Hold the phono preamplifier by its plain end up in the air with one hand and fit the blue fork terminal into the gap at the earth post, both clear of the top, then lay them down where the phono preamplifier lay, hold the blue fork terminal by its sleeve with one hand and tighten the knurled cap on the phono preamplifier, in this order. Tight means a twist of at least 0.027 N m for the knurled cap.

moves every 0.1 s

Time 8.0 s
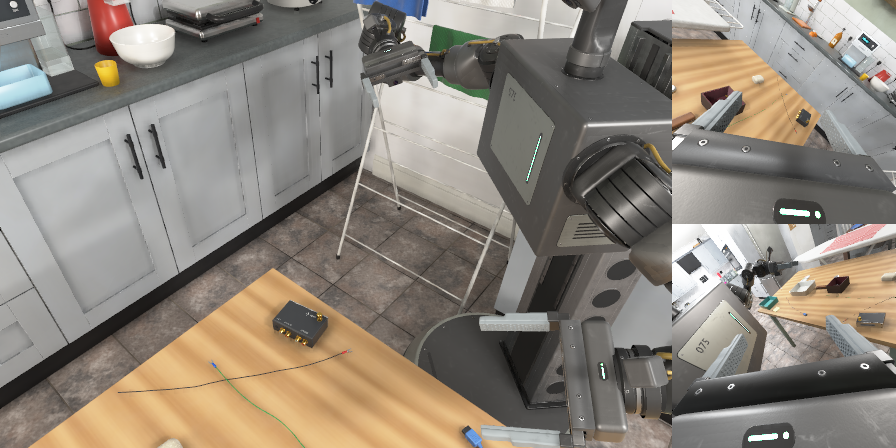C540 R534597472519519404405527487110e538625585 L538613326407528524517473595110e652630309

hold
B505500506
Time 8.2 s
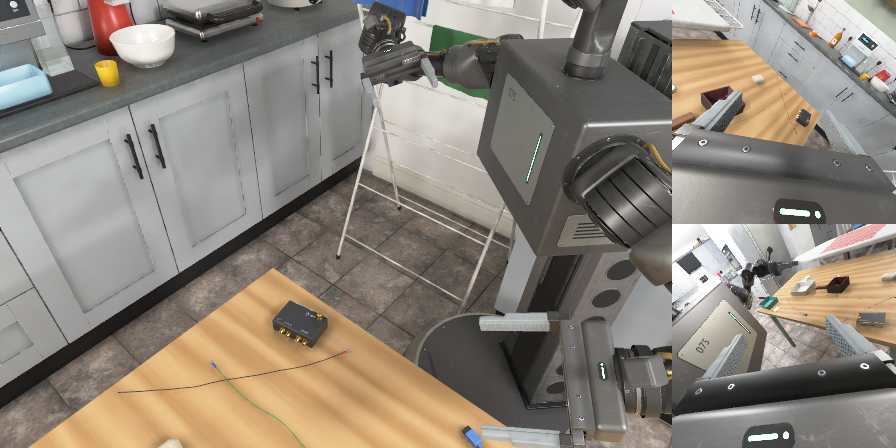C540 R534597472519519404405527487110e538625585 L538613326407528524517473595110e652630309

B516500521
L499501499 B529501539
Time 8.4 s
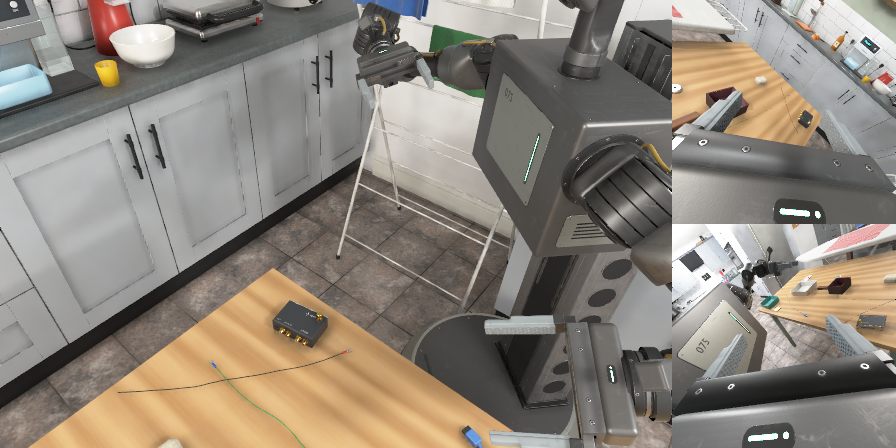C540 R530596468523519405405527483110e532625583 L540612323406528521513474596110e652630309

B538502552
R496501497 L497502498 B539502554
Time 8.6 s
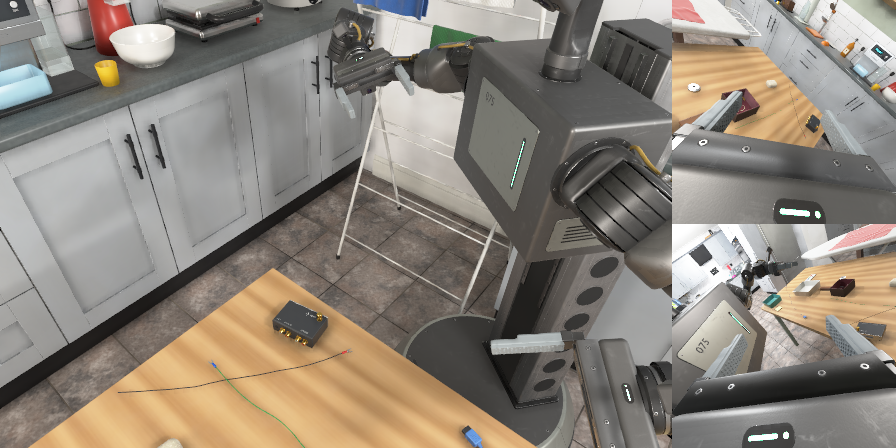C540 R518597460531519407407528475110e514625575 L541613316405529513505473596110e656630312

B535502547
B523501530
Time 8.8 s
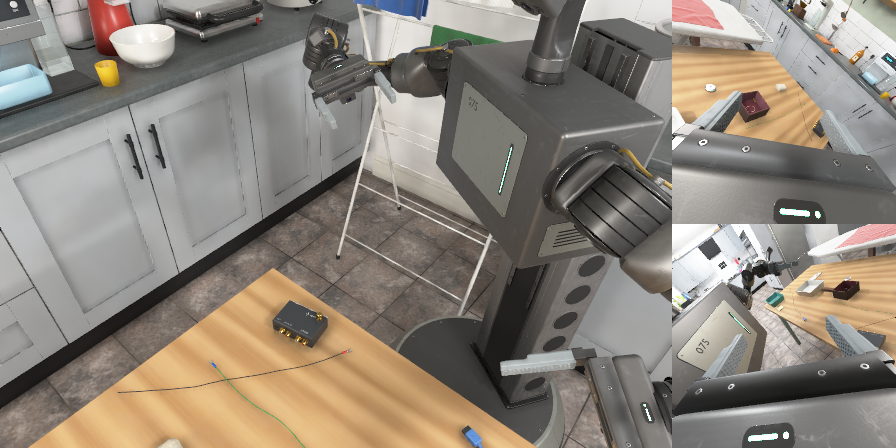C540 R511597452537519409409528469110e497625566 L543613310404529506498473596110e658630314

R503499502 B510500511
L502498502
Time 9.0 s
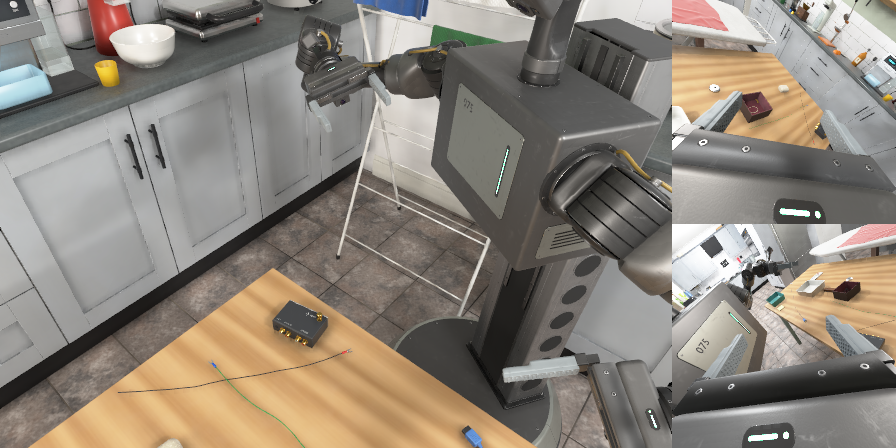C540 R510597451538519409409528468110e492625563 L543613309404529506498473596110e659630315

L501498502
hold
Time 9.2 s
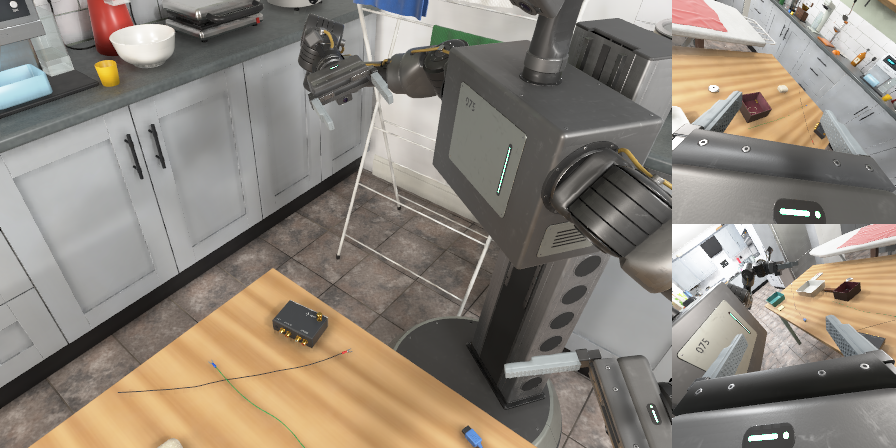C540 R511597452538519409409527468110e492625563 L544612310404528506498473596110e658630314

hold
hold
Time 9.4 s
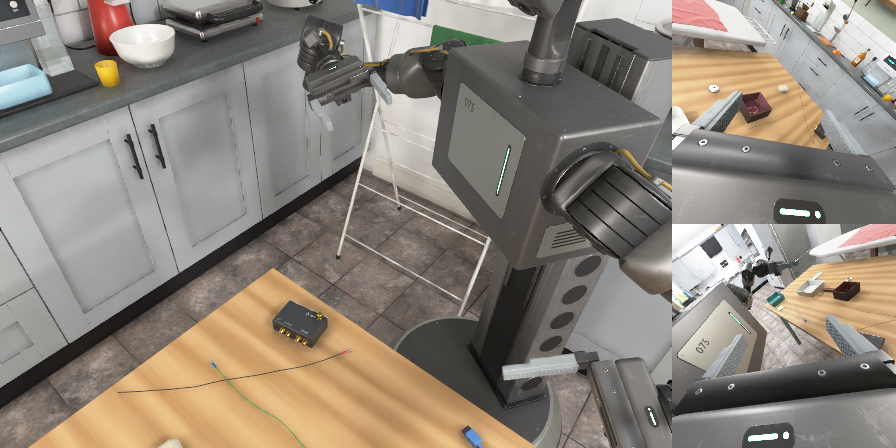C540 R510597451538519409409528468110e492625563 L543613309404529506498473596110e658630314

hold
R499502498500499501472 L495501502499501499460
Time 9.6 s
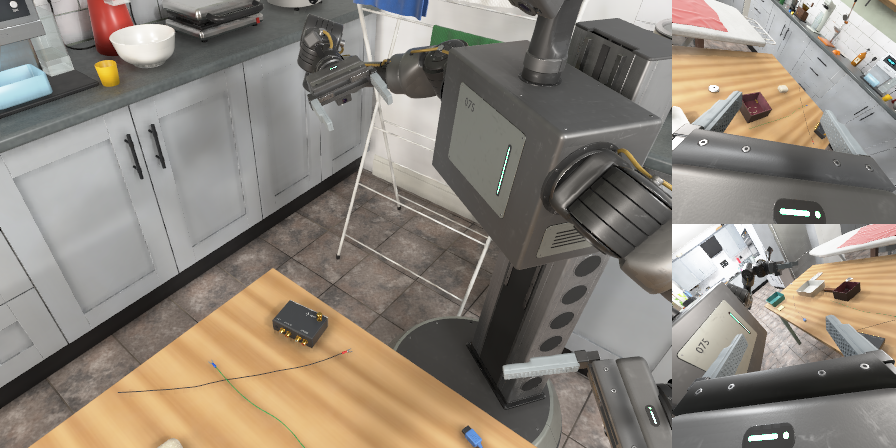C540 R511597451538519409409527468110e492625563 L543613309404528506498473596110e658630314

R495506494501498502500 L487504504497501496460
R490512489502496504500 L475508506494502493460
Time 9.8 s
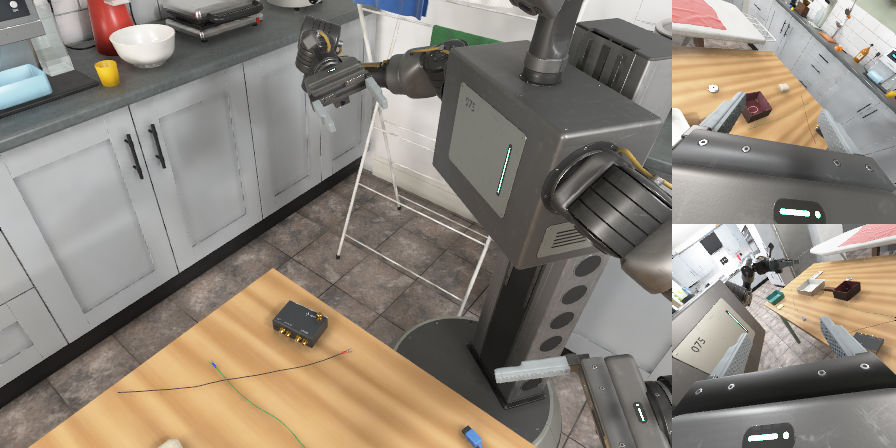C540 R509598450539521410409526467089e491625562 L540614310405532506498476597093e657628312

R486517485503494506500 L464511509492503490460
R484521481504493507500 L456514513490504488460
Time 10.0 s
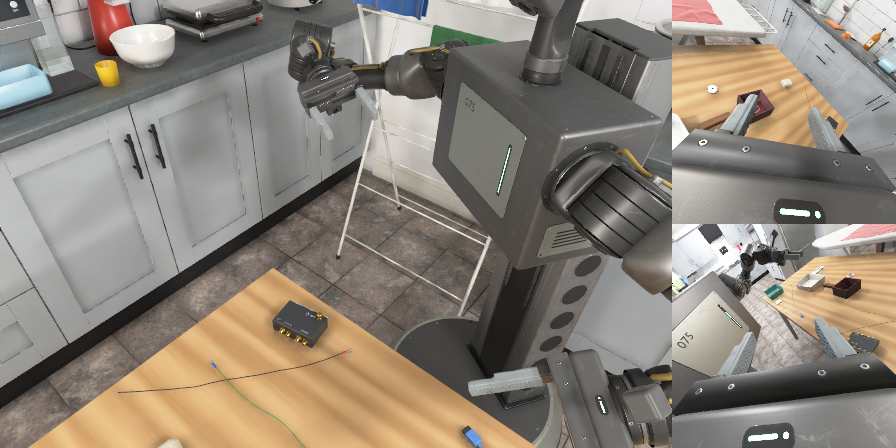C540 R506602446542524413410522463082e488626558 L532616313408539506499482598064e651622305

R482523479504492508500 L452516515489505487460
R481525479504492508500 L451517516489506486467
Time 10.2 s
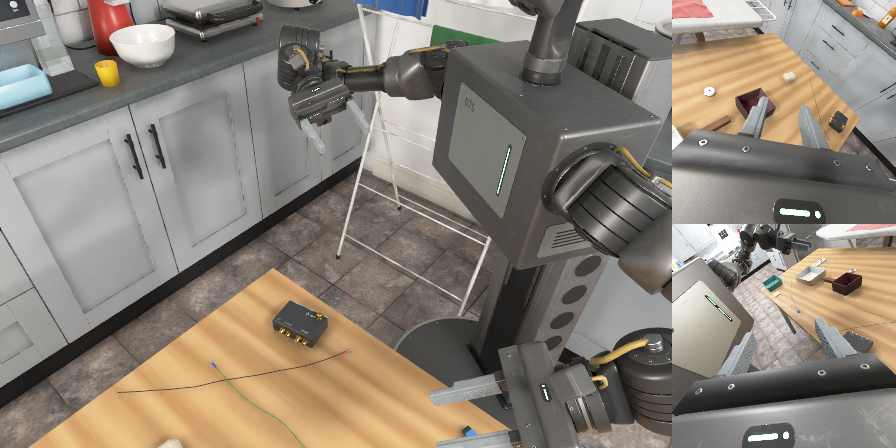C540 R502607442546529416411519458082e484625551 L522619316412548506502490600035e640612296

R481526480504491508500 L452517517489506485500
R482527480504491508500 L453518518489506485500
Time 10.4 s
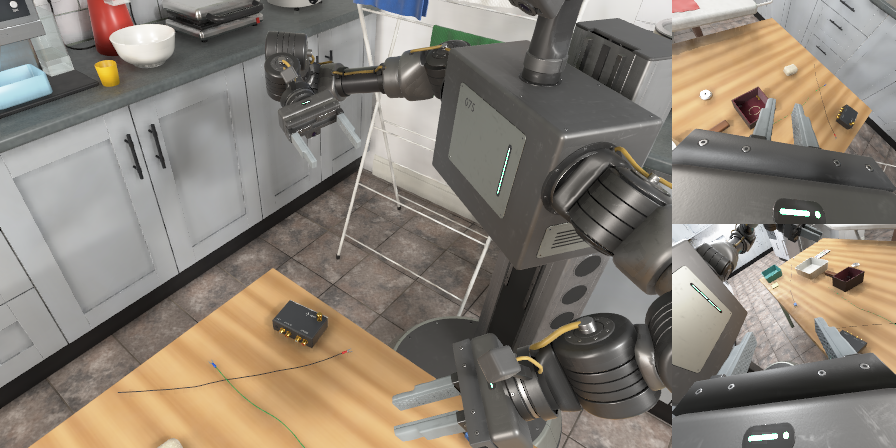C540 R499612438550534420413515452082e481625546 L512623319418557506506498600024e625601289

R482527480504492508500 L455519519489507486500
R483527481503492508500 L457520519490508486500e424463493
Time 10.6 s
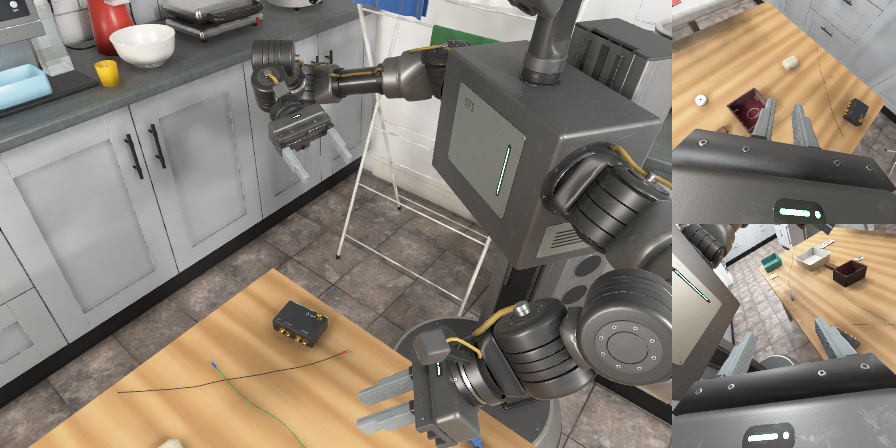C540 R495618434552539424416512448082e478623540 L503627323425565505511505599024e609593286

R483528481503492507500 L459520520490509485500
R483528481503492507500 L461521520490509485500
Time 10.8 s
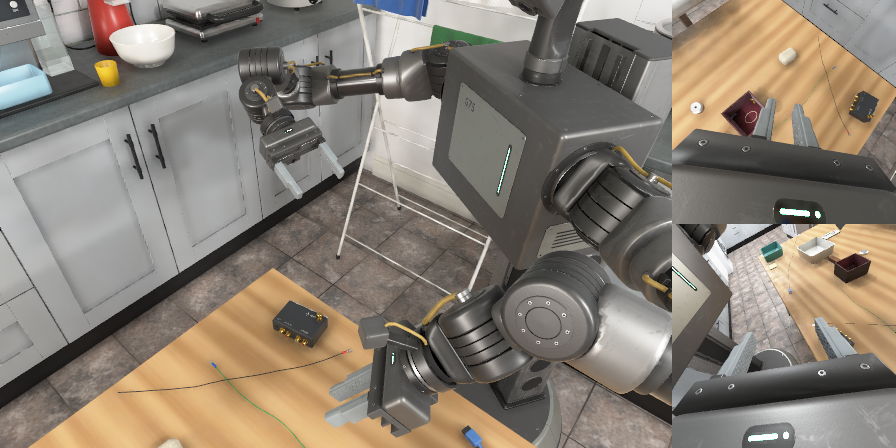C540 R491624430555543428418509443082e476622534 L495631328432573505518510598024e593585286

R483528482503492507500e489481476 L462522521491509485500
R484529482503491507500e490478476 L464522522492509486500
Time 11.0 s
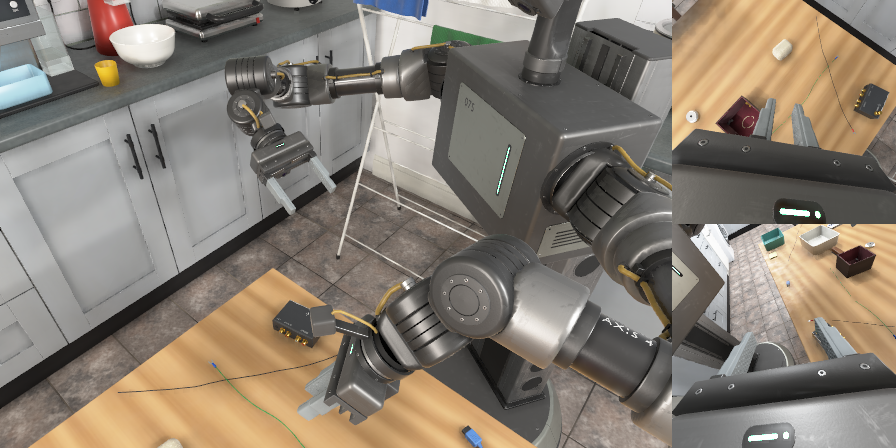C540 R488630426557547433422507438082e473618529 L487636332441581504526514596024e578580289

R484529482503492506500e491478475 L466523522493510486500
R484529483503492506500e493480472 L468524523493510486500
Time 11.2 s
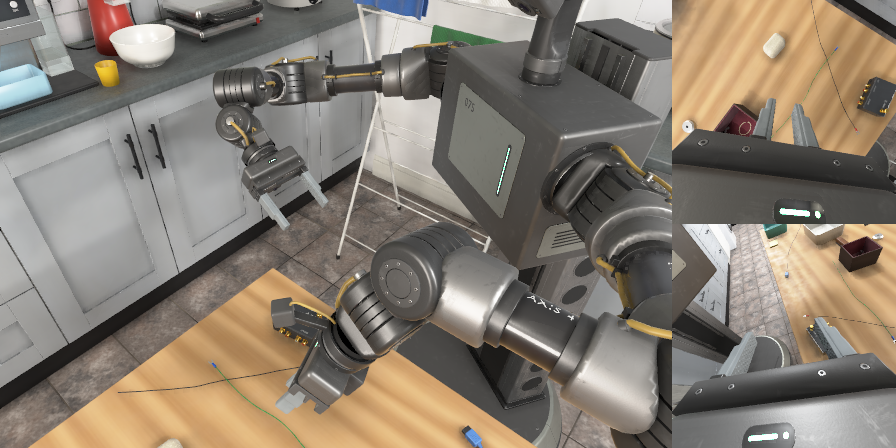C540 R484636423560550437426505433082e471614524 L480641337450586504534516593024e564578294

R484529483502492506500e492482468 L469524524493511486500
R484530483502492506500e495483466 L471525525494511486500
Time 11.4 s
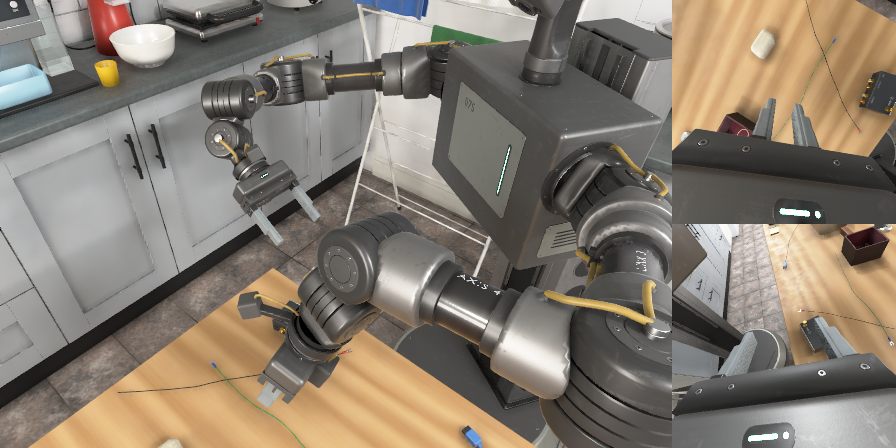C540 R481642419561553442430503429082e470610517 L474646342459591503543516589024e552576300

R485531483502492505500e496481464 L472526525495511485500
R485530484502492505500 L474526526495511485500
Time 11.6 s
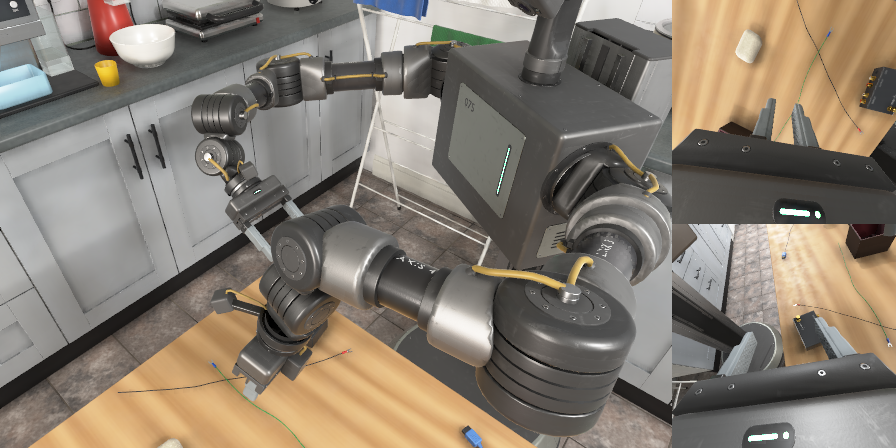C540 R478648416563556446434502425082e469606510 L468651347470595503552514585024e540576308

R485530484502492505500 L476526527496512486500
R485531484503492505500e503483451 L477527528497512486500
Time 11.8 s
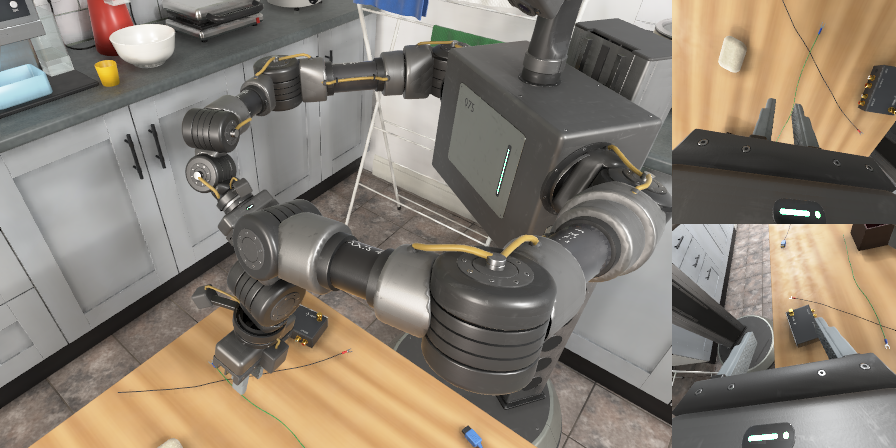C540 R475655413564559451439501421082e468603501 L463657353480598502560511579024e530577317

R486531484503492505500e506483450 L479527527497512486500
R487528486502493504500e510489454 L482526525497511487500
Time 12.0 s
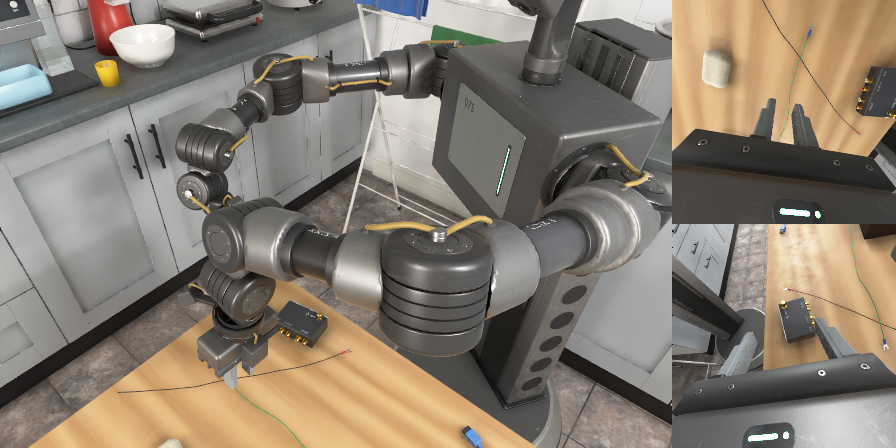C540 R472661409565562456444501417082e470600490 L459663358490599501567506574024e521579328

R489524488501494504500e509495461 L485522523498509489500e468507550
R492516492501496503500e507497474 L489514516499506493500e480502537
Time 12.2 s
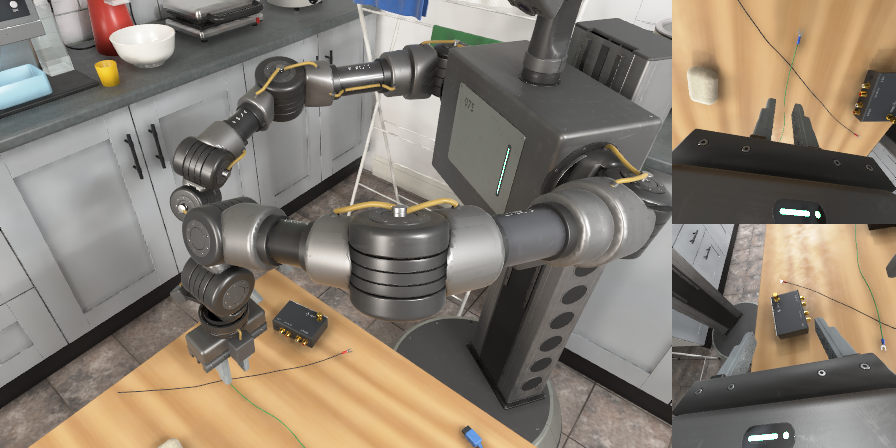C540 R469665407566563459447500415082e471598481 L456667363498600501572501570024e514581339

R496509495501497502500 L494508510499504496500e489500524
R499504498 L498503504e495501511
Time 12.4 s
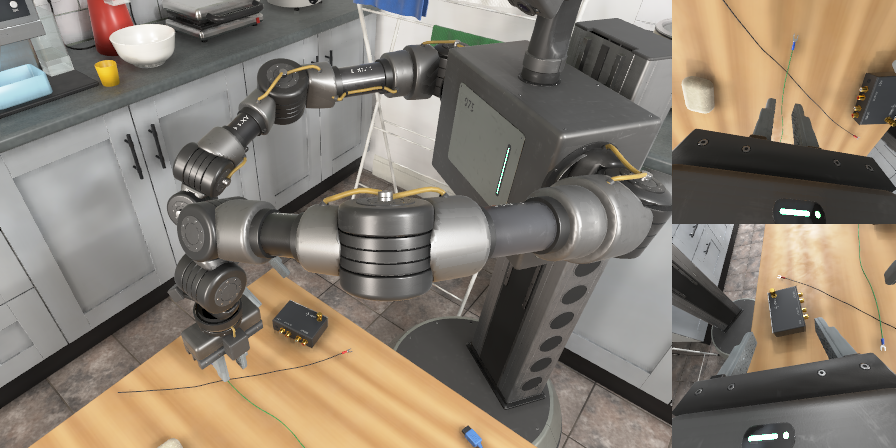C540 R468667407566564461449500414082e473598477 L455668365500600500574500568024e511581345

Le499499503
hold
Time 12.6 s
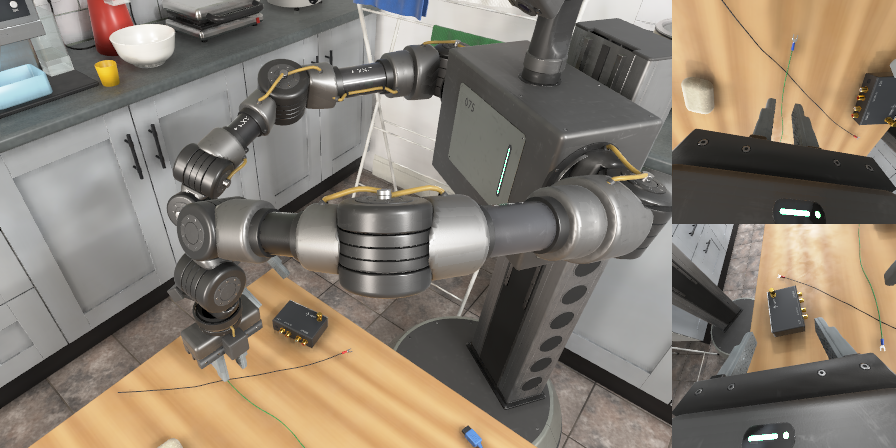C540 R468667407566564461449500414082e473598477 L455668364500600500573500568024e511581346

L500500500
hold
L499501501500500500492
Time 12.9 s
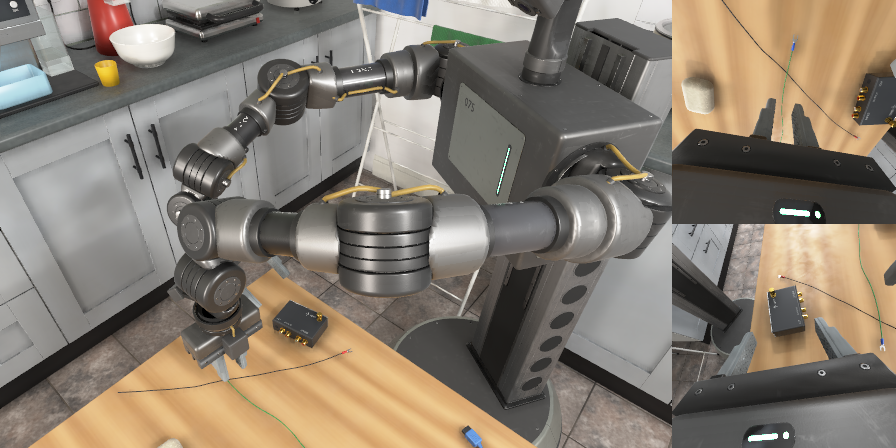C540 R468667407566564461448500414082e473598477 L455668364500600500573500568024e511581345

L497503503
L493506507
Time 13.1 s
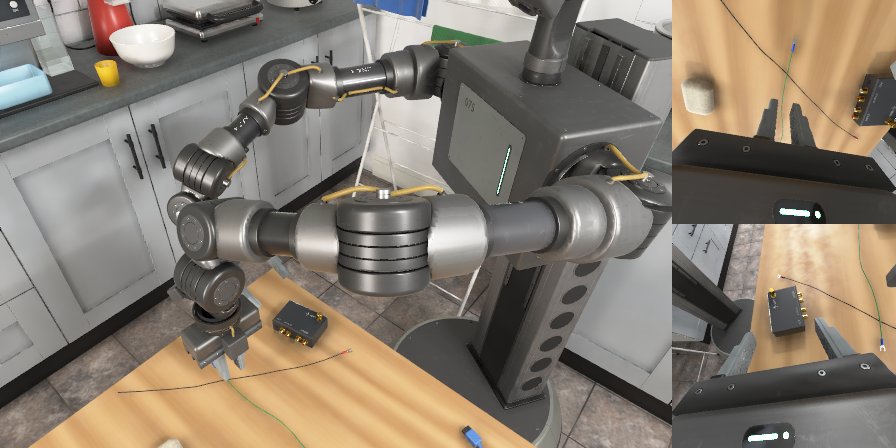C540 R468667407566564461448500414082e473598477 L455669365500600500573500568016e511581346

L488509512
L484513516
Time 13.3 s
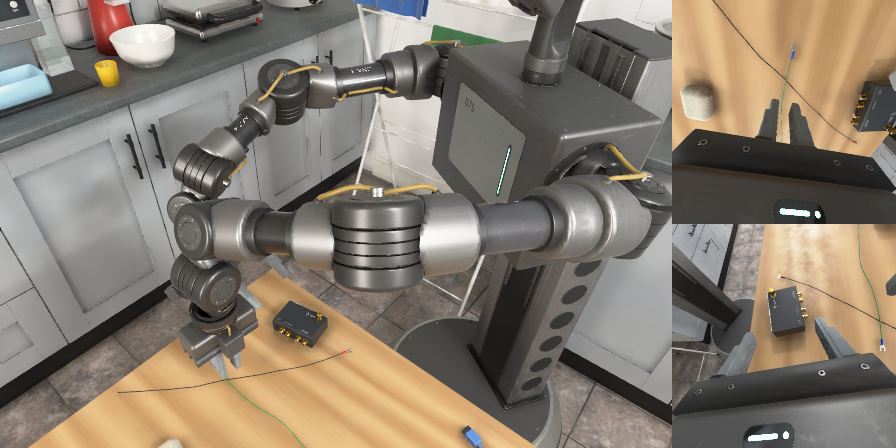C540 R468667407566564461448500414082e473598477 L453671367500600500573500568016e509583350

L481515518
L482516517
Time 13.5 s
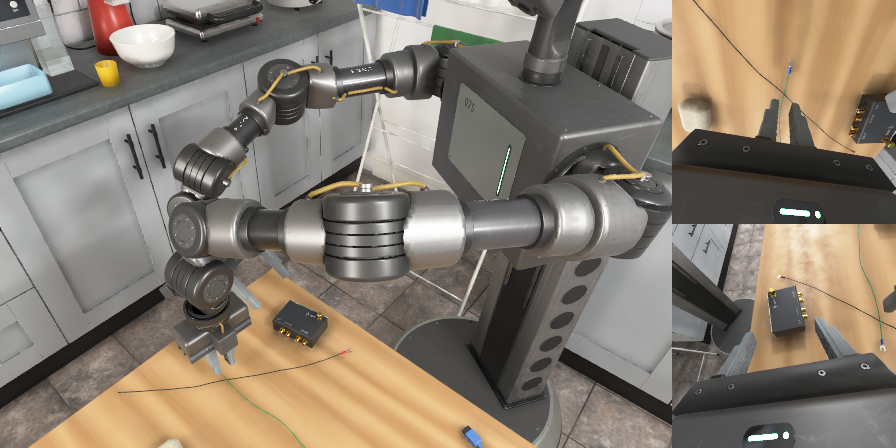C540 R468667407566564461448500414082e473598477 L449674371500600500573500568016e506586357

L485515514
L490515510
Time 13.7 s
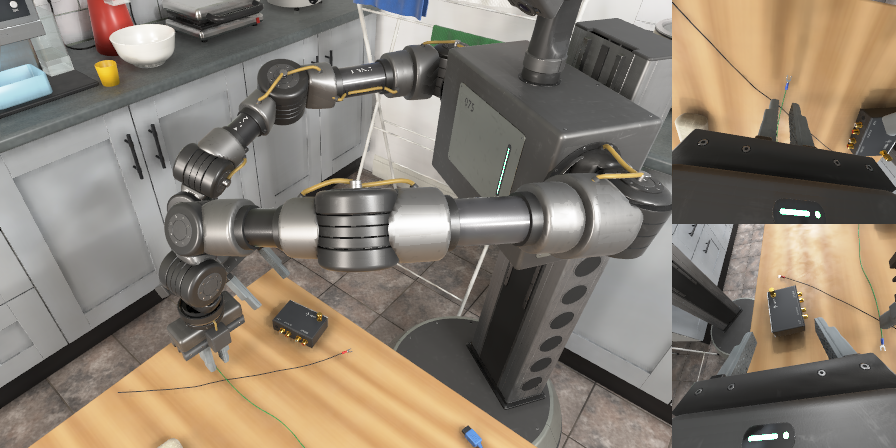C540 R468667407566564461448500414082e473598477 L446677374500600500573500568016e504590363

L494513505500500501500
L498511502
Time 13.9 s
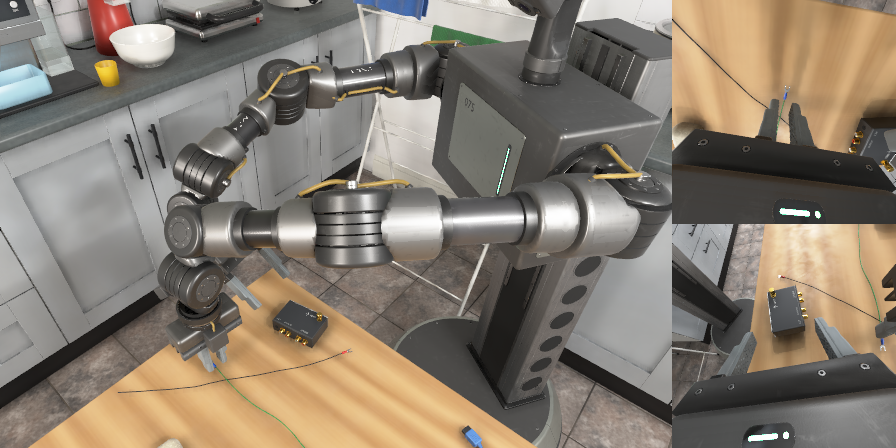C540 R468667407566564461448500414082e473598477 L444680375500600500573500568016e504593366

L499507500
L500504500
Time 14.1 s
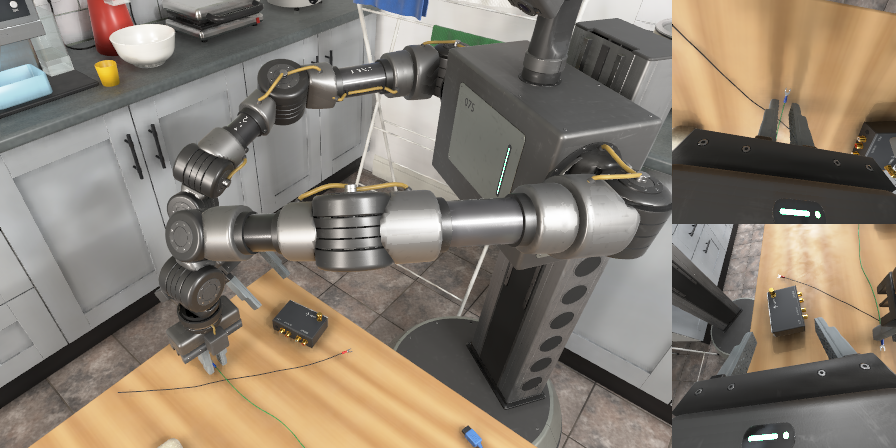C540 R468667407566564461448500414082e473598477 L444682375500600500573500568016e504594366

hold
hold
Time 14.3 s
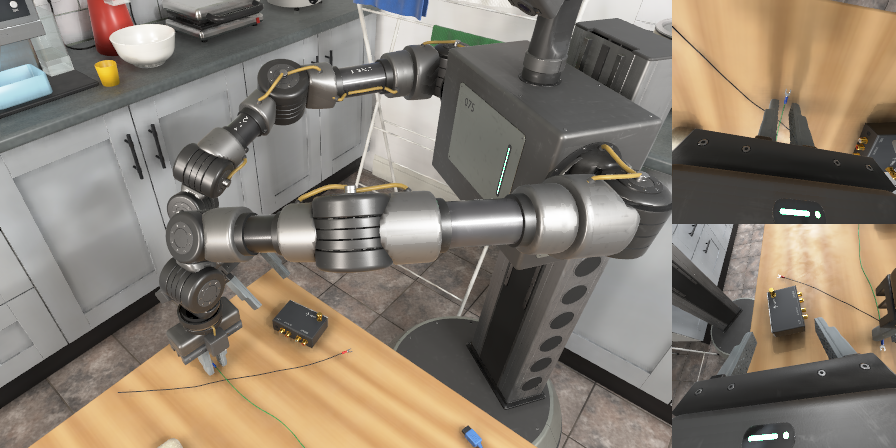C540 R468667407566564461448500414082e473598477 L444682375500600500573500568016e504594366

hold
L500502500
L500504501
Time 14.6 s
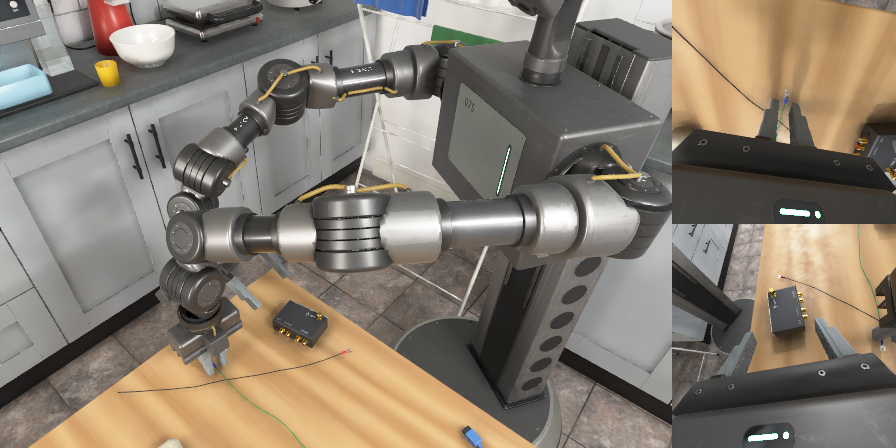C540 R468667407566564461448500414082e473598477 L444682375500600500573500568016e504595366

L501505501
L500504500
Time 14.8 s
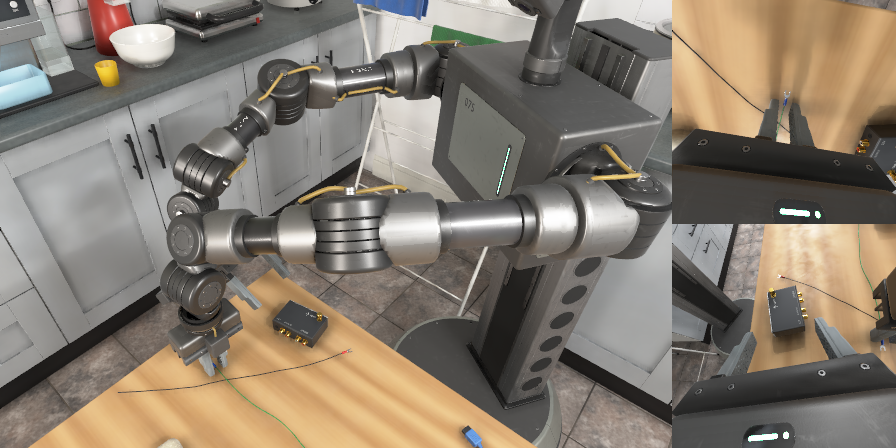C540 R468667407566564461448500414082e473598477 L444683376500600500573500568016e504595366

hold
L500501500
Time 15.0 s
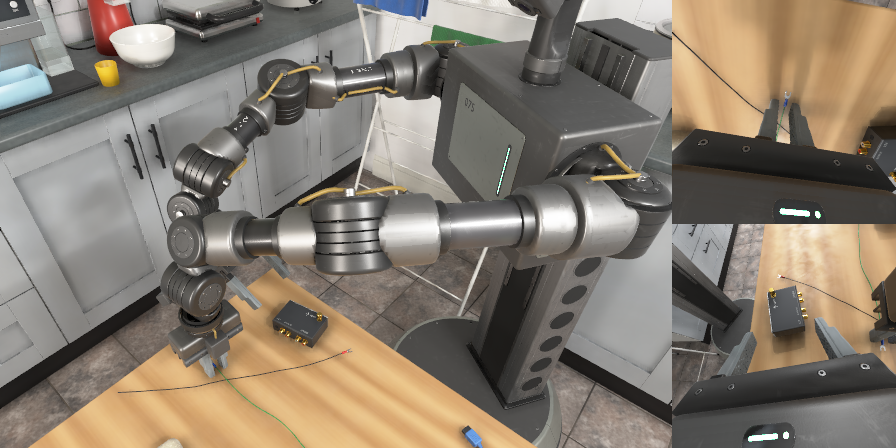C540 R468667407566564461448500414082e473598477 L444684375500600500573500568016e504596366

hold
L501500500500500500484
hold
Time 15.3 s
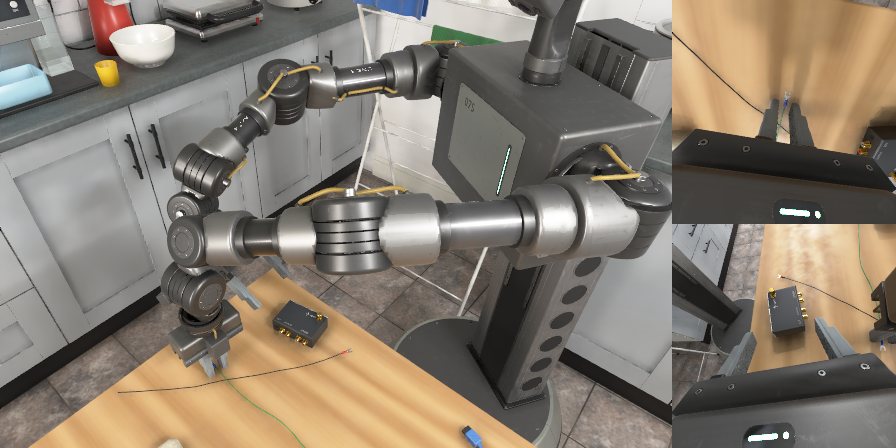C540 R468667407566564461448500414082e473598477 L444684375500600500573500568016e504596366

L500501500
hold
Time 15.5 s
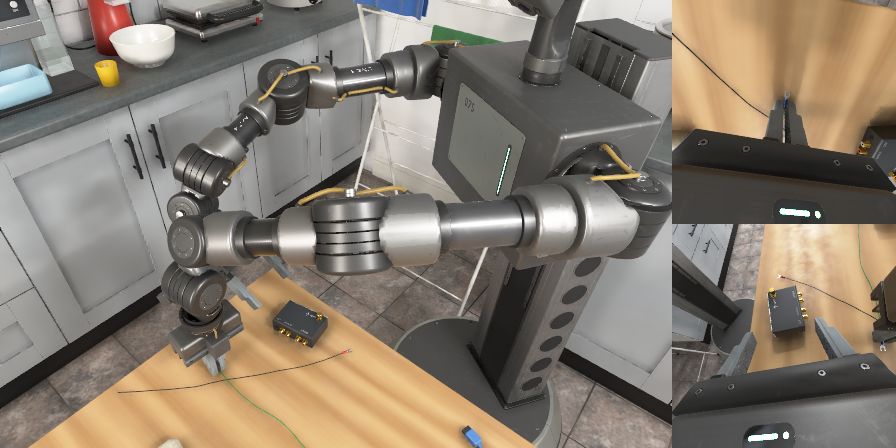C540 R469667407566564461448500414082e473598477 L444684376500600500573500568004e504596366

hold
hold
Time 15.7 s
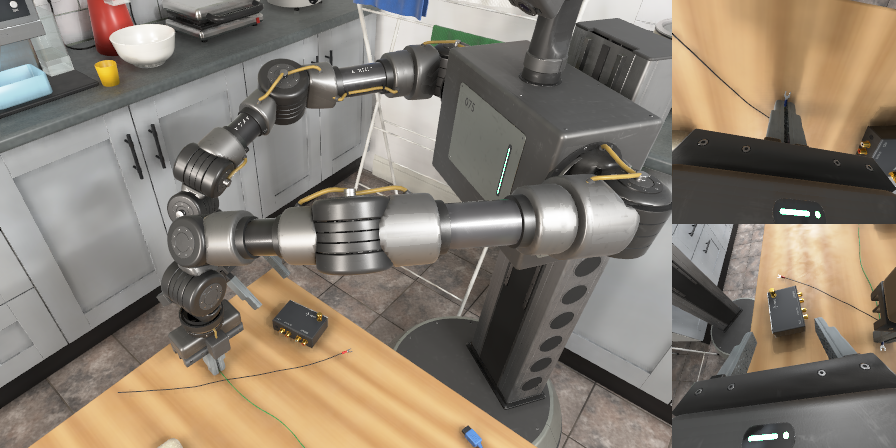C540 R469667407566564461448500414082e473598477 L444684376500600500573500568003e504596366

R500502499500500500497 L500496500
R502505498500500500497 L502488500
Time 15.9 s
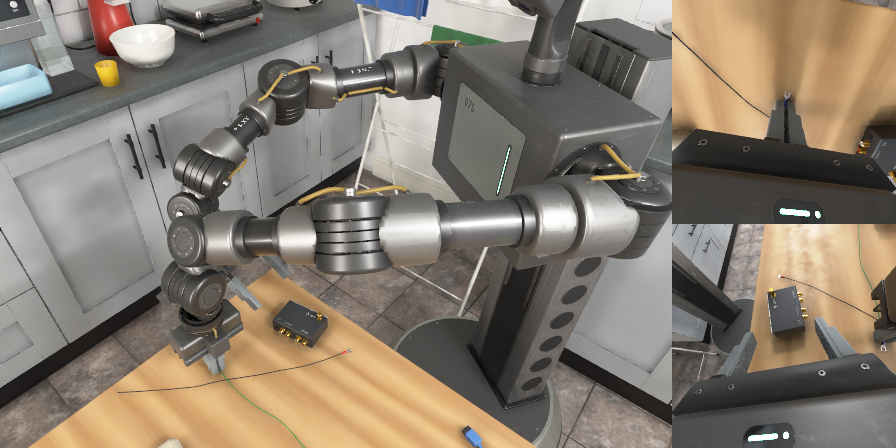C540 R468668406566564461448500414081e473598477 L444683376500600500573500568003e504596366

R505510496e499504502 L506480500
R509515494 L513476501
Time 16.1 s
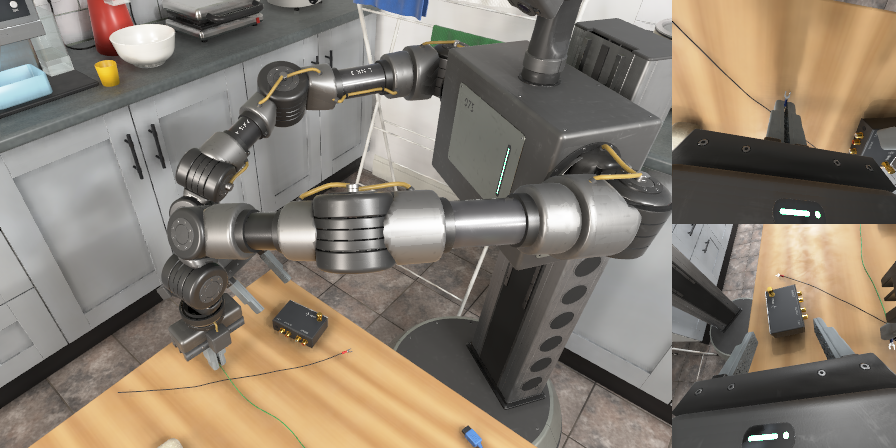C540 R470670405566564461449500414079e473599477 L446679376499600500573501568003e504592364

R511519493 L521473502500498500500
R511521492 L530471502500497499500
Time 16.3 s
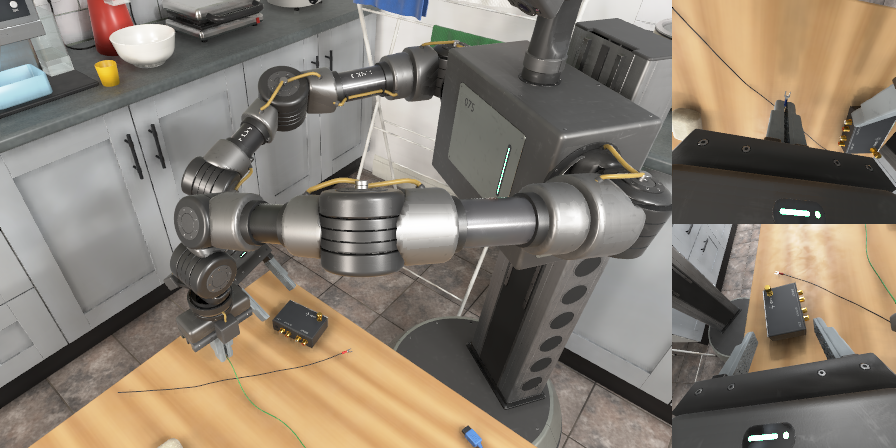C540 R472674404566564461449500414079e473602477 L451673376499600500572501569003e506587358

R510519493 L538472502501496499500e517470463
R508515495 L545474504501495499500e520470463
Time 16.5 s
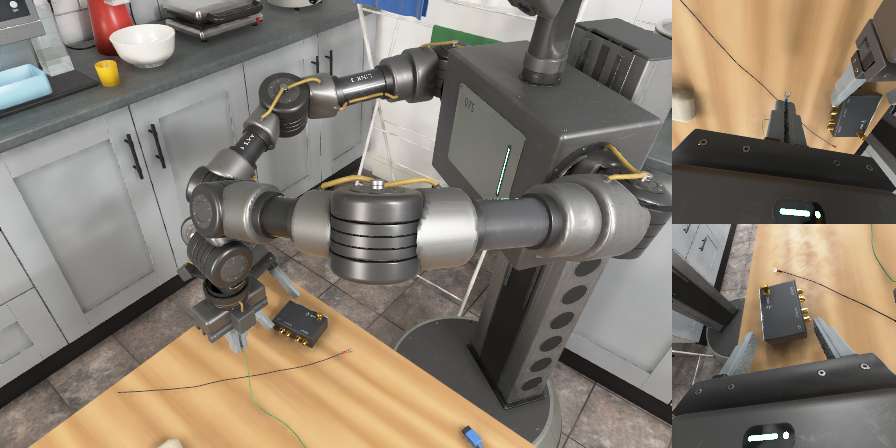C540 R474678402566564461449500414079e473605476 L458668376499600500570501571003e509581350

R506510497 L550476505500493499500e521473466
R503506498 L550479508500493499500e520475473
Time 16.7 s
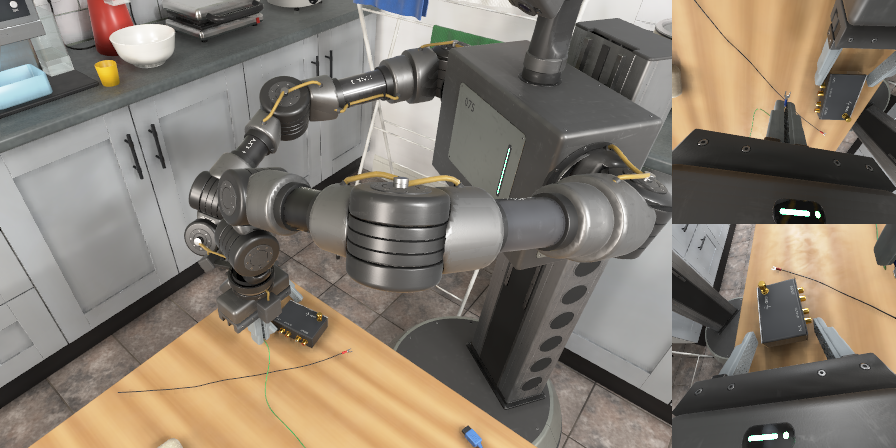C540 R475680402566564461449500414079e474606475 L469663377499600500567501574003e513575343

R501503499 L550482510500493499500e519475479
L550485512501493499500e517480483
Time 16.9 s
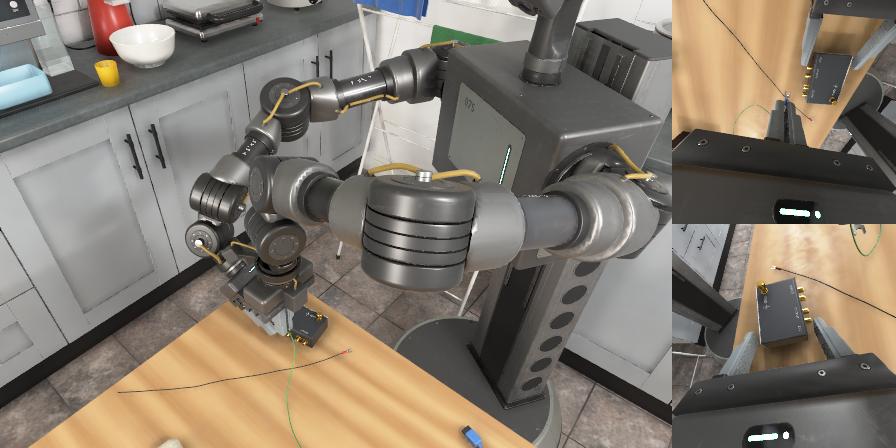C540 R475680402566564461448500414079e474607475 L479659379499600500563501577003e517570338

L551489515501492499500
L550493518500492498500
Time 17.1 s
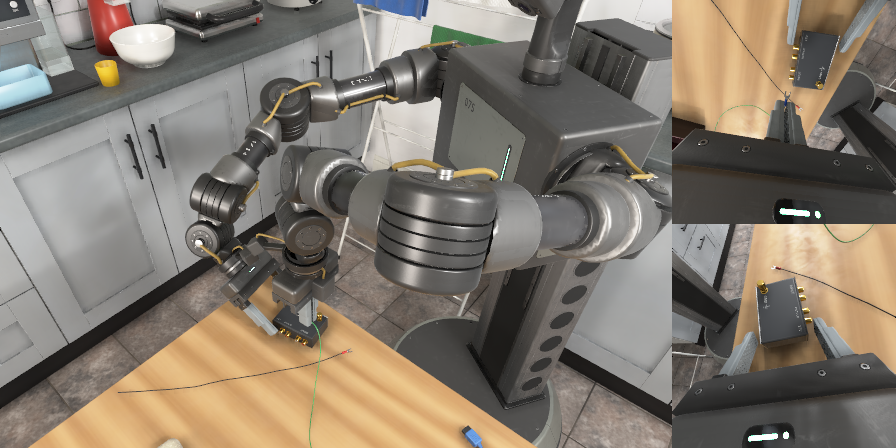C540 R475680402566564461448500414079e474607475 L489657382499600500559501581003e520567335

L545496519500493498500
L538498518500494499500
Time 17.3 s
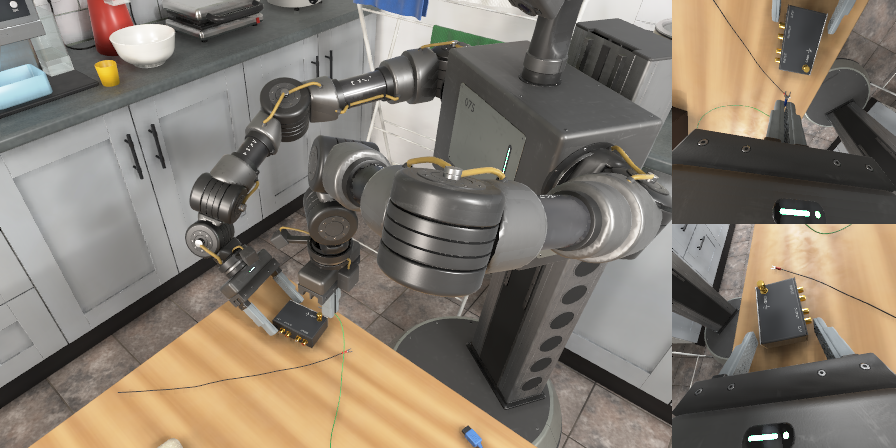C540 R475680402566564461448500414079e474607475 L498656386499600500555501583003e521566334

L528500514500495499500
L517501509
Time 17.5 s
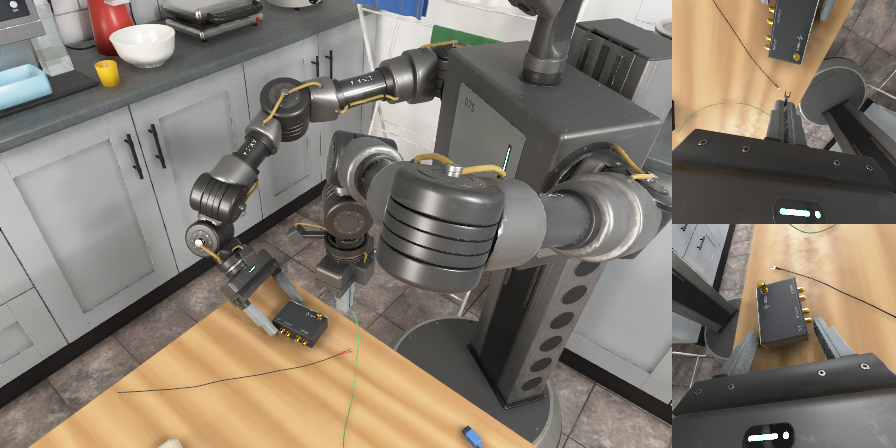C540 R475680402566564461448500414079e474607475 L503656388499600500552501585003e521566335

L508501505501498499500
hold
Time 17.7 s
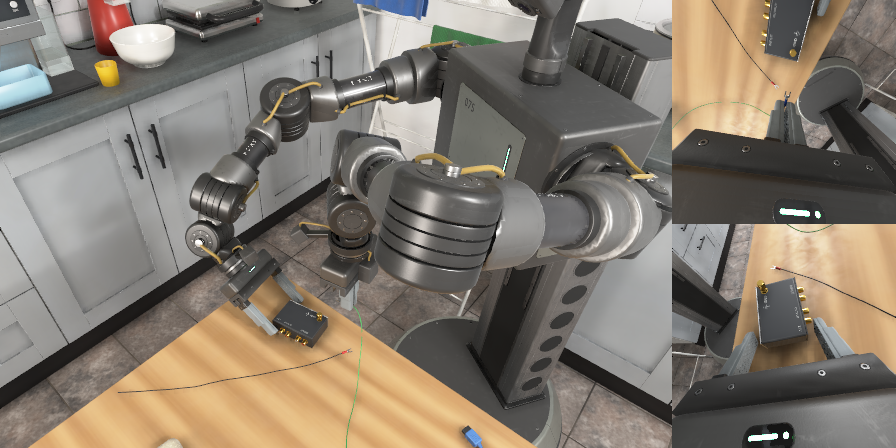C540 R475680402566564461448500414079e474607475 L504657389500600500552500586003e521566335

hold
hold
R501499500500500500460
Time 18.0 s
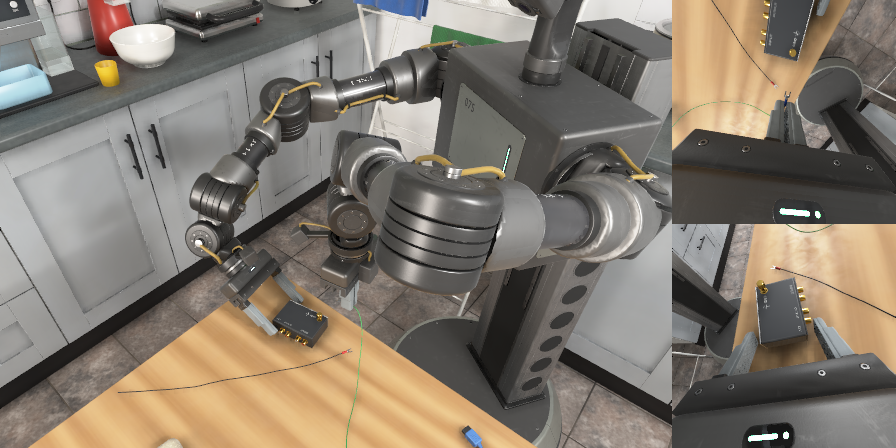C540 R475680402566564461448500414079e474607475 L504657389500600500551500586003e521566335

R501500500500500500460
R500500500500500500460
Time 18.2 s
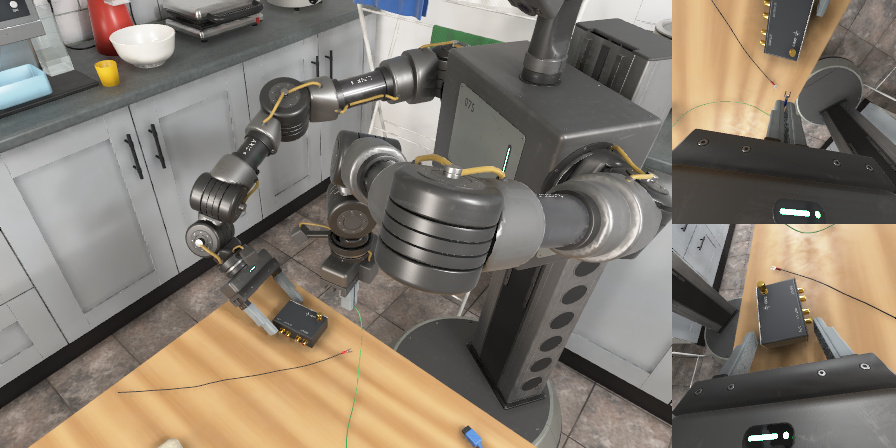C540 R475680402566564461448500414072e474607475 L504657389500600500551500586003e521566335

R500500500500500500460
R500500500500500500460
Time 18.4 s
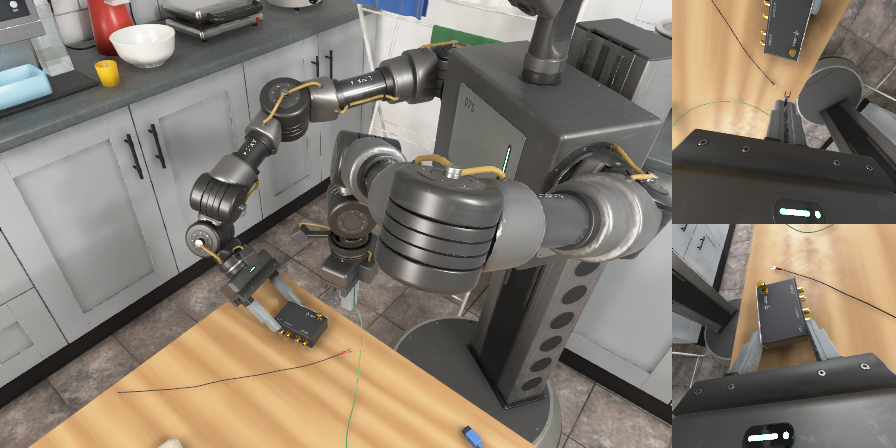C540 R475680402566564461448500414060e474607475 L504657389500600500551500586003e521566335

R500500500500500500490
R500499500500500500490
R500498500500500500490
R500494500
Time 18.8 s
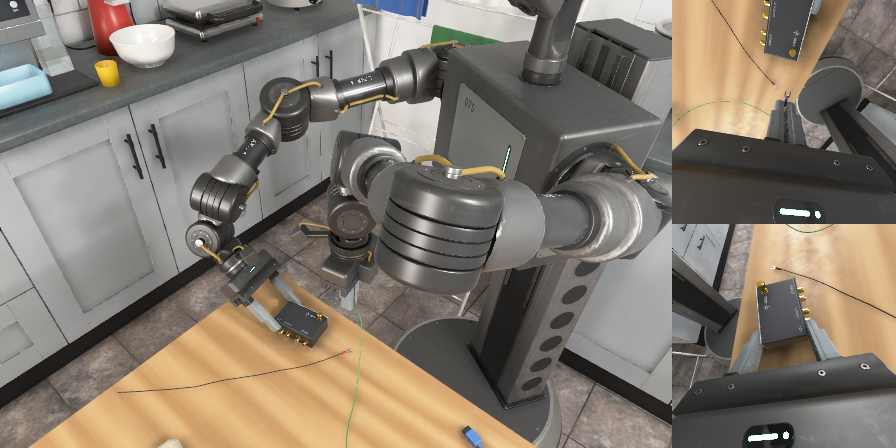C540 R475680402566565461448500414059e474607475 L504657389500600500551500586003e521566335

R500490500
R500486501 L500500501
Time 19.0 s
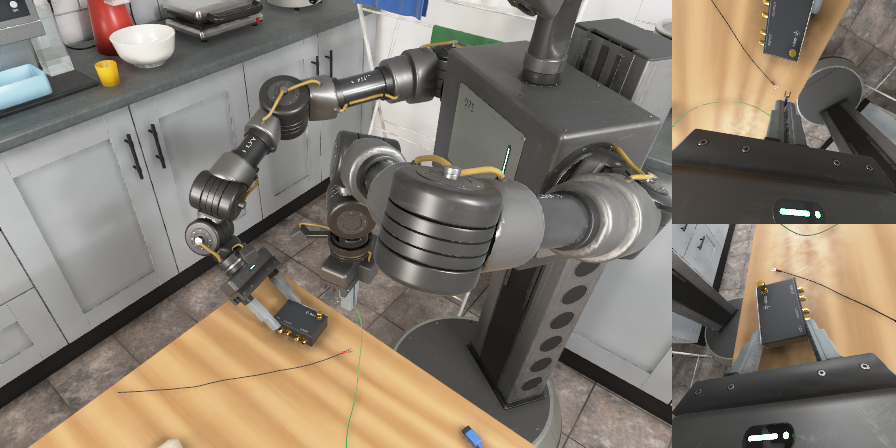C540 R475678402565565461448500414059e473605476 L504657389500600500551500586003e521566335

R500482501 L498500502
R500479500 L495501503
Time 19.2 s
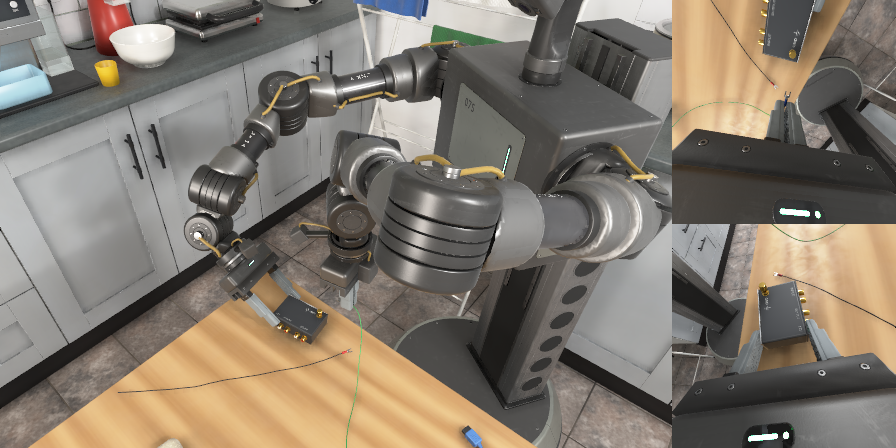C540 R475675402565565461448500414061e473603477 L504657389500600500551500586003e521566335

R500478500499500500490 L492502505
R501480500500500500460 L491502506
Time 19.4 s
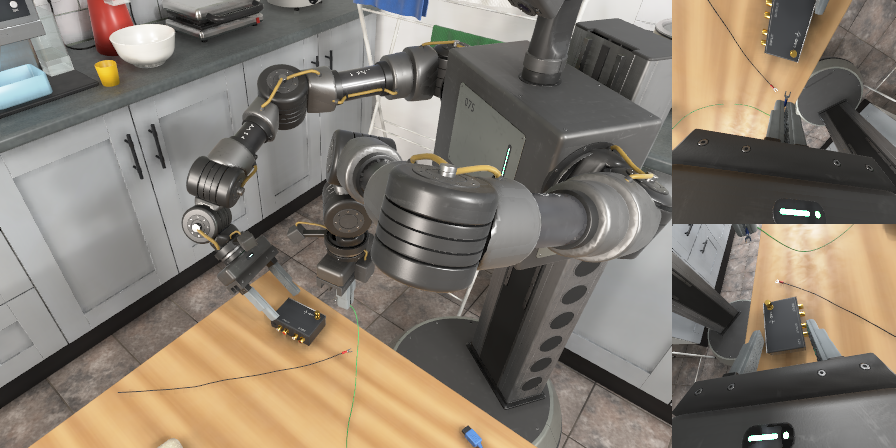C540 R475671402565564460448500414061e472601478 L502657390500600500551500586003e520566336

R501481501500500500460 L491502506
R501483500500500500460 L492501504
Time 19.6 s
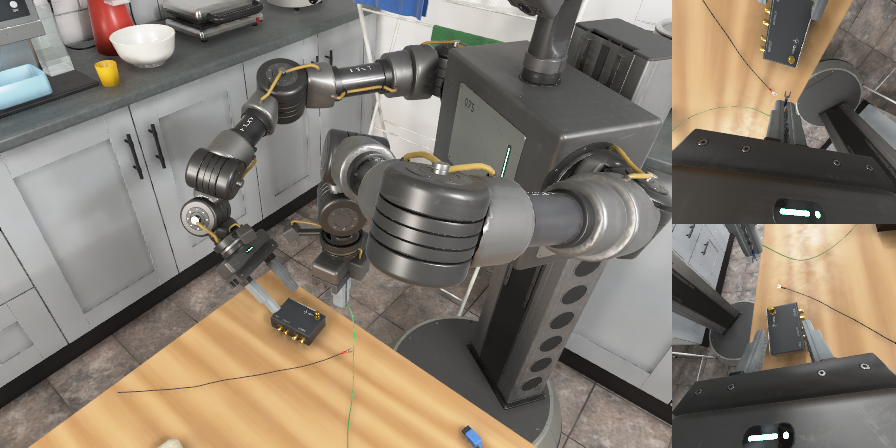C540 R475667402565565460448500414044e472598479 L500658392500600500551500586003e519567338

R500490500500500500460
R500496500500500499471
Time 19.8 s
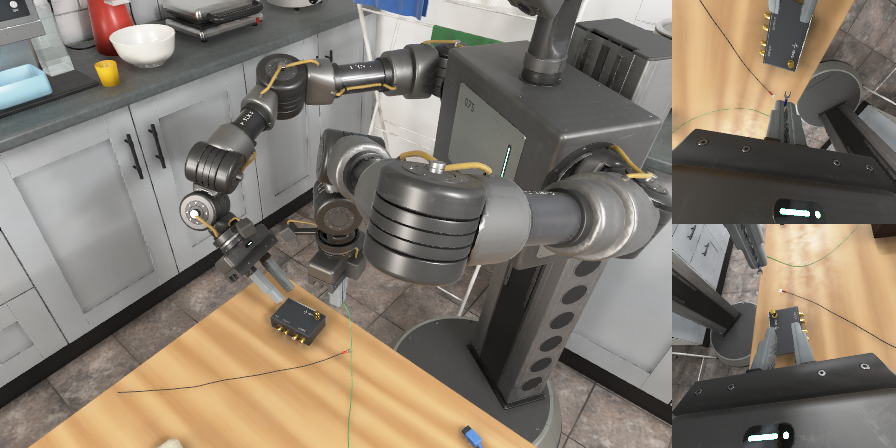C540 R475664402565565460448499414015e472596480 L499658392500600500551500586003e518567338

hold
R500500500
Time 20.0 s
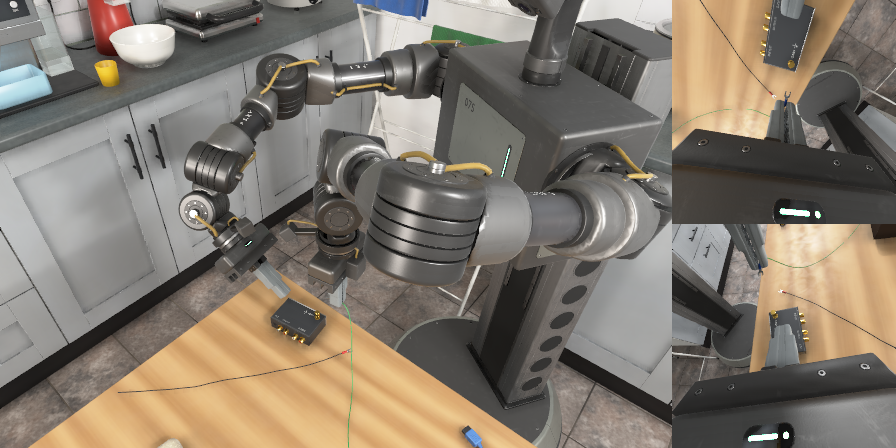C540 R475664402566564460448500414000e472597480 L499658392500600500551500586003e518567338

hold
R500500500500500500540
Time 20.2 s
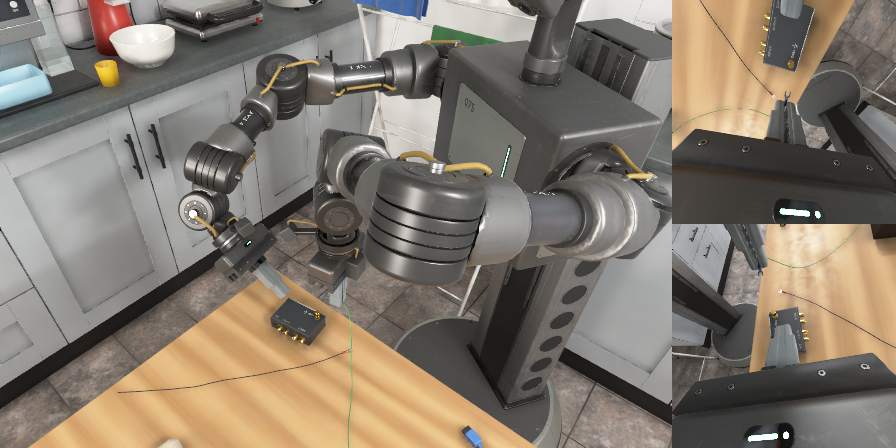C540 R475664402566564460448500414000e472597480 L499658392500600500551500586003e518567338

R500500500500500500540
R500500500500500500540
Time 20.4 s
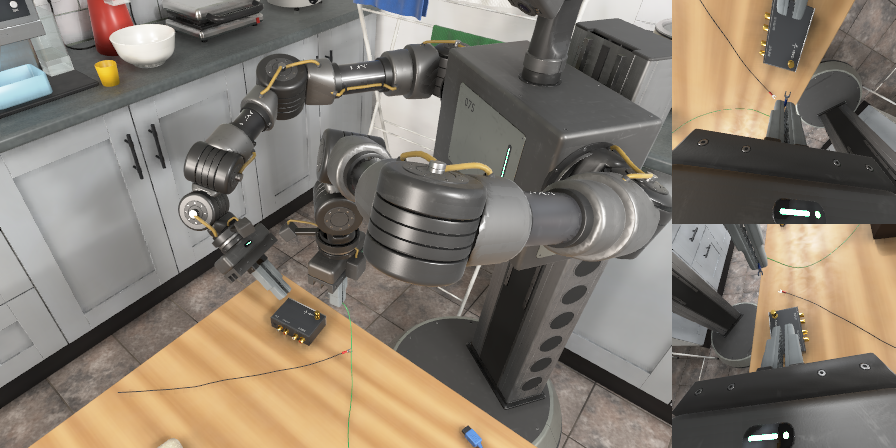C540 R475664402566564460448500414012e472597480 L499658392500600500551500586003e518567338

R501500500500500500540
R501500500500500500540
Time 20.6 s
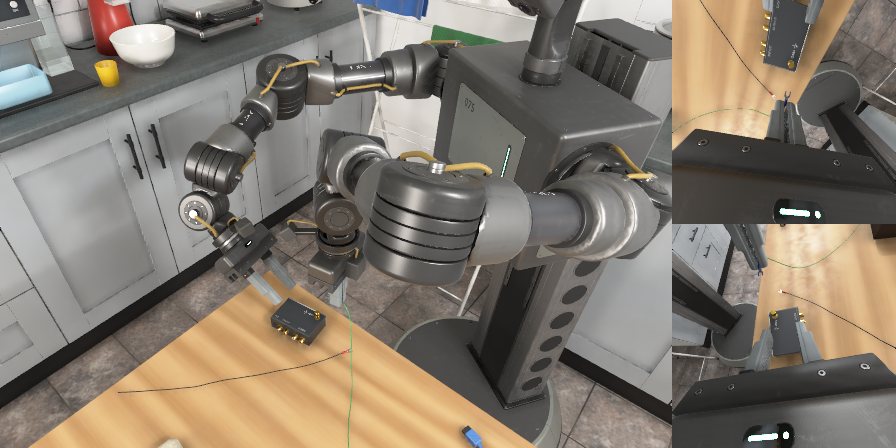C540 R475664402566564460448500414041e472597480 L499658392500600500551500586003e518567338

R500500501500500500540
R500500500500500500532
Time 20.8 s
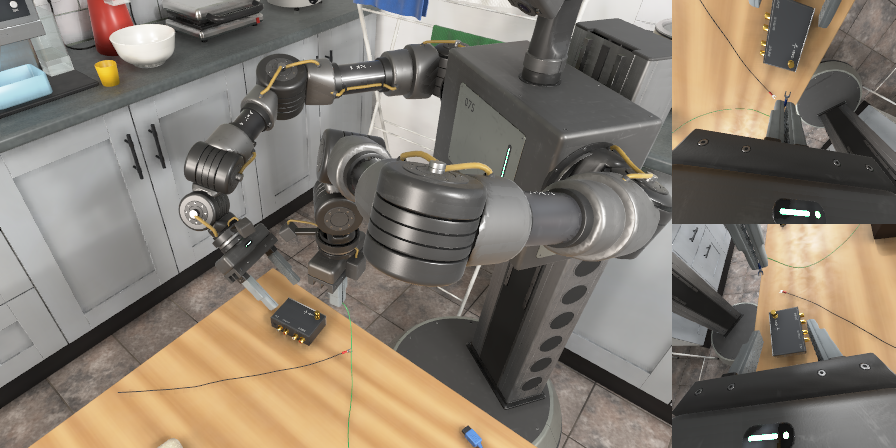C540 R475664402566564460448500414069e472597480 L499658392500600500551500586003e518567338

R500499500
hold
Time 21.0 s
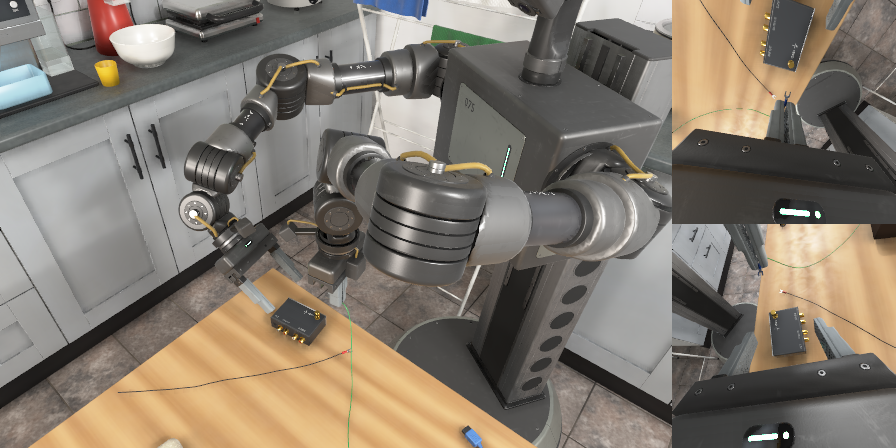C540 R475664402566564460448500414080e472597480 L499658392500600500551500586003e518567338

hold
R500501500
R499503501
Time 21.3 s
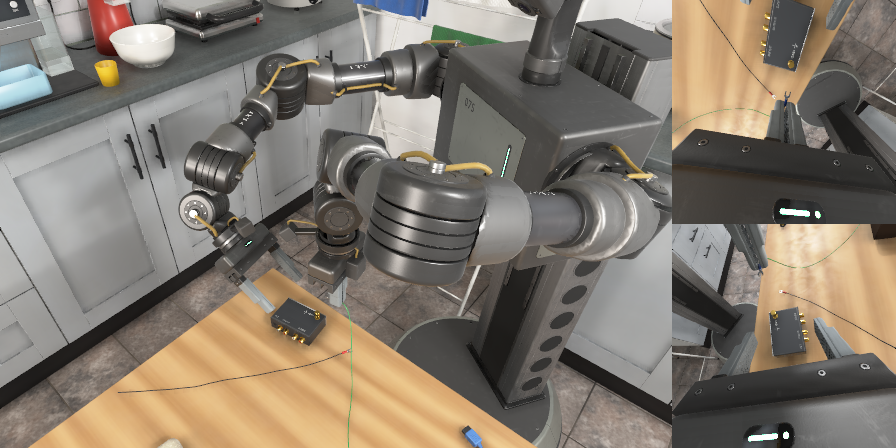C540 R475664402566564460448500414080e472596480 L499658392500600500551500586003e518567338

R498507502
R497513503500501500500
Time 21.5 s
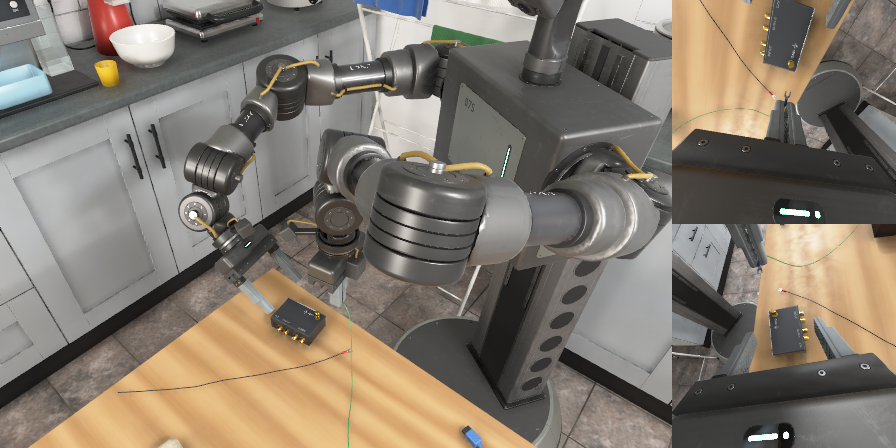C540 R475665402566564460448500414080e472597480 L499658392500600500551500586003e518567338

R496518504
R495521505500502500500
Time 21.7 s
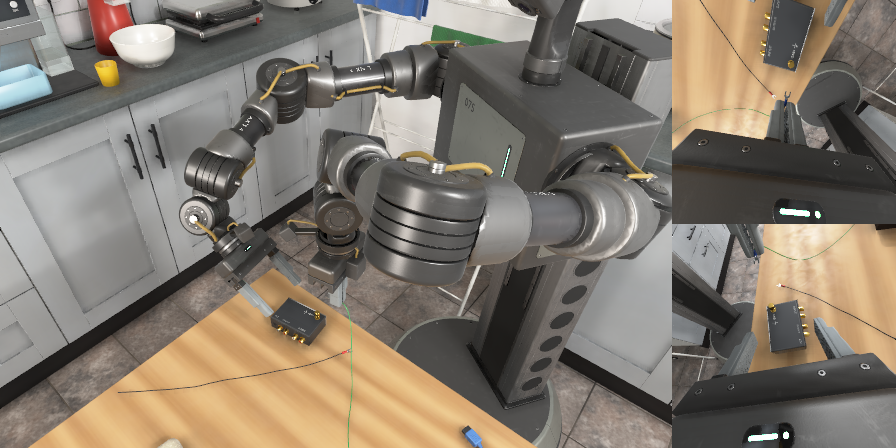C540 R474669403565564460447500415080e472599480 L499658392500600500551500586003e518567338

R496523504
R498521503
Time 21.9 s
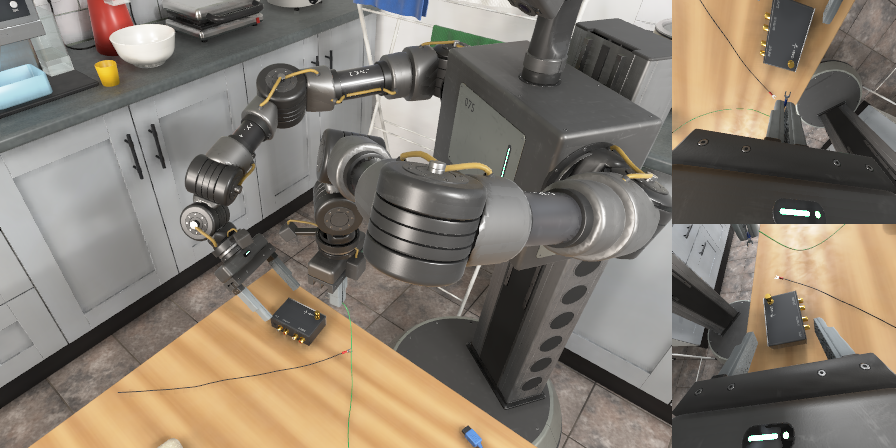C540 R473673404565564459446500416080e472602480 L499658392500600500551500586003e518567338

R501517500
R503511498
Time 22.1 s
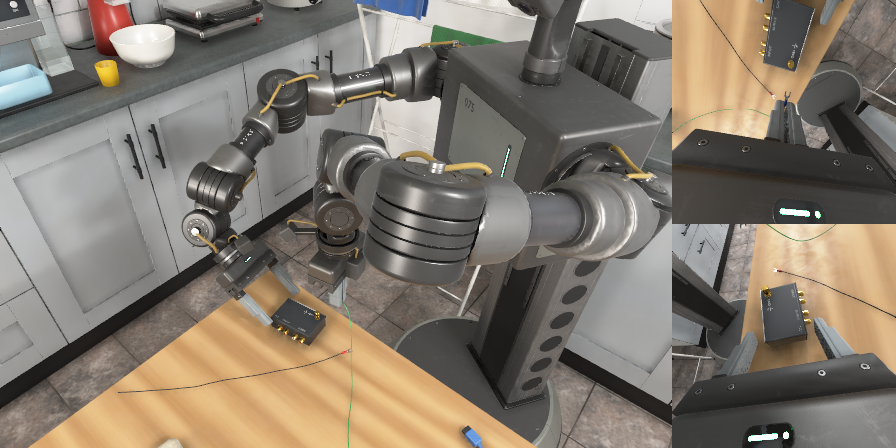C540 R473677404565564459446500416080e472605479 L499658392500600500551500586003e518567338

R503508498
R503505499
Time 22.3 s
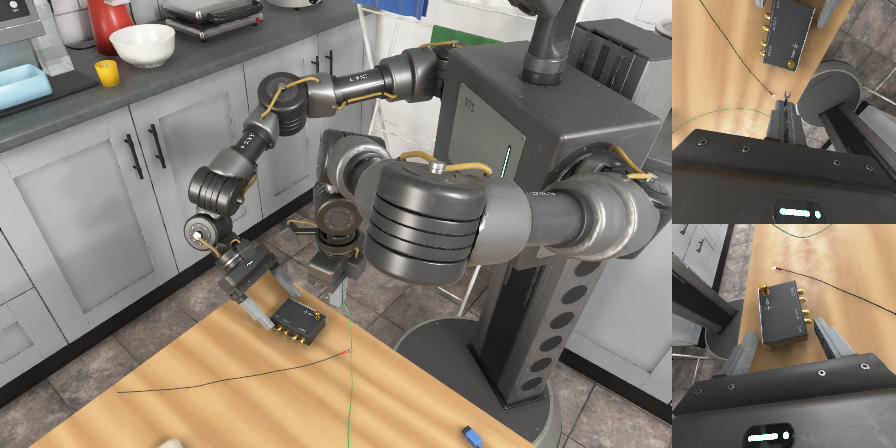C540 R474679403565564459446500416080e472606479 L499658392500600500551500586003e518567338

R501503500
hold
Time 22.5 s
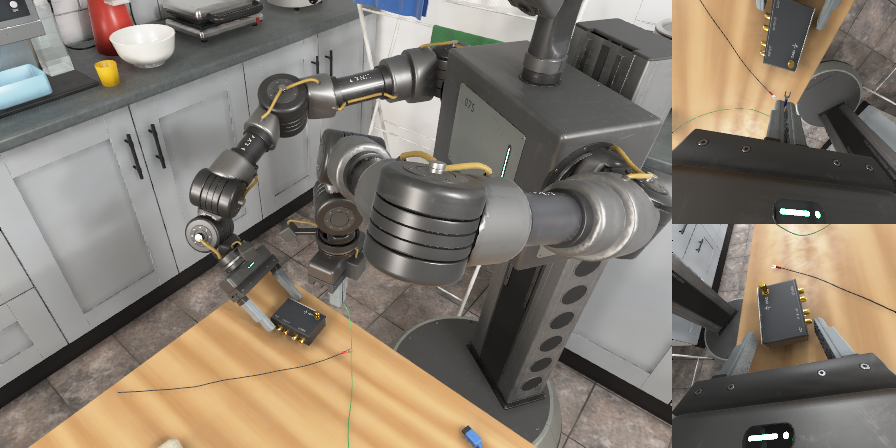C540 R474680403565564459446500416080e473606479 L499658392500600500551500586003e518567338

hold
R500500500
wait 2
R500500500500500500460
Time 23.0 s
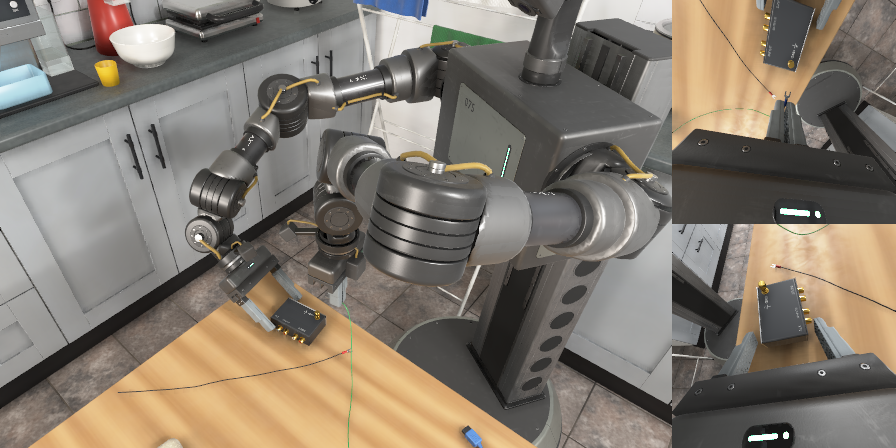C540 R474680403565564459446500416080e473606478 L499658392500600500551500586003e518567338

R500500500500500500460
R501500500500500500460
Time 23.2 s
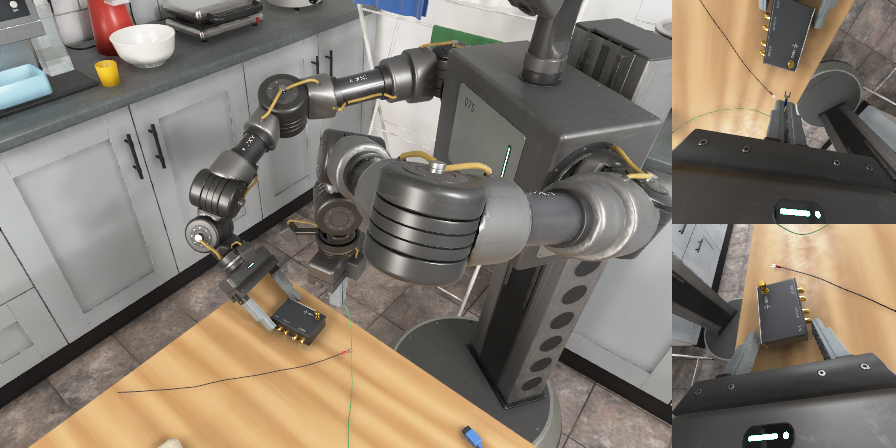C540 R474680403565564459446500416066e473606478 L499658392500600500551500586003e518567338

R501500500500500500460
R500499500500500500460
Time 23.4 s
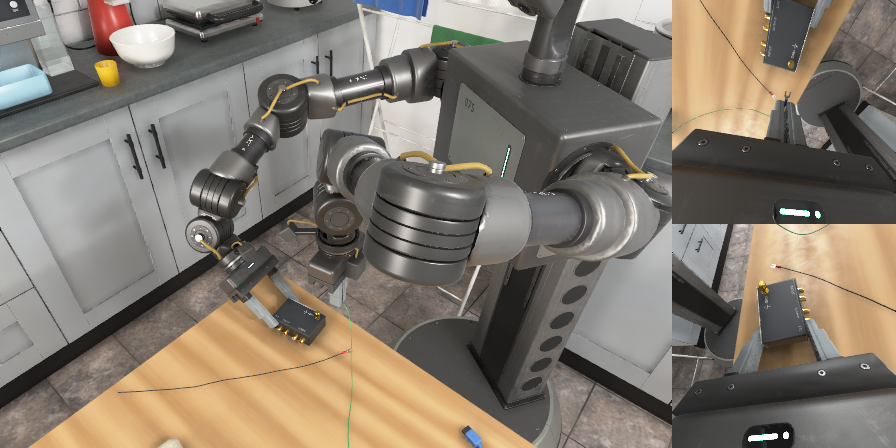C540 R474680403565564459446500416059e473606479 L499658392500600500551500586003e518567338

R500499500500500500490
R500499500500500500490
R500498500500500500490
R500494500
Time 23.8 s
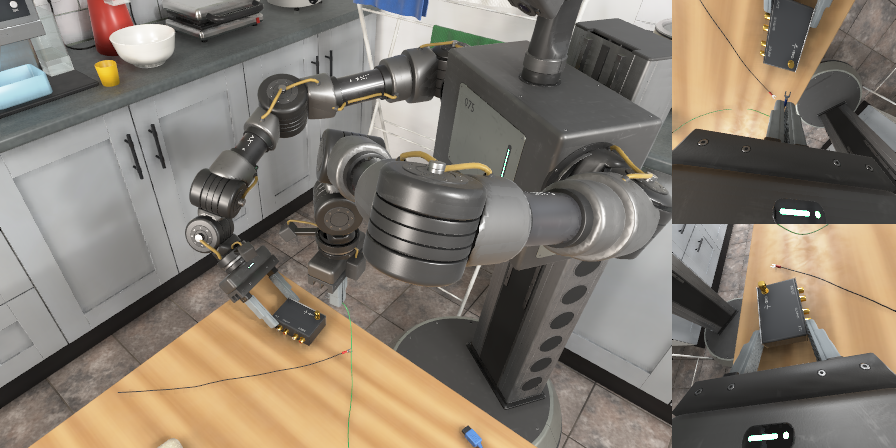C540 R474680403565564459446500416059e473606478 L499658392500600500551500586003e518567338

R500490500
R500486500 L500500501
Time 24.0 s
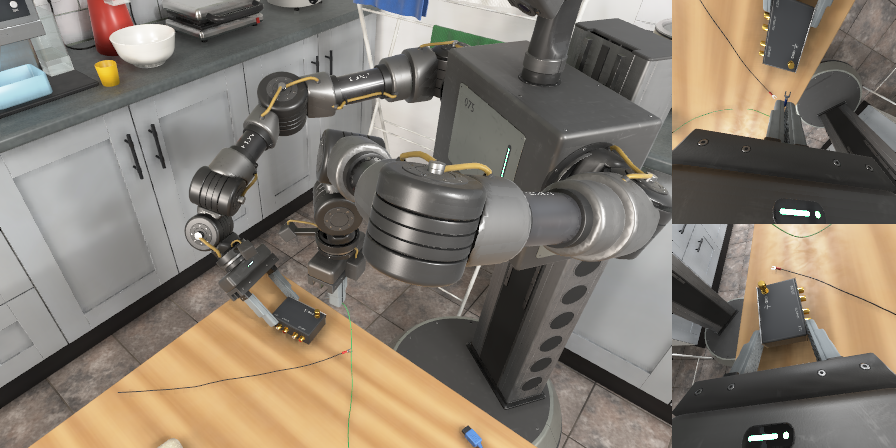C540 R474678403565564459446500416059e472605479 L499658392500600500551500586003e518567338

R501482501 L499500502500501500500
R501479500 L497500502
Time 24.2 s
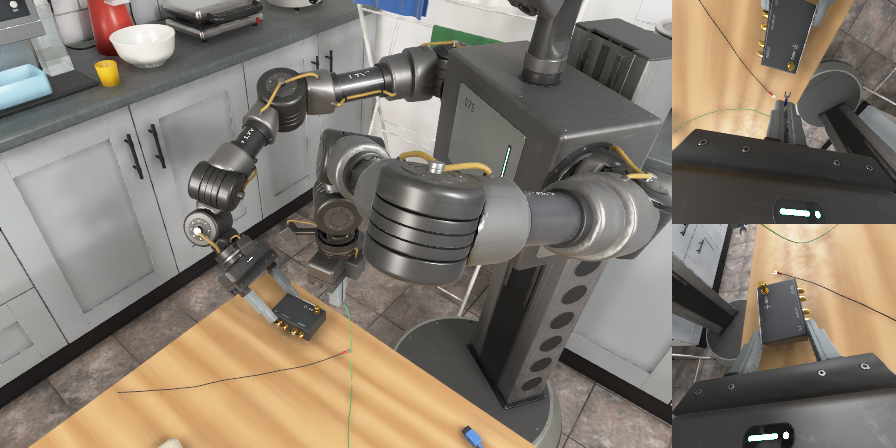C540 R474675403565564459446500416059e472603480 L499658392500600500552500585003e518567339

R500477500 L497499503500502500500
R500478500 L497499502
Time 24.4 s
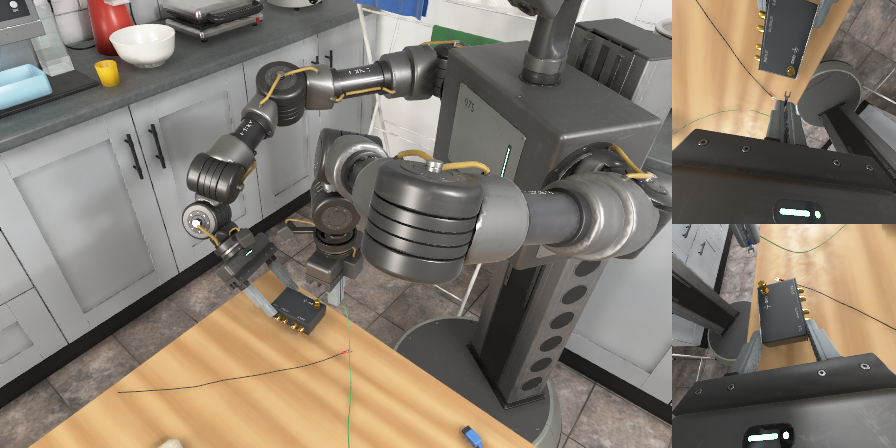C540 R474670403565564459446500416059e472600481 L498658393500600500553499585003e518567339

R500479500 L498499502
R501482500 L499500501
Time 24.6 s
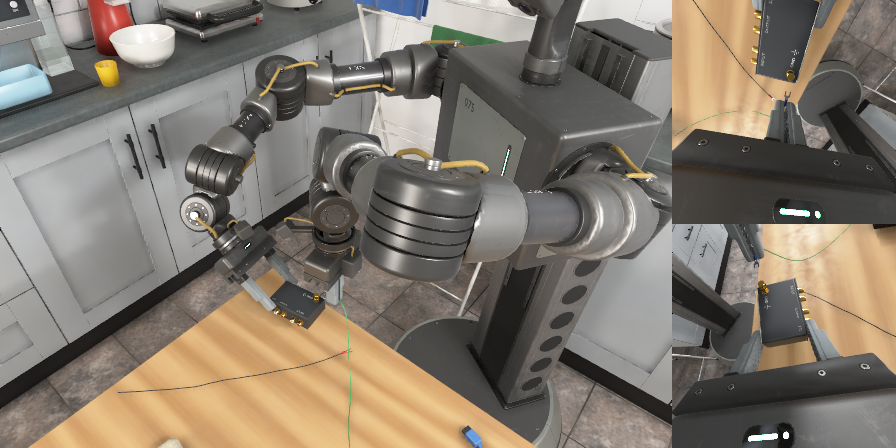C540 R474666403565564459446500416059e471597482 L498658393500600500553500585003e518567340

R501486500
R500491500
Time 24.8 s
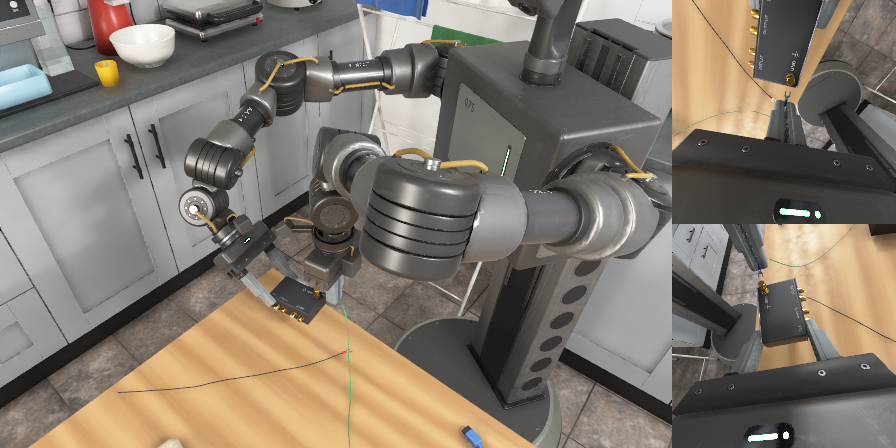C540 R474663403565564459446500416059e471596483 L498658393500600500553500585003e518567340

hold
hold
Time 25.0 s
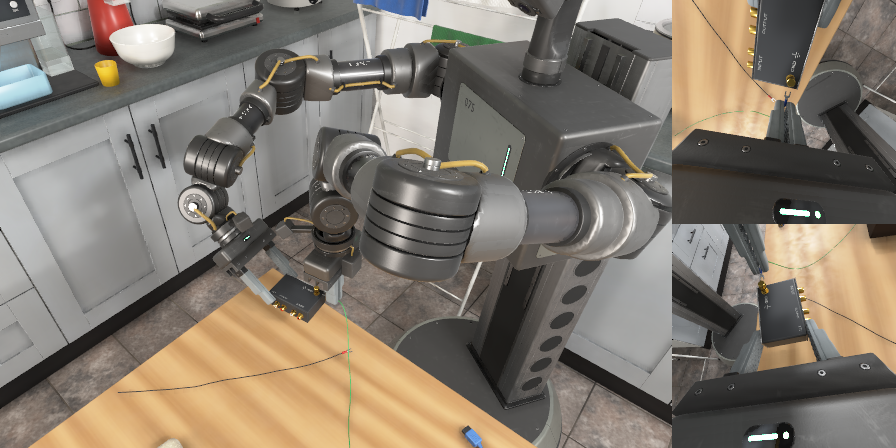C540 R474662403565564459446500416059e471595483 L498658393500600500553500585003e518567340

hold
hold
L498500501
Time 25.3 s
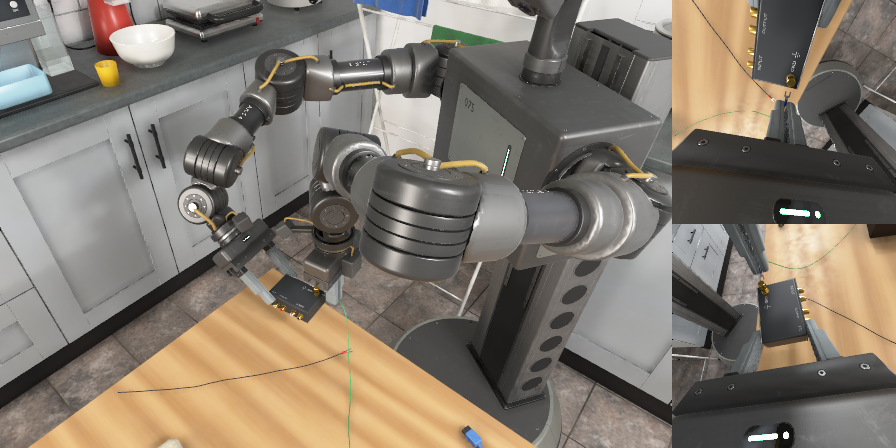C540 R474662403565564459446500416059e471595482 L498658393500600500553500585003e518567340

L497500502
L496500502
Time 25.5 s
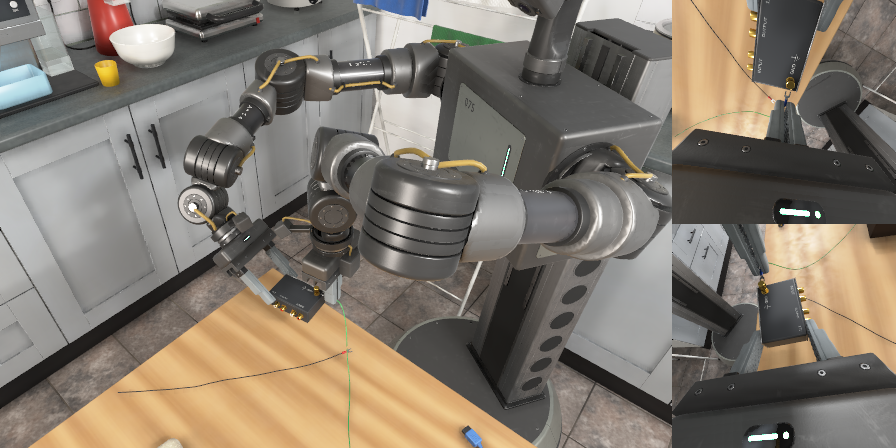C540 R474662403565564459446500416059e471595482 L497658394500600500553499585003e517567340

L496500502
L497500502
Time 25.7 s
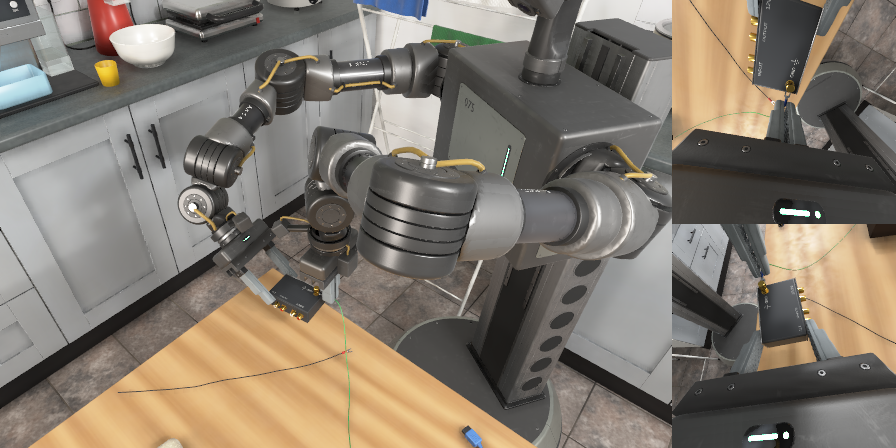C540 R474663403565564459446500416059e471595482 L496658394500600500553499585003e517567341

L498500502
L498499502
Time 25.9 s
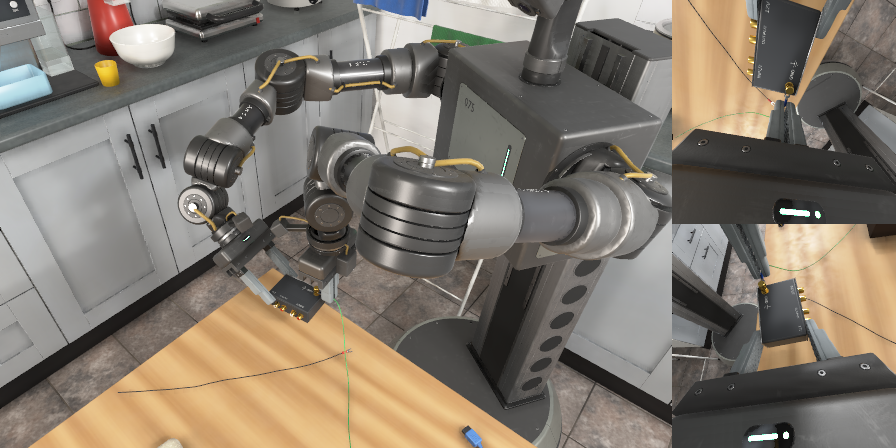C540 R474662403565564459446500416059e471595482 L495658394500600500553500585003e517568341

L498499502
hold
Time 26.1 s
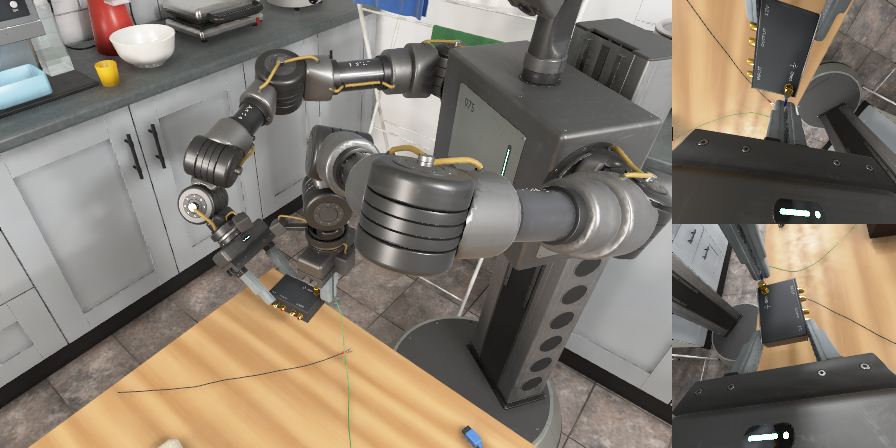C540 R474662403565564459446500416059e471595482 L495658395500600500553500585003e517568342

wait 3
L500500500
hold
L499500501
L498500501
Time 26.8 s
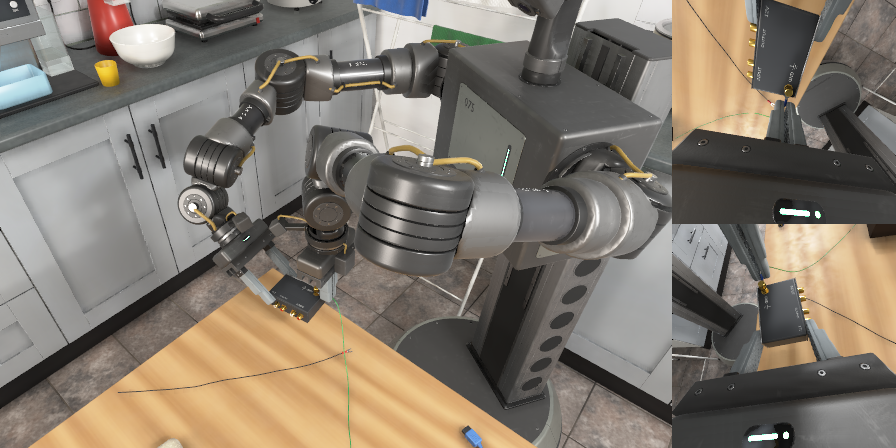C540 R474663403565564459446500416059e471595482 L495658395500600500553500585003e516568342

L498500502
L498500501
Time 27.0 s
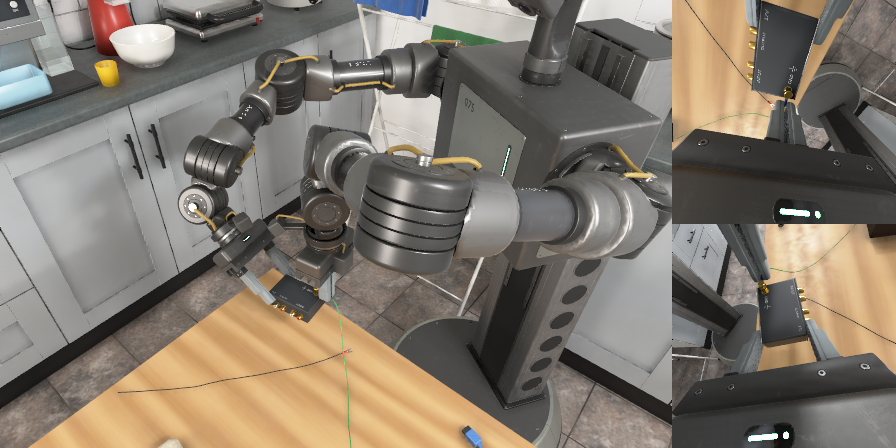C540 R474663403565564459446500416059e471595482 L494658395500600501553499585003e516568342

L499500501
L499500501
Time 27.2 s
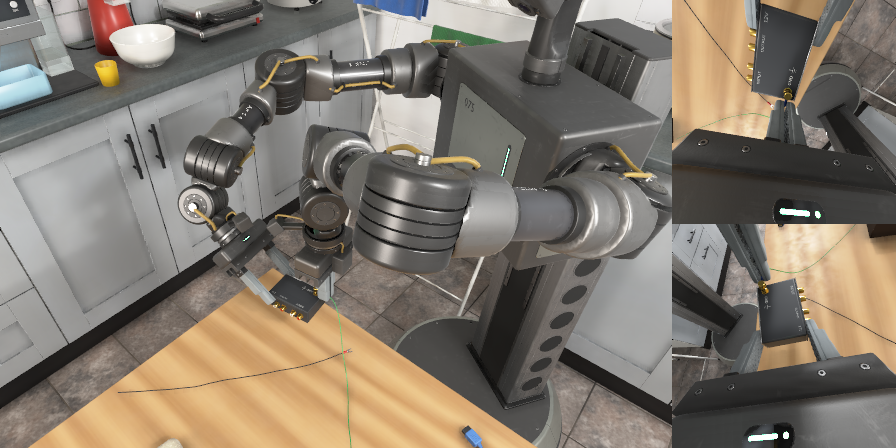C540 R474662403565564459446500416059e471595483 L494658395500600501553499585003e516568342

hold
hold
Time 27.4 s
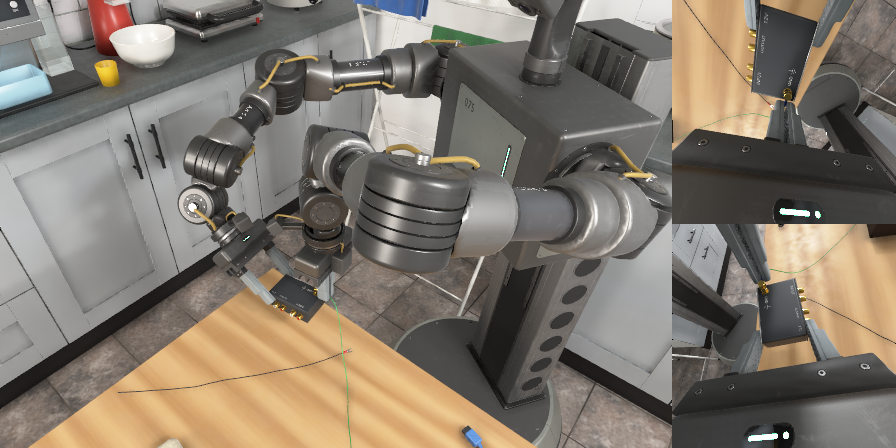C540 R474663403565564459446500416059e471595483 L494658396500600500553500585003e516568343

hold
R501501500 L500502500
R501504500 L500505500
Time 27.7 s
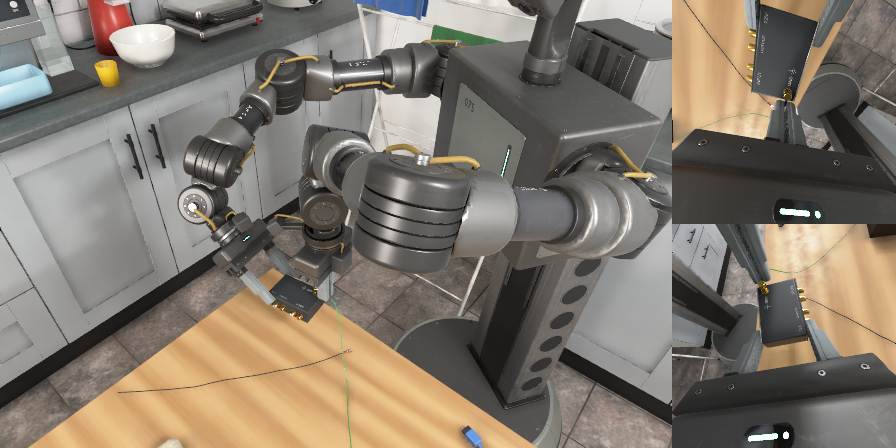C540 R474663403565565459446500416059e471595482 L494658396500600500553500585003e516568343

R501510500 L500510500
R500514500 L500515500
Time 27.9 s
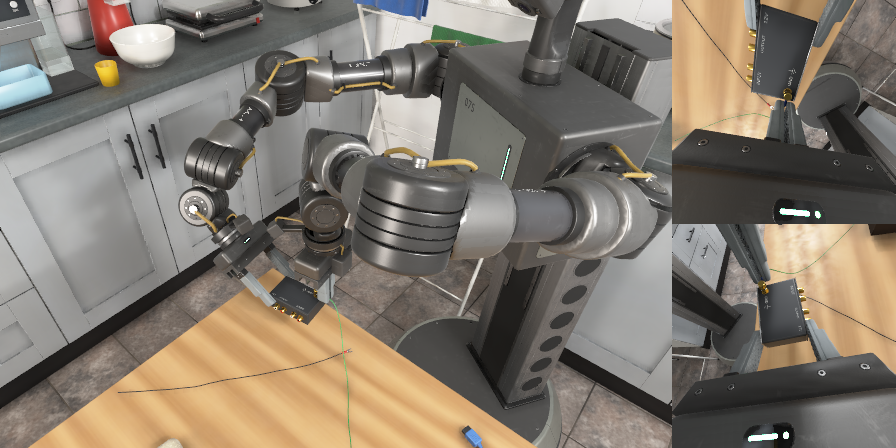C540 R474664403565564459446500416059e471596482 L494660396500600500553499585003e515569343

R500518500 L500519501
R500520500 L500520500
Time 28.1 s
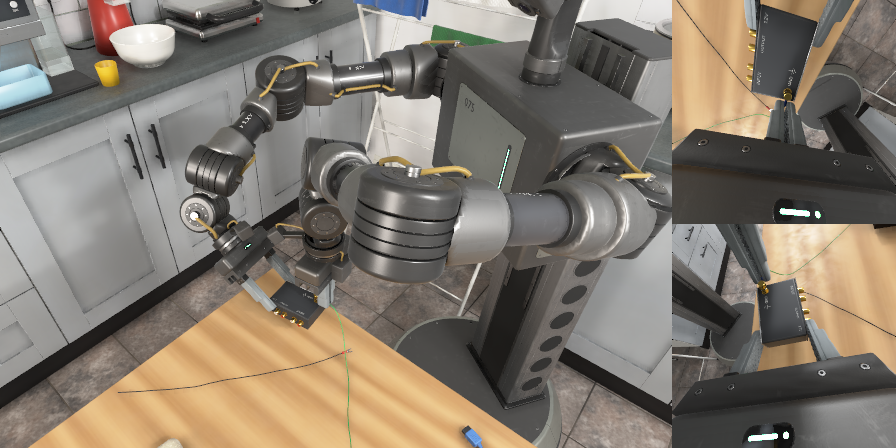C540 R474668403565564459446500416059e471599481 L494664396500600500553500585003e514572343

R501520500 L500521500
R501519501 L500520500
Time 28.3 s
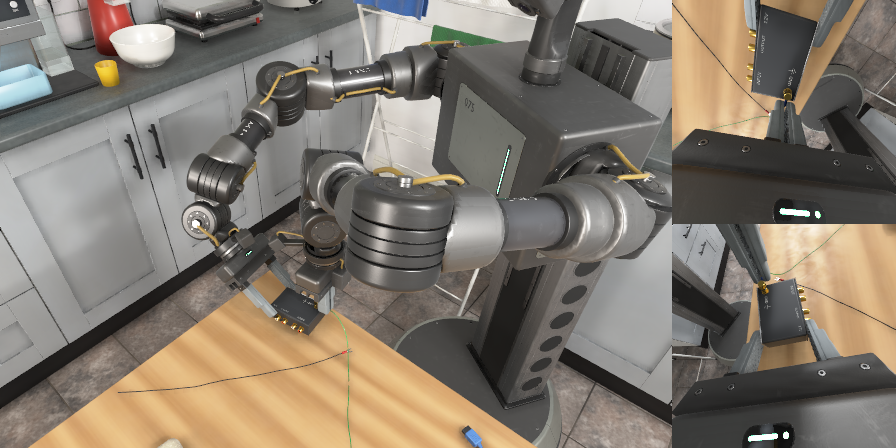C540 R474673403565564459446500416059e472601480 L494668395500600501553499585003e513575343

R501516500 L500517500
R501513500 L500514500
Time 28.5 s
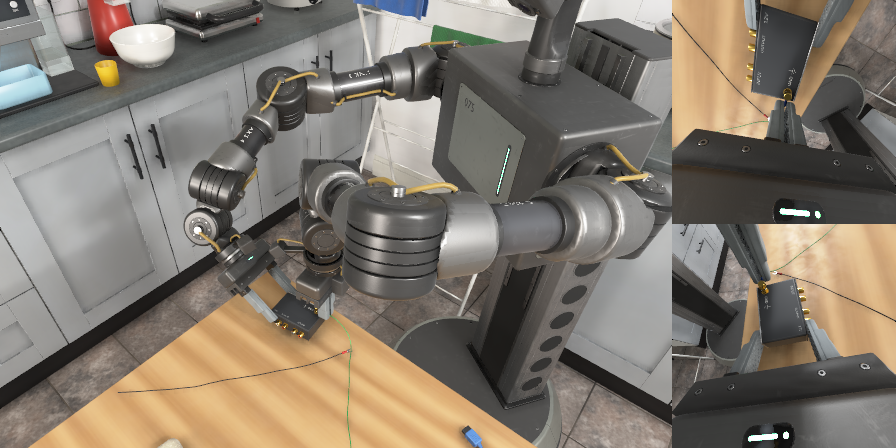C540 R474676403565564459446500416059e472604480 L494672396500600501553499585003e513578343

R501509500 L500510500
R501506500 L500506500
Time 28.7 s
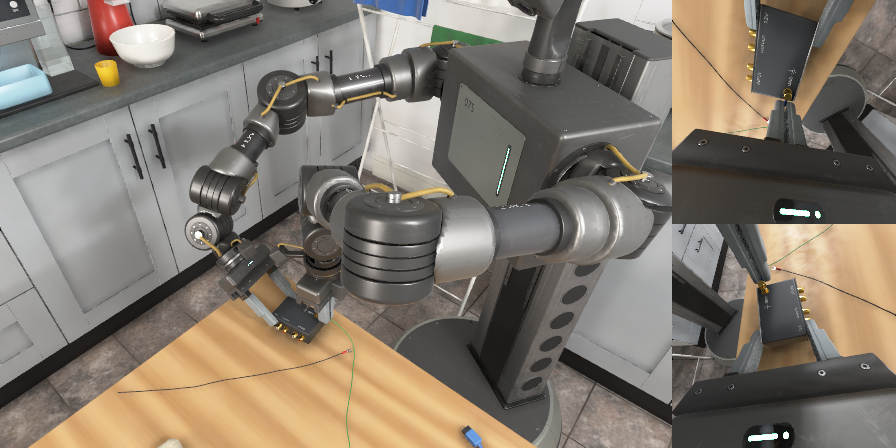C540 R474679403564565459446500416059e472605479 L494674395500600500553499585003e512580343

L500503500
R501501501 L500502501
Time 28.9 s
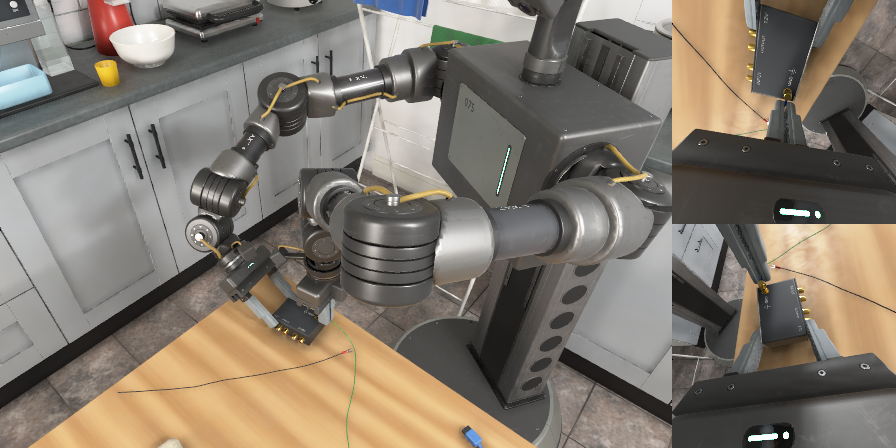C540 R474680403565564459446500416059e472606479 L494675395500600500553499585003e512581343

hold
hold
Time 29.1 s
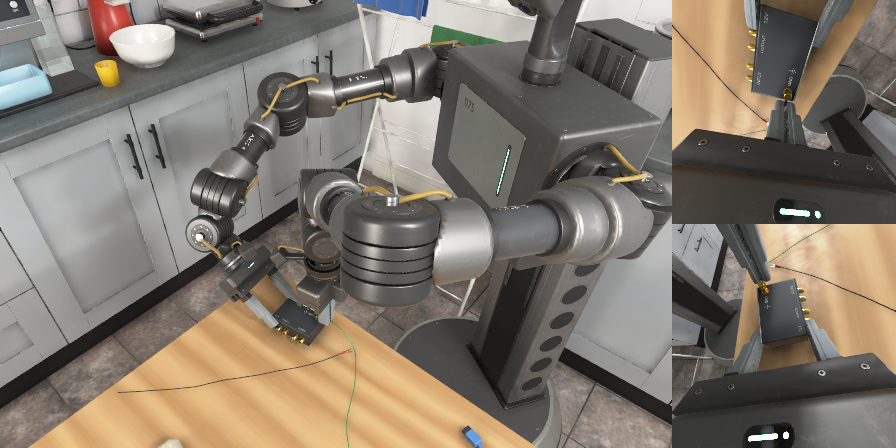C540 R474680403564564459446500416059e472606479 L494675396500600500553499585003e512581343

hold
R501500499500500500519 L500500500499500500512
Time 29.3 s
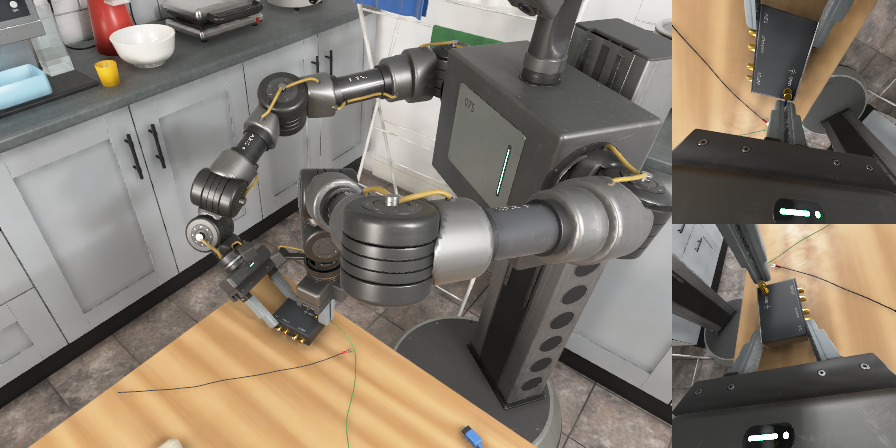C540 R474680403564564459446500416059e472606479 L494675396500600500553500585003e512581343

hold
hold
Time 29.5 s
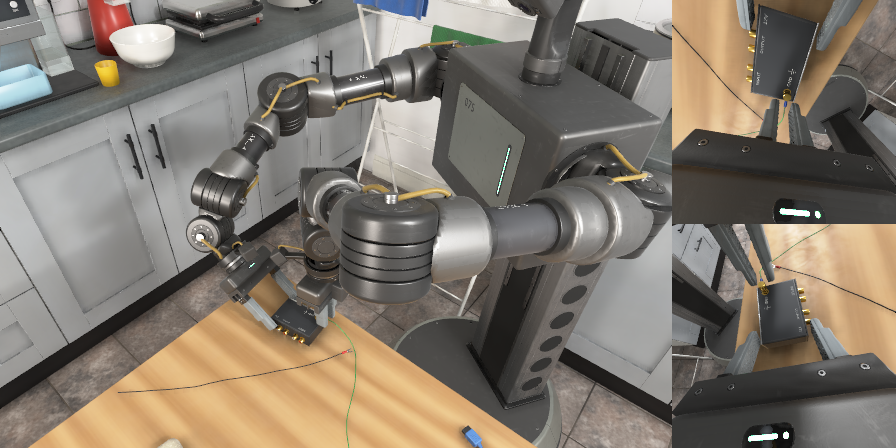C540 R474680403564564459446500416077e472606479 L494675396500600500553500585015e512581344

hold
R499499501 L500500500501500501500
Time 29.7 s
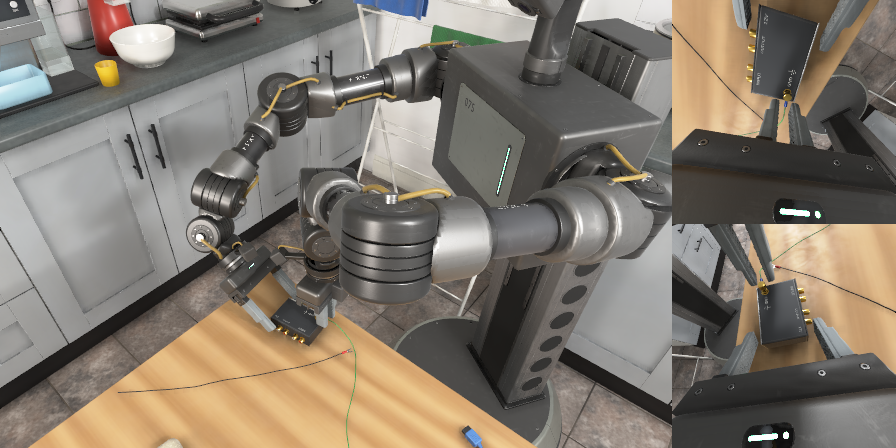C540 R474680403565564459446500416078e472606479 L494675396500600500553500585015e512581344

R499496501 L500500500502500502500
R499493501 L500500500503500504500
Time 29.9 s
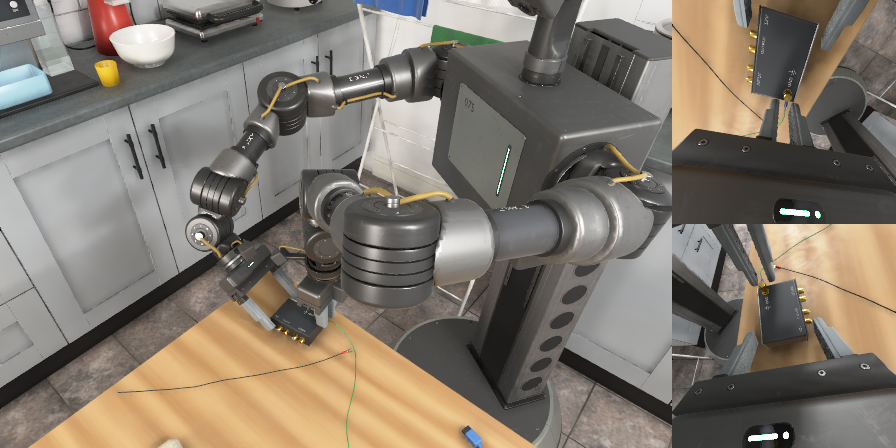C540 R474679403564564459446500416078e472605479 L494675396498600501553500585015e512581343

R499487501 L501500500504501508500
R499482502500499501500 L501500499506501512500
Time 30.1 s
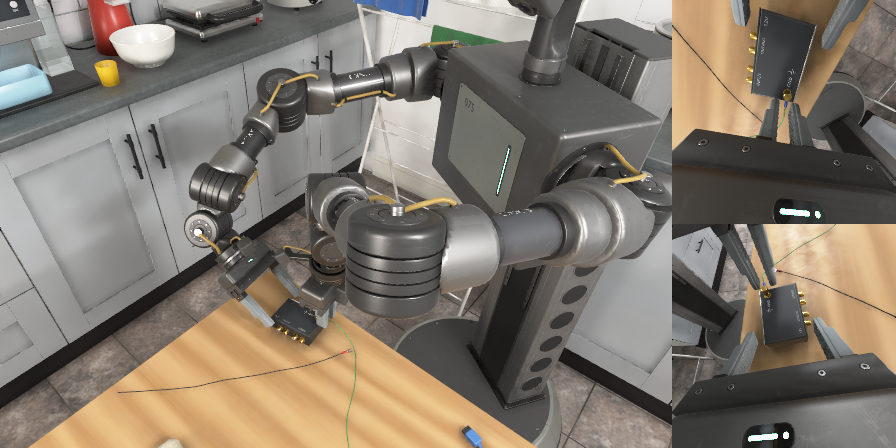C540 R474676404564564459446500416078e472604480 L494675396492600505554501584015e513581340

R502479501501497504500 L501500499509500515500
R506479501503495507460e501479498 L501501500510500516500e516510469
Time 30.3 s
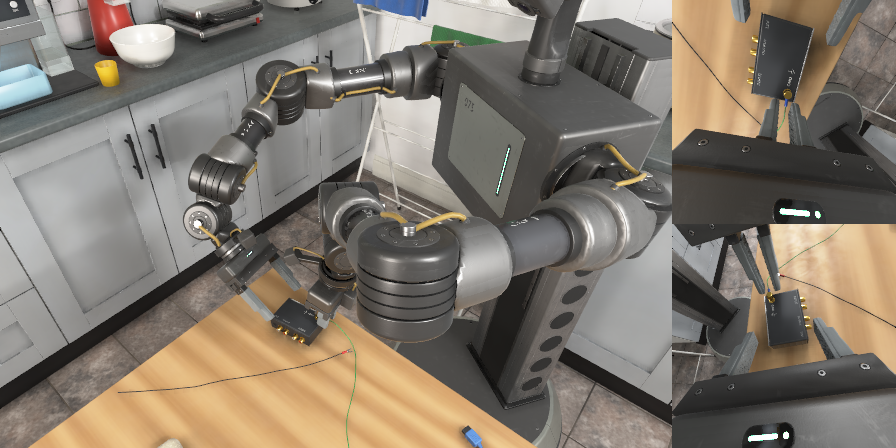C540 R474672404563567461448499414078e472600481 L494675396481598511554501584015e516583335

R511482500505493510460e503476493 L501501500511500517500
R515485499506491512460e505471489 L501501500511500517500
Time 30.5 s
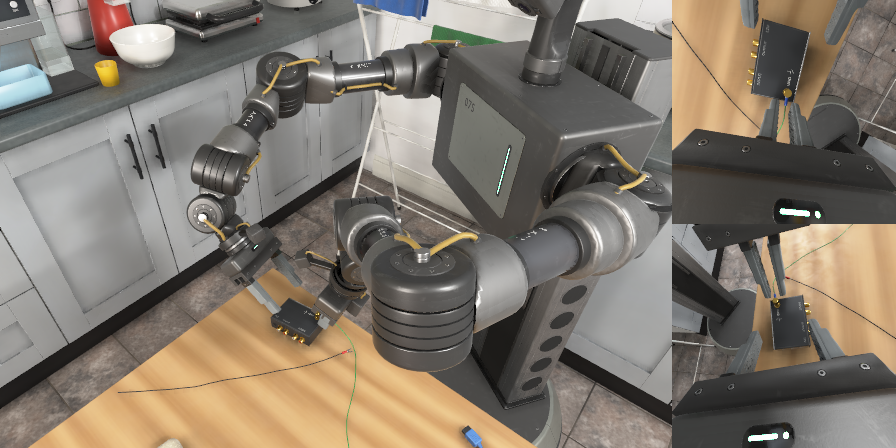C540 R477668404560573467453499412059e472596480 L494676396470594519554501584015e519586329

R517487499507489514460 L500500500511500518500
R517489499507489515469 L500501500511500517500
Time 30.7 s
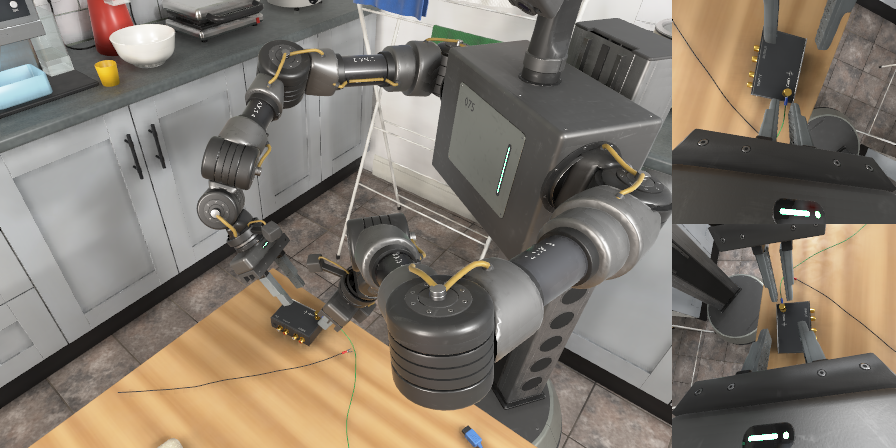C540 R480666404554580475460499408036e473589477 L494676396459587526554501584015e523591322

R515492498506488516500 L500501500511500517500
R512495497505488516500 L500501501511500517500
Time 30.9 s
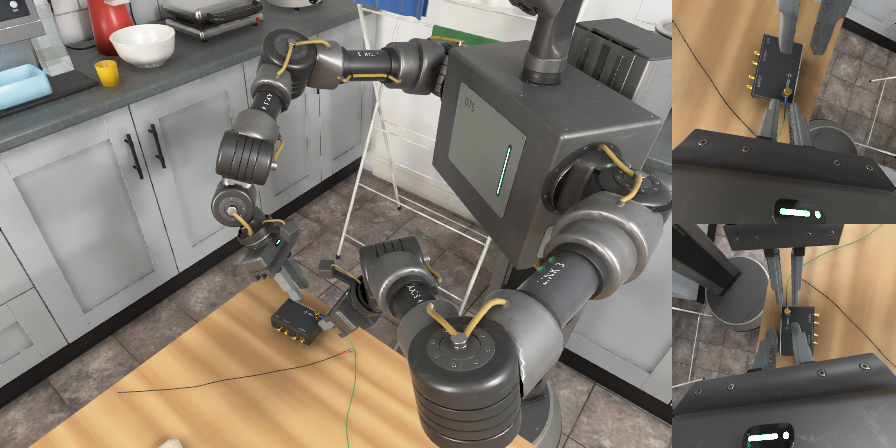C540 R483664403546587483468499405020e475583473 L494676396449580532554500584015e529599315

R510499496504488516500 L500501502511500518500
R508501496504489516500 L500501501511500518500
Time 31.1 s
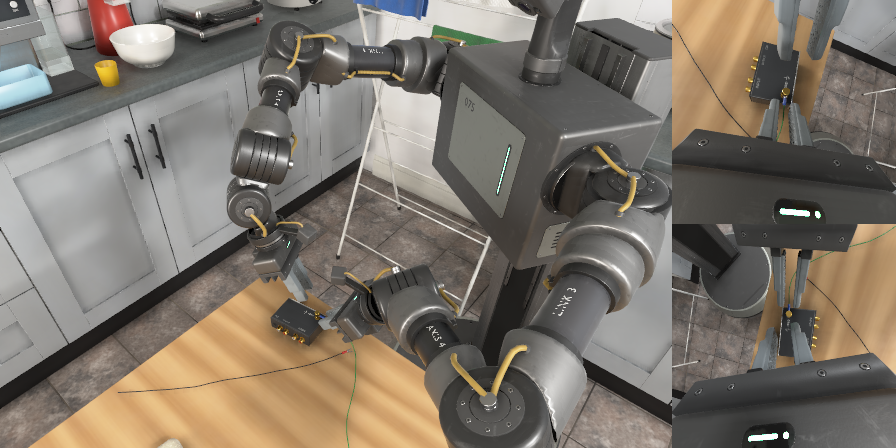C540 R485664402538592489476498403020e478578469 L494676396440570538554500584015e537610308

R508502495503489516500 L499501500511500518500
R507501495503488516500 L498501500511500518500
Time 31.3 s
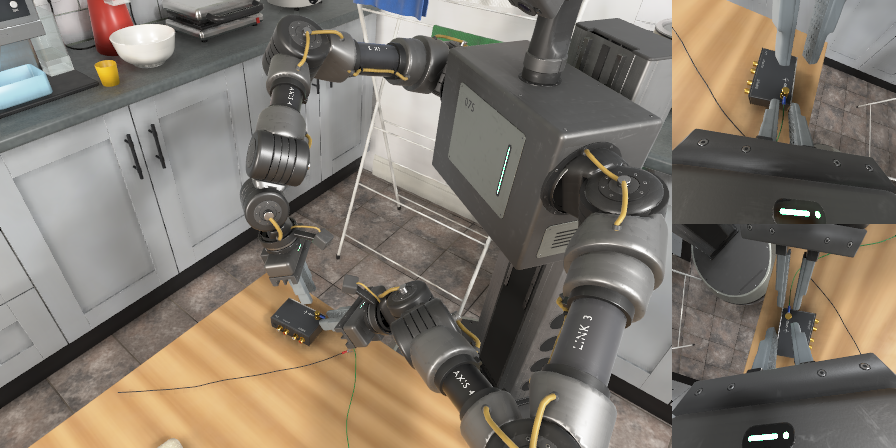C540 R486665401527596494484498401020e481574465 L494677396432560543554500584015e550624302

R507502495502488516500 L498501500511500518500
R506503495502488516500 L498500500511500518500
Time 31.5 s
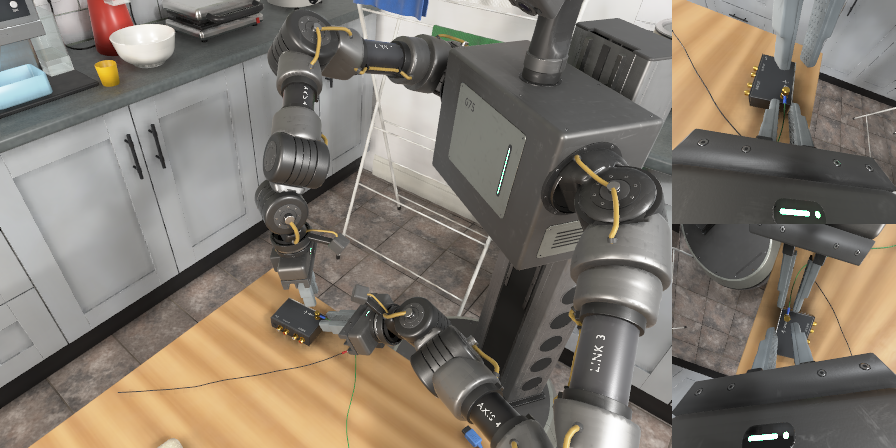C540 R488665400517599498493499400020e485571460 L493677396426548547554500584015e562637300

R506504496501489514500 L498499500510500518500
R505504496500491512500 L498499500509500516500
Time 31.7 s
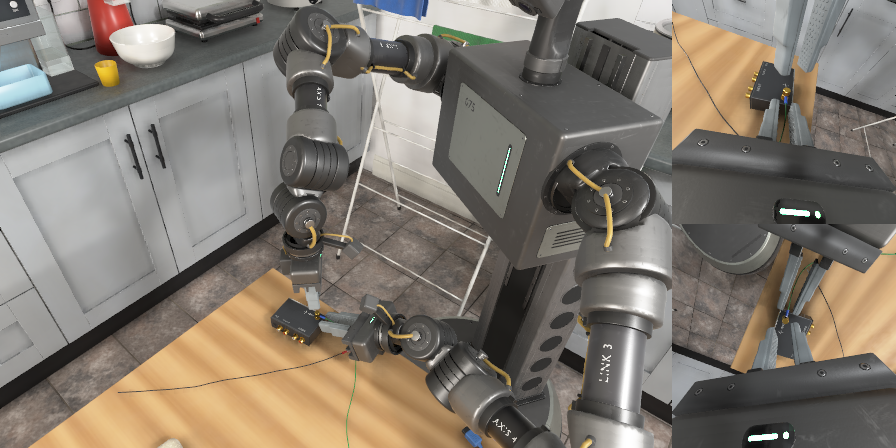C540 R489666399507600499501499400020e488568457 L493677396422537550554500584015e571645301

R503503497500494508500 L499500500507500512500
R502501498500496505500 L499499501505500508500
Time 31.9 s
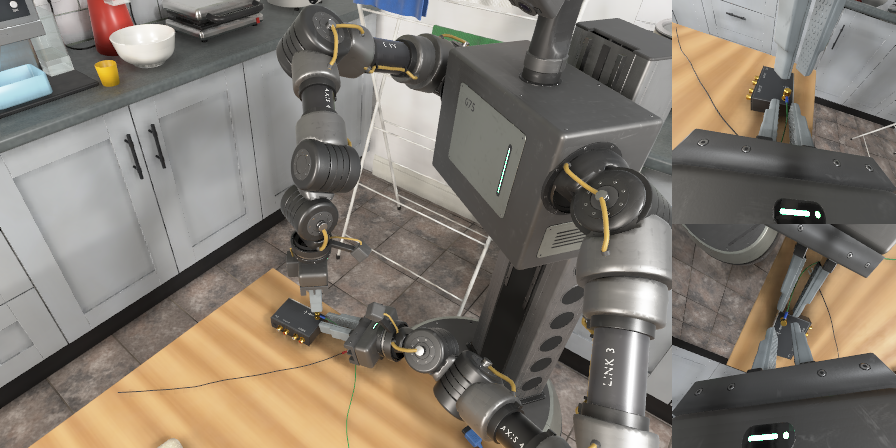C540 R489667398502600500505500400020e490567455 L493677396419529551554500584015e576649302

hold
R500500500500499501500 L499500501501500502500
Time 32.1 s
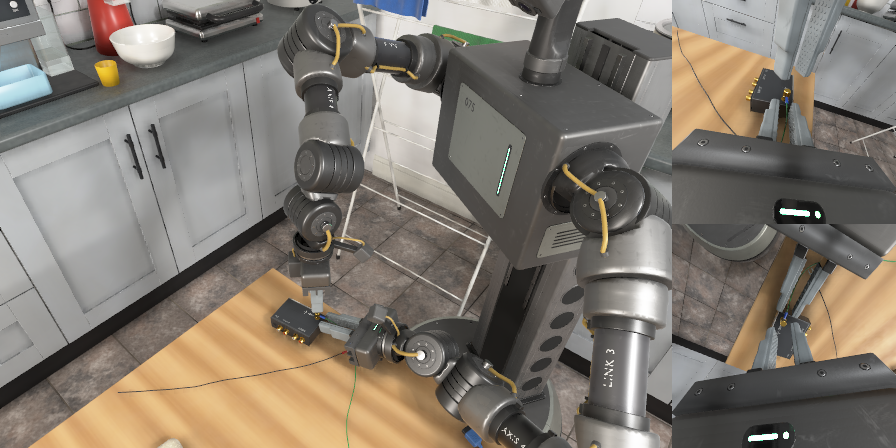C540 R490667398501600500506500400020e490567454 L493677396419526552554500584015e577650303

hold
L500500501
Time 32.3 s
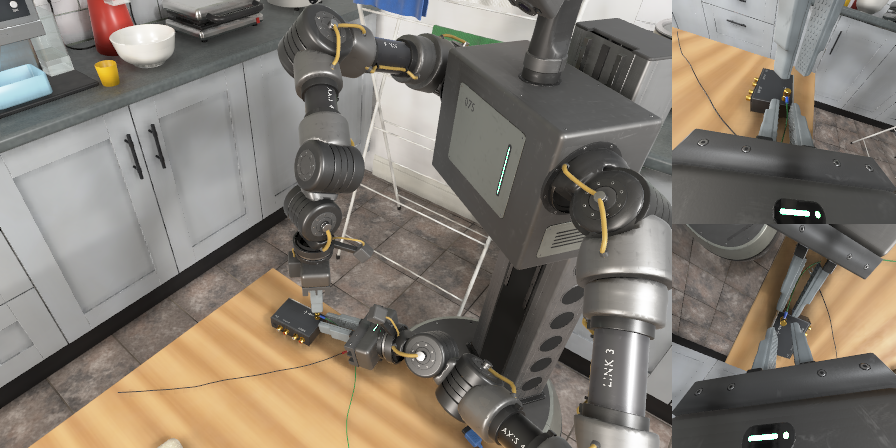C540 R490667398500600500506500400020e490567454 L493677396418526552554501584015e577651303

hold
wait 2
R500502501
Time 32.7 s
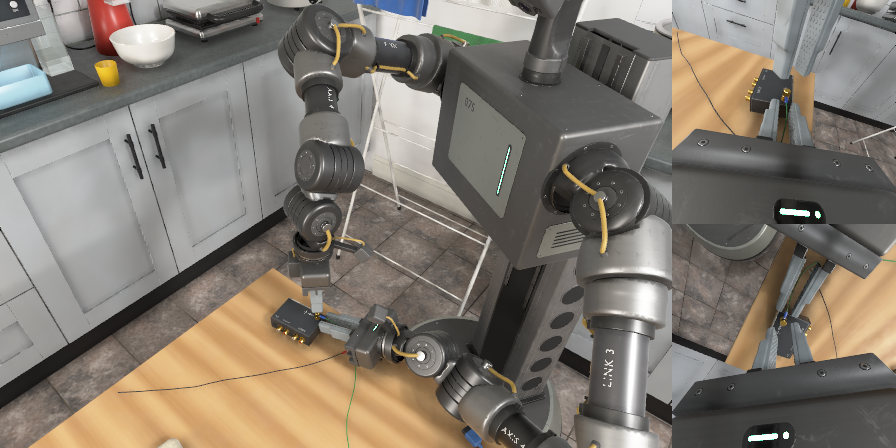C540 R490667398500600500506500400020e490567454 L493677396418526552554501584015e577651303

R501505501
R501509501 L499500501
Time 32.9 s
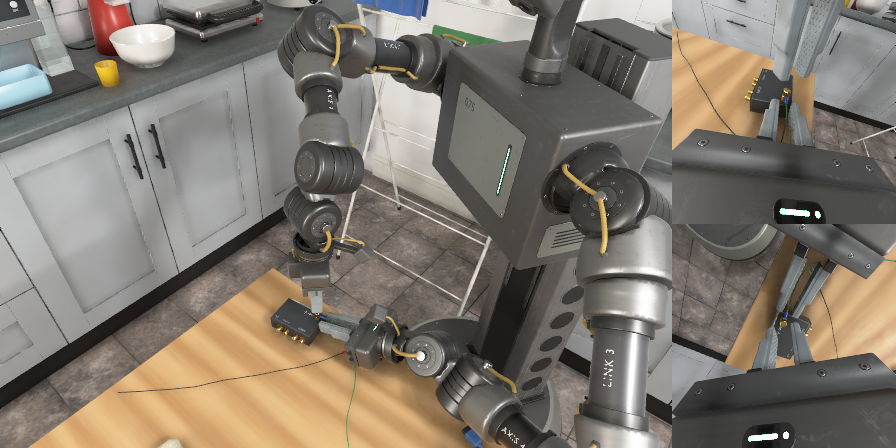C540 R490668398500600500506500400020e490567454 L493677396418526552554501584015e577651303

R501511500 L499500501501500499485
R500512500
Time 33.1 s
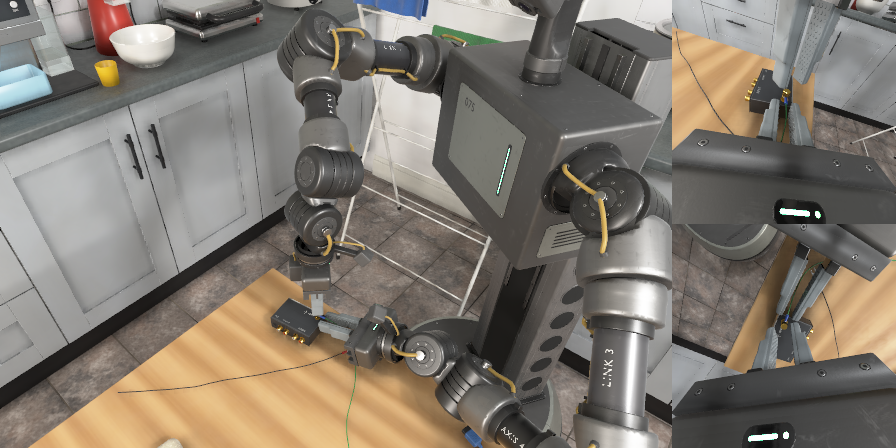C540 R490670398500600500506500400020e490569453 L493677396419526552554500584010e577651303

R500511500 L500499500500500500500
R500509501 Le497498499
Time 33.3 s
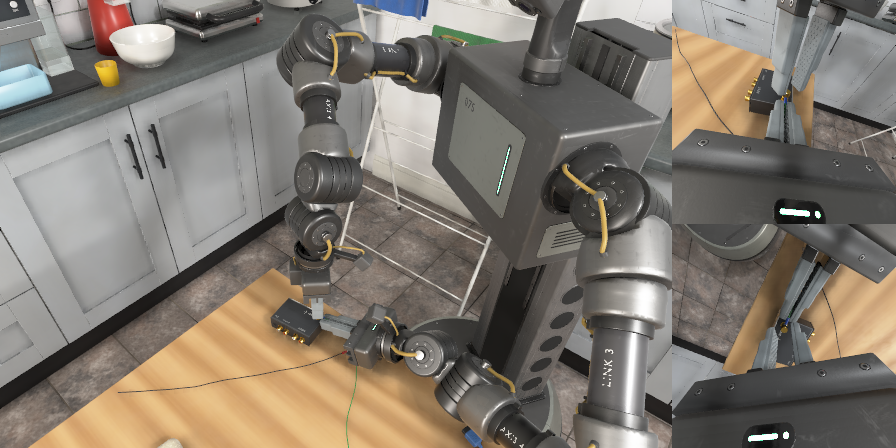C540 R490672398501600500506500400020e490571453 L492677396419526552554500584003e577651303

R500505500
R500502500
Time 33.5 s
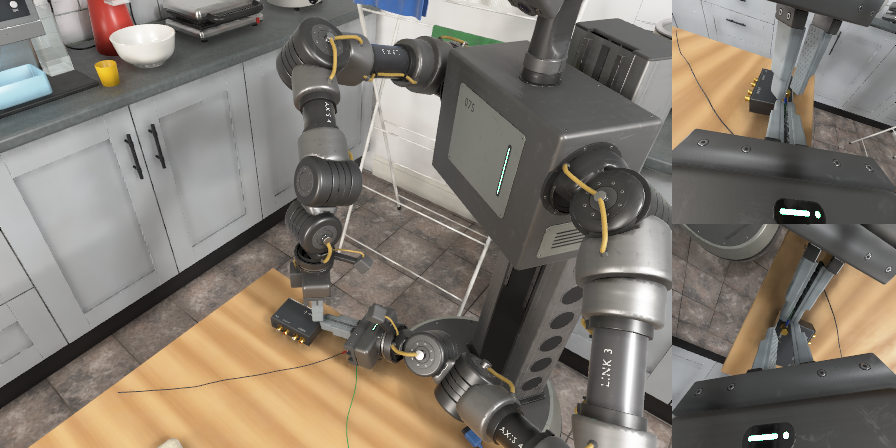C540 R490674398500600500506500400020e489572453 L492677396419526552554500584003e576650303

hold
R501500501500500501480
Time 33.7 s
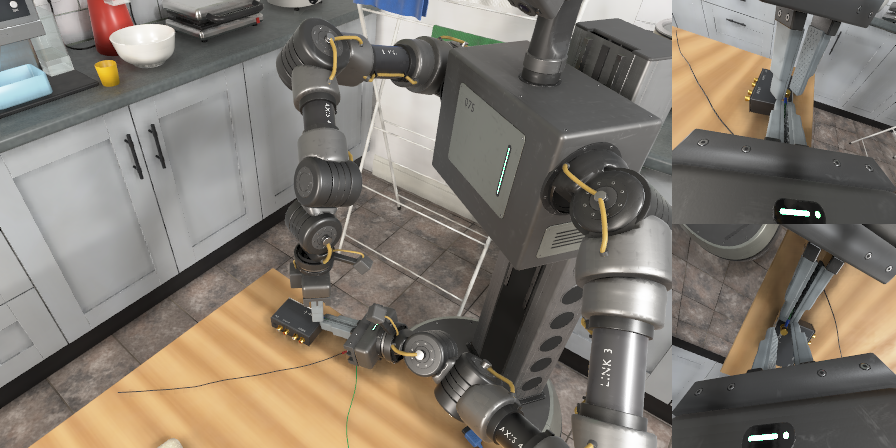C540 R490674398500600500506500400020e489572453 L493677396419526552554500584003e576650303

hold
R500500500500500500500
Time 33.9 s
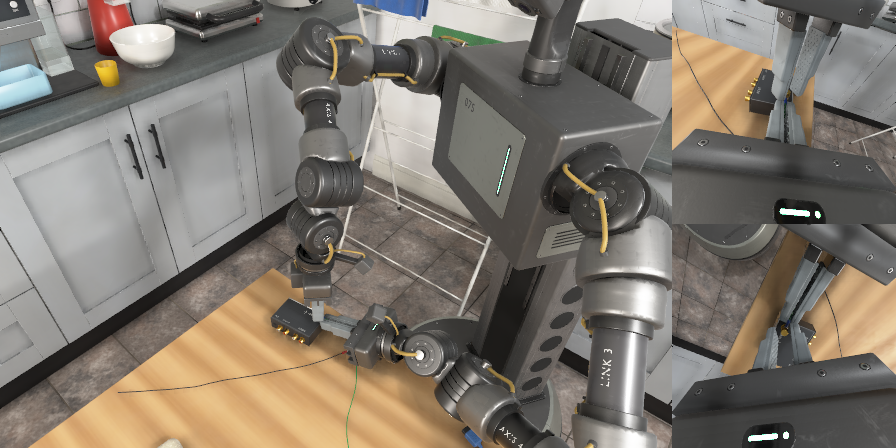C540 R490674399500600500506500400012e490572453 L492677396419526552554500584003e576650303

hold
R499500500500504500500 L500500500
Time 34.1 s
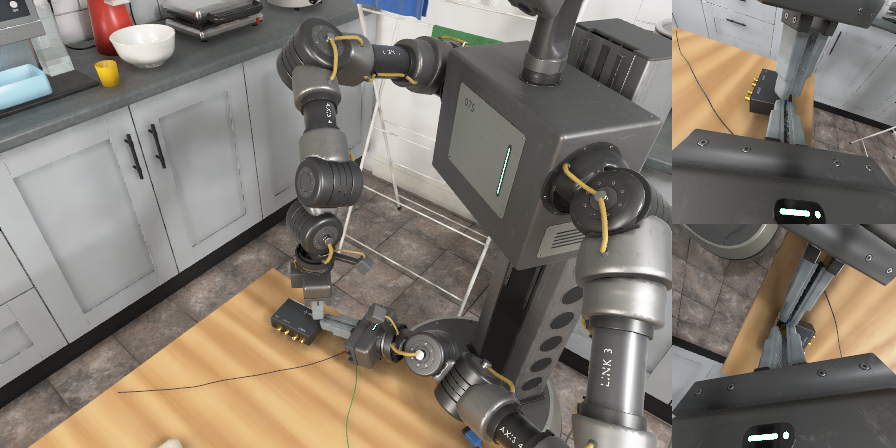C540 R490674398500600500506500400009e489572453 L492677396419526552554500584003e576650303

R500500500500522500500
R500500500500542500500 L500500501
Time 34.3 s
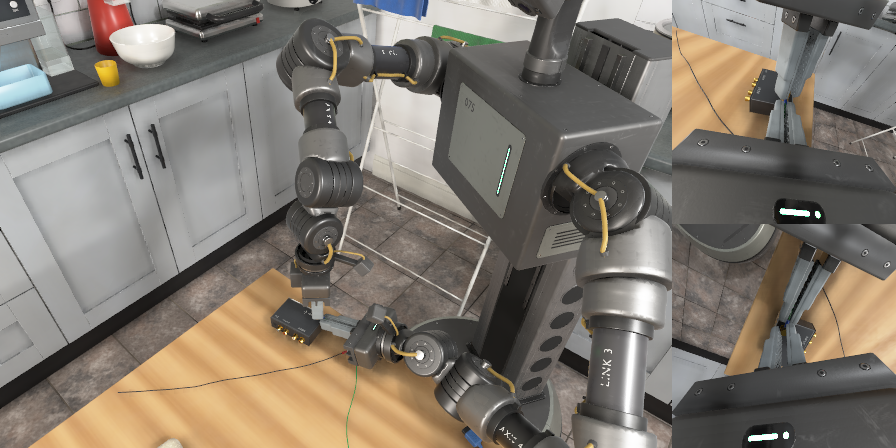C540 R490674398500600500495500400009e489572453 L492677396419526552554500584003e576650303

R500500501500554500500
R500500501500556500500
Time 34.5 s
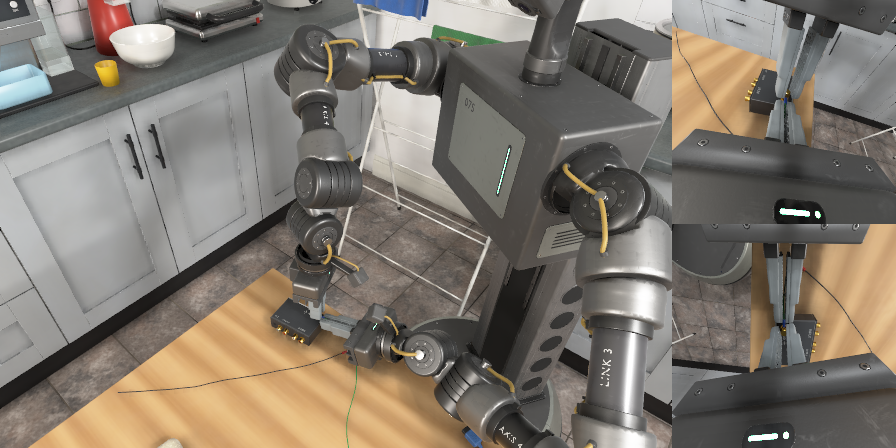C540 R490674398500600500458500409009e487575454 L492677397419526552554500584003e576650303

R500500500500557500500 L500500500
R500500500500556500500
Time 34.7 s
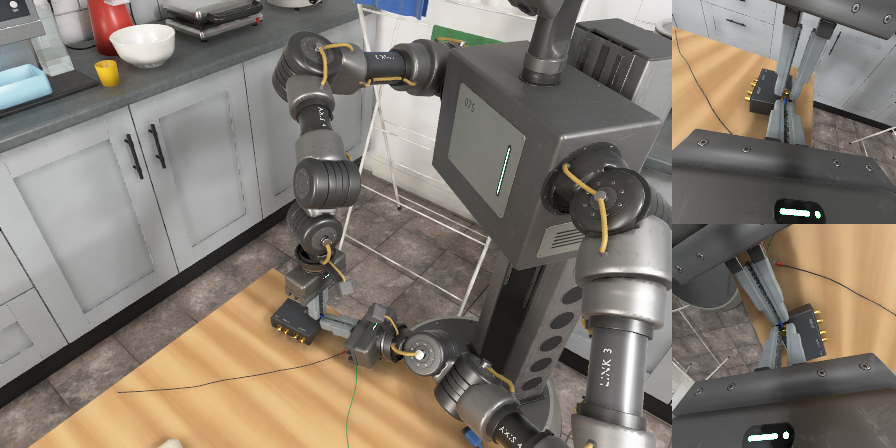C540 R490674399500600500426500433009e486578454 L492677397419526552554500584003e576650303

R500500500500556500500
R500500501500556500500
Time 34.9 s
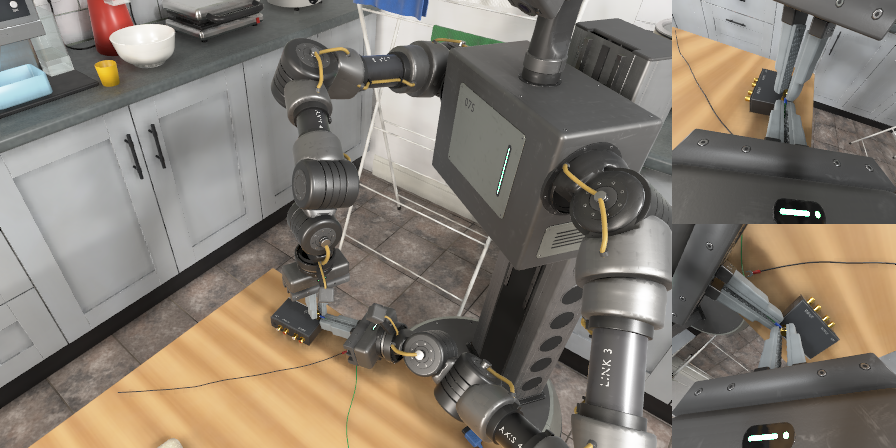C540 R490674398500600500406500466009e485581455 L492677397419526552554500584003e576650303

R501500501500557500500e498506501
R501500500500556500500e500501500
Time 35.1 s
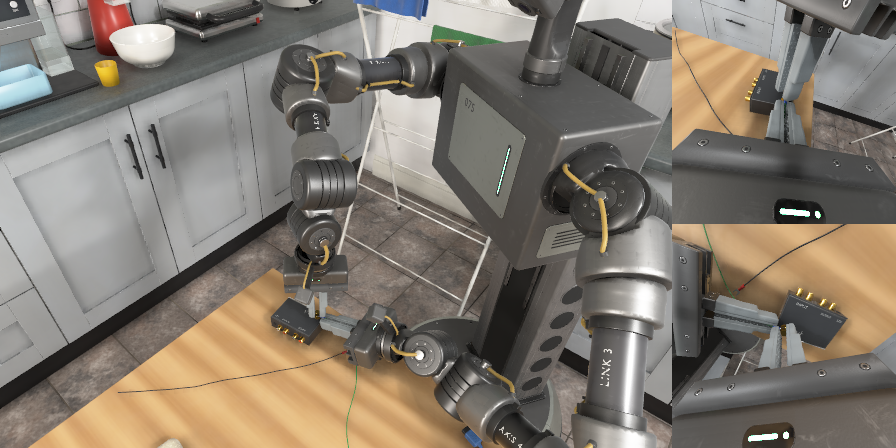C540 R490674398500600500400500506009e484583455 L492677397419526552554500584003e576650303

R501500500500556500500e501498499
R501500500500557500500e500500500
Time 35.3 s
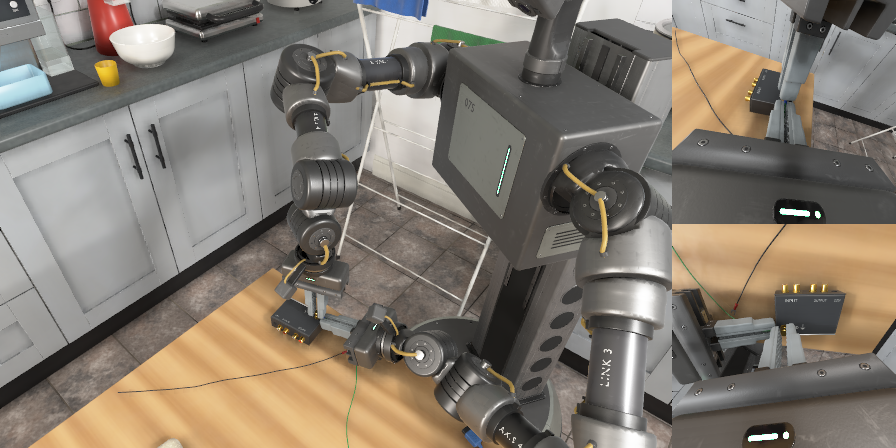C540 R490674399500600500410500544009e484583455 L492677397419526552554500584003e576650303

R501500500500557500500e500499500
R501500500500556500500e500501500
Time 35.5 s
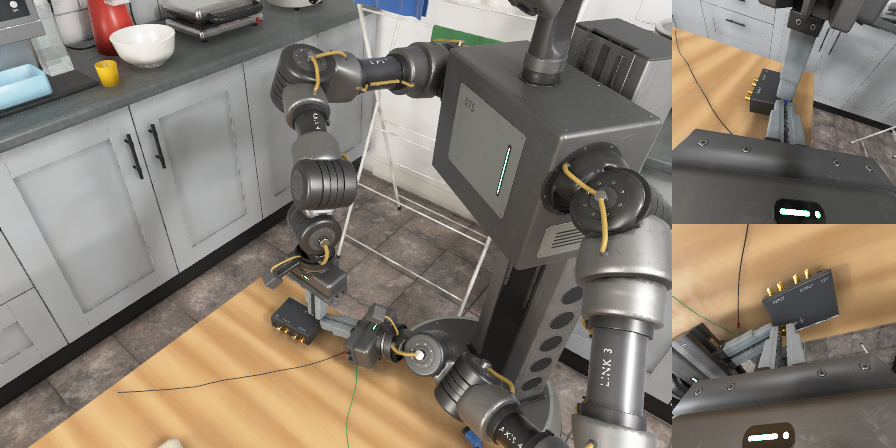C540 R489674399500600500435500576009e484583455 L492677397419526552554500584003e576650303

R501500500500556500500e500500500
R501500500500556500500e500498501
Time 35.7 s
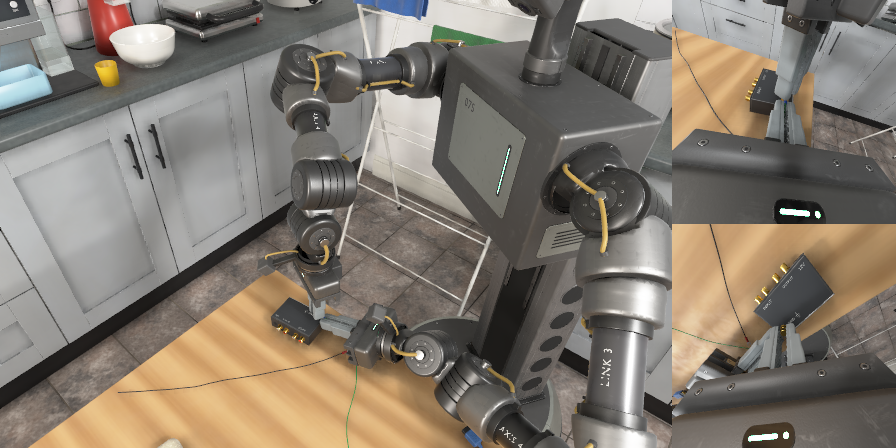C540 R489674399500600500469500595009e484583455 L493677397419526552554500584003e576650303

R501500500500556500500e500500500
R501500500500557500500e500498501
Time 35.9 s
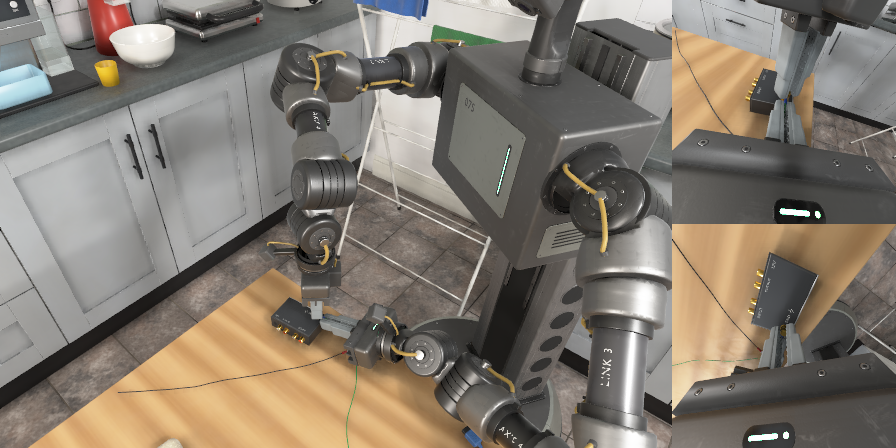C540 R489674399499600500509500600009e484583455 L493677397419526552554500584003e576650303

R501500499500556499500e500501500
R501500499500556499500e500500500
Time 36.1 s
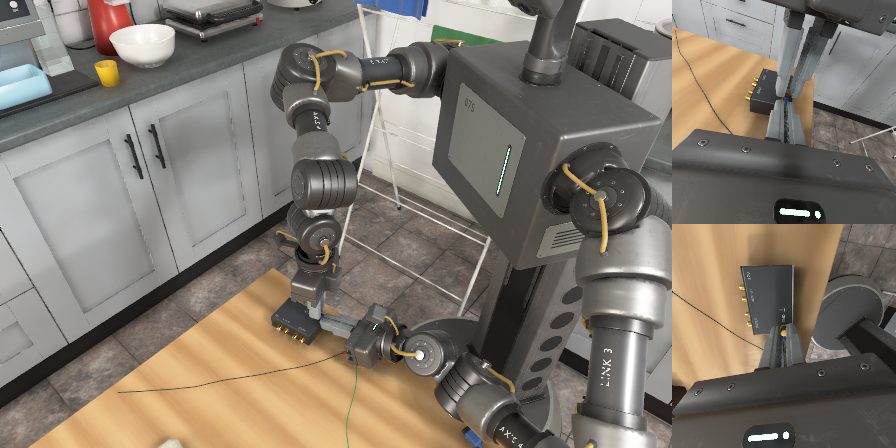C540 R489674399500600500546500589009e484583455 L492677396419526552554500584003e576650303

R501500499500557500500e499502501
R501500499500557500500e500500500
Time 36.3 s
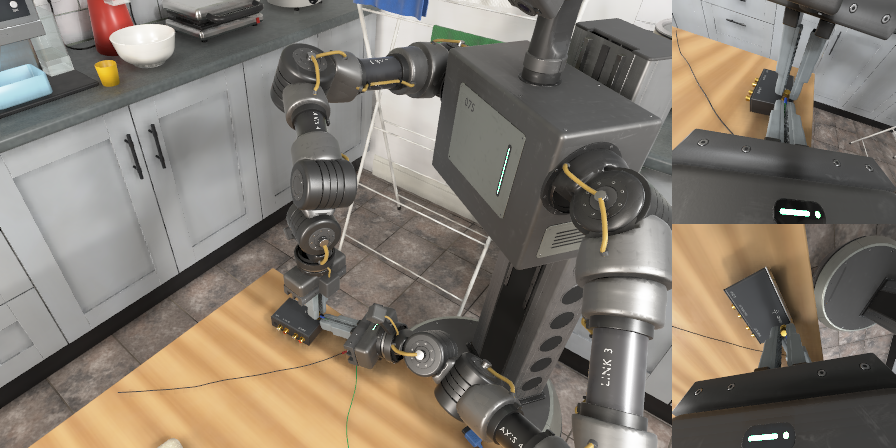C540 R490674399500600500577500563009e484583455 L492677396419526552554500584003e576650303

R501500499500556500500e500501500
R501500499500557500500e501496500
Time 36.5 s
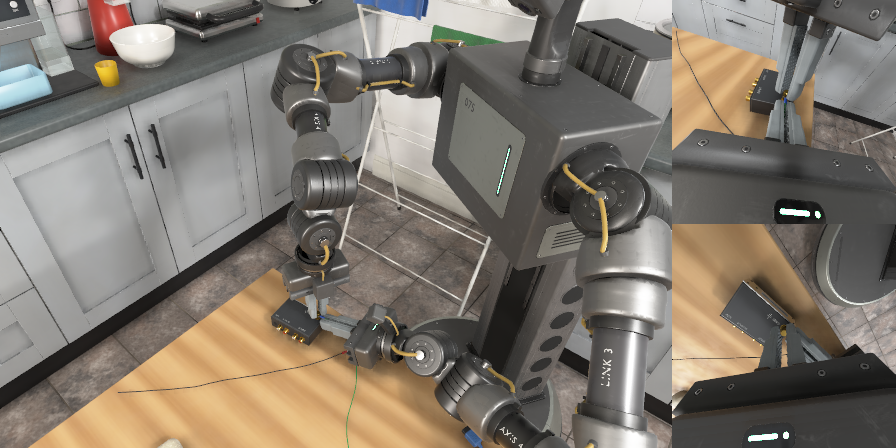C540 R490674399500600501596500529009e484583455 L493677396419526552554500584003e576650303

R500500499499557500500
R500500499499556500500e499501501
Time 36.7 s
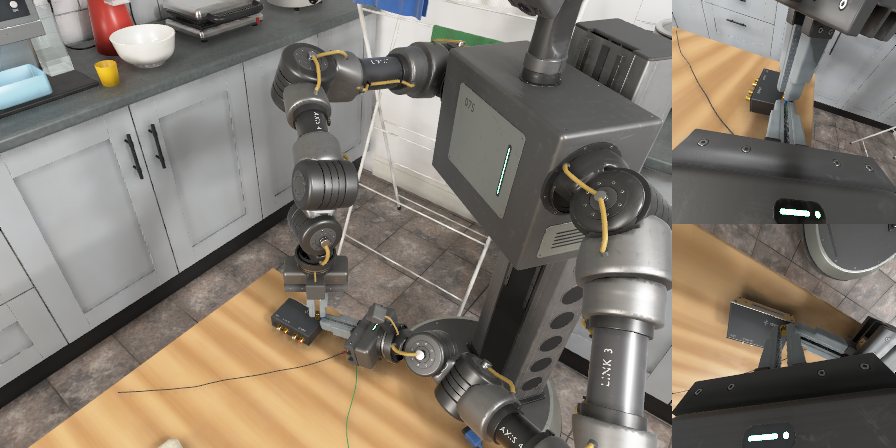C540 R490674399500600500599500489009e484583455 L493677396419526552554500584003e576650303

R500500499499556500500e499502501
R500500499500553500500
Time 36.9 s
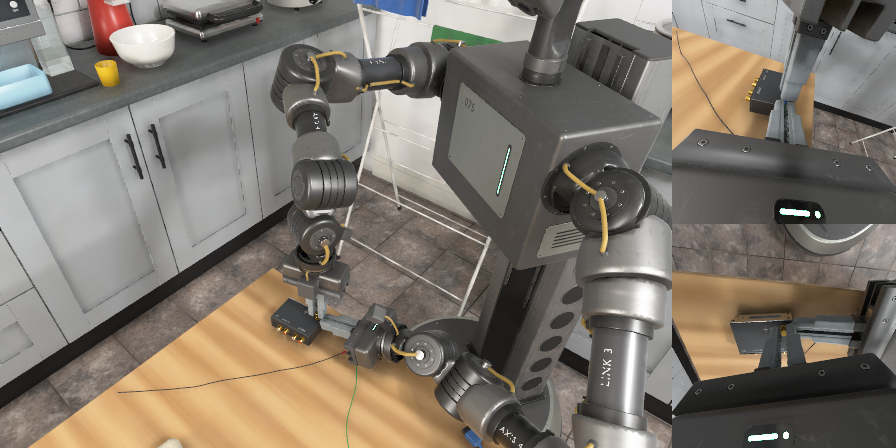C540 R490674399500600500587500451009e484583455 L492677396418526552554500584003e576650303

R500500500500534500500
R500500500500514500500
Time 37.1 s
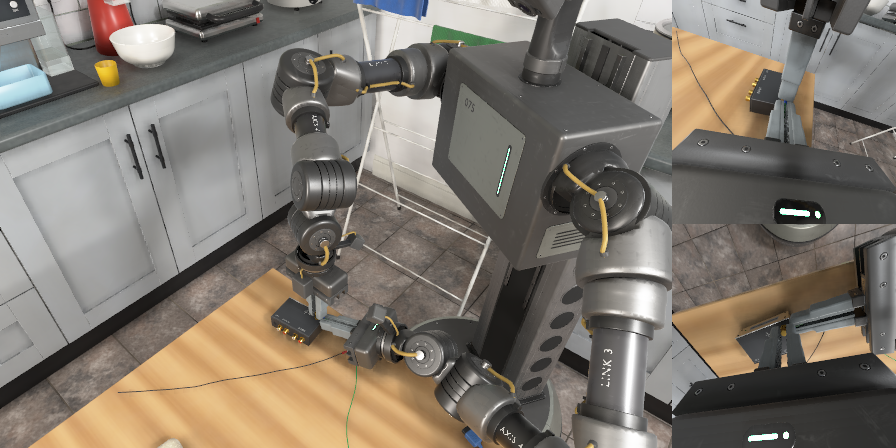C540 R490674399500600501570500429009e484585456 L492677396419526552554500584003e576650303

hold
hold
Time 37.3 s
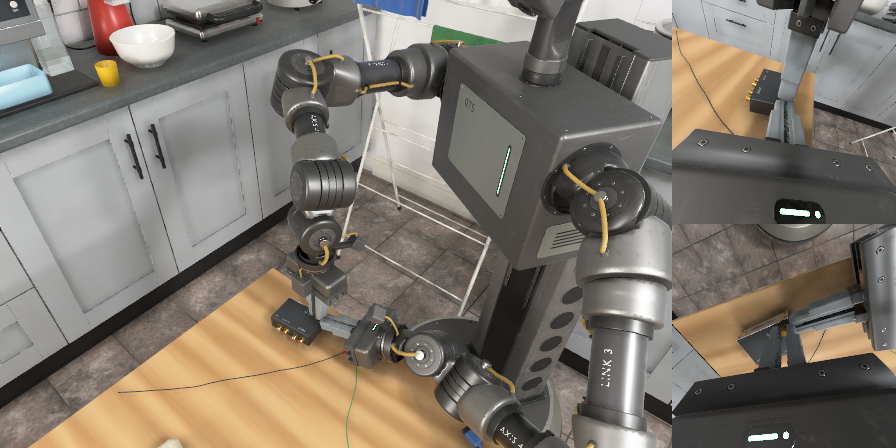C540 R490674399500600500569500427009e484586456 L492677396419526552554500584003e576650303

R500500500500500500510
R500500500500500500506
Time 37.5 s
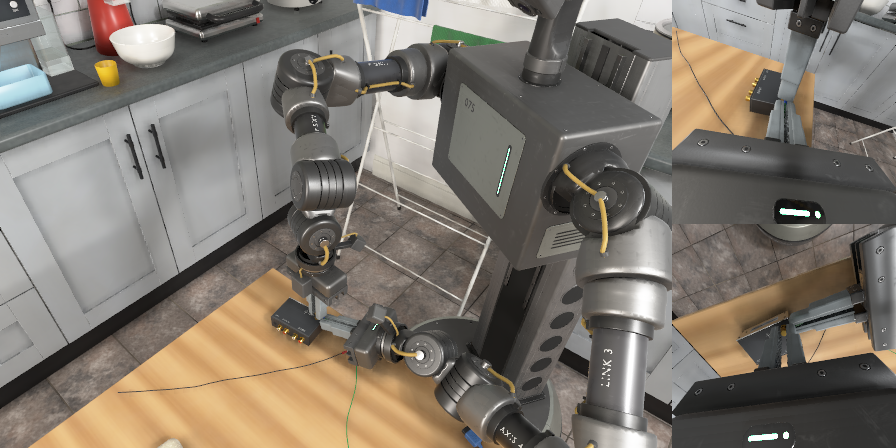C540 R490674399500600500569500427010e484586456 L492677396418526552554500584003e576650303

hold
hold
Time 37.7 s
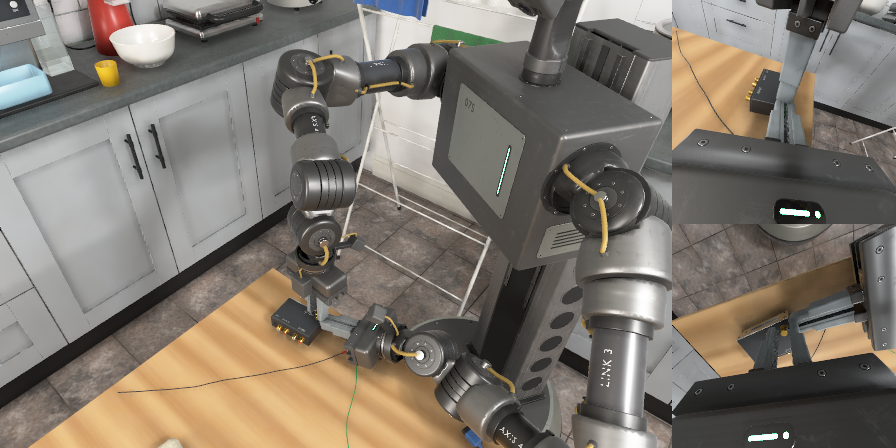C540 R490674399500600500569500427015e484586456 L492677396418526552554500584003e576650303

R500499500500499500500
R500499500500492500500
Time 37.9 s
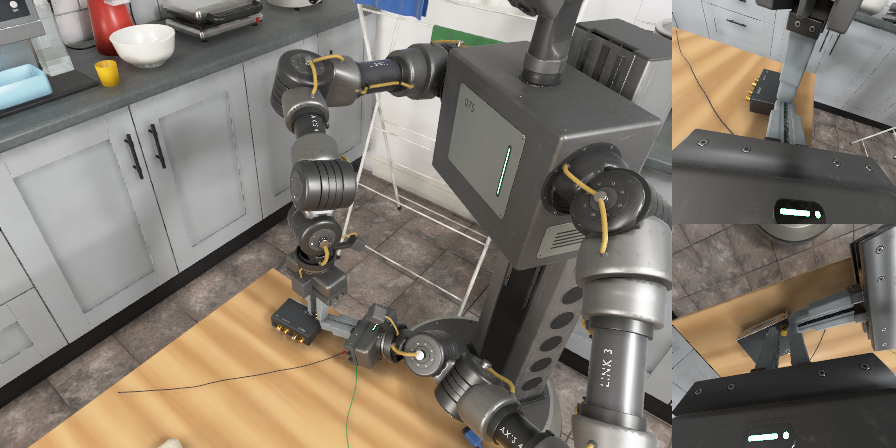C540 R490674398500600500569500428015e484585456 L492677396418526552554500584003e576650303

R500499500500483500500
R500499500500469500500
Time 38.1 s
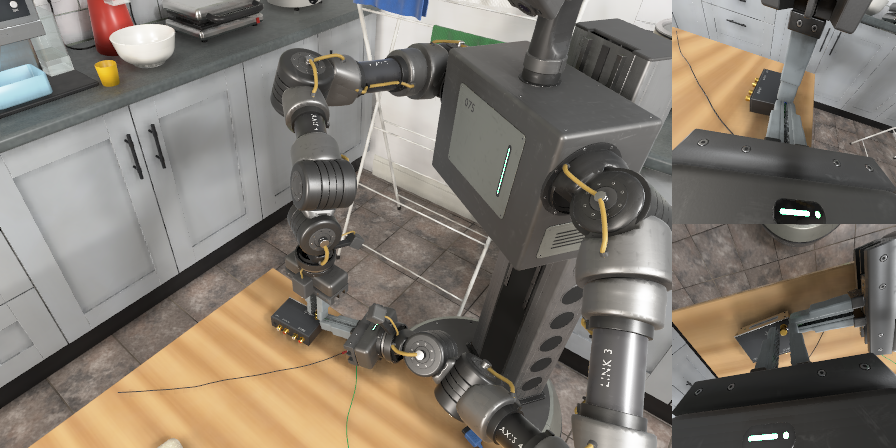C540 R490674398500600500577500436015e484585455 L492677396418526552554500584003e576650303

R500499501500458500500e503488499
R500500501500451500500
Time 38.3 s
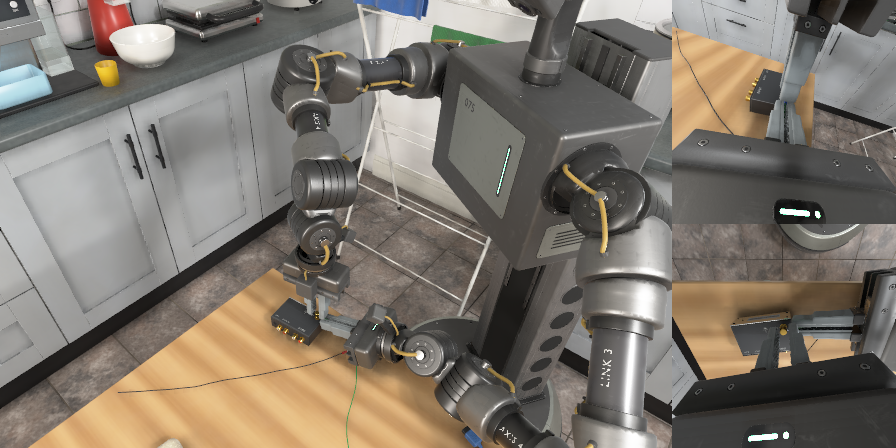C540 R490674398500600500592500460015e485583455 L492677396418526552554500584003e576650303

R500500500500449500500e505485498
R500500500500449500500
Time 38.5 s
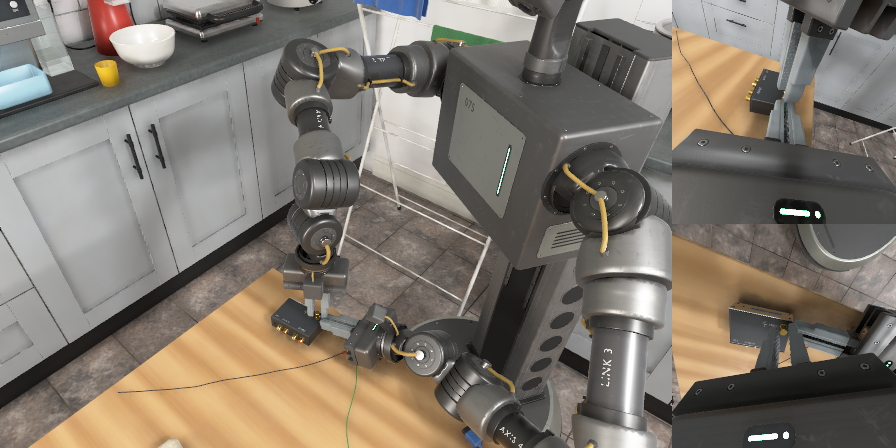C540 R490674398500600500600500495015e486580455 L492677396418526552554500584003e576650303

R499499500500450500500
R500500500500450500500e506486498
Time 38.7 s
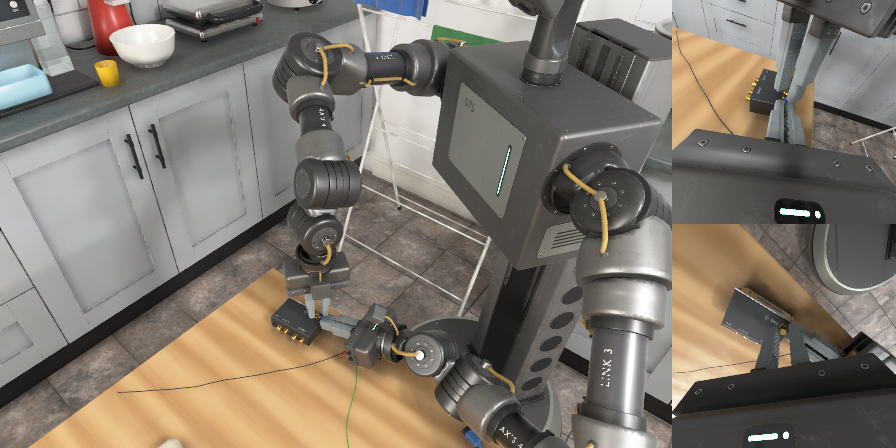C540 R490674398500600500595500530015e487577454 L492677396418526552554500584003e576650303

R500500501500451500500
R500500501500461500500
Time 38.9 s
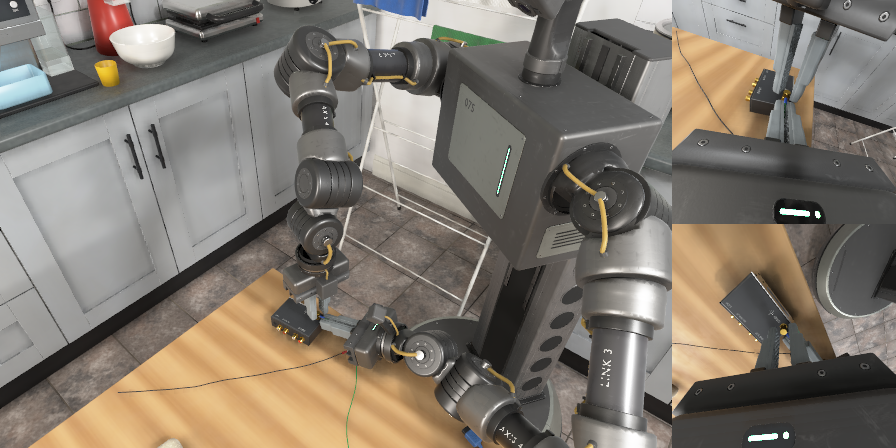C540 R490674398500600500579500561015e488574453 L492677396418526552554500584003e576650303

R500500500500474499500
R500501500500487499500
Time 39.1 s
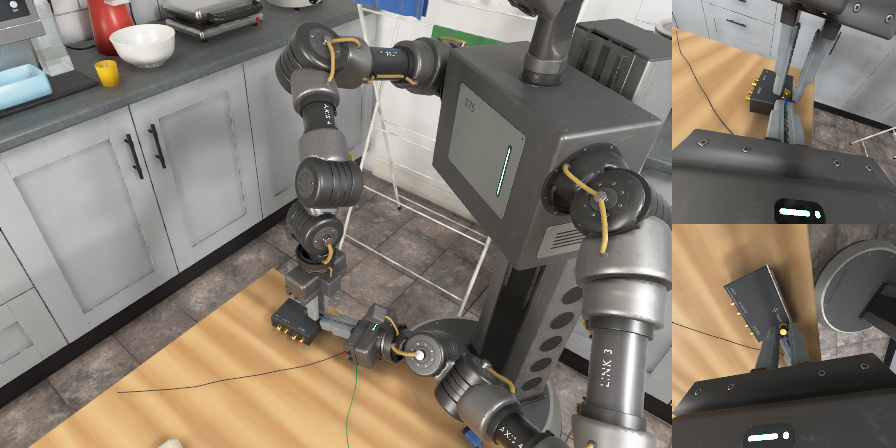C540 R490674398500600500565500576015e489573453 L492677396418526552554500584003e576650303

hold
hold
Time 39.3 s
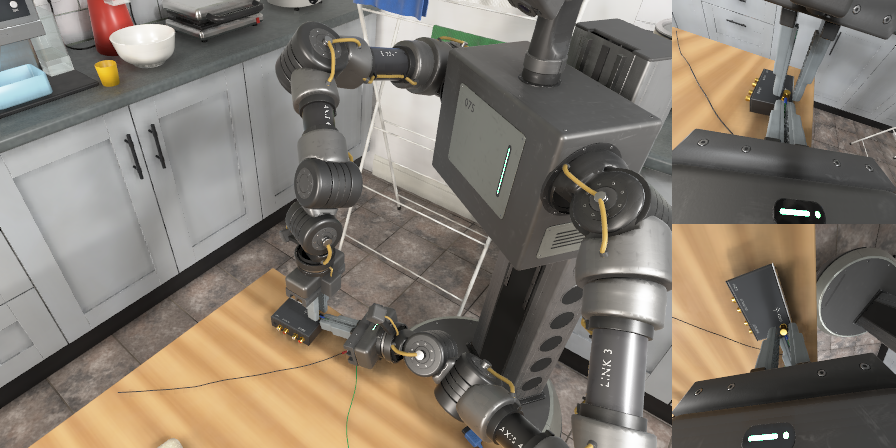C540 R490674398500600500562499578015e489573453 L492677396418526552554500584003e576650303

R500500500500500500485
hold
hold
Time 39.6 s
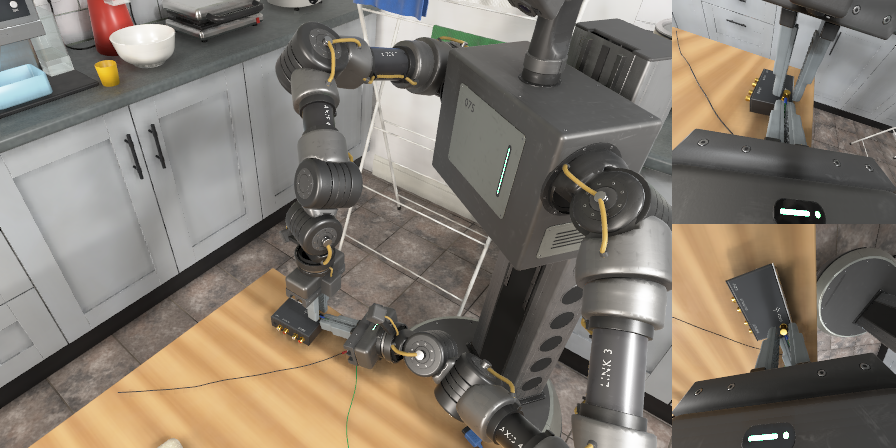C540 R490674398500600500562499579009e489573453 L492677396418526552554500584003e576650303

hold
R500499501500504500500
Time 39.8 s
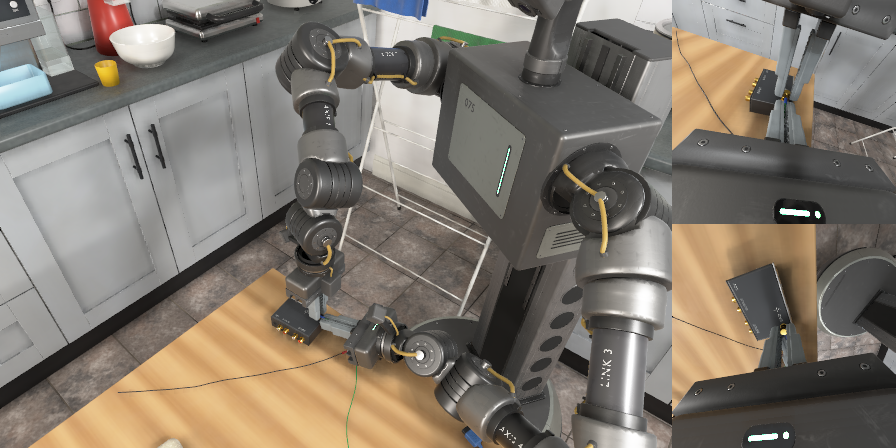C540 R490674398500600500562499579009e489573453 L492677396418526552554500584003e576650303

R500499501500519501500
R500499500500537501500e495508503
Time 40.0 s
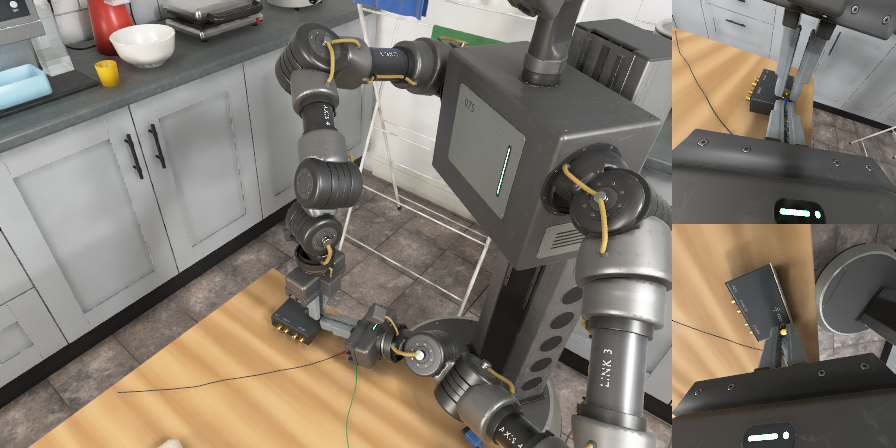C540 R490674399500600500569500572009e488574453 L492677397419526552554500584003e576650303

R500499500500547500500
R500500500499549500500e494510504
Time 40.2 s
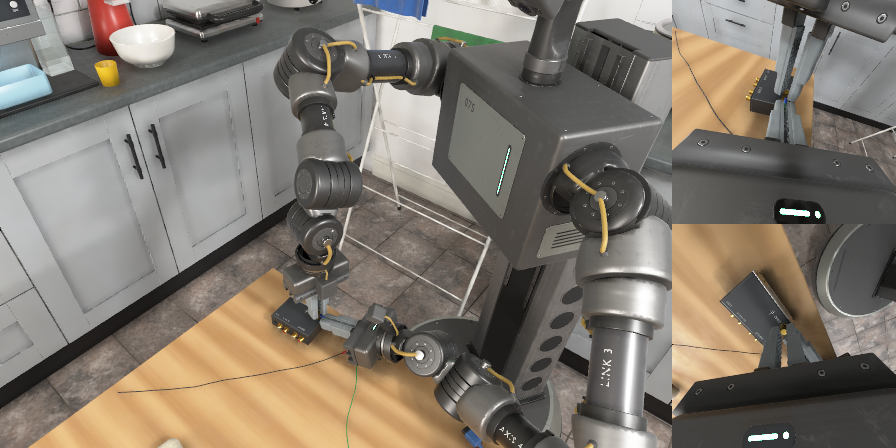C540 R490674399500600500589500546009e487576454 L492677397419526552554500584003e576650303

R500500500500548500500
R500500500500549500500
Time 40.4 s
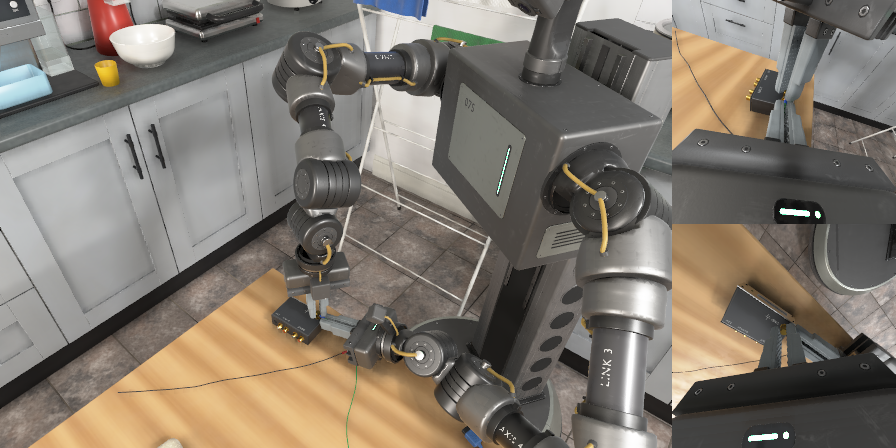C540 R490674399500600500599500514009e486578454 L492677396419526552554500584003e576650303

R500500500500549500500
R500500500500549500500
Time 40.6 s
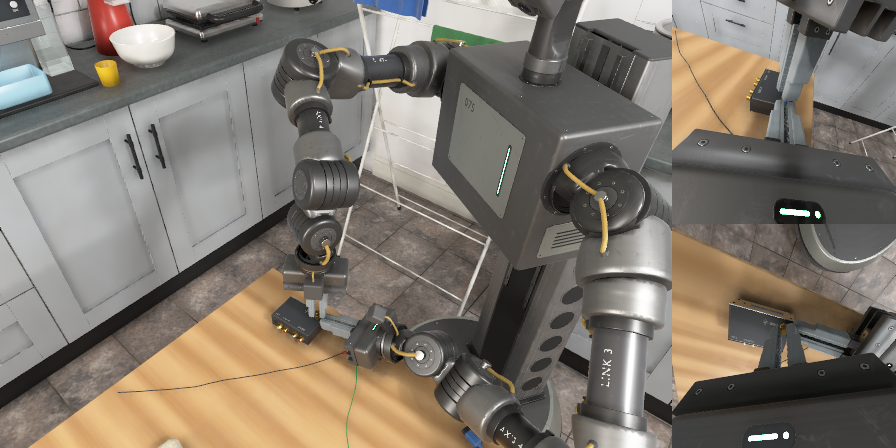C540 R490674398500600500598500480009e485581455 L492677396419526552554500584003e576650303

R500500500500549500500e496510503
R500500500500546500500
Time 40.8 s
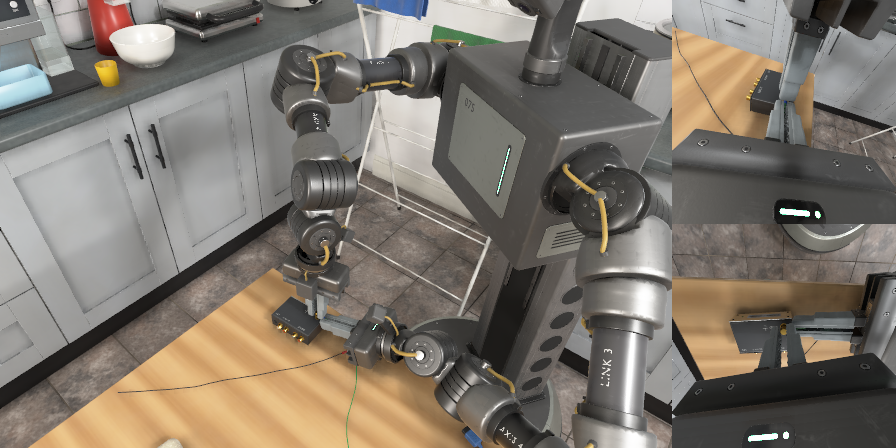C540 R490674398500600500585500448009e484584455 L492677396419526552554500584003e576650303

R501500500500530500500
hold
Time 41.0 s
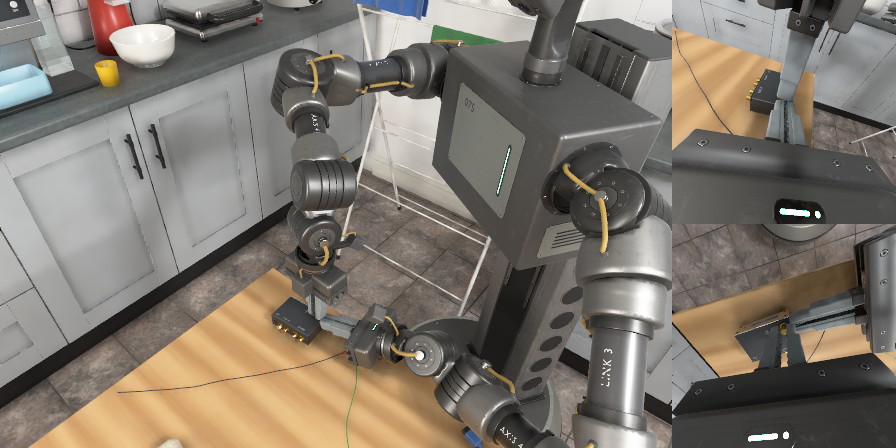C540 R490674399500600501570501428009e484585455 L492677396419526552554500584003e576650303

R501500500
hold
hold
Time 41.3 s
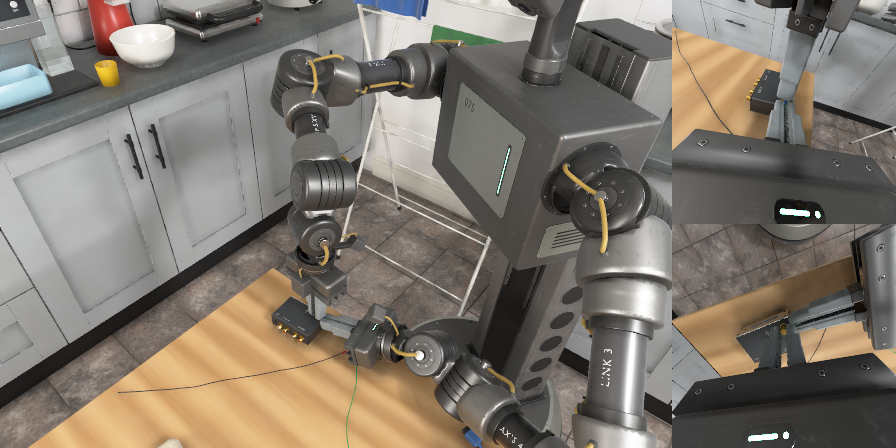C540 R490674399500600500569501427009e484585455 L492677396419526552554500584003e576650303

R501500500500500499510 L499500500500500500519
R501500500500500499509
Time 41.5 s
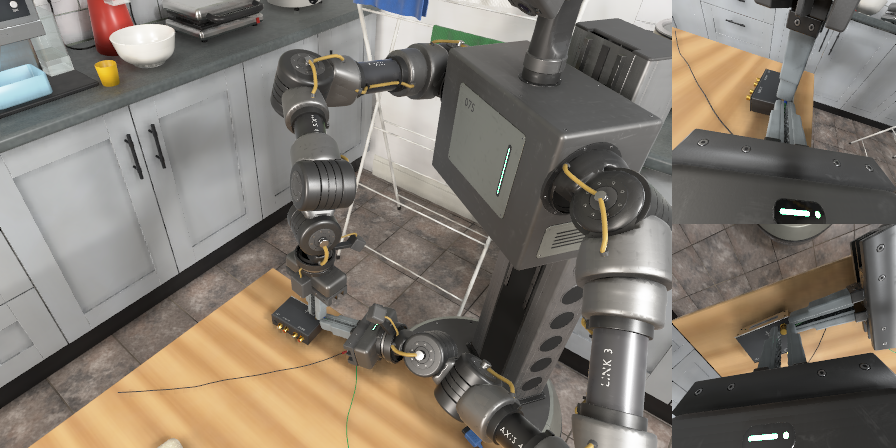C540 R490674398500600501569500427017e484585455 L492677396419526552554500584003e576650303

hold
hold
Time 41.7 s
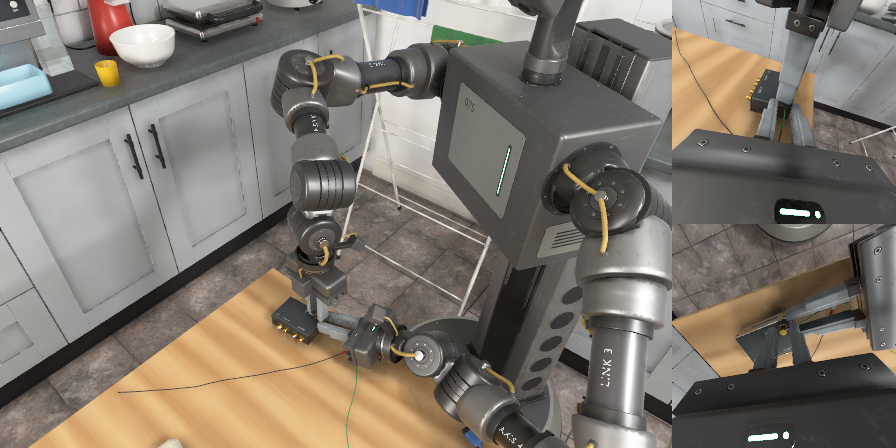C540 R490674398500600501569500427018e484586455 L492677396419526552554500584022e576650303

hold
hold
R500498500499500500504 L501498500
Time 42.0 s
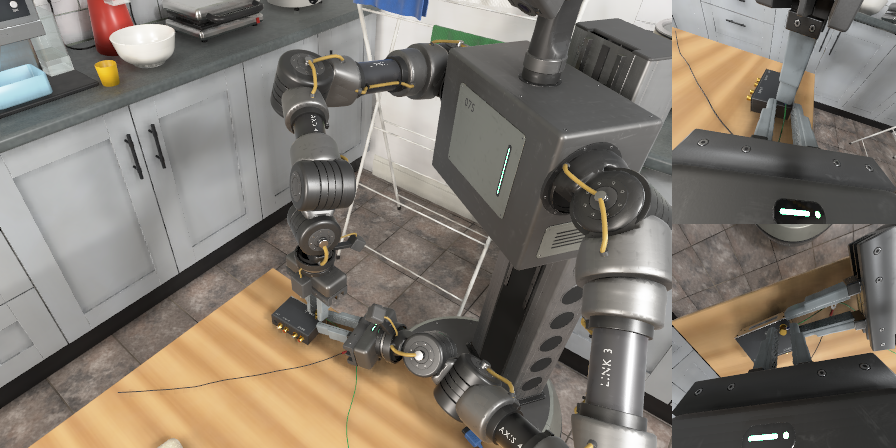C540 R490674398500600500569500427018e484586456 L492677396419526552554500584022e576650303

R499495501 L501496500
R498489502e501488502 L501492499
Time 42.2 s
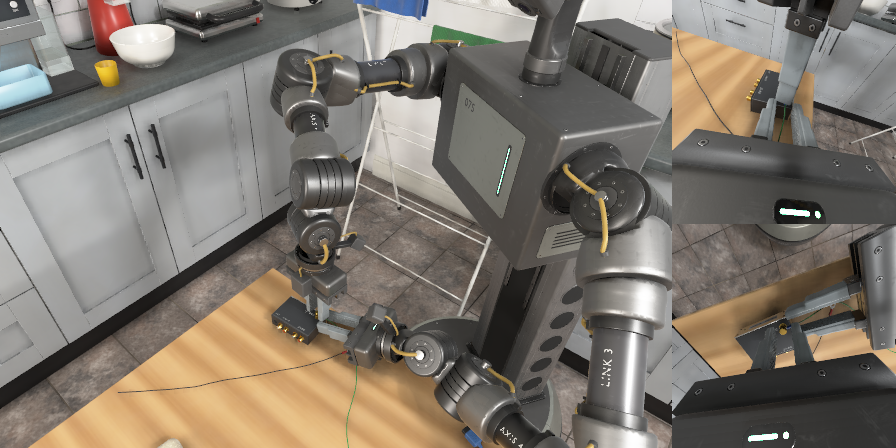C540 R490673398500600500569499427022e483585456 L492676396419526552554500584022e576650303

R496483503e503479502 L502488498
R492477505e503474505 L503483493499499498500
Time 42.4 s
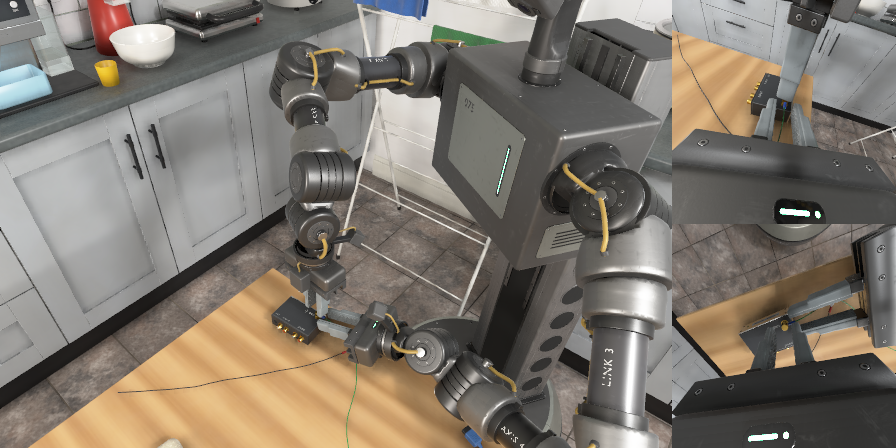C540 R489670399500600500569500427022e484581457 L493674396419526552554500584022e576649302

R487473508 L504480487498499496500
R481471512 L504478480496500494500
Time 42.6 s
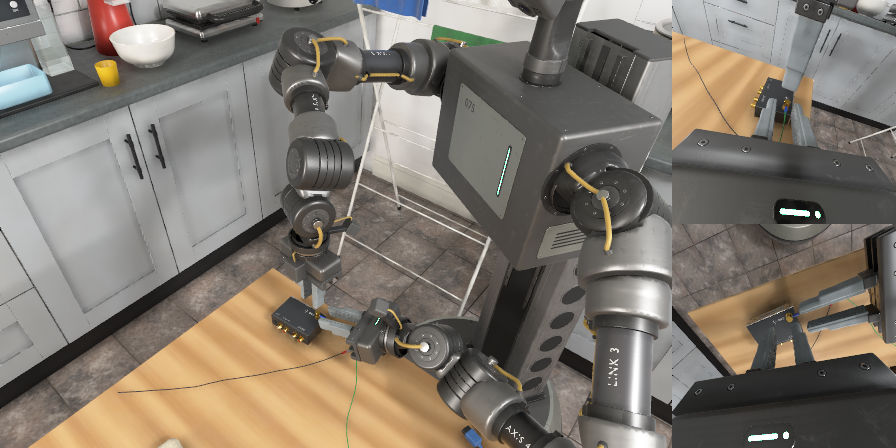C540 R487664400500600500569500427022e484576459 L494670393419528551553500585022e576644299

R478472514 L503478474495501492500
R478475514e501474514 L503479469494500491500
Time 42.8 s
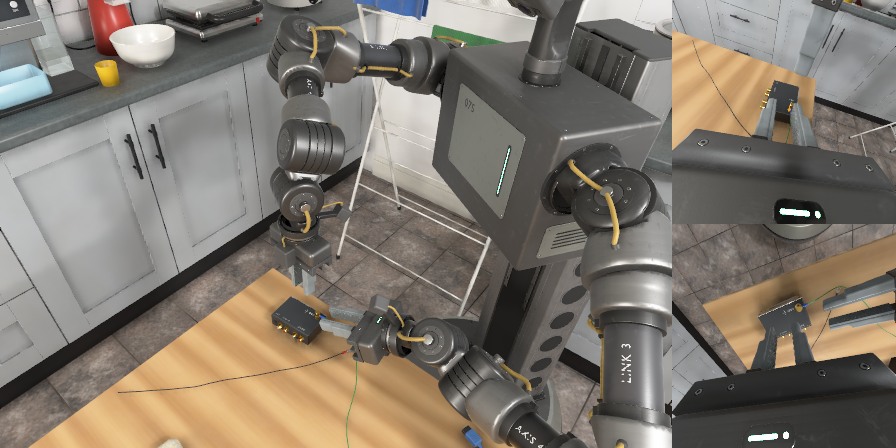C540 R482659403500600499569499427022e483572463 L494665388421534550554500584022e576635295

R483480511e504475509 L504481469494500491500
R489487507e503485505 L503485474495500492500
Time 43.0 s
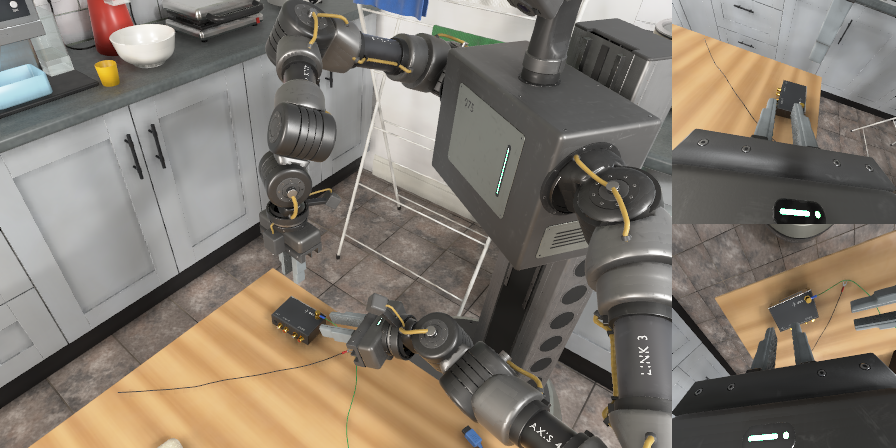C540 R478654406500600500569499427022e484566465 L495661382423541548553500585022e578625291

R495494503e500496502 L502490483497500494500
R497498502e500499500 L501495490498500496500
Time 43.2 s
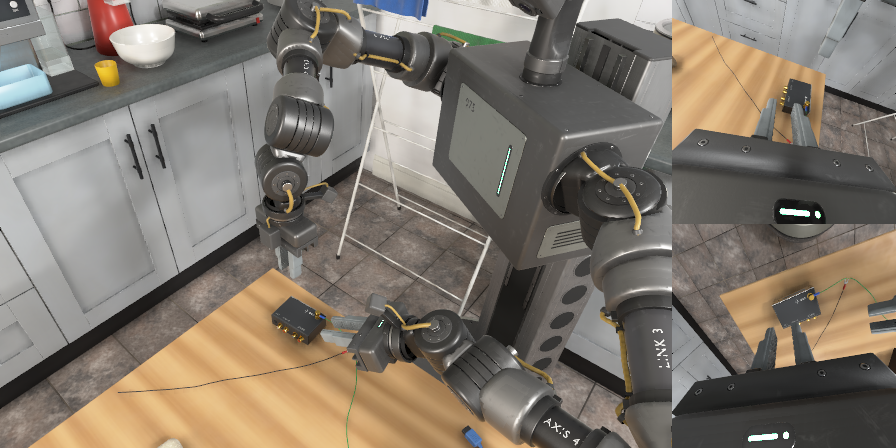C540 R477653406500600500569499427022e484565466 L495659378425546547553500585022e579619289

Re500500499 L500497496
L500499499
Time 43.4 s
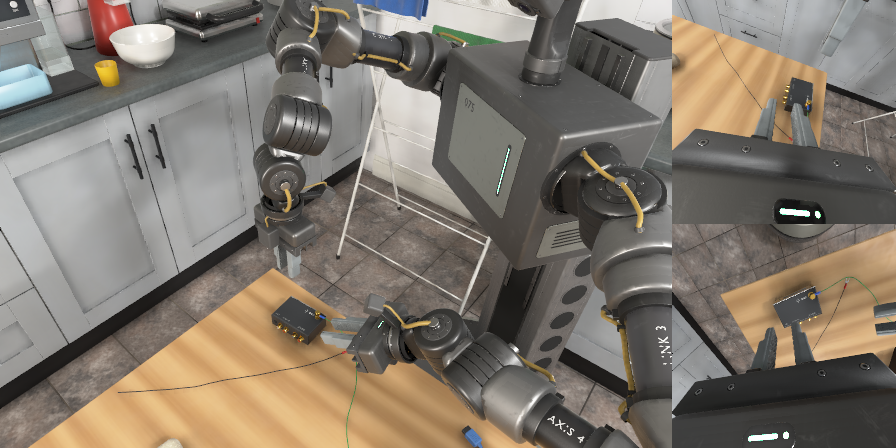C540 R477653407501600500569499427022e484565466 L495658377425547547553500585022e579617289

hold
hold
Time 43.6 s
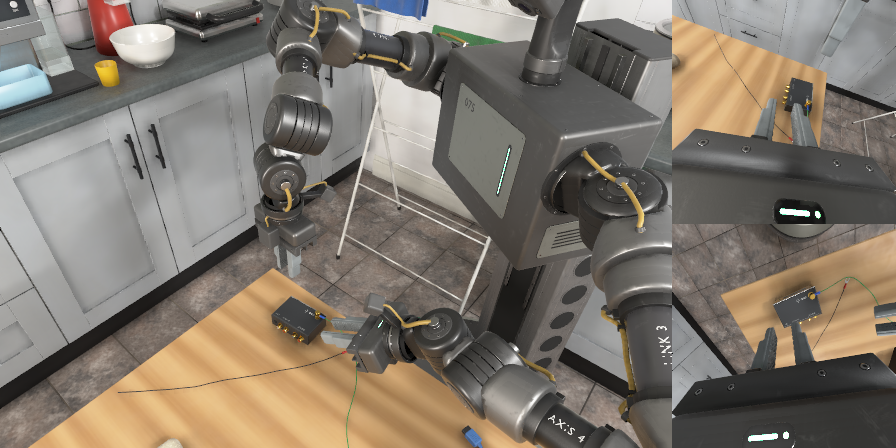C540 R477653407500600500569499427022e484565466 L495658377425547547553500585022e579617289

hold
hold
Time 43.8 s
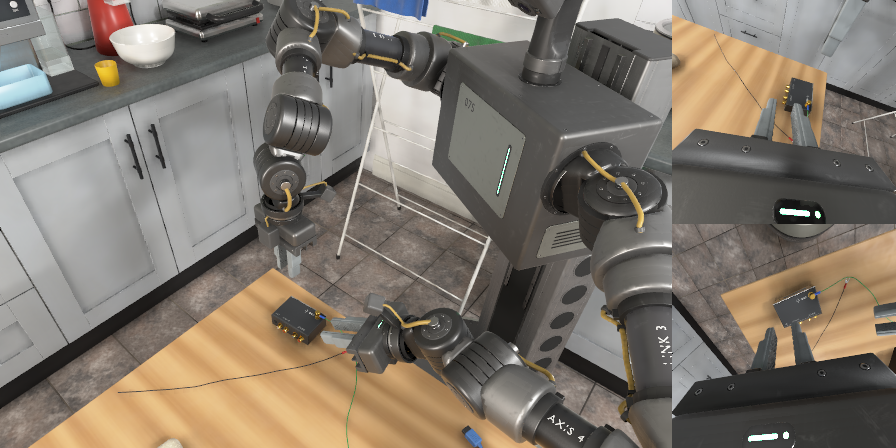C540 R477653407500600500569499427022e484565466 L495658377425547547553500585022e579617289

hold
hold
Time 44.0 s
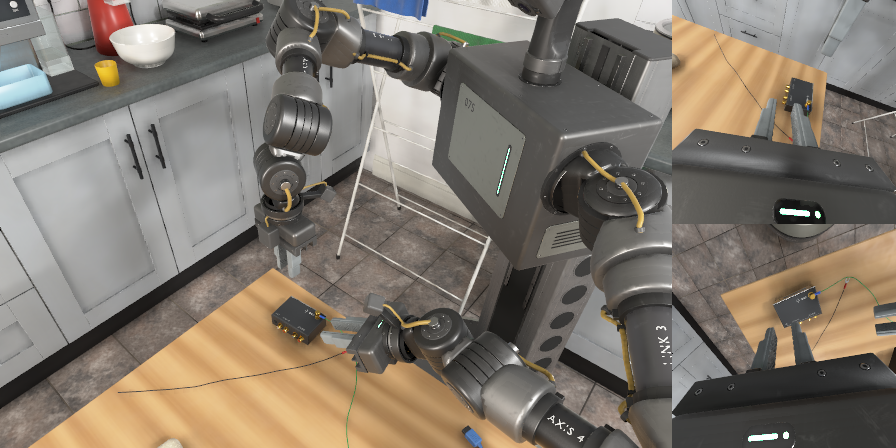C540 R477653407500600500569499427022e484565466 L495658377425547547553500585022e579617289

hold
hold
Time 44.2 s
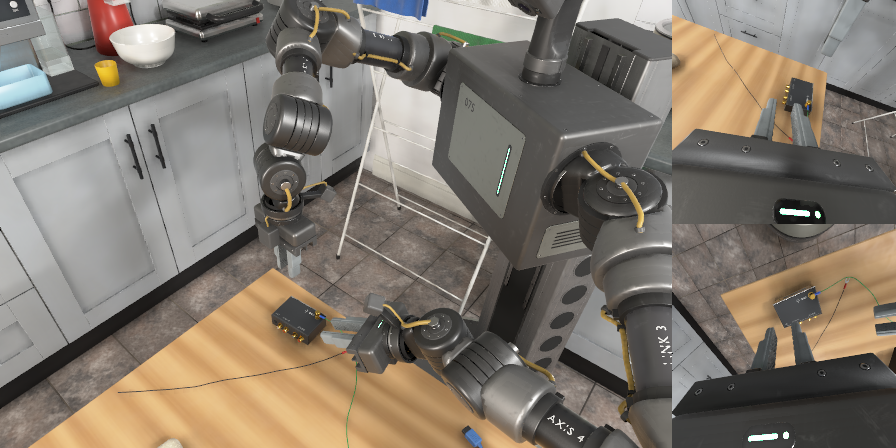C540 R477653407500600500569499427022e484565466 L495658377425547547553500585022e579617289

done
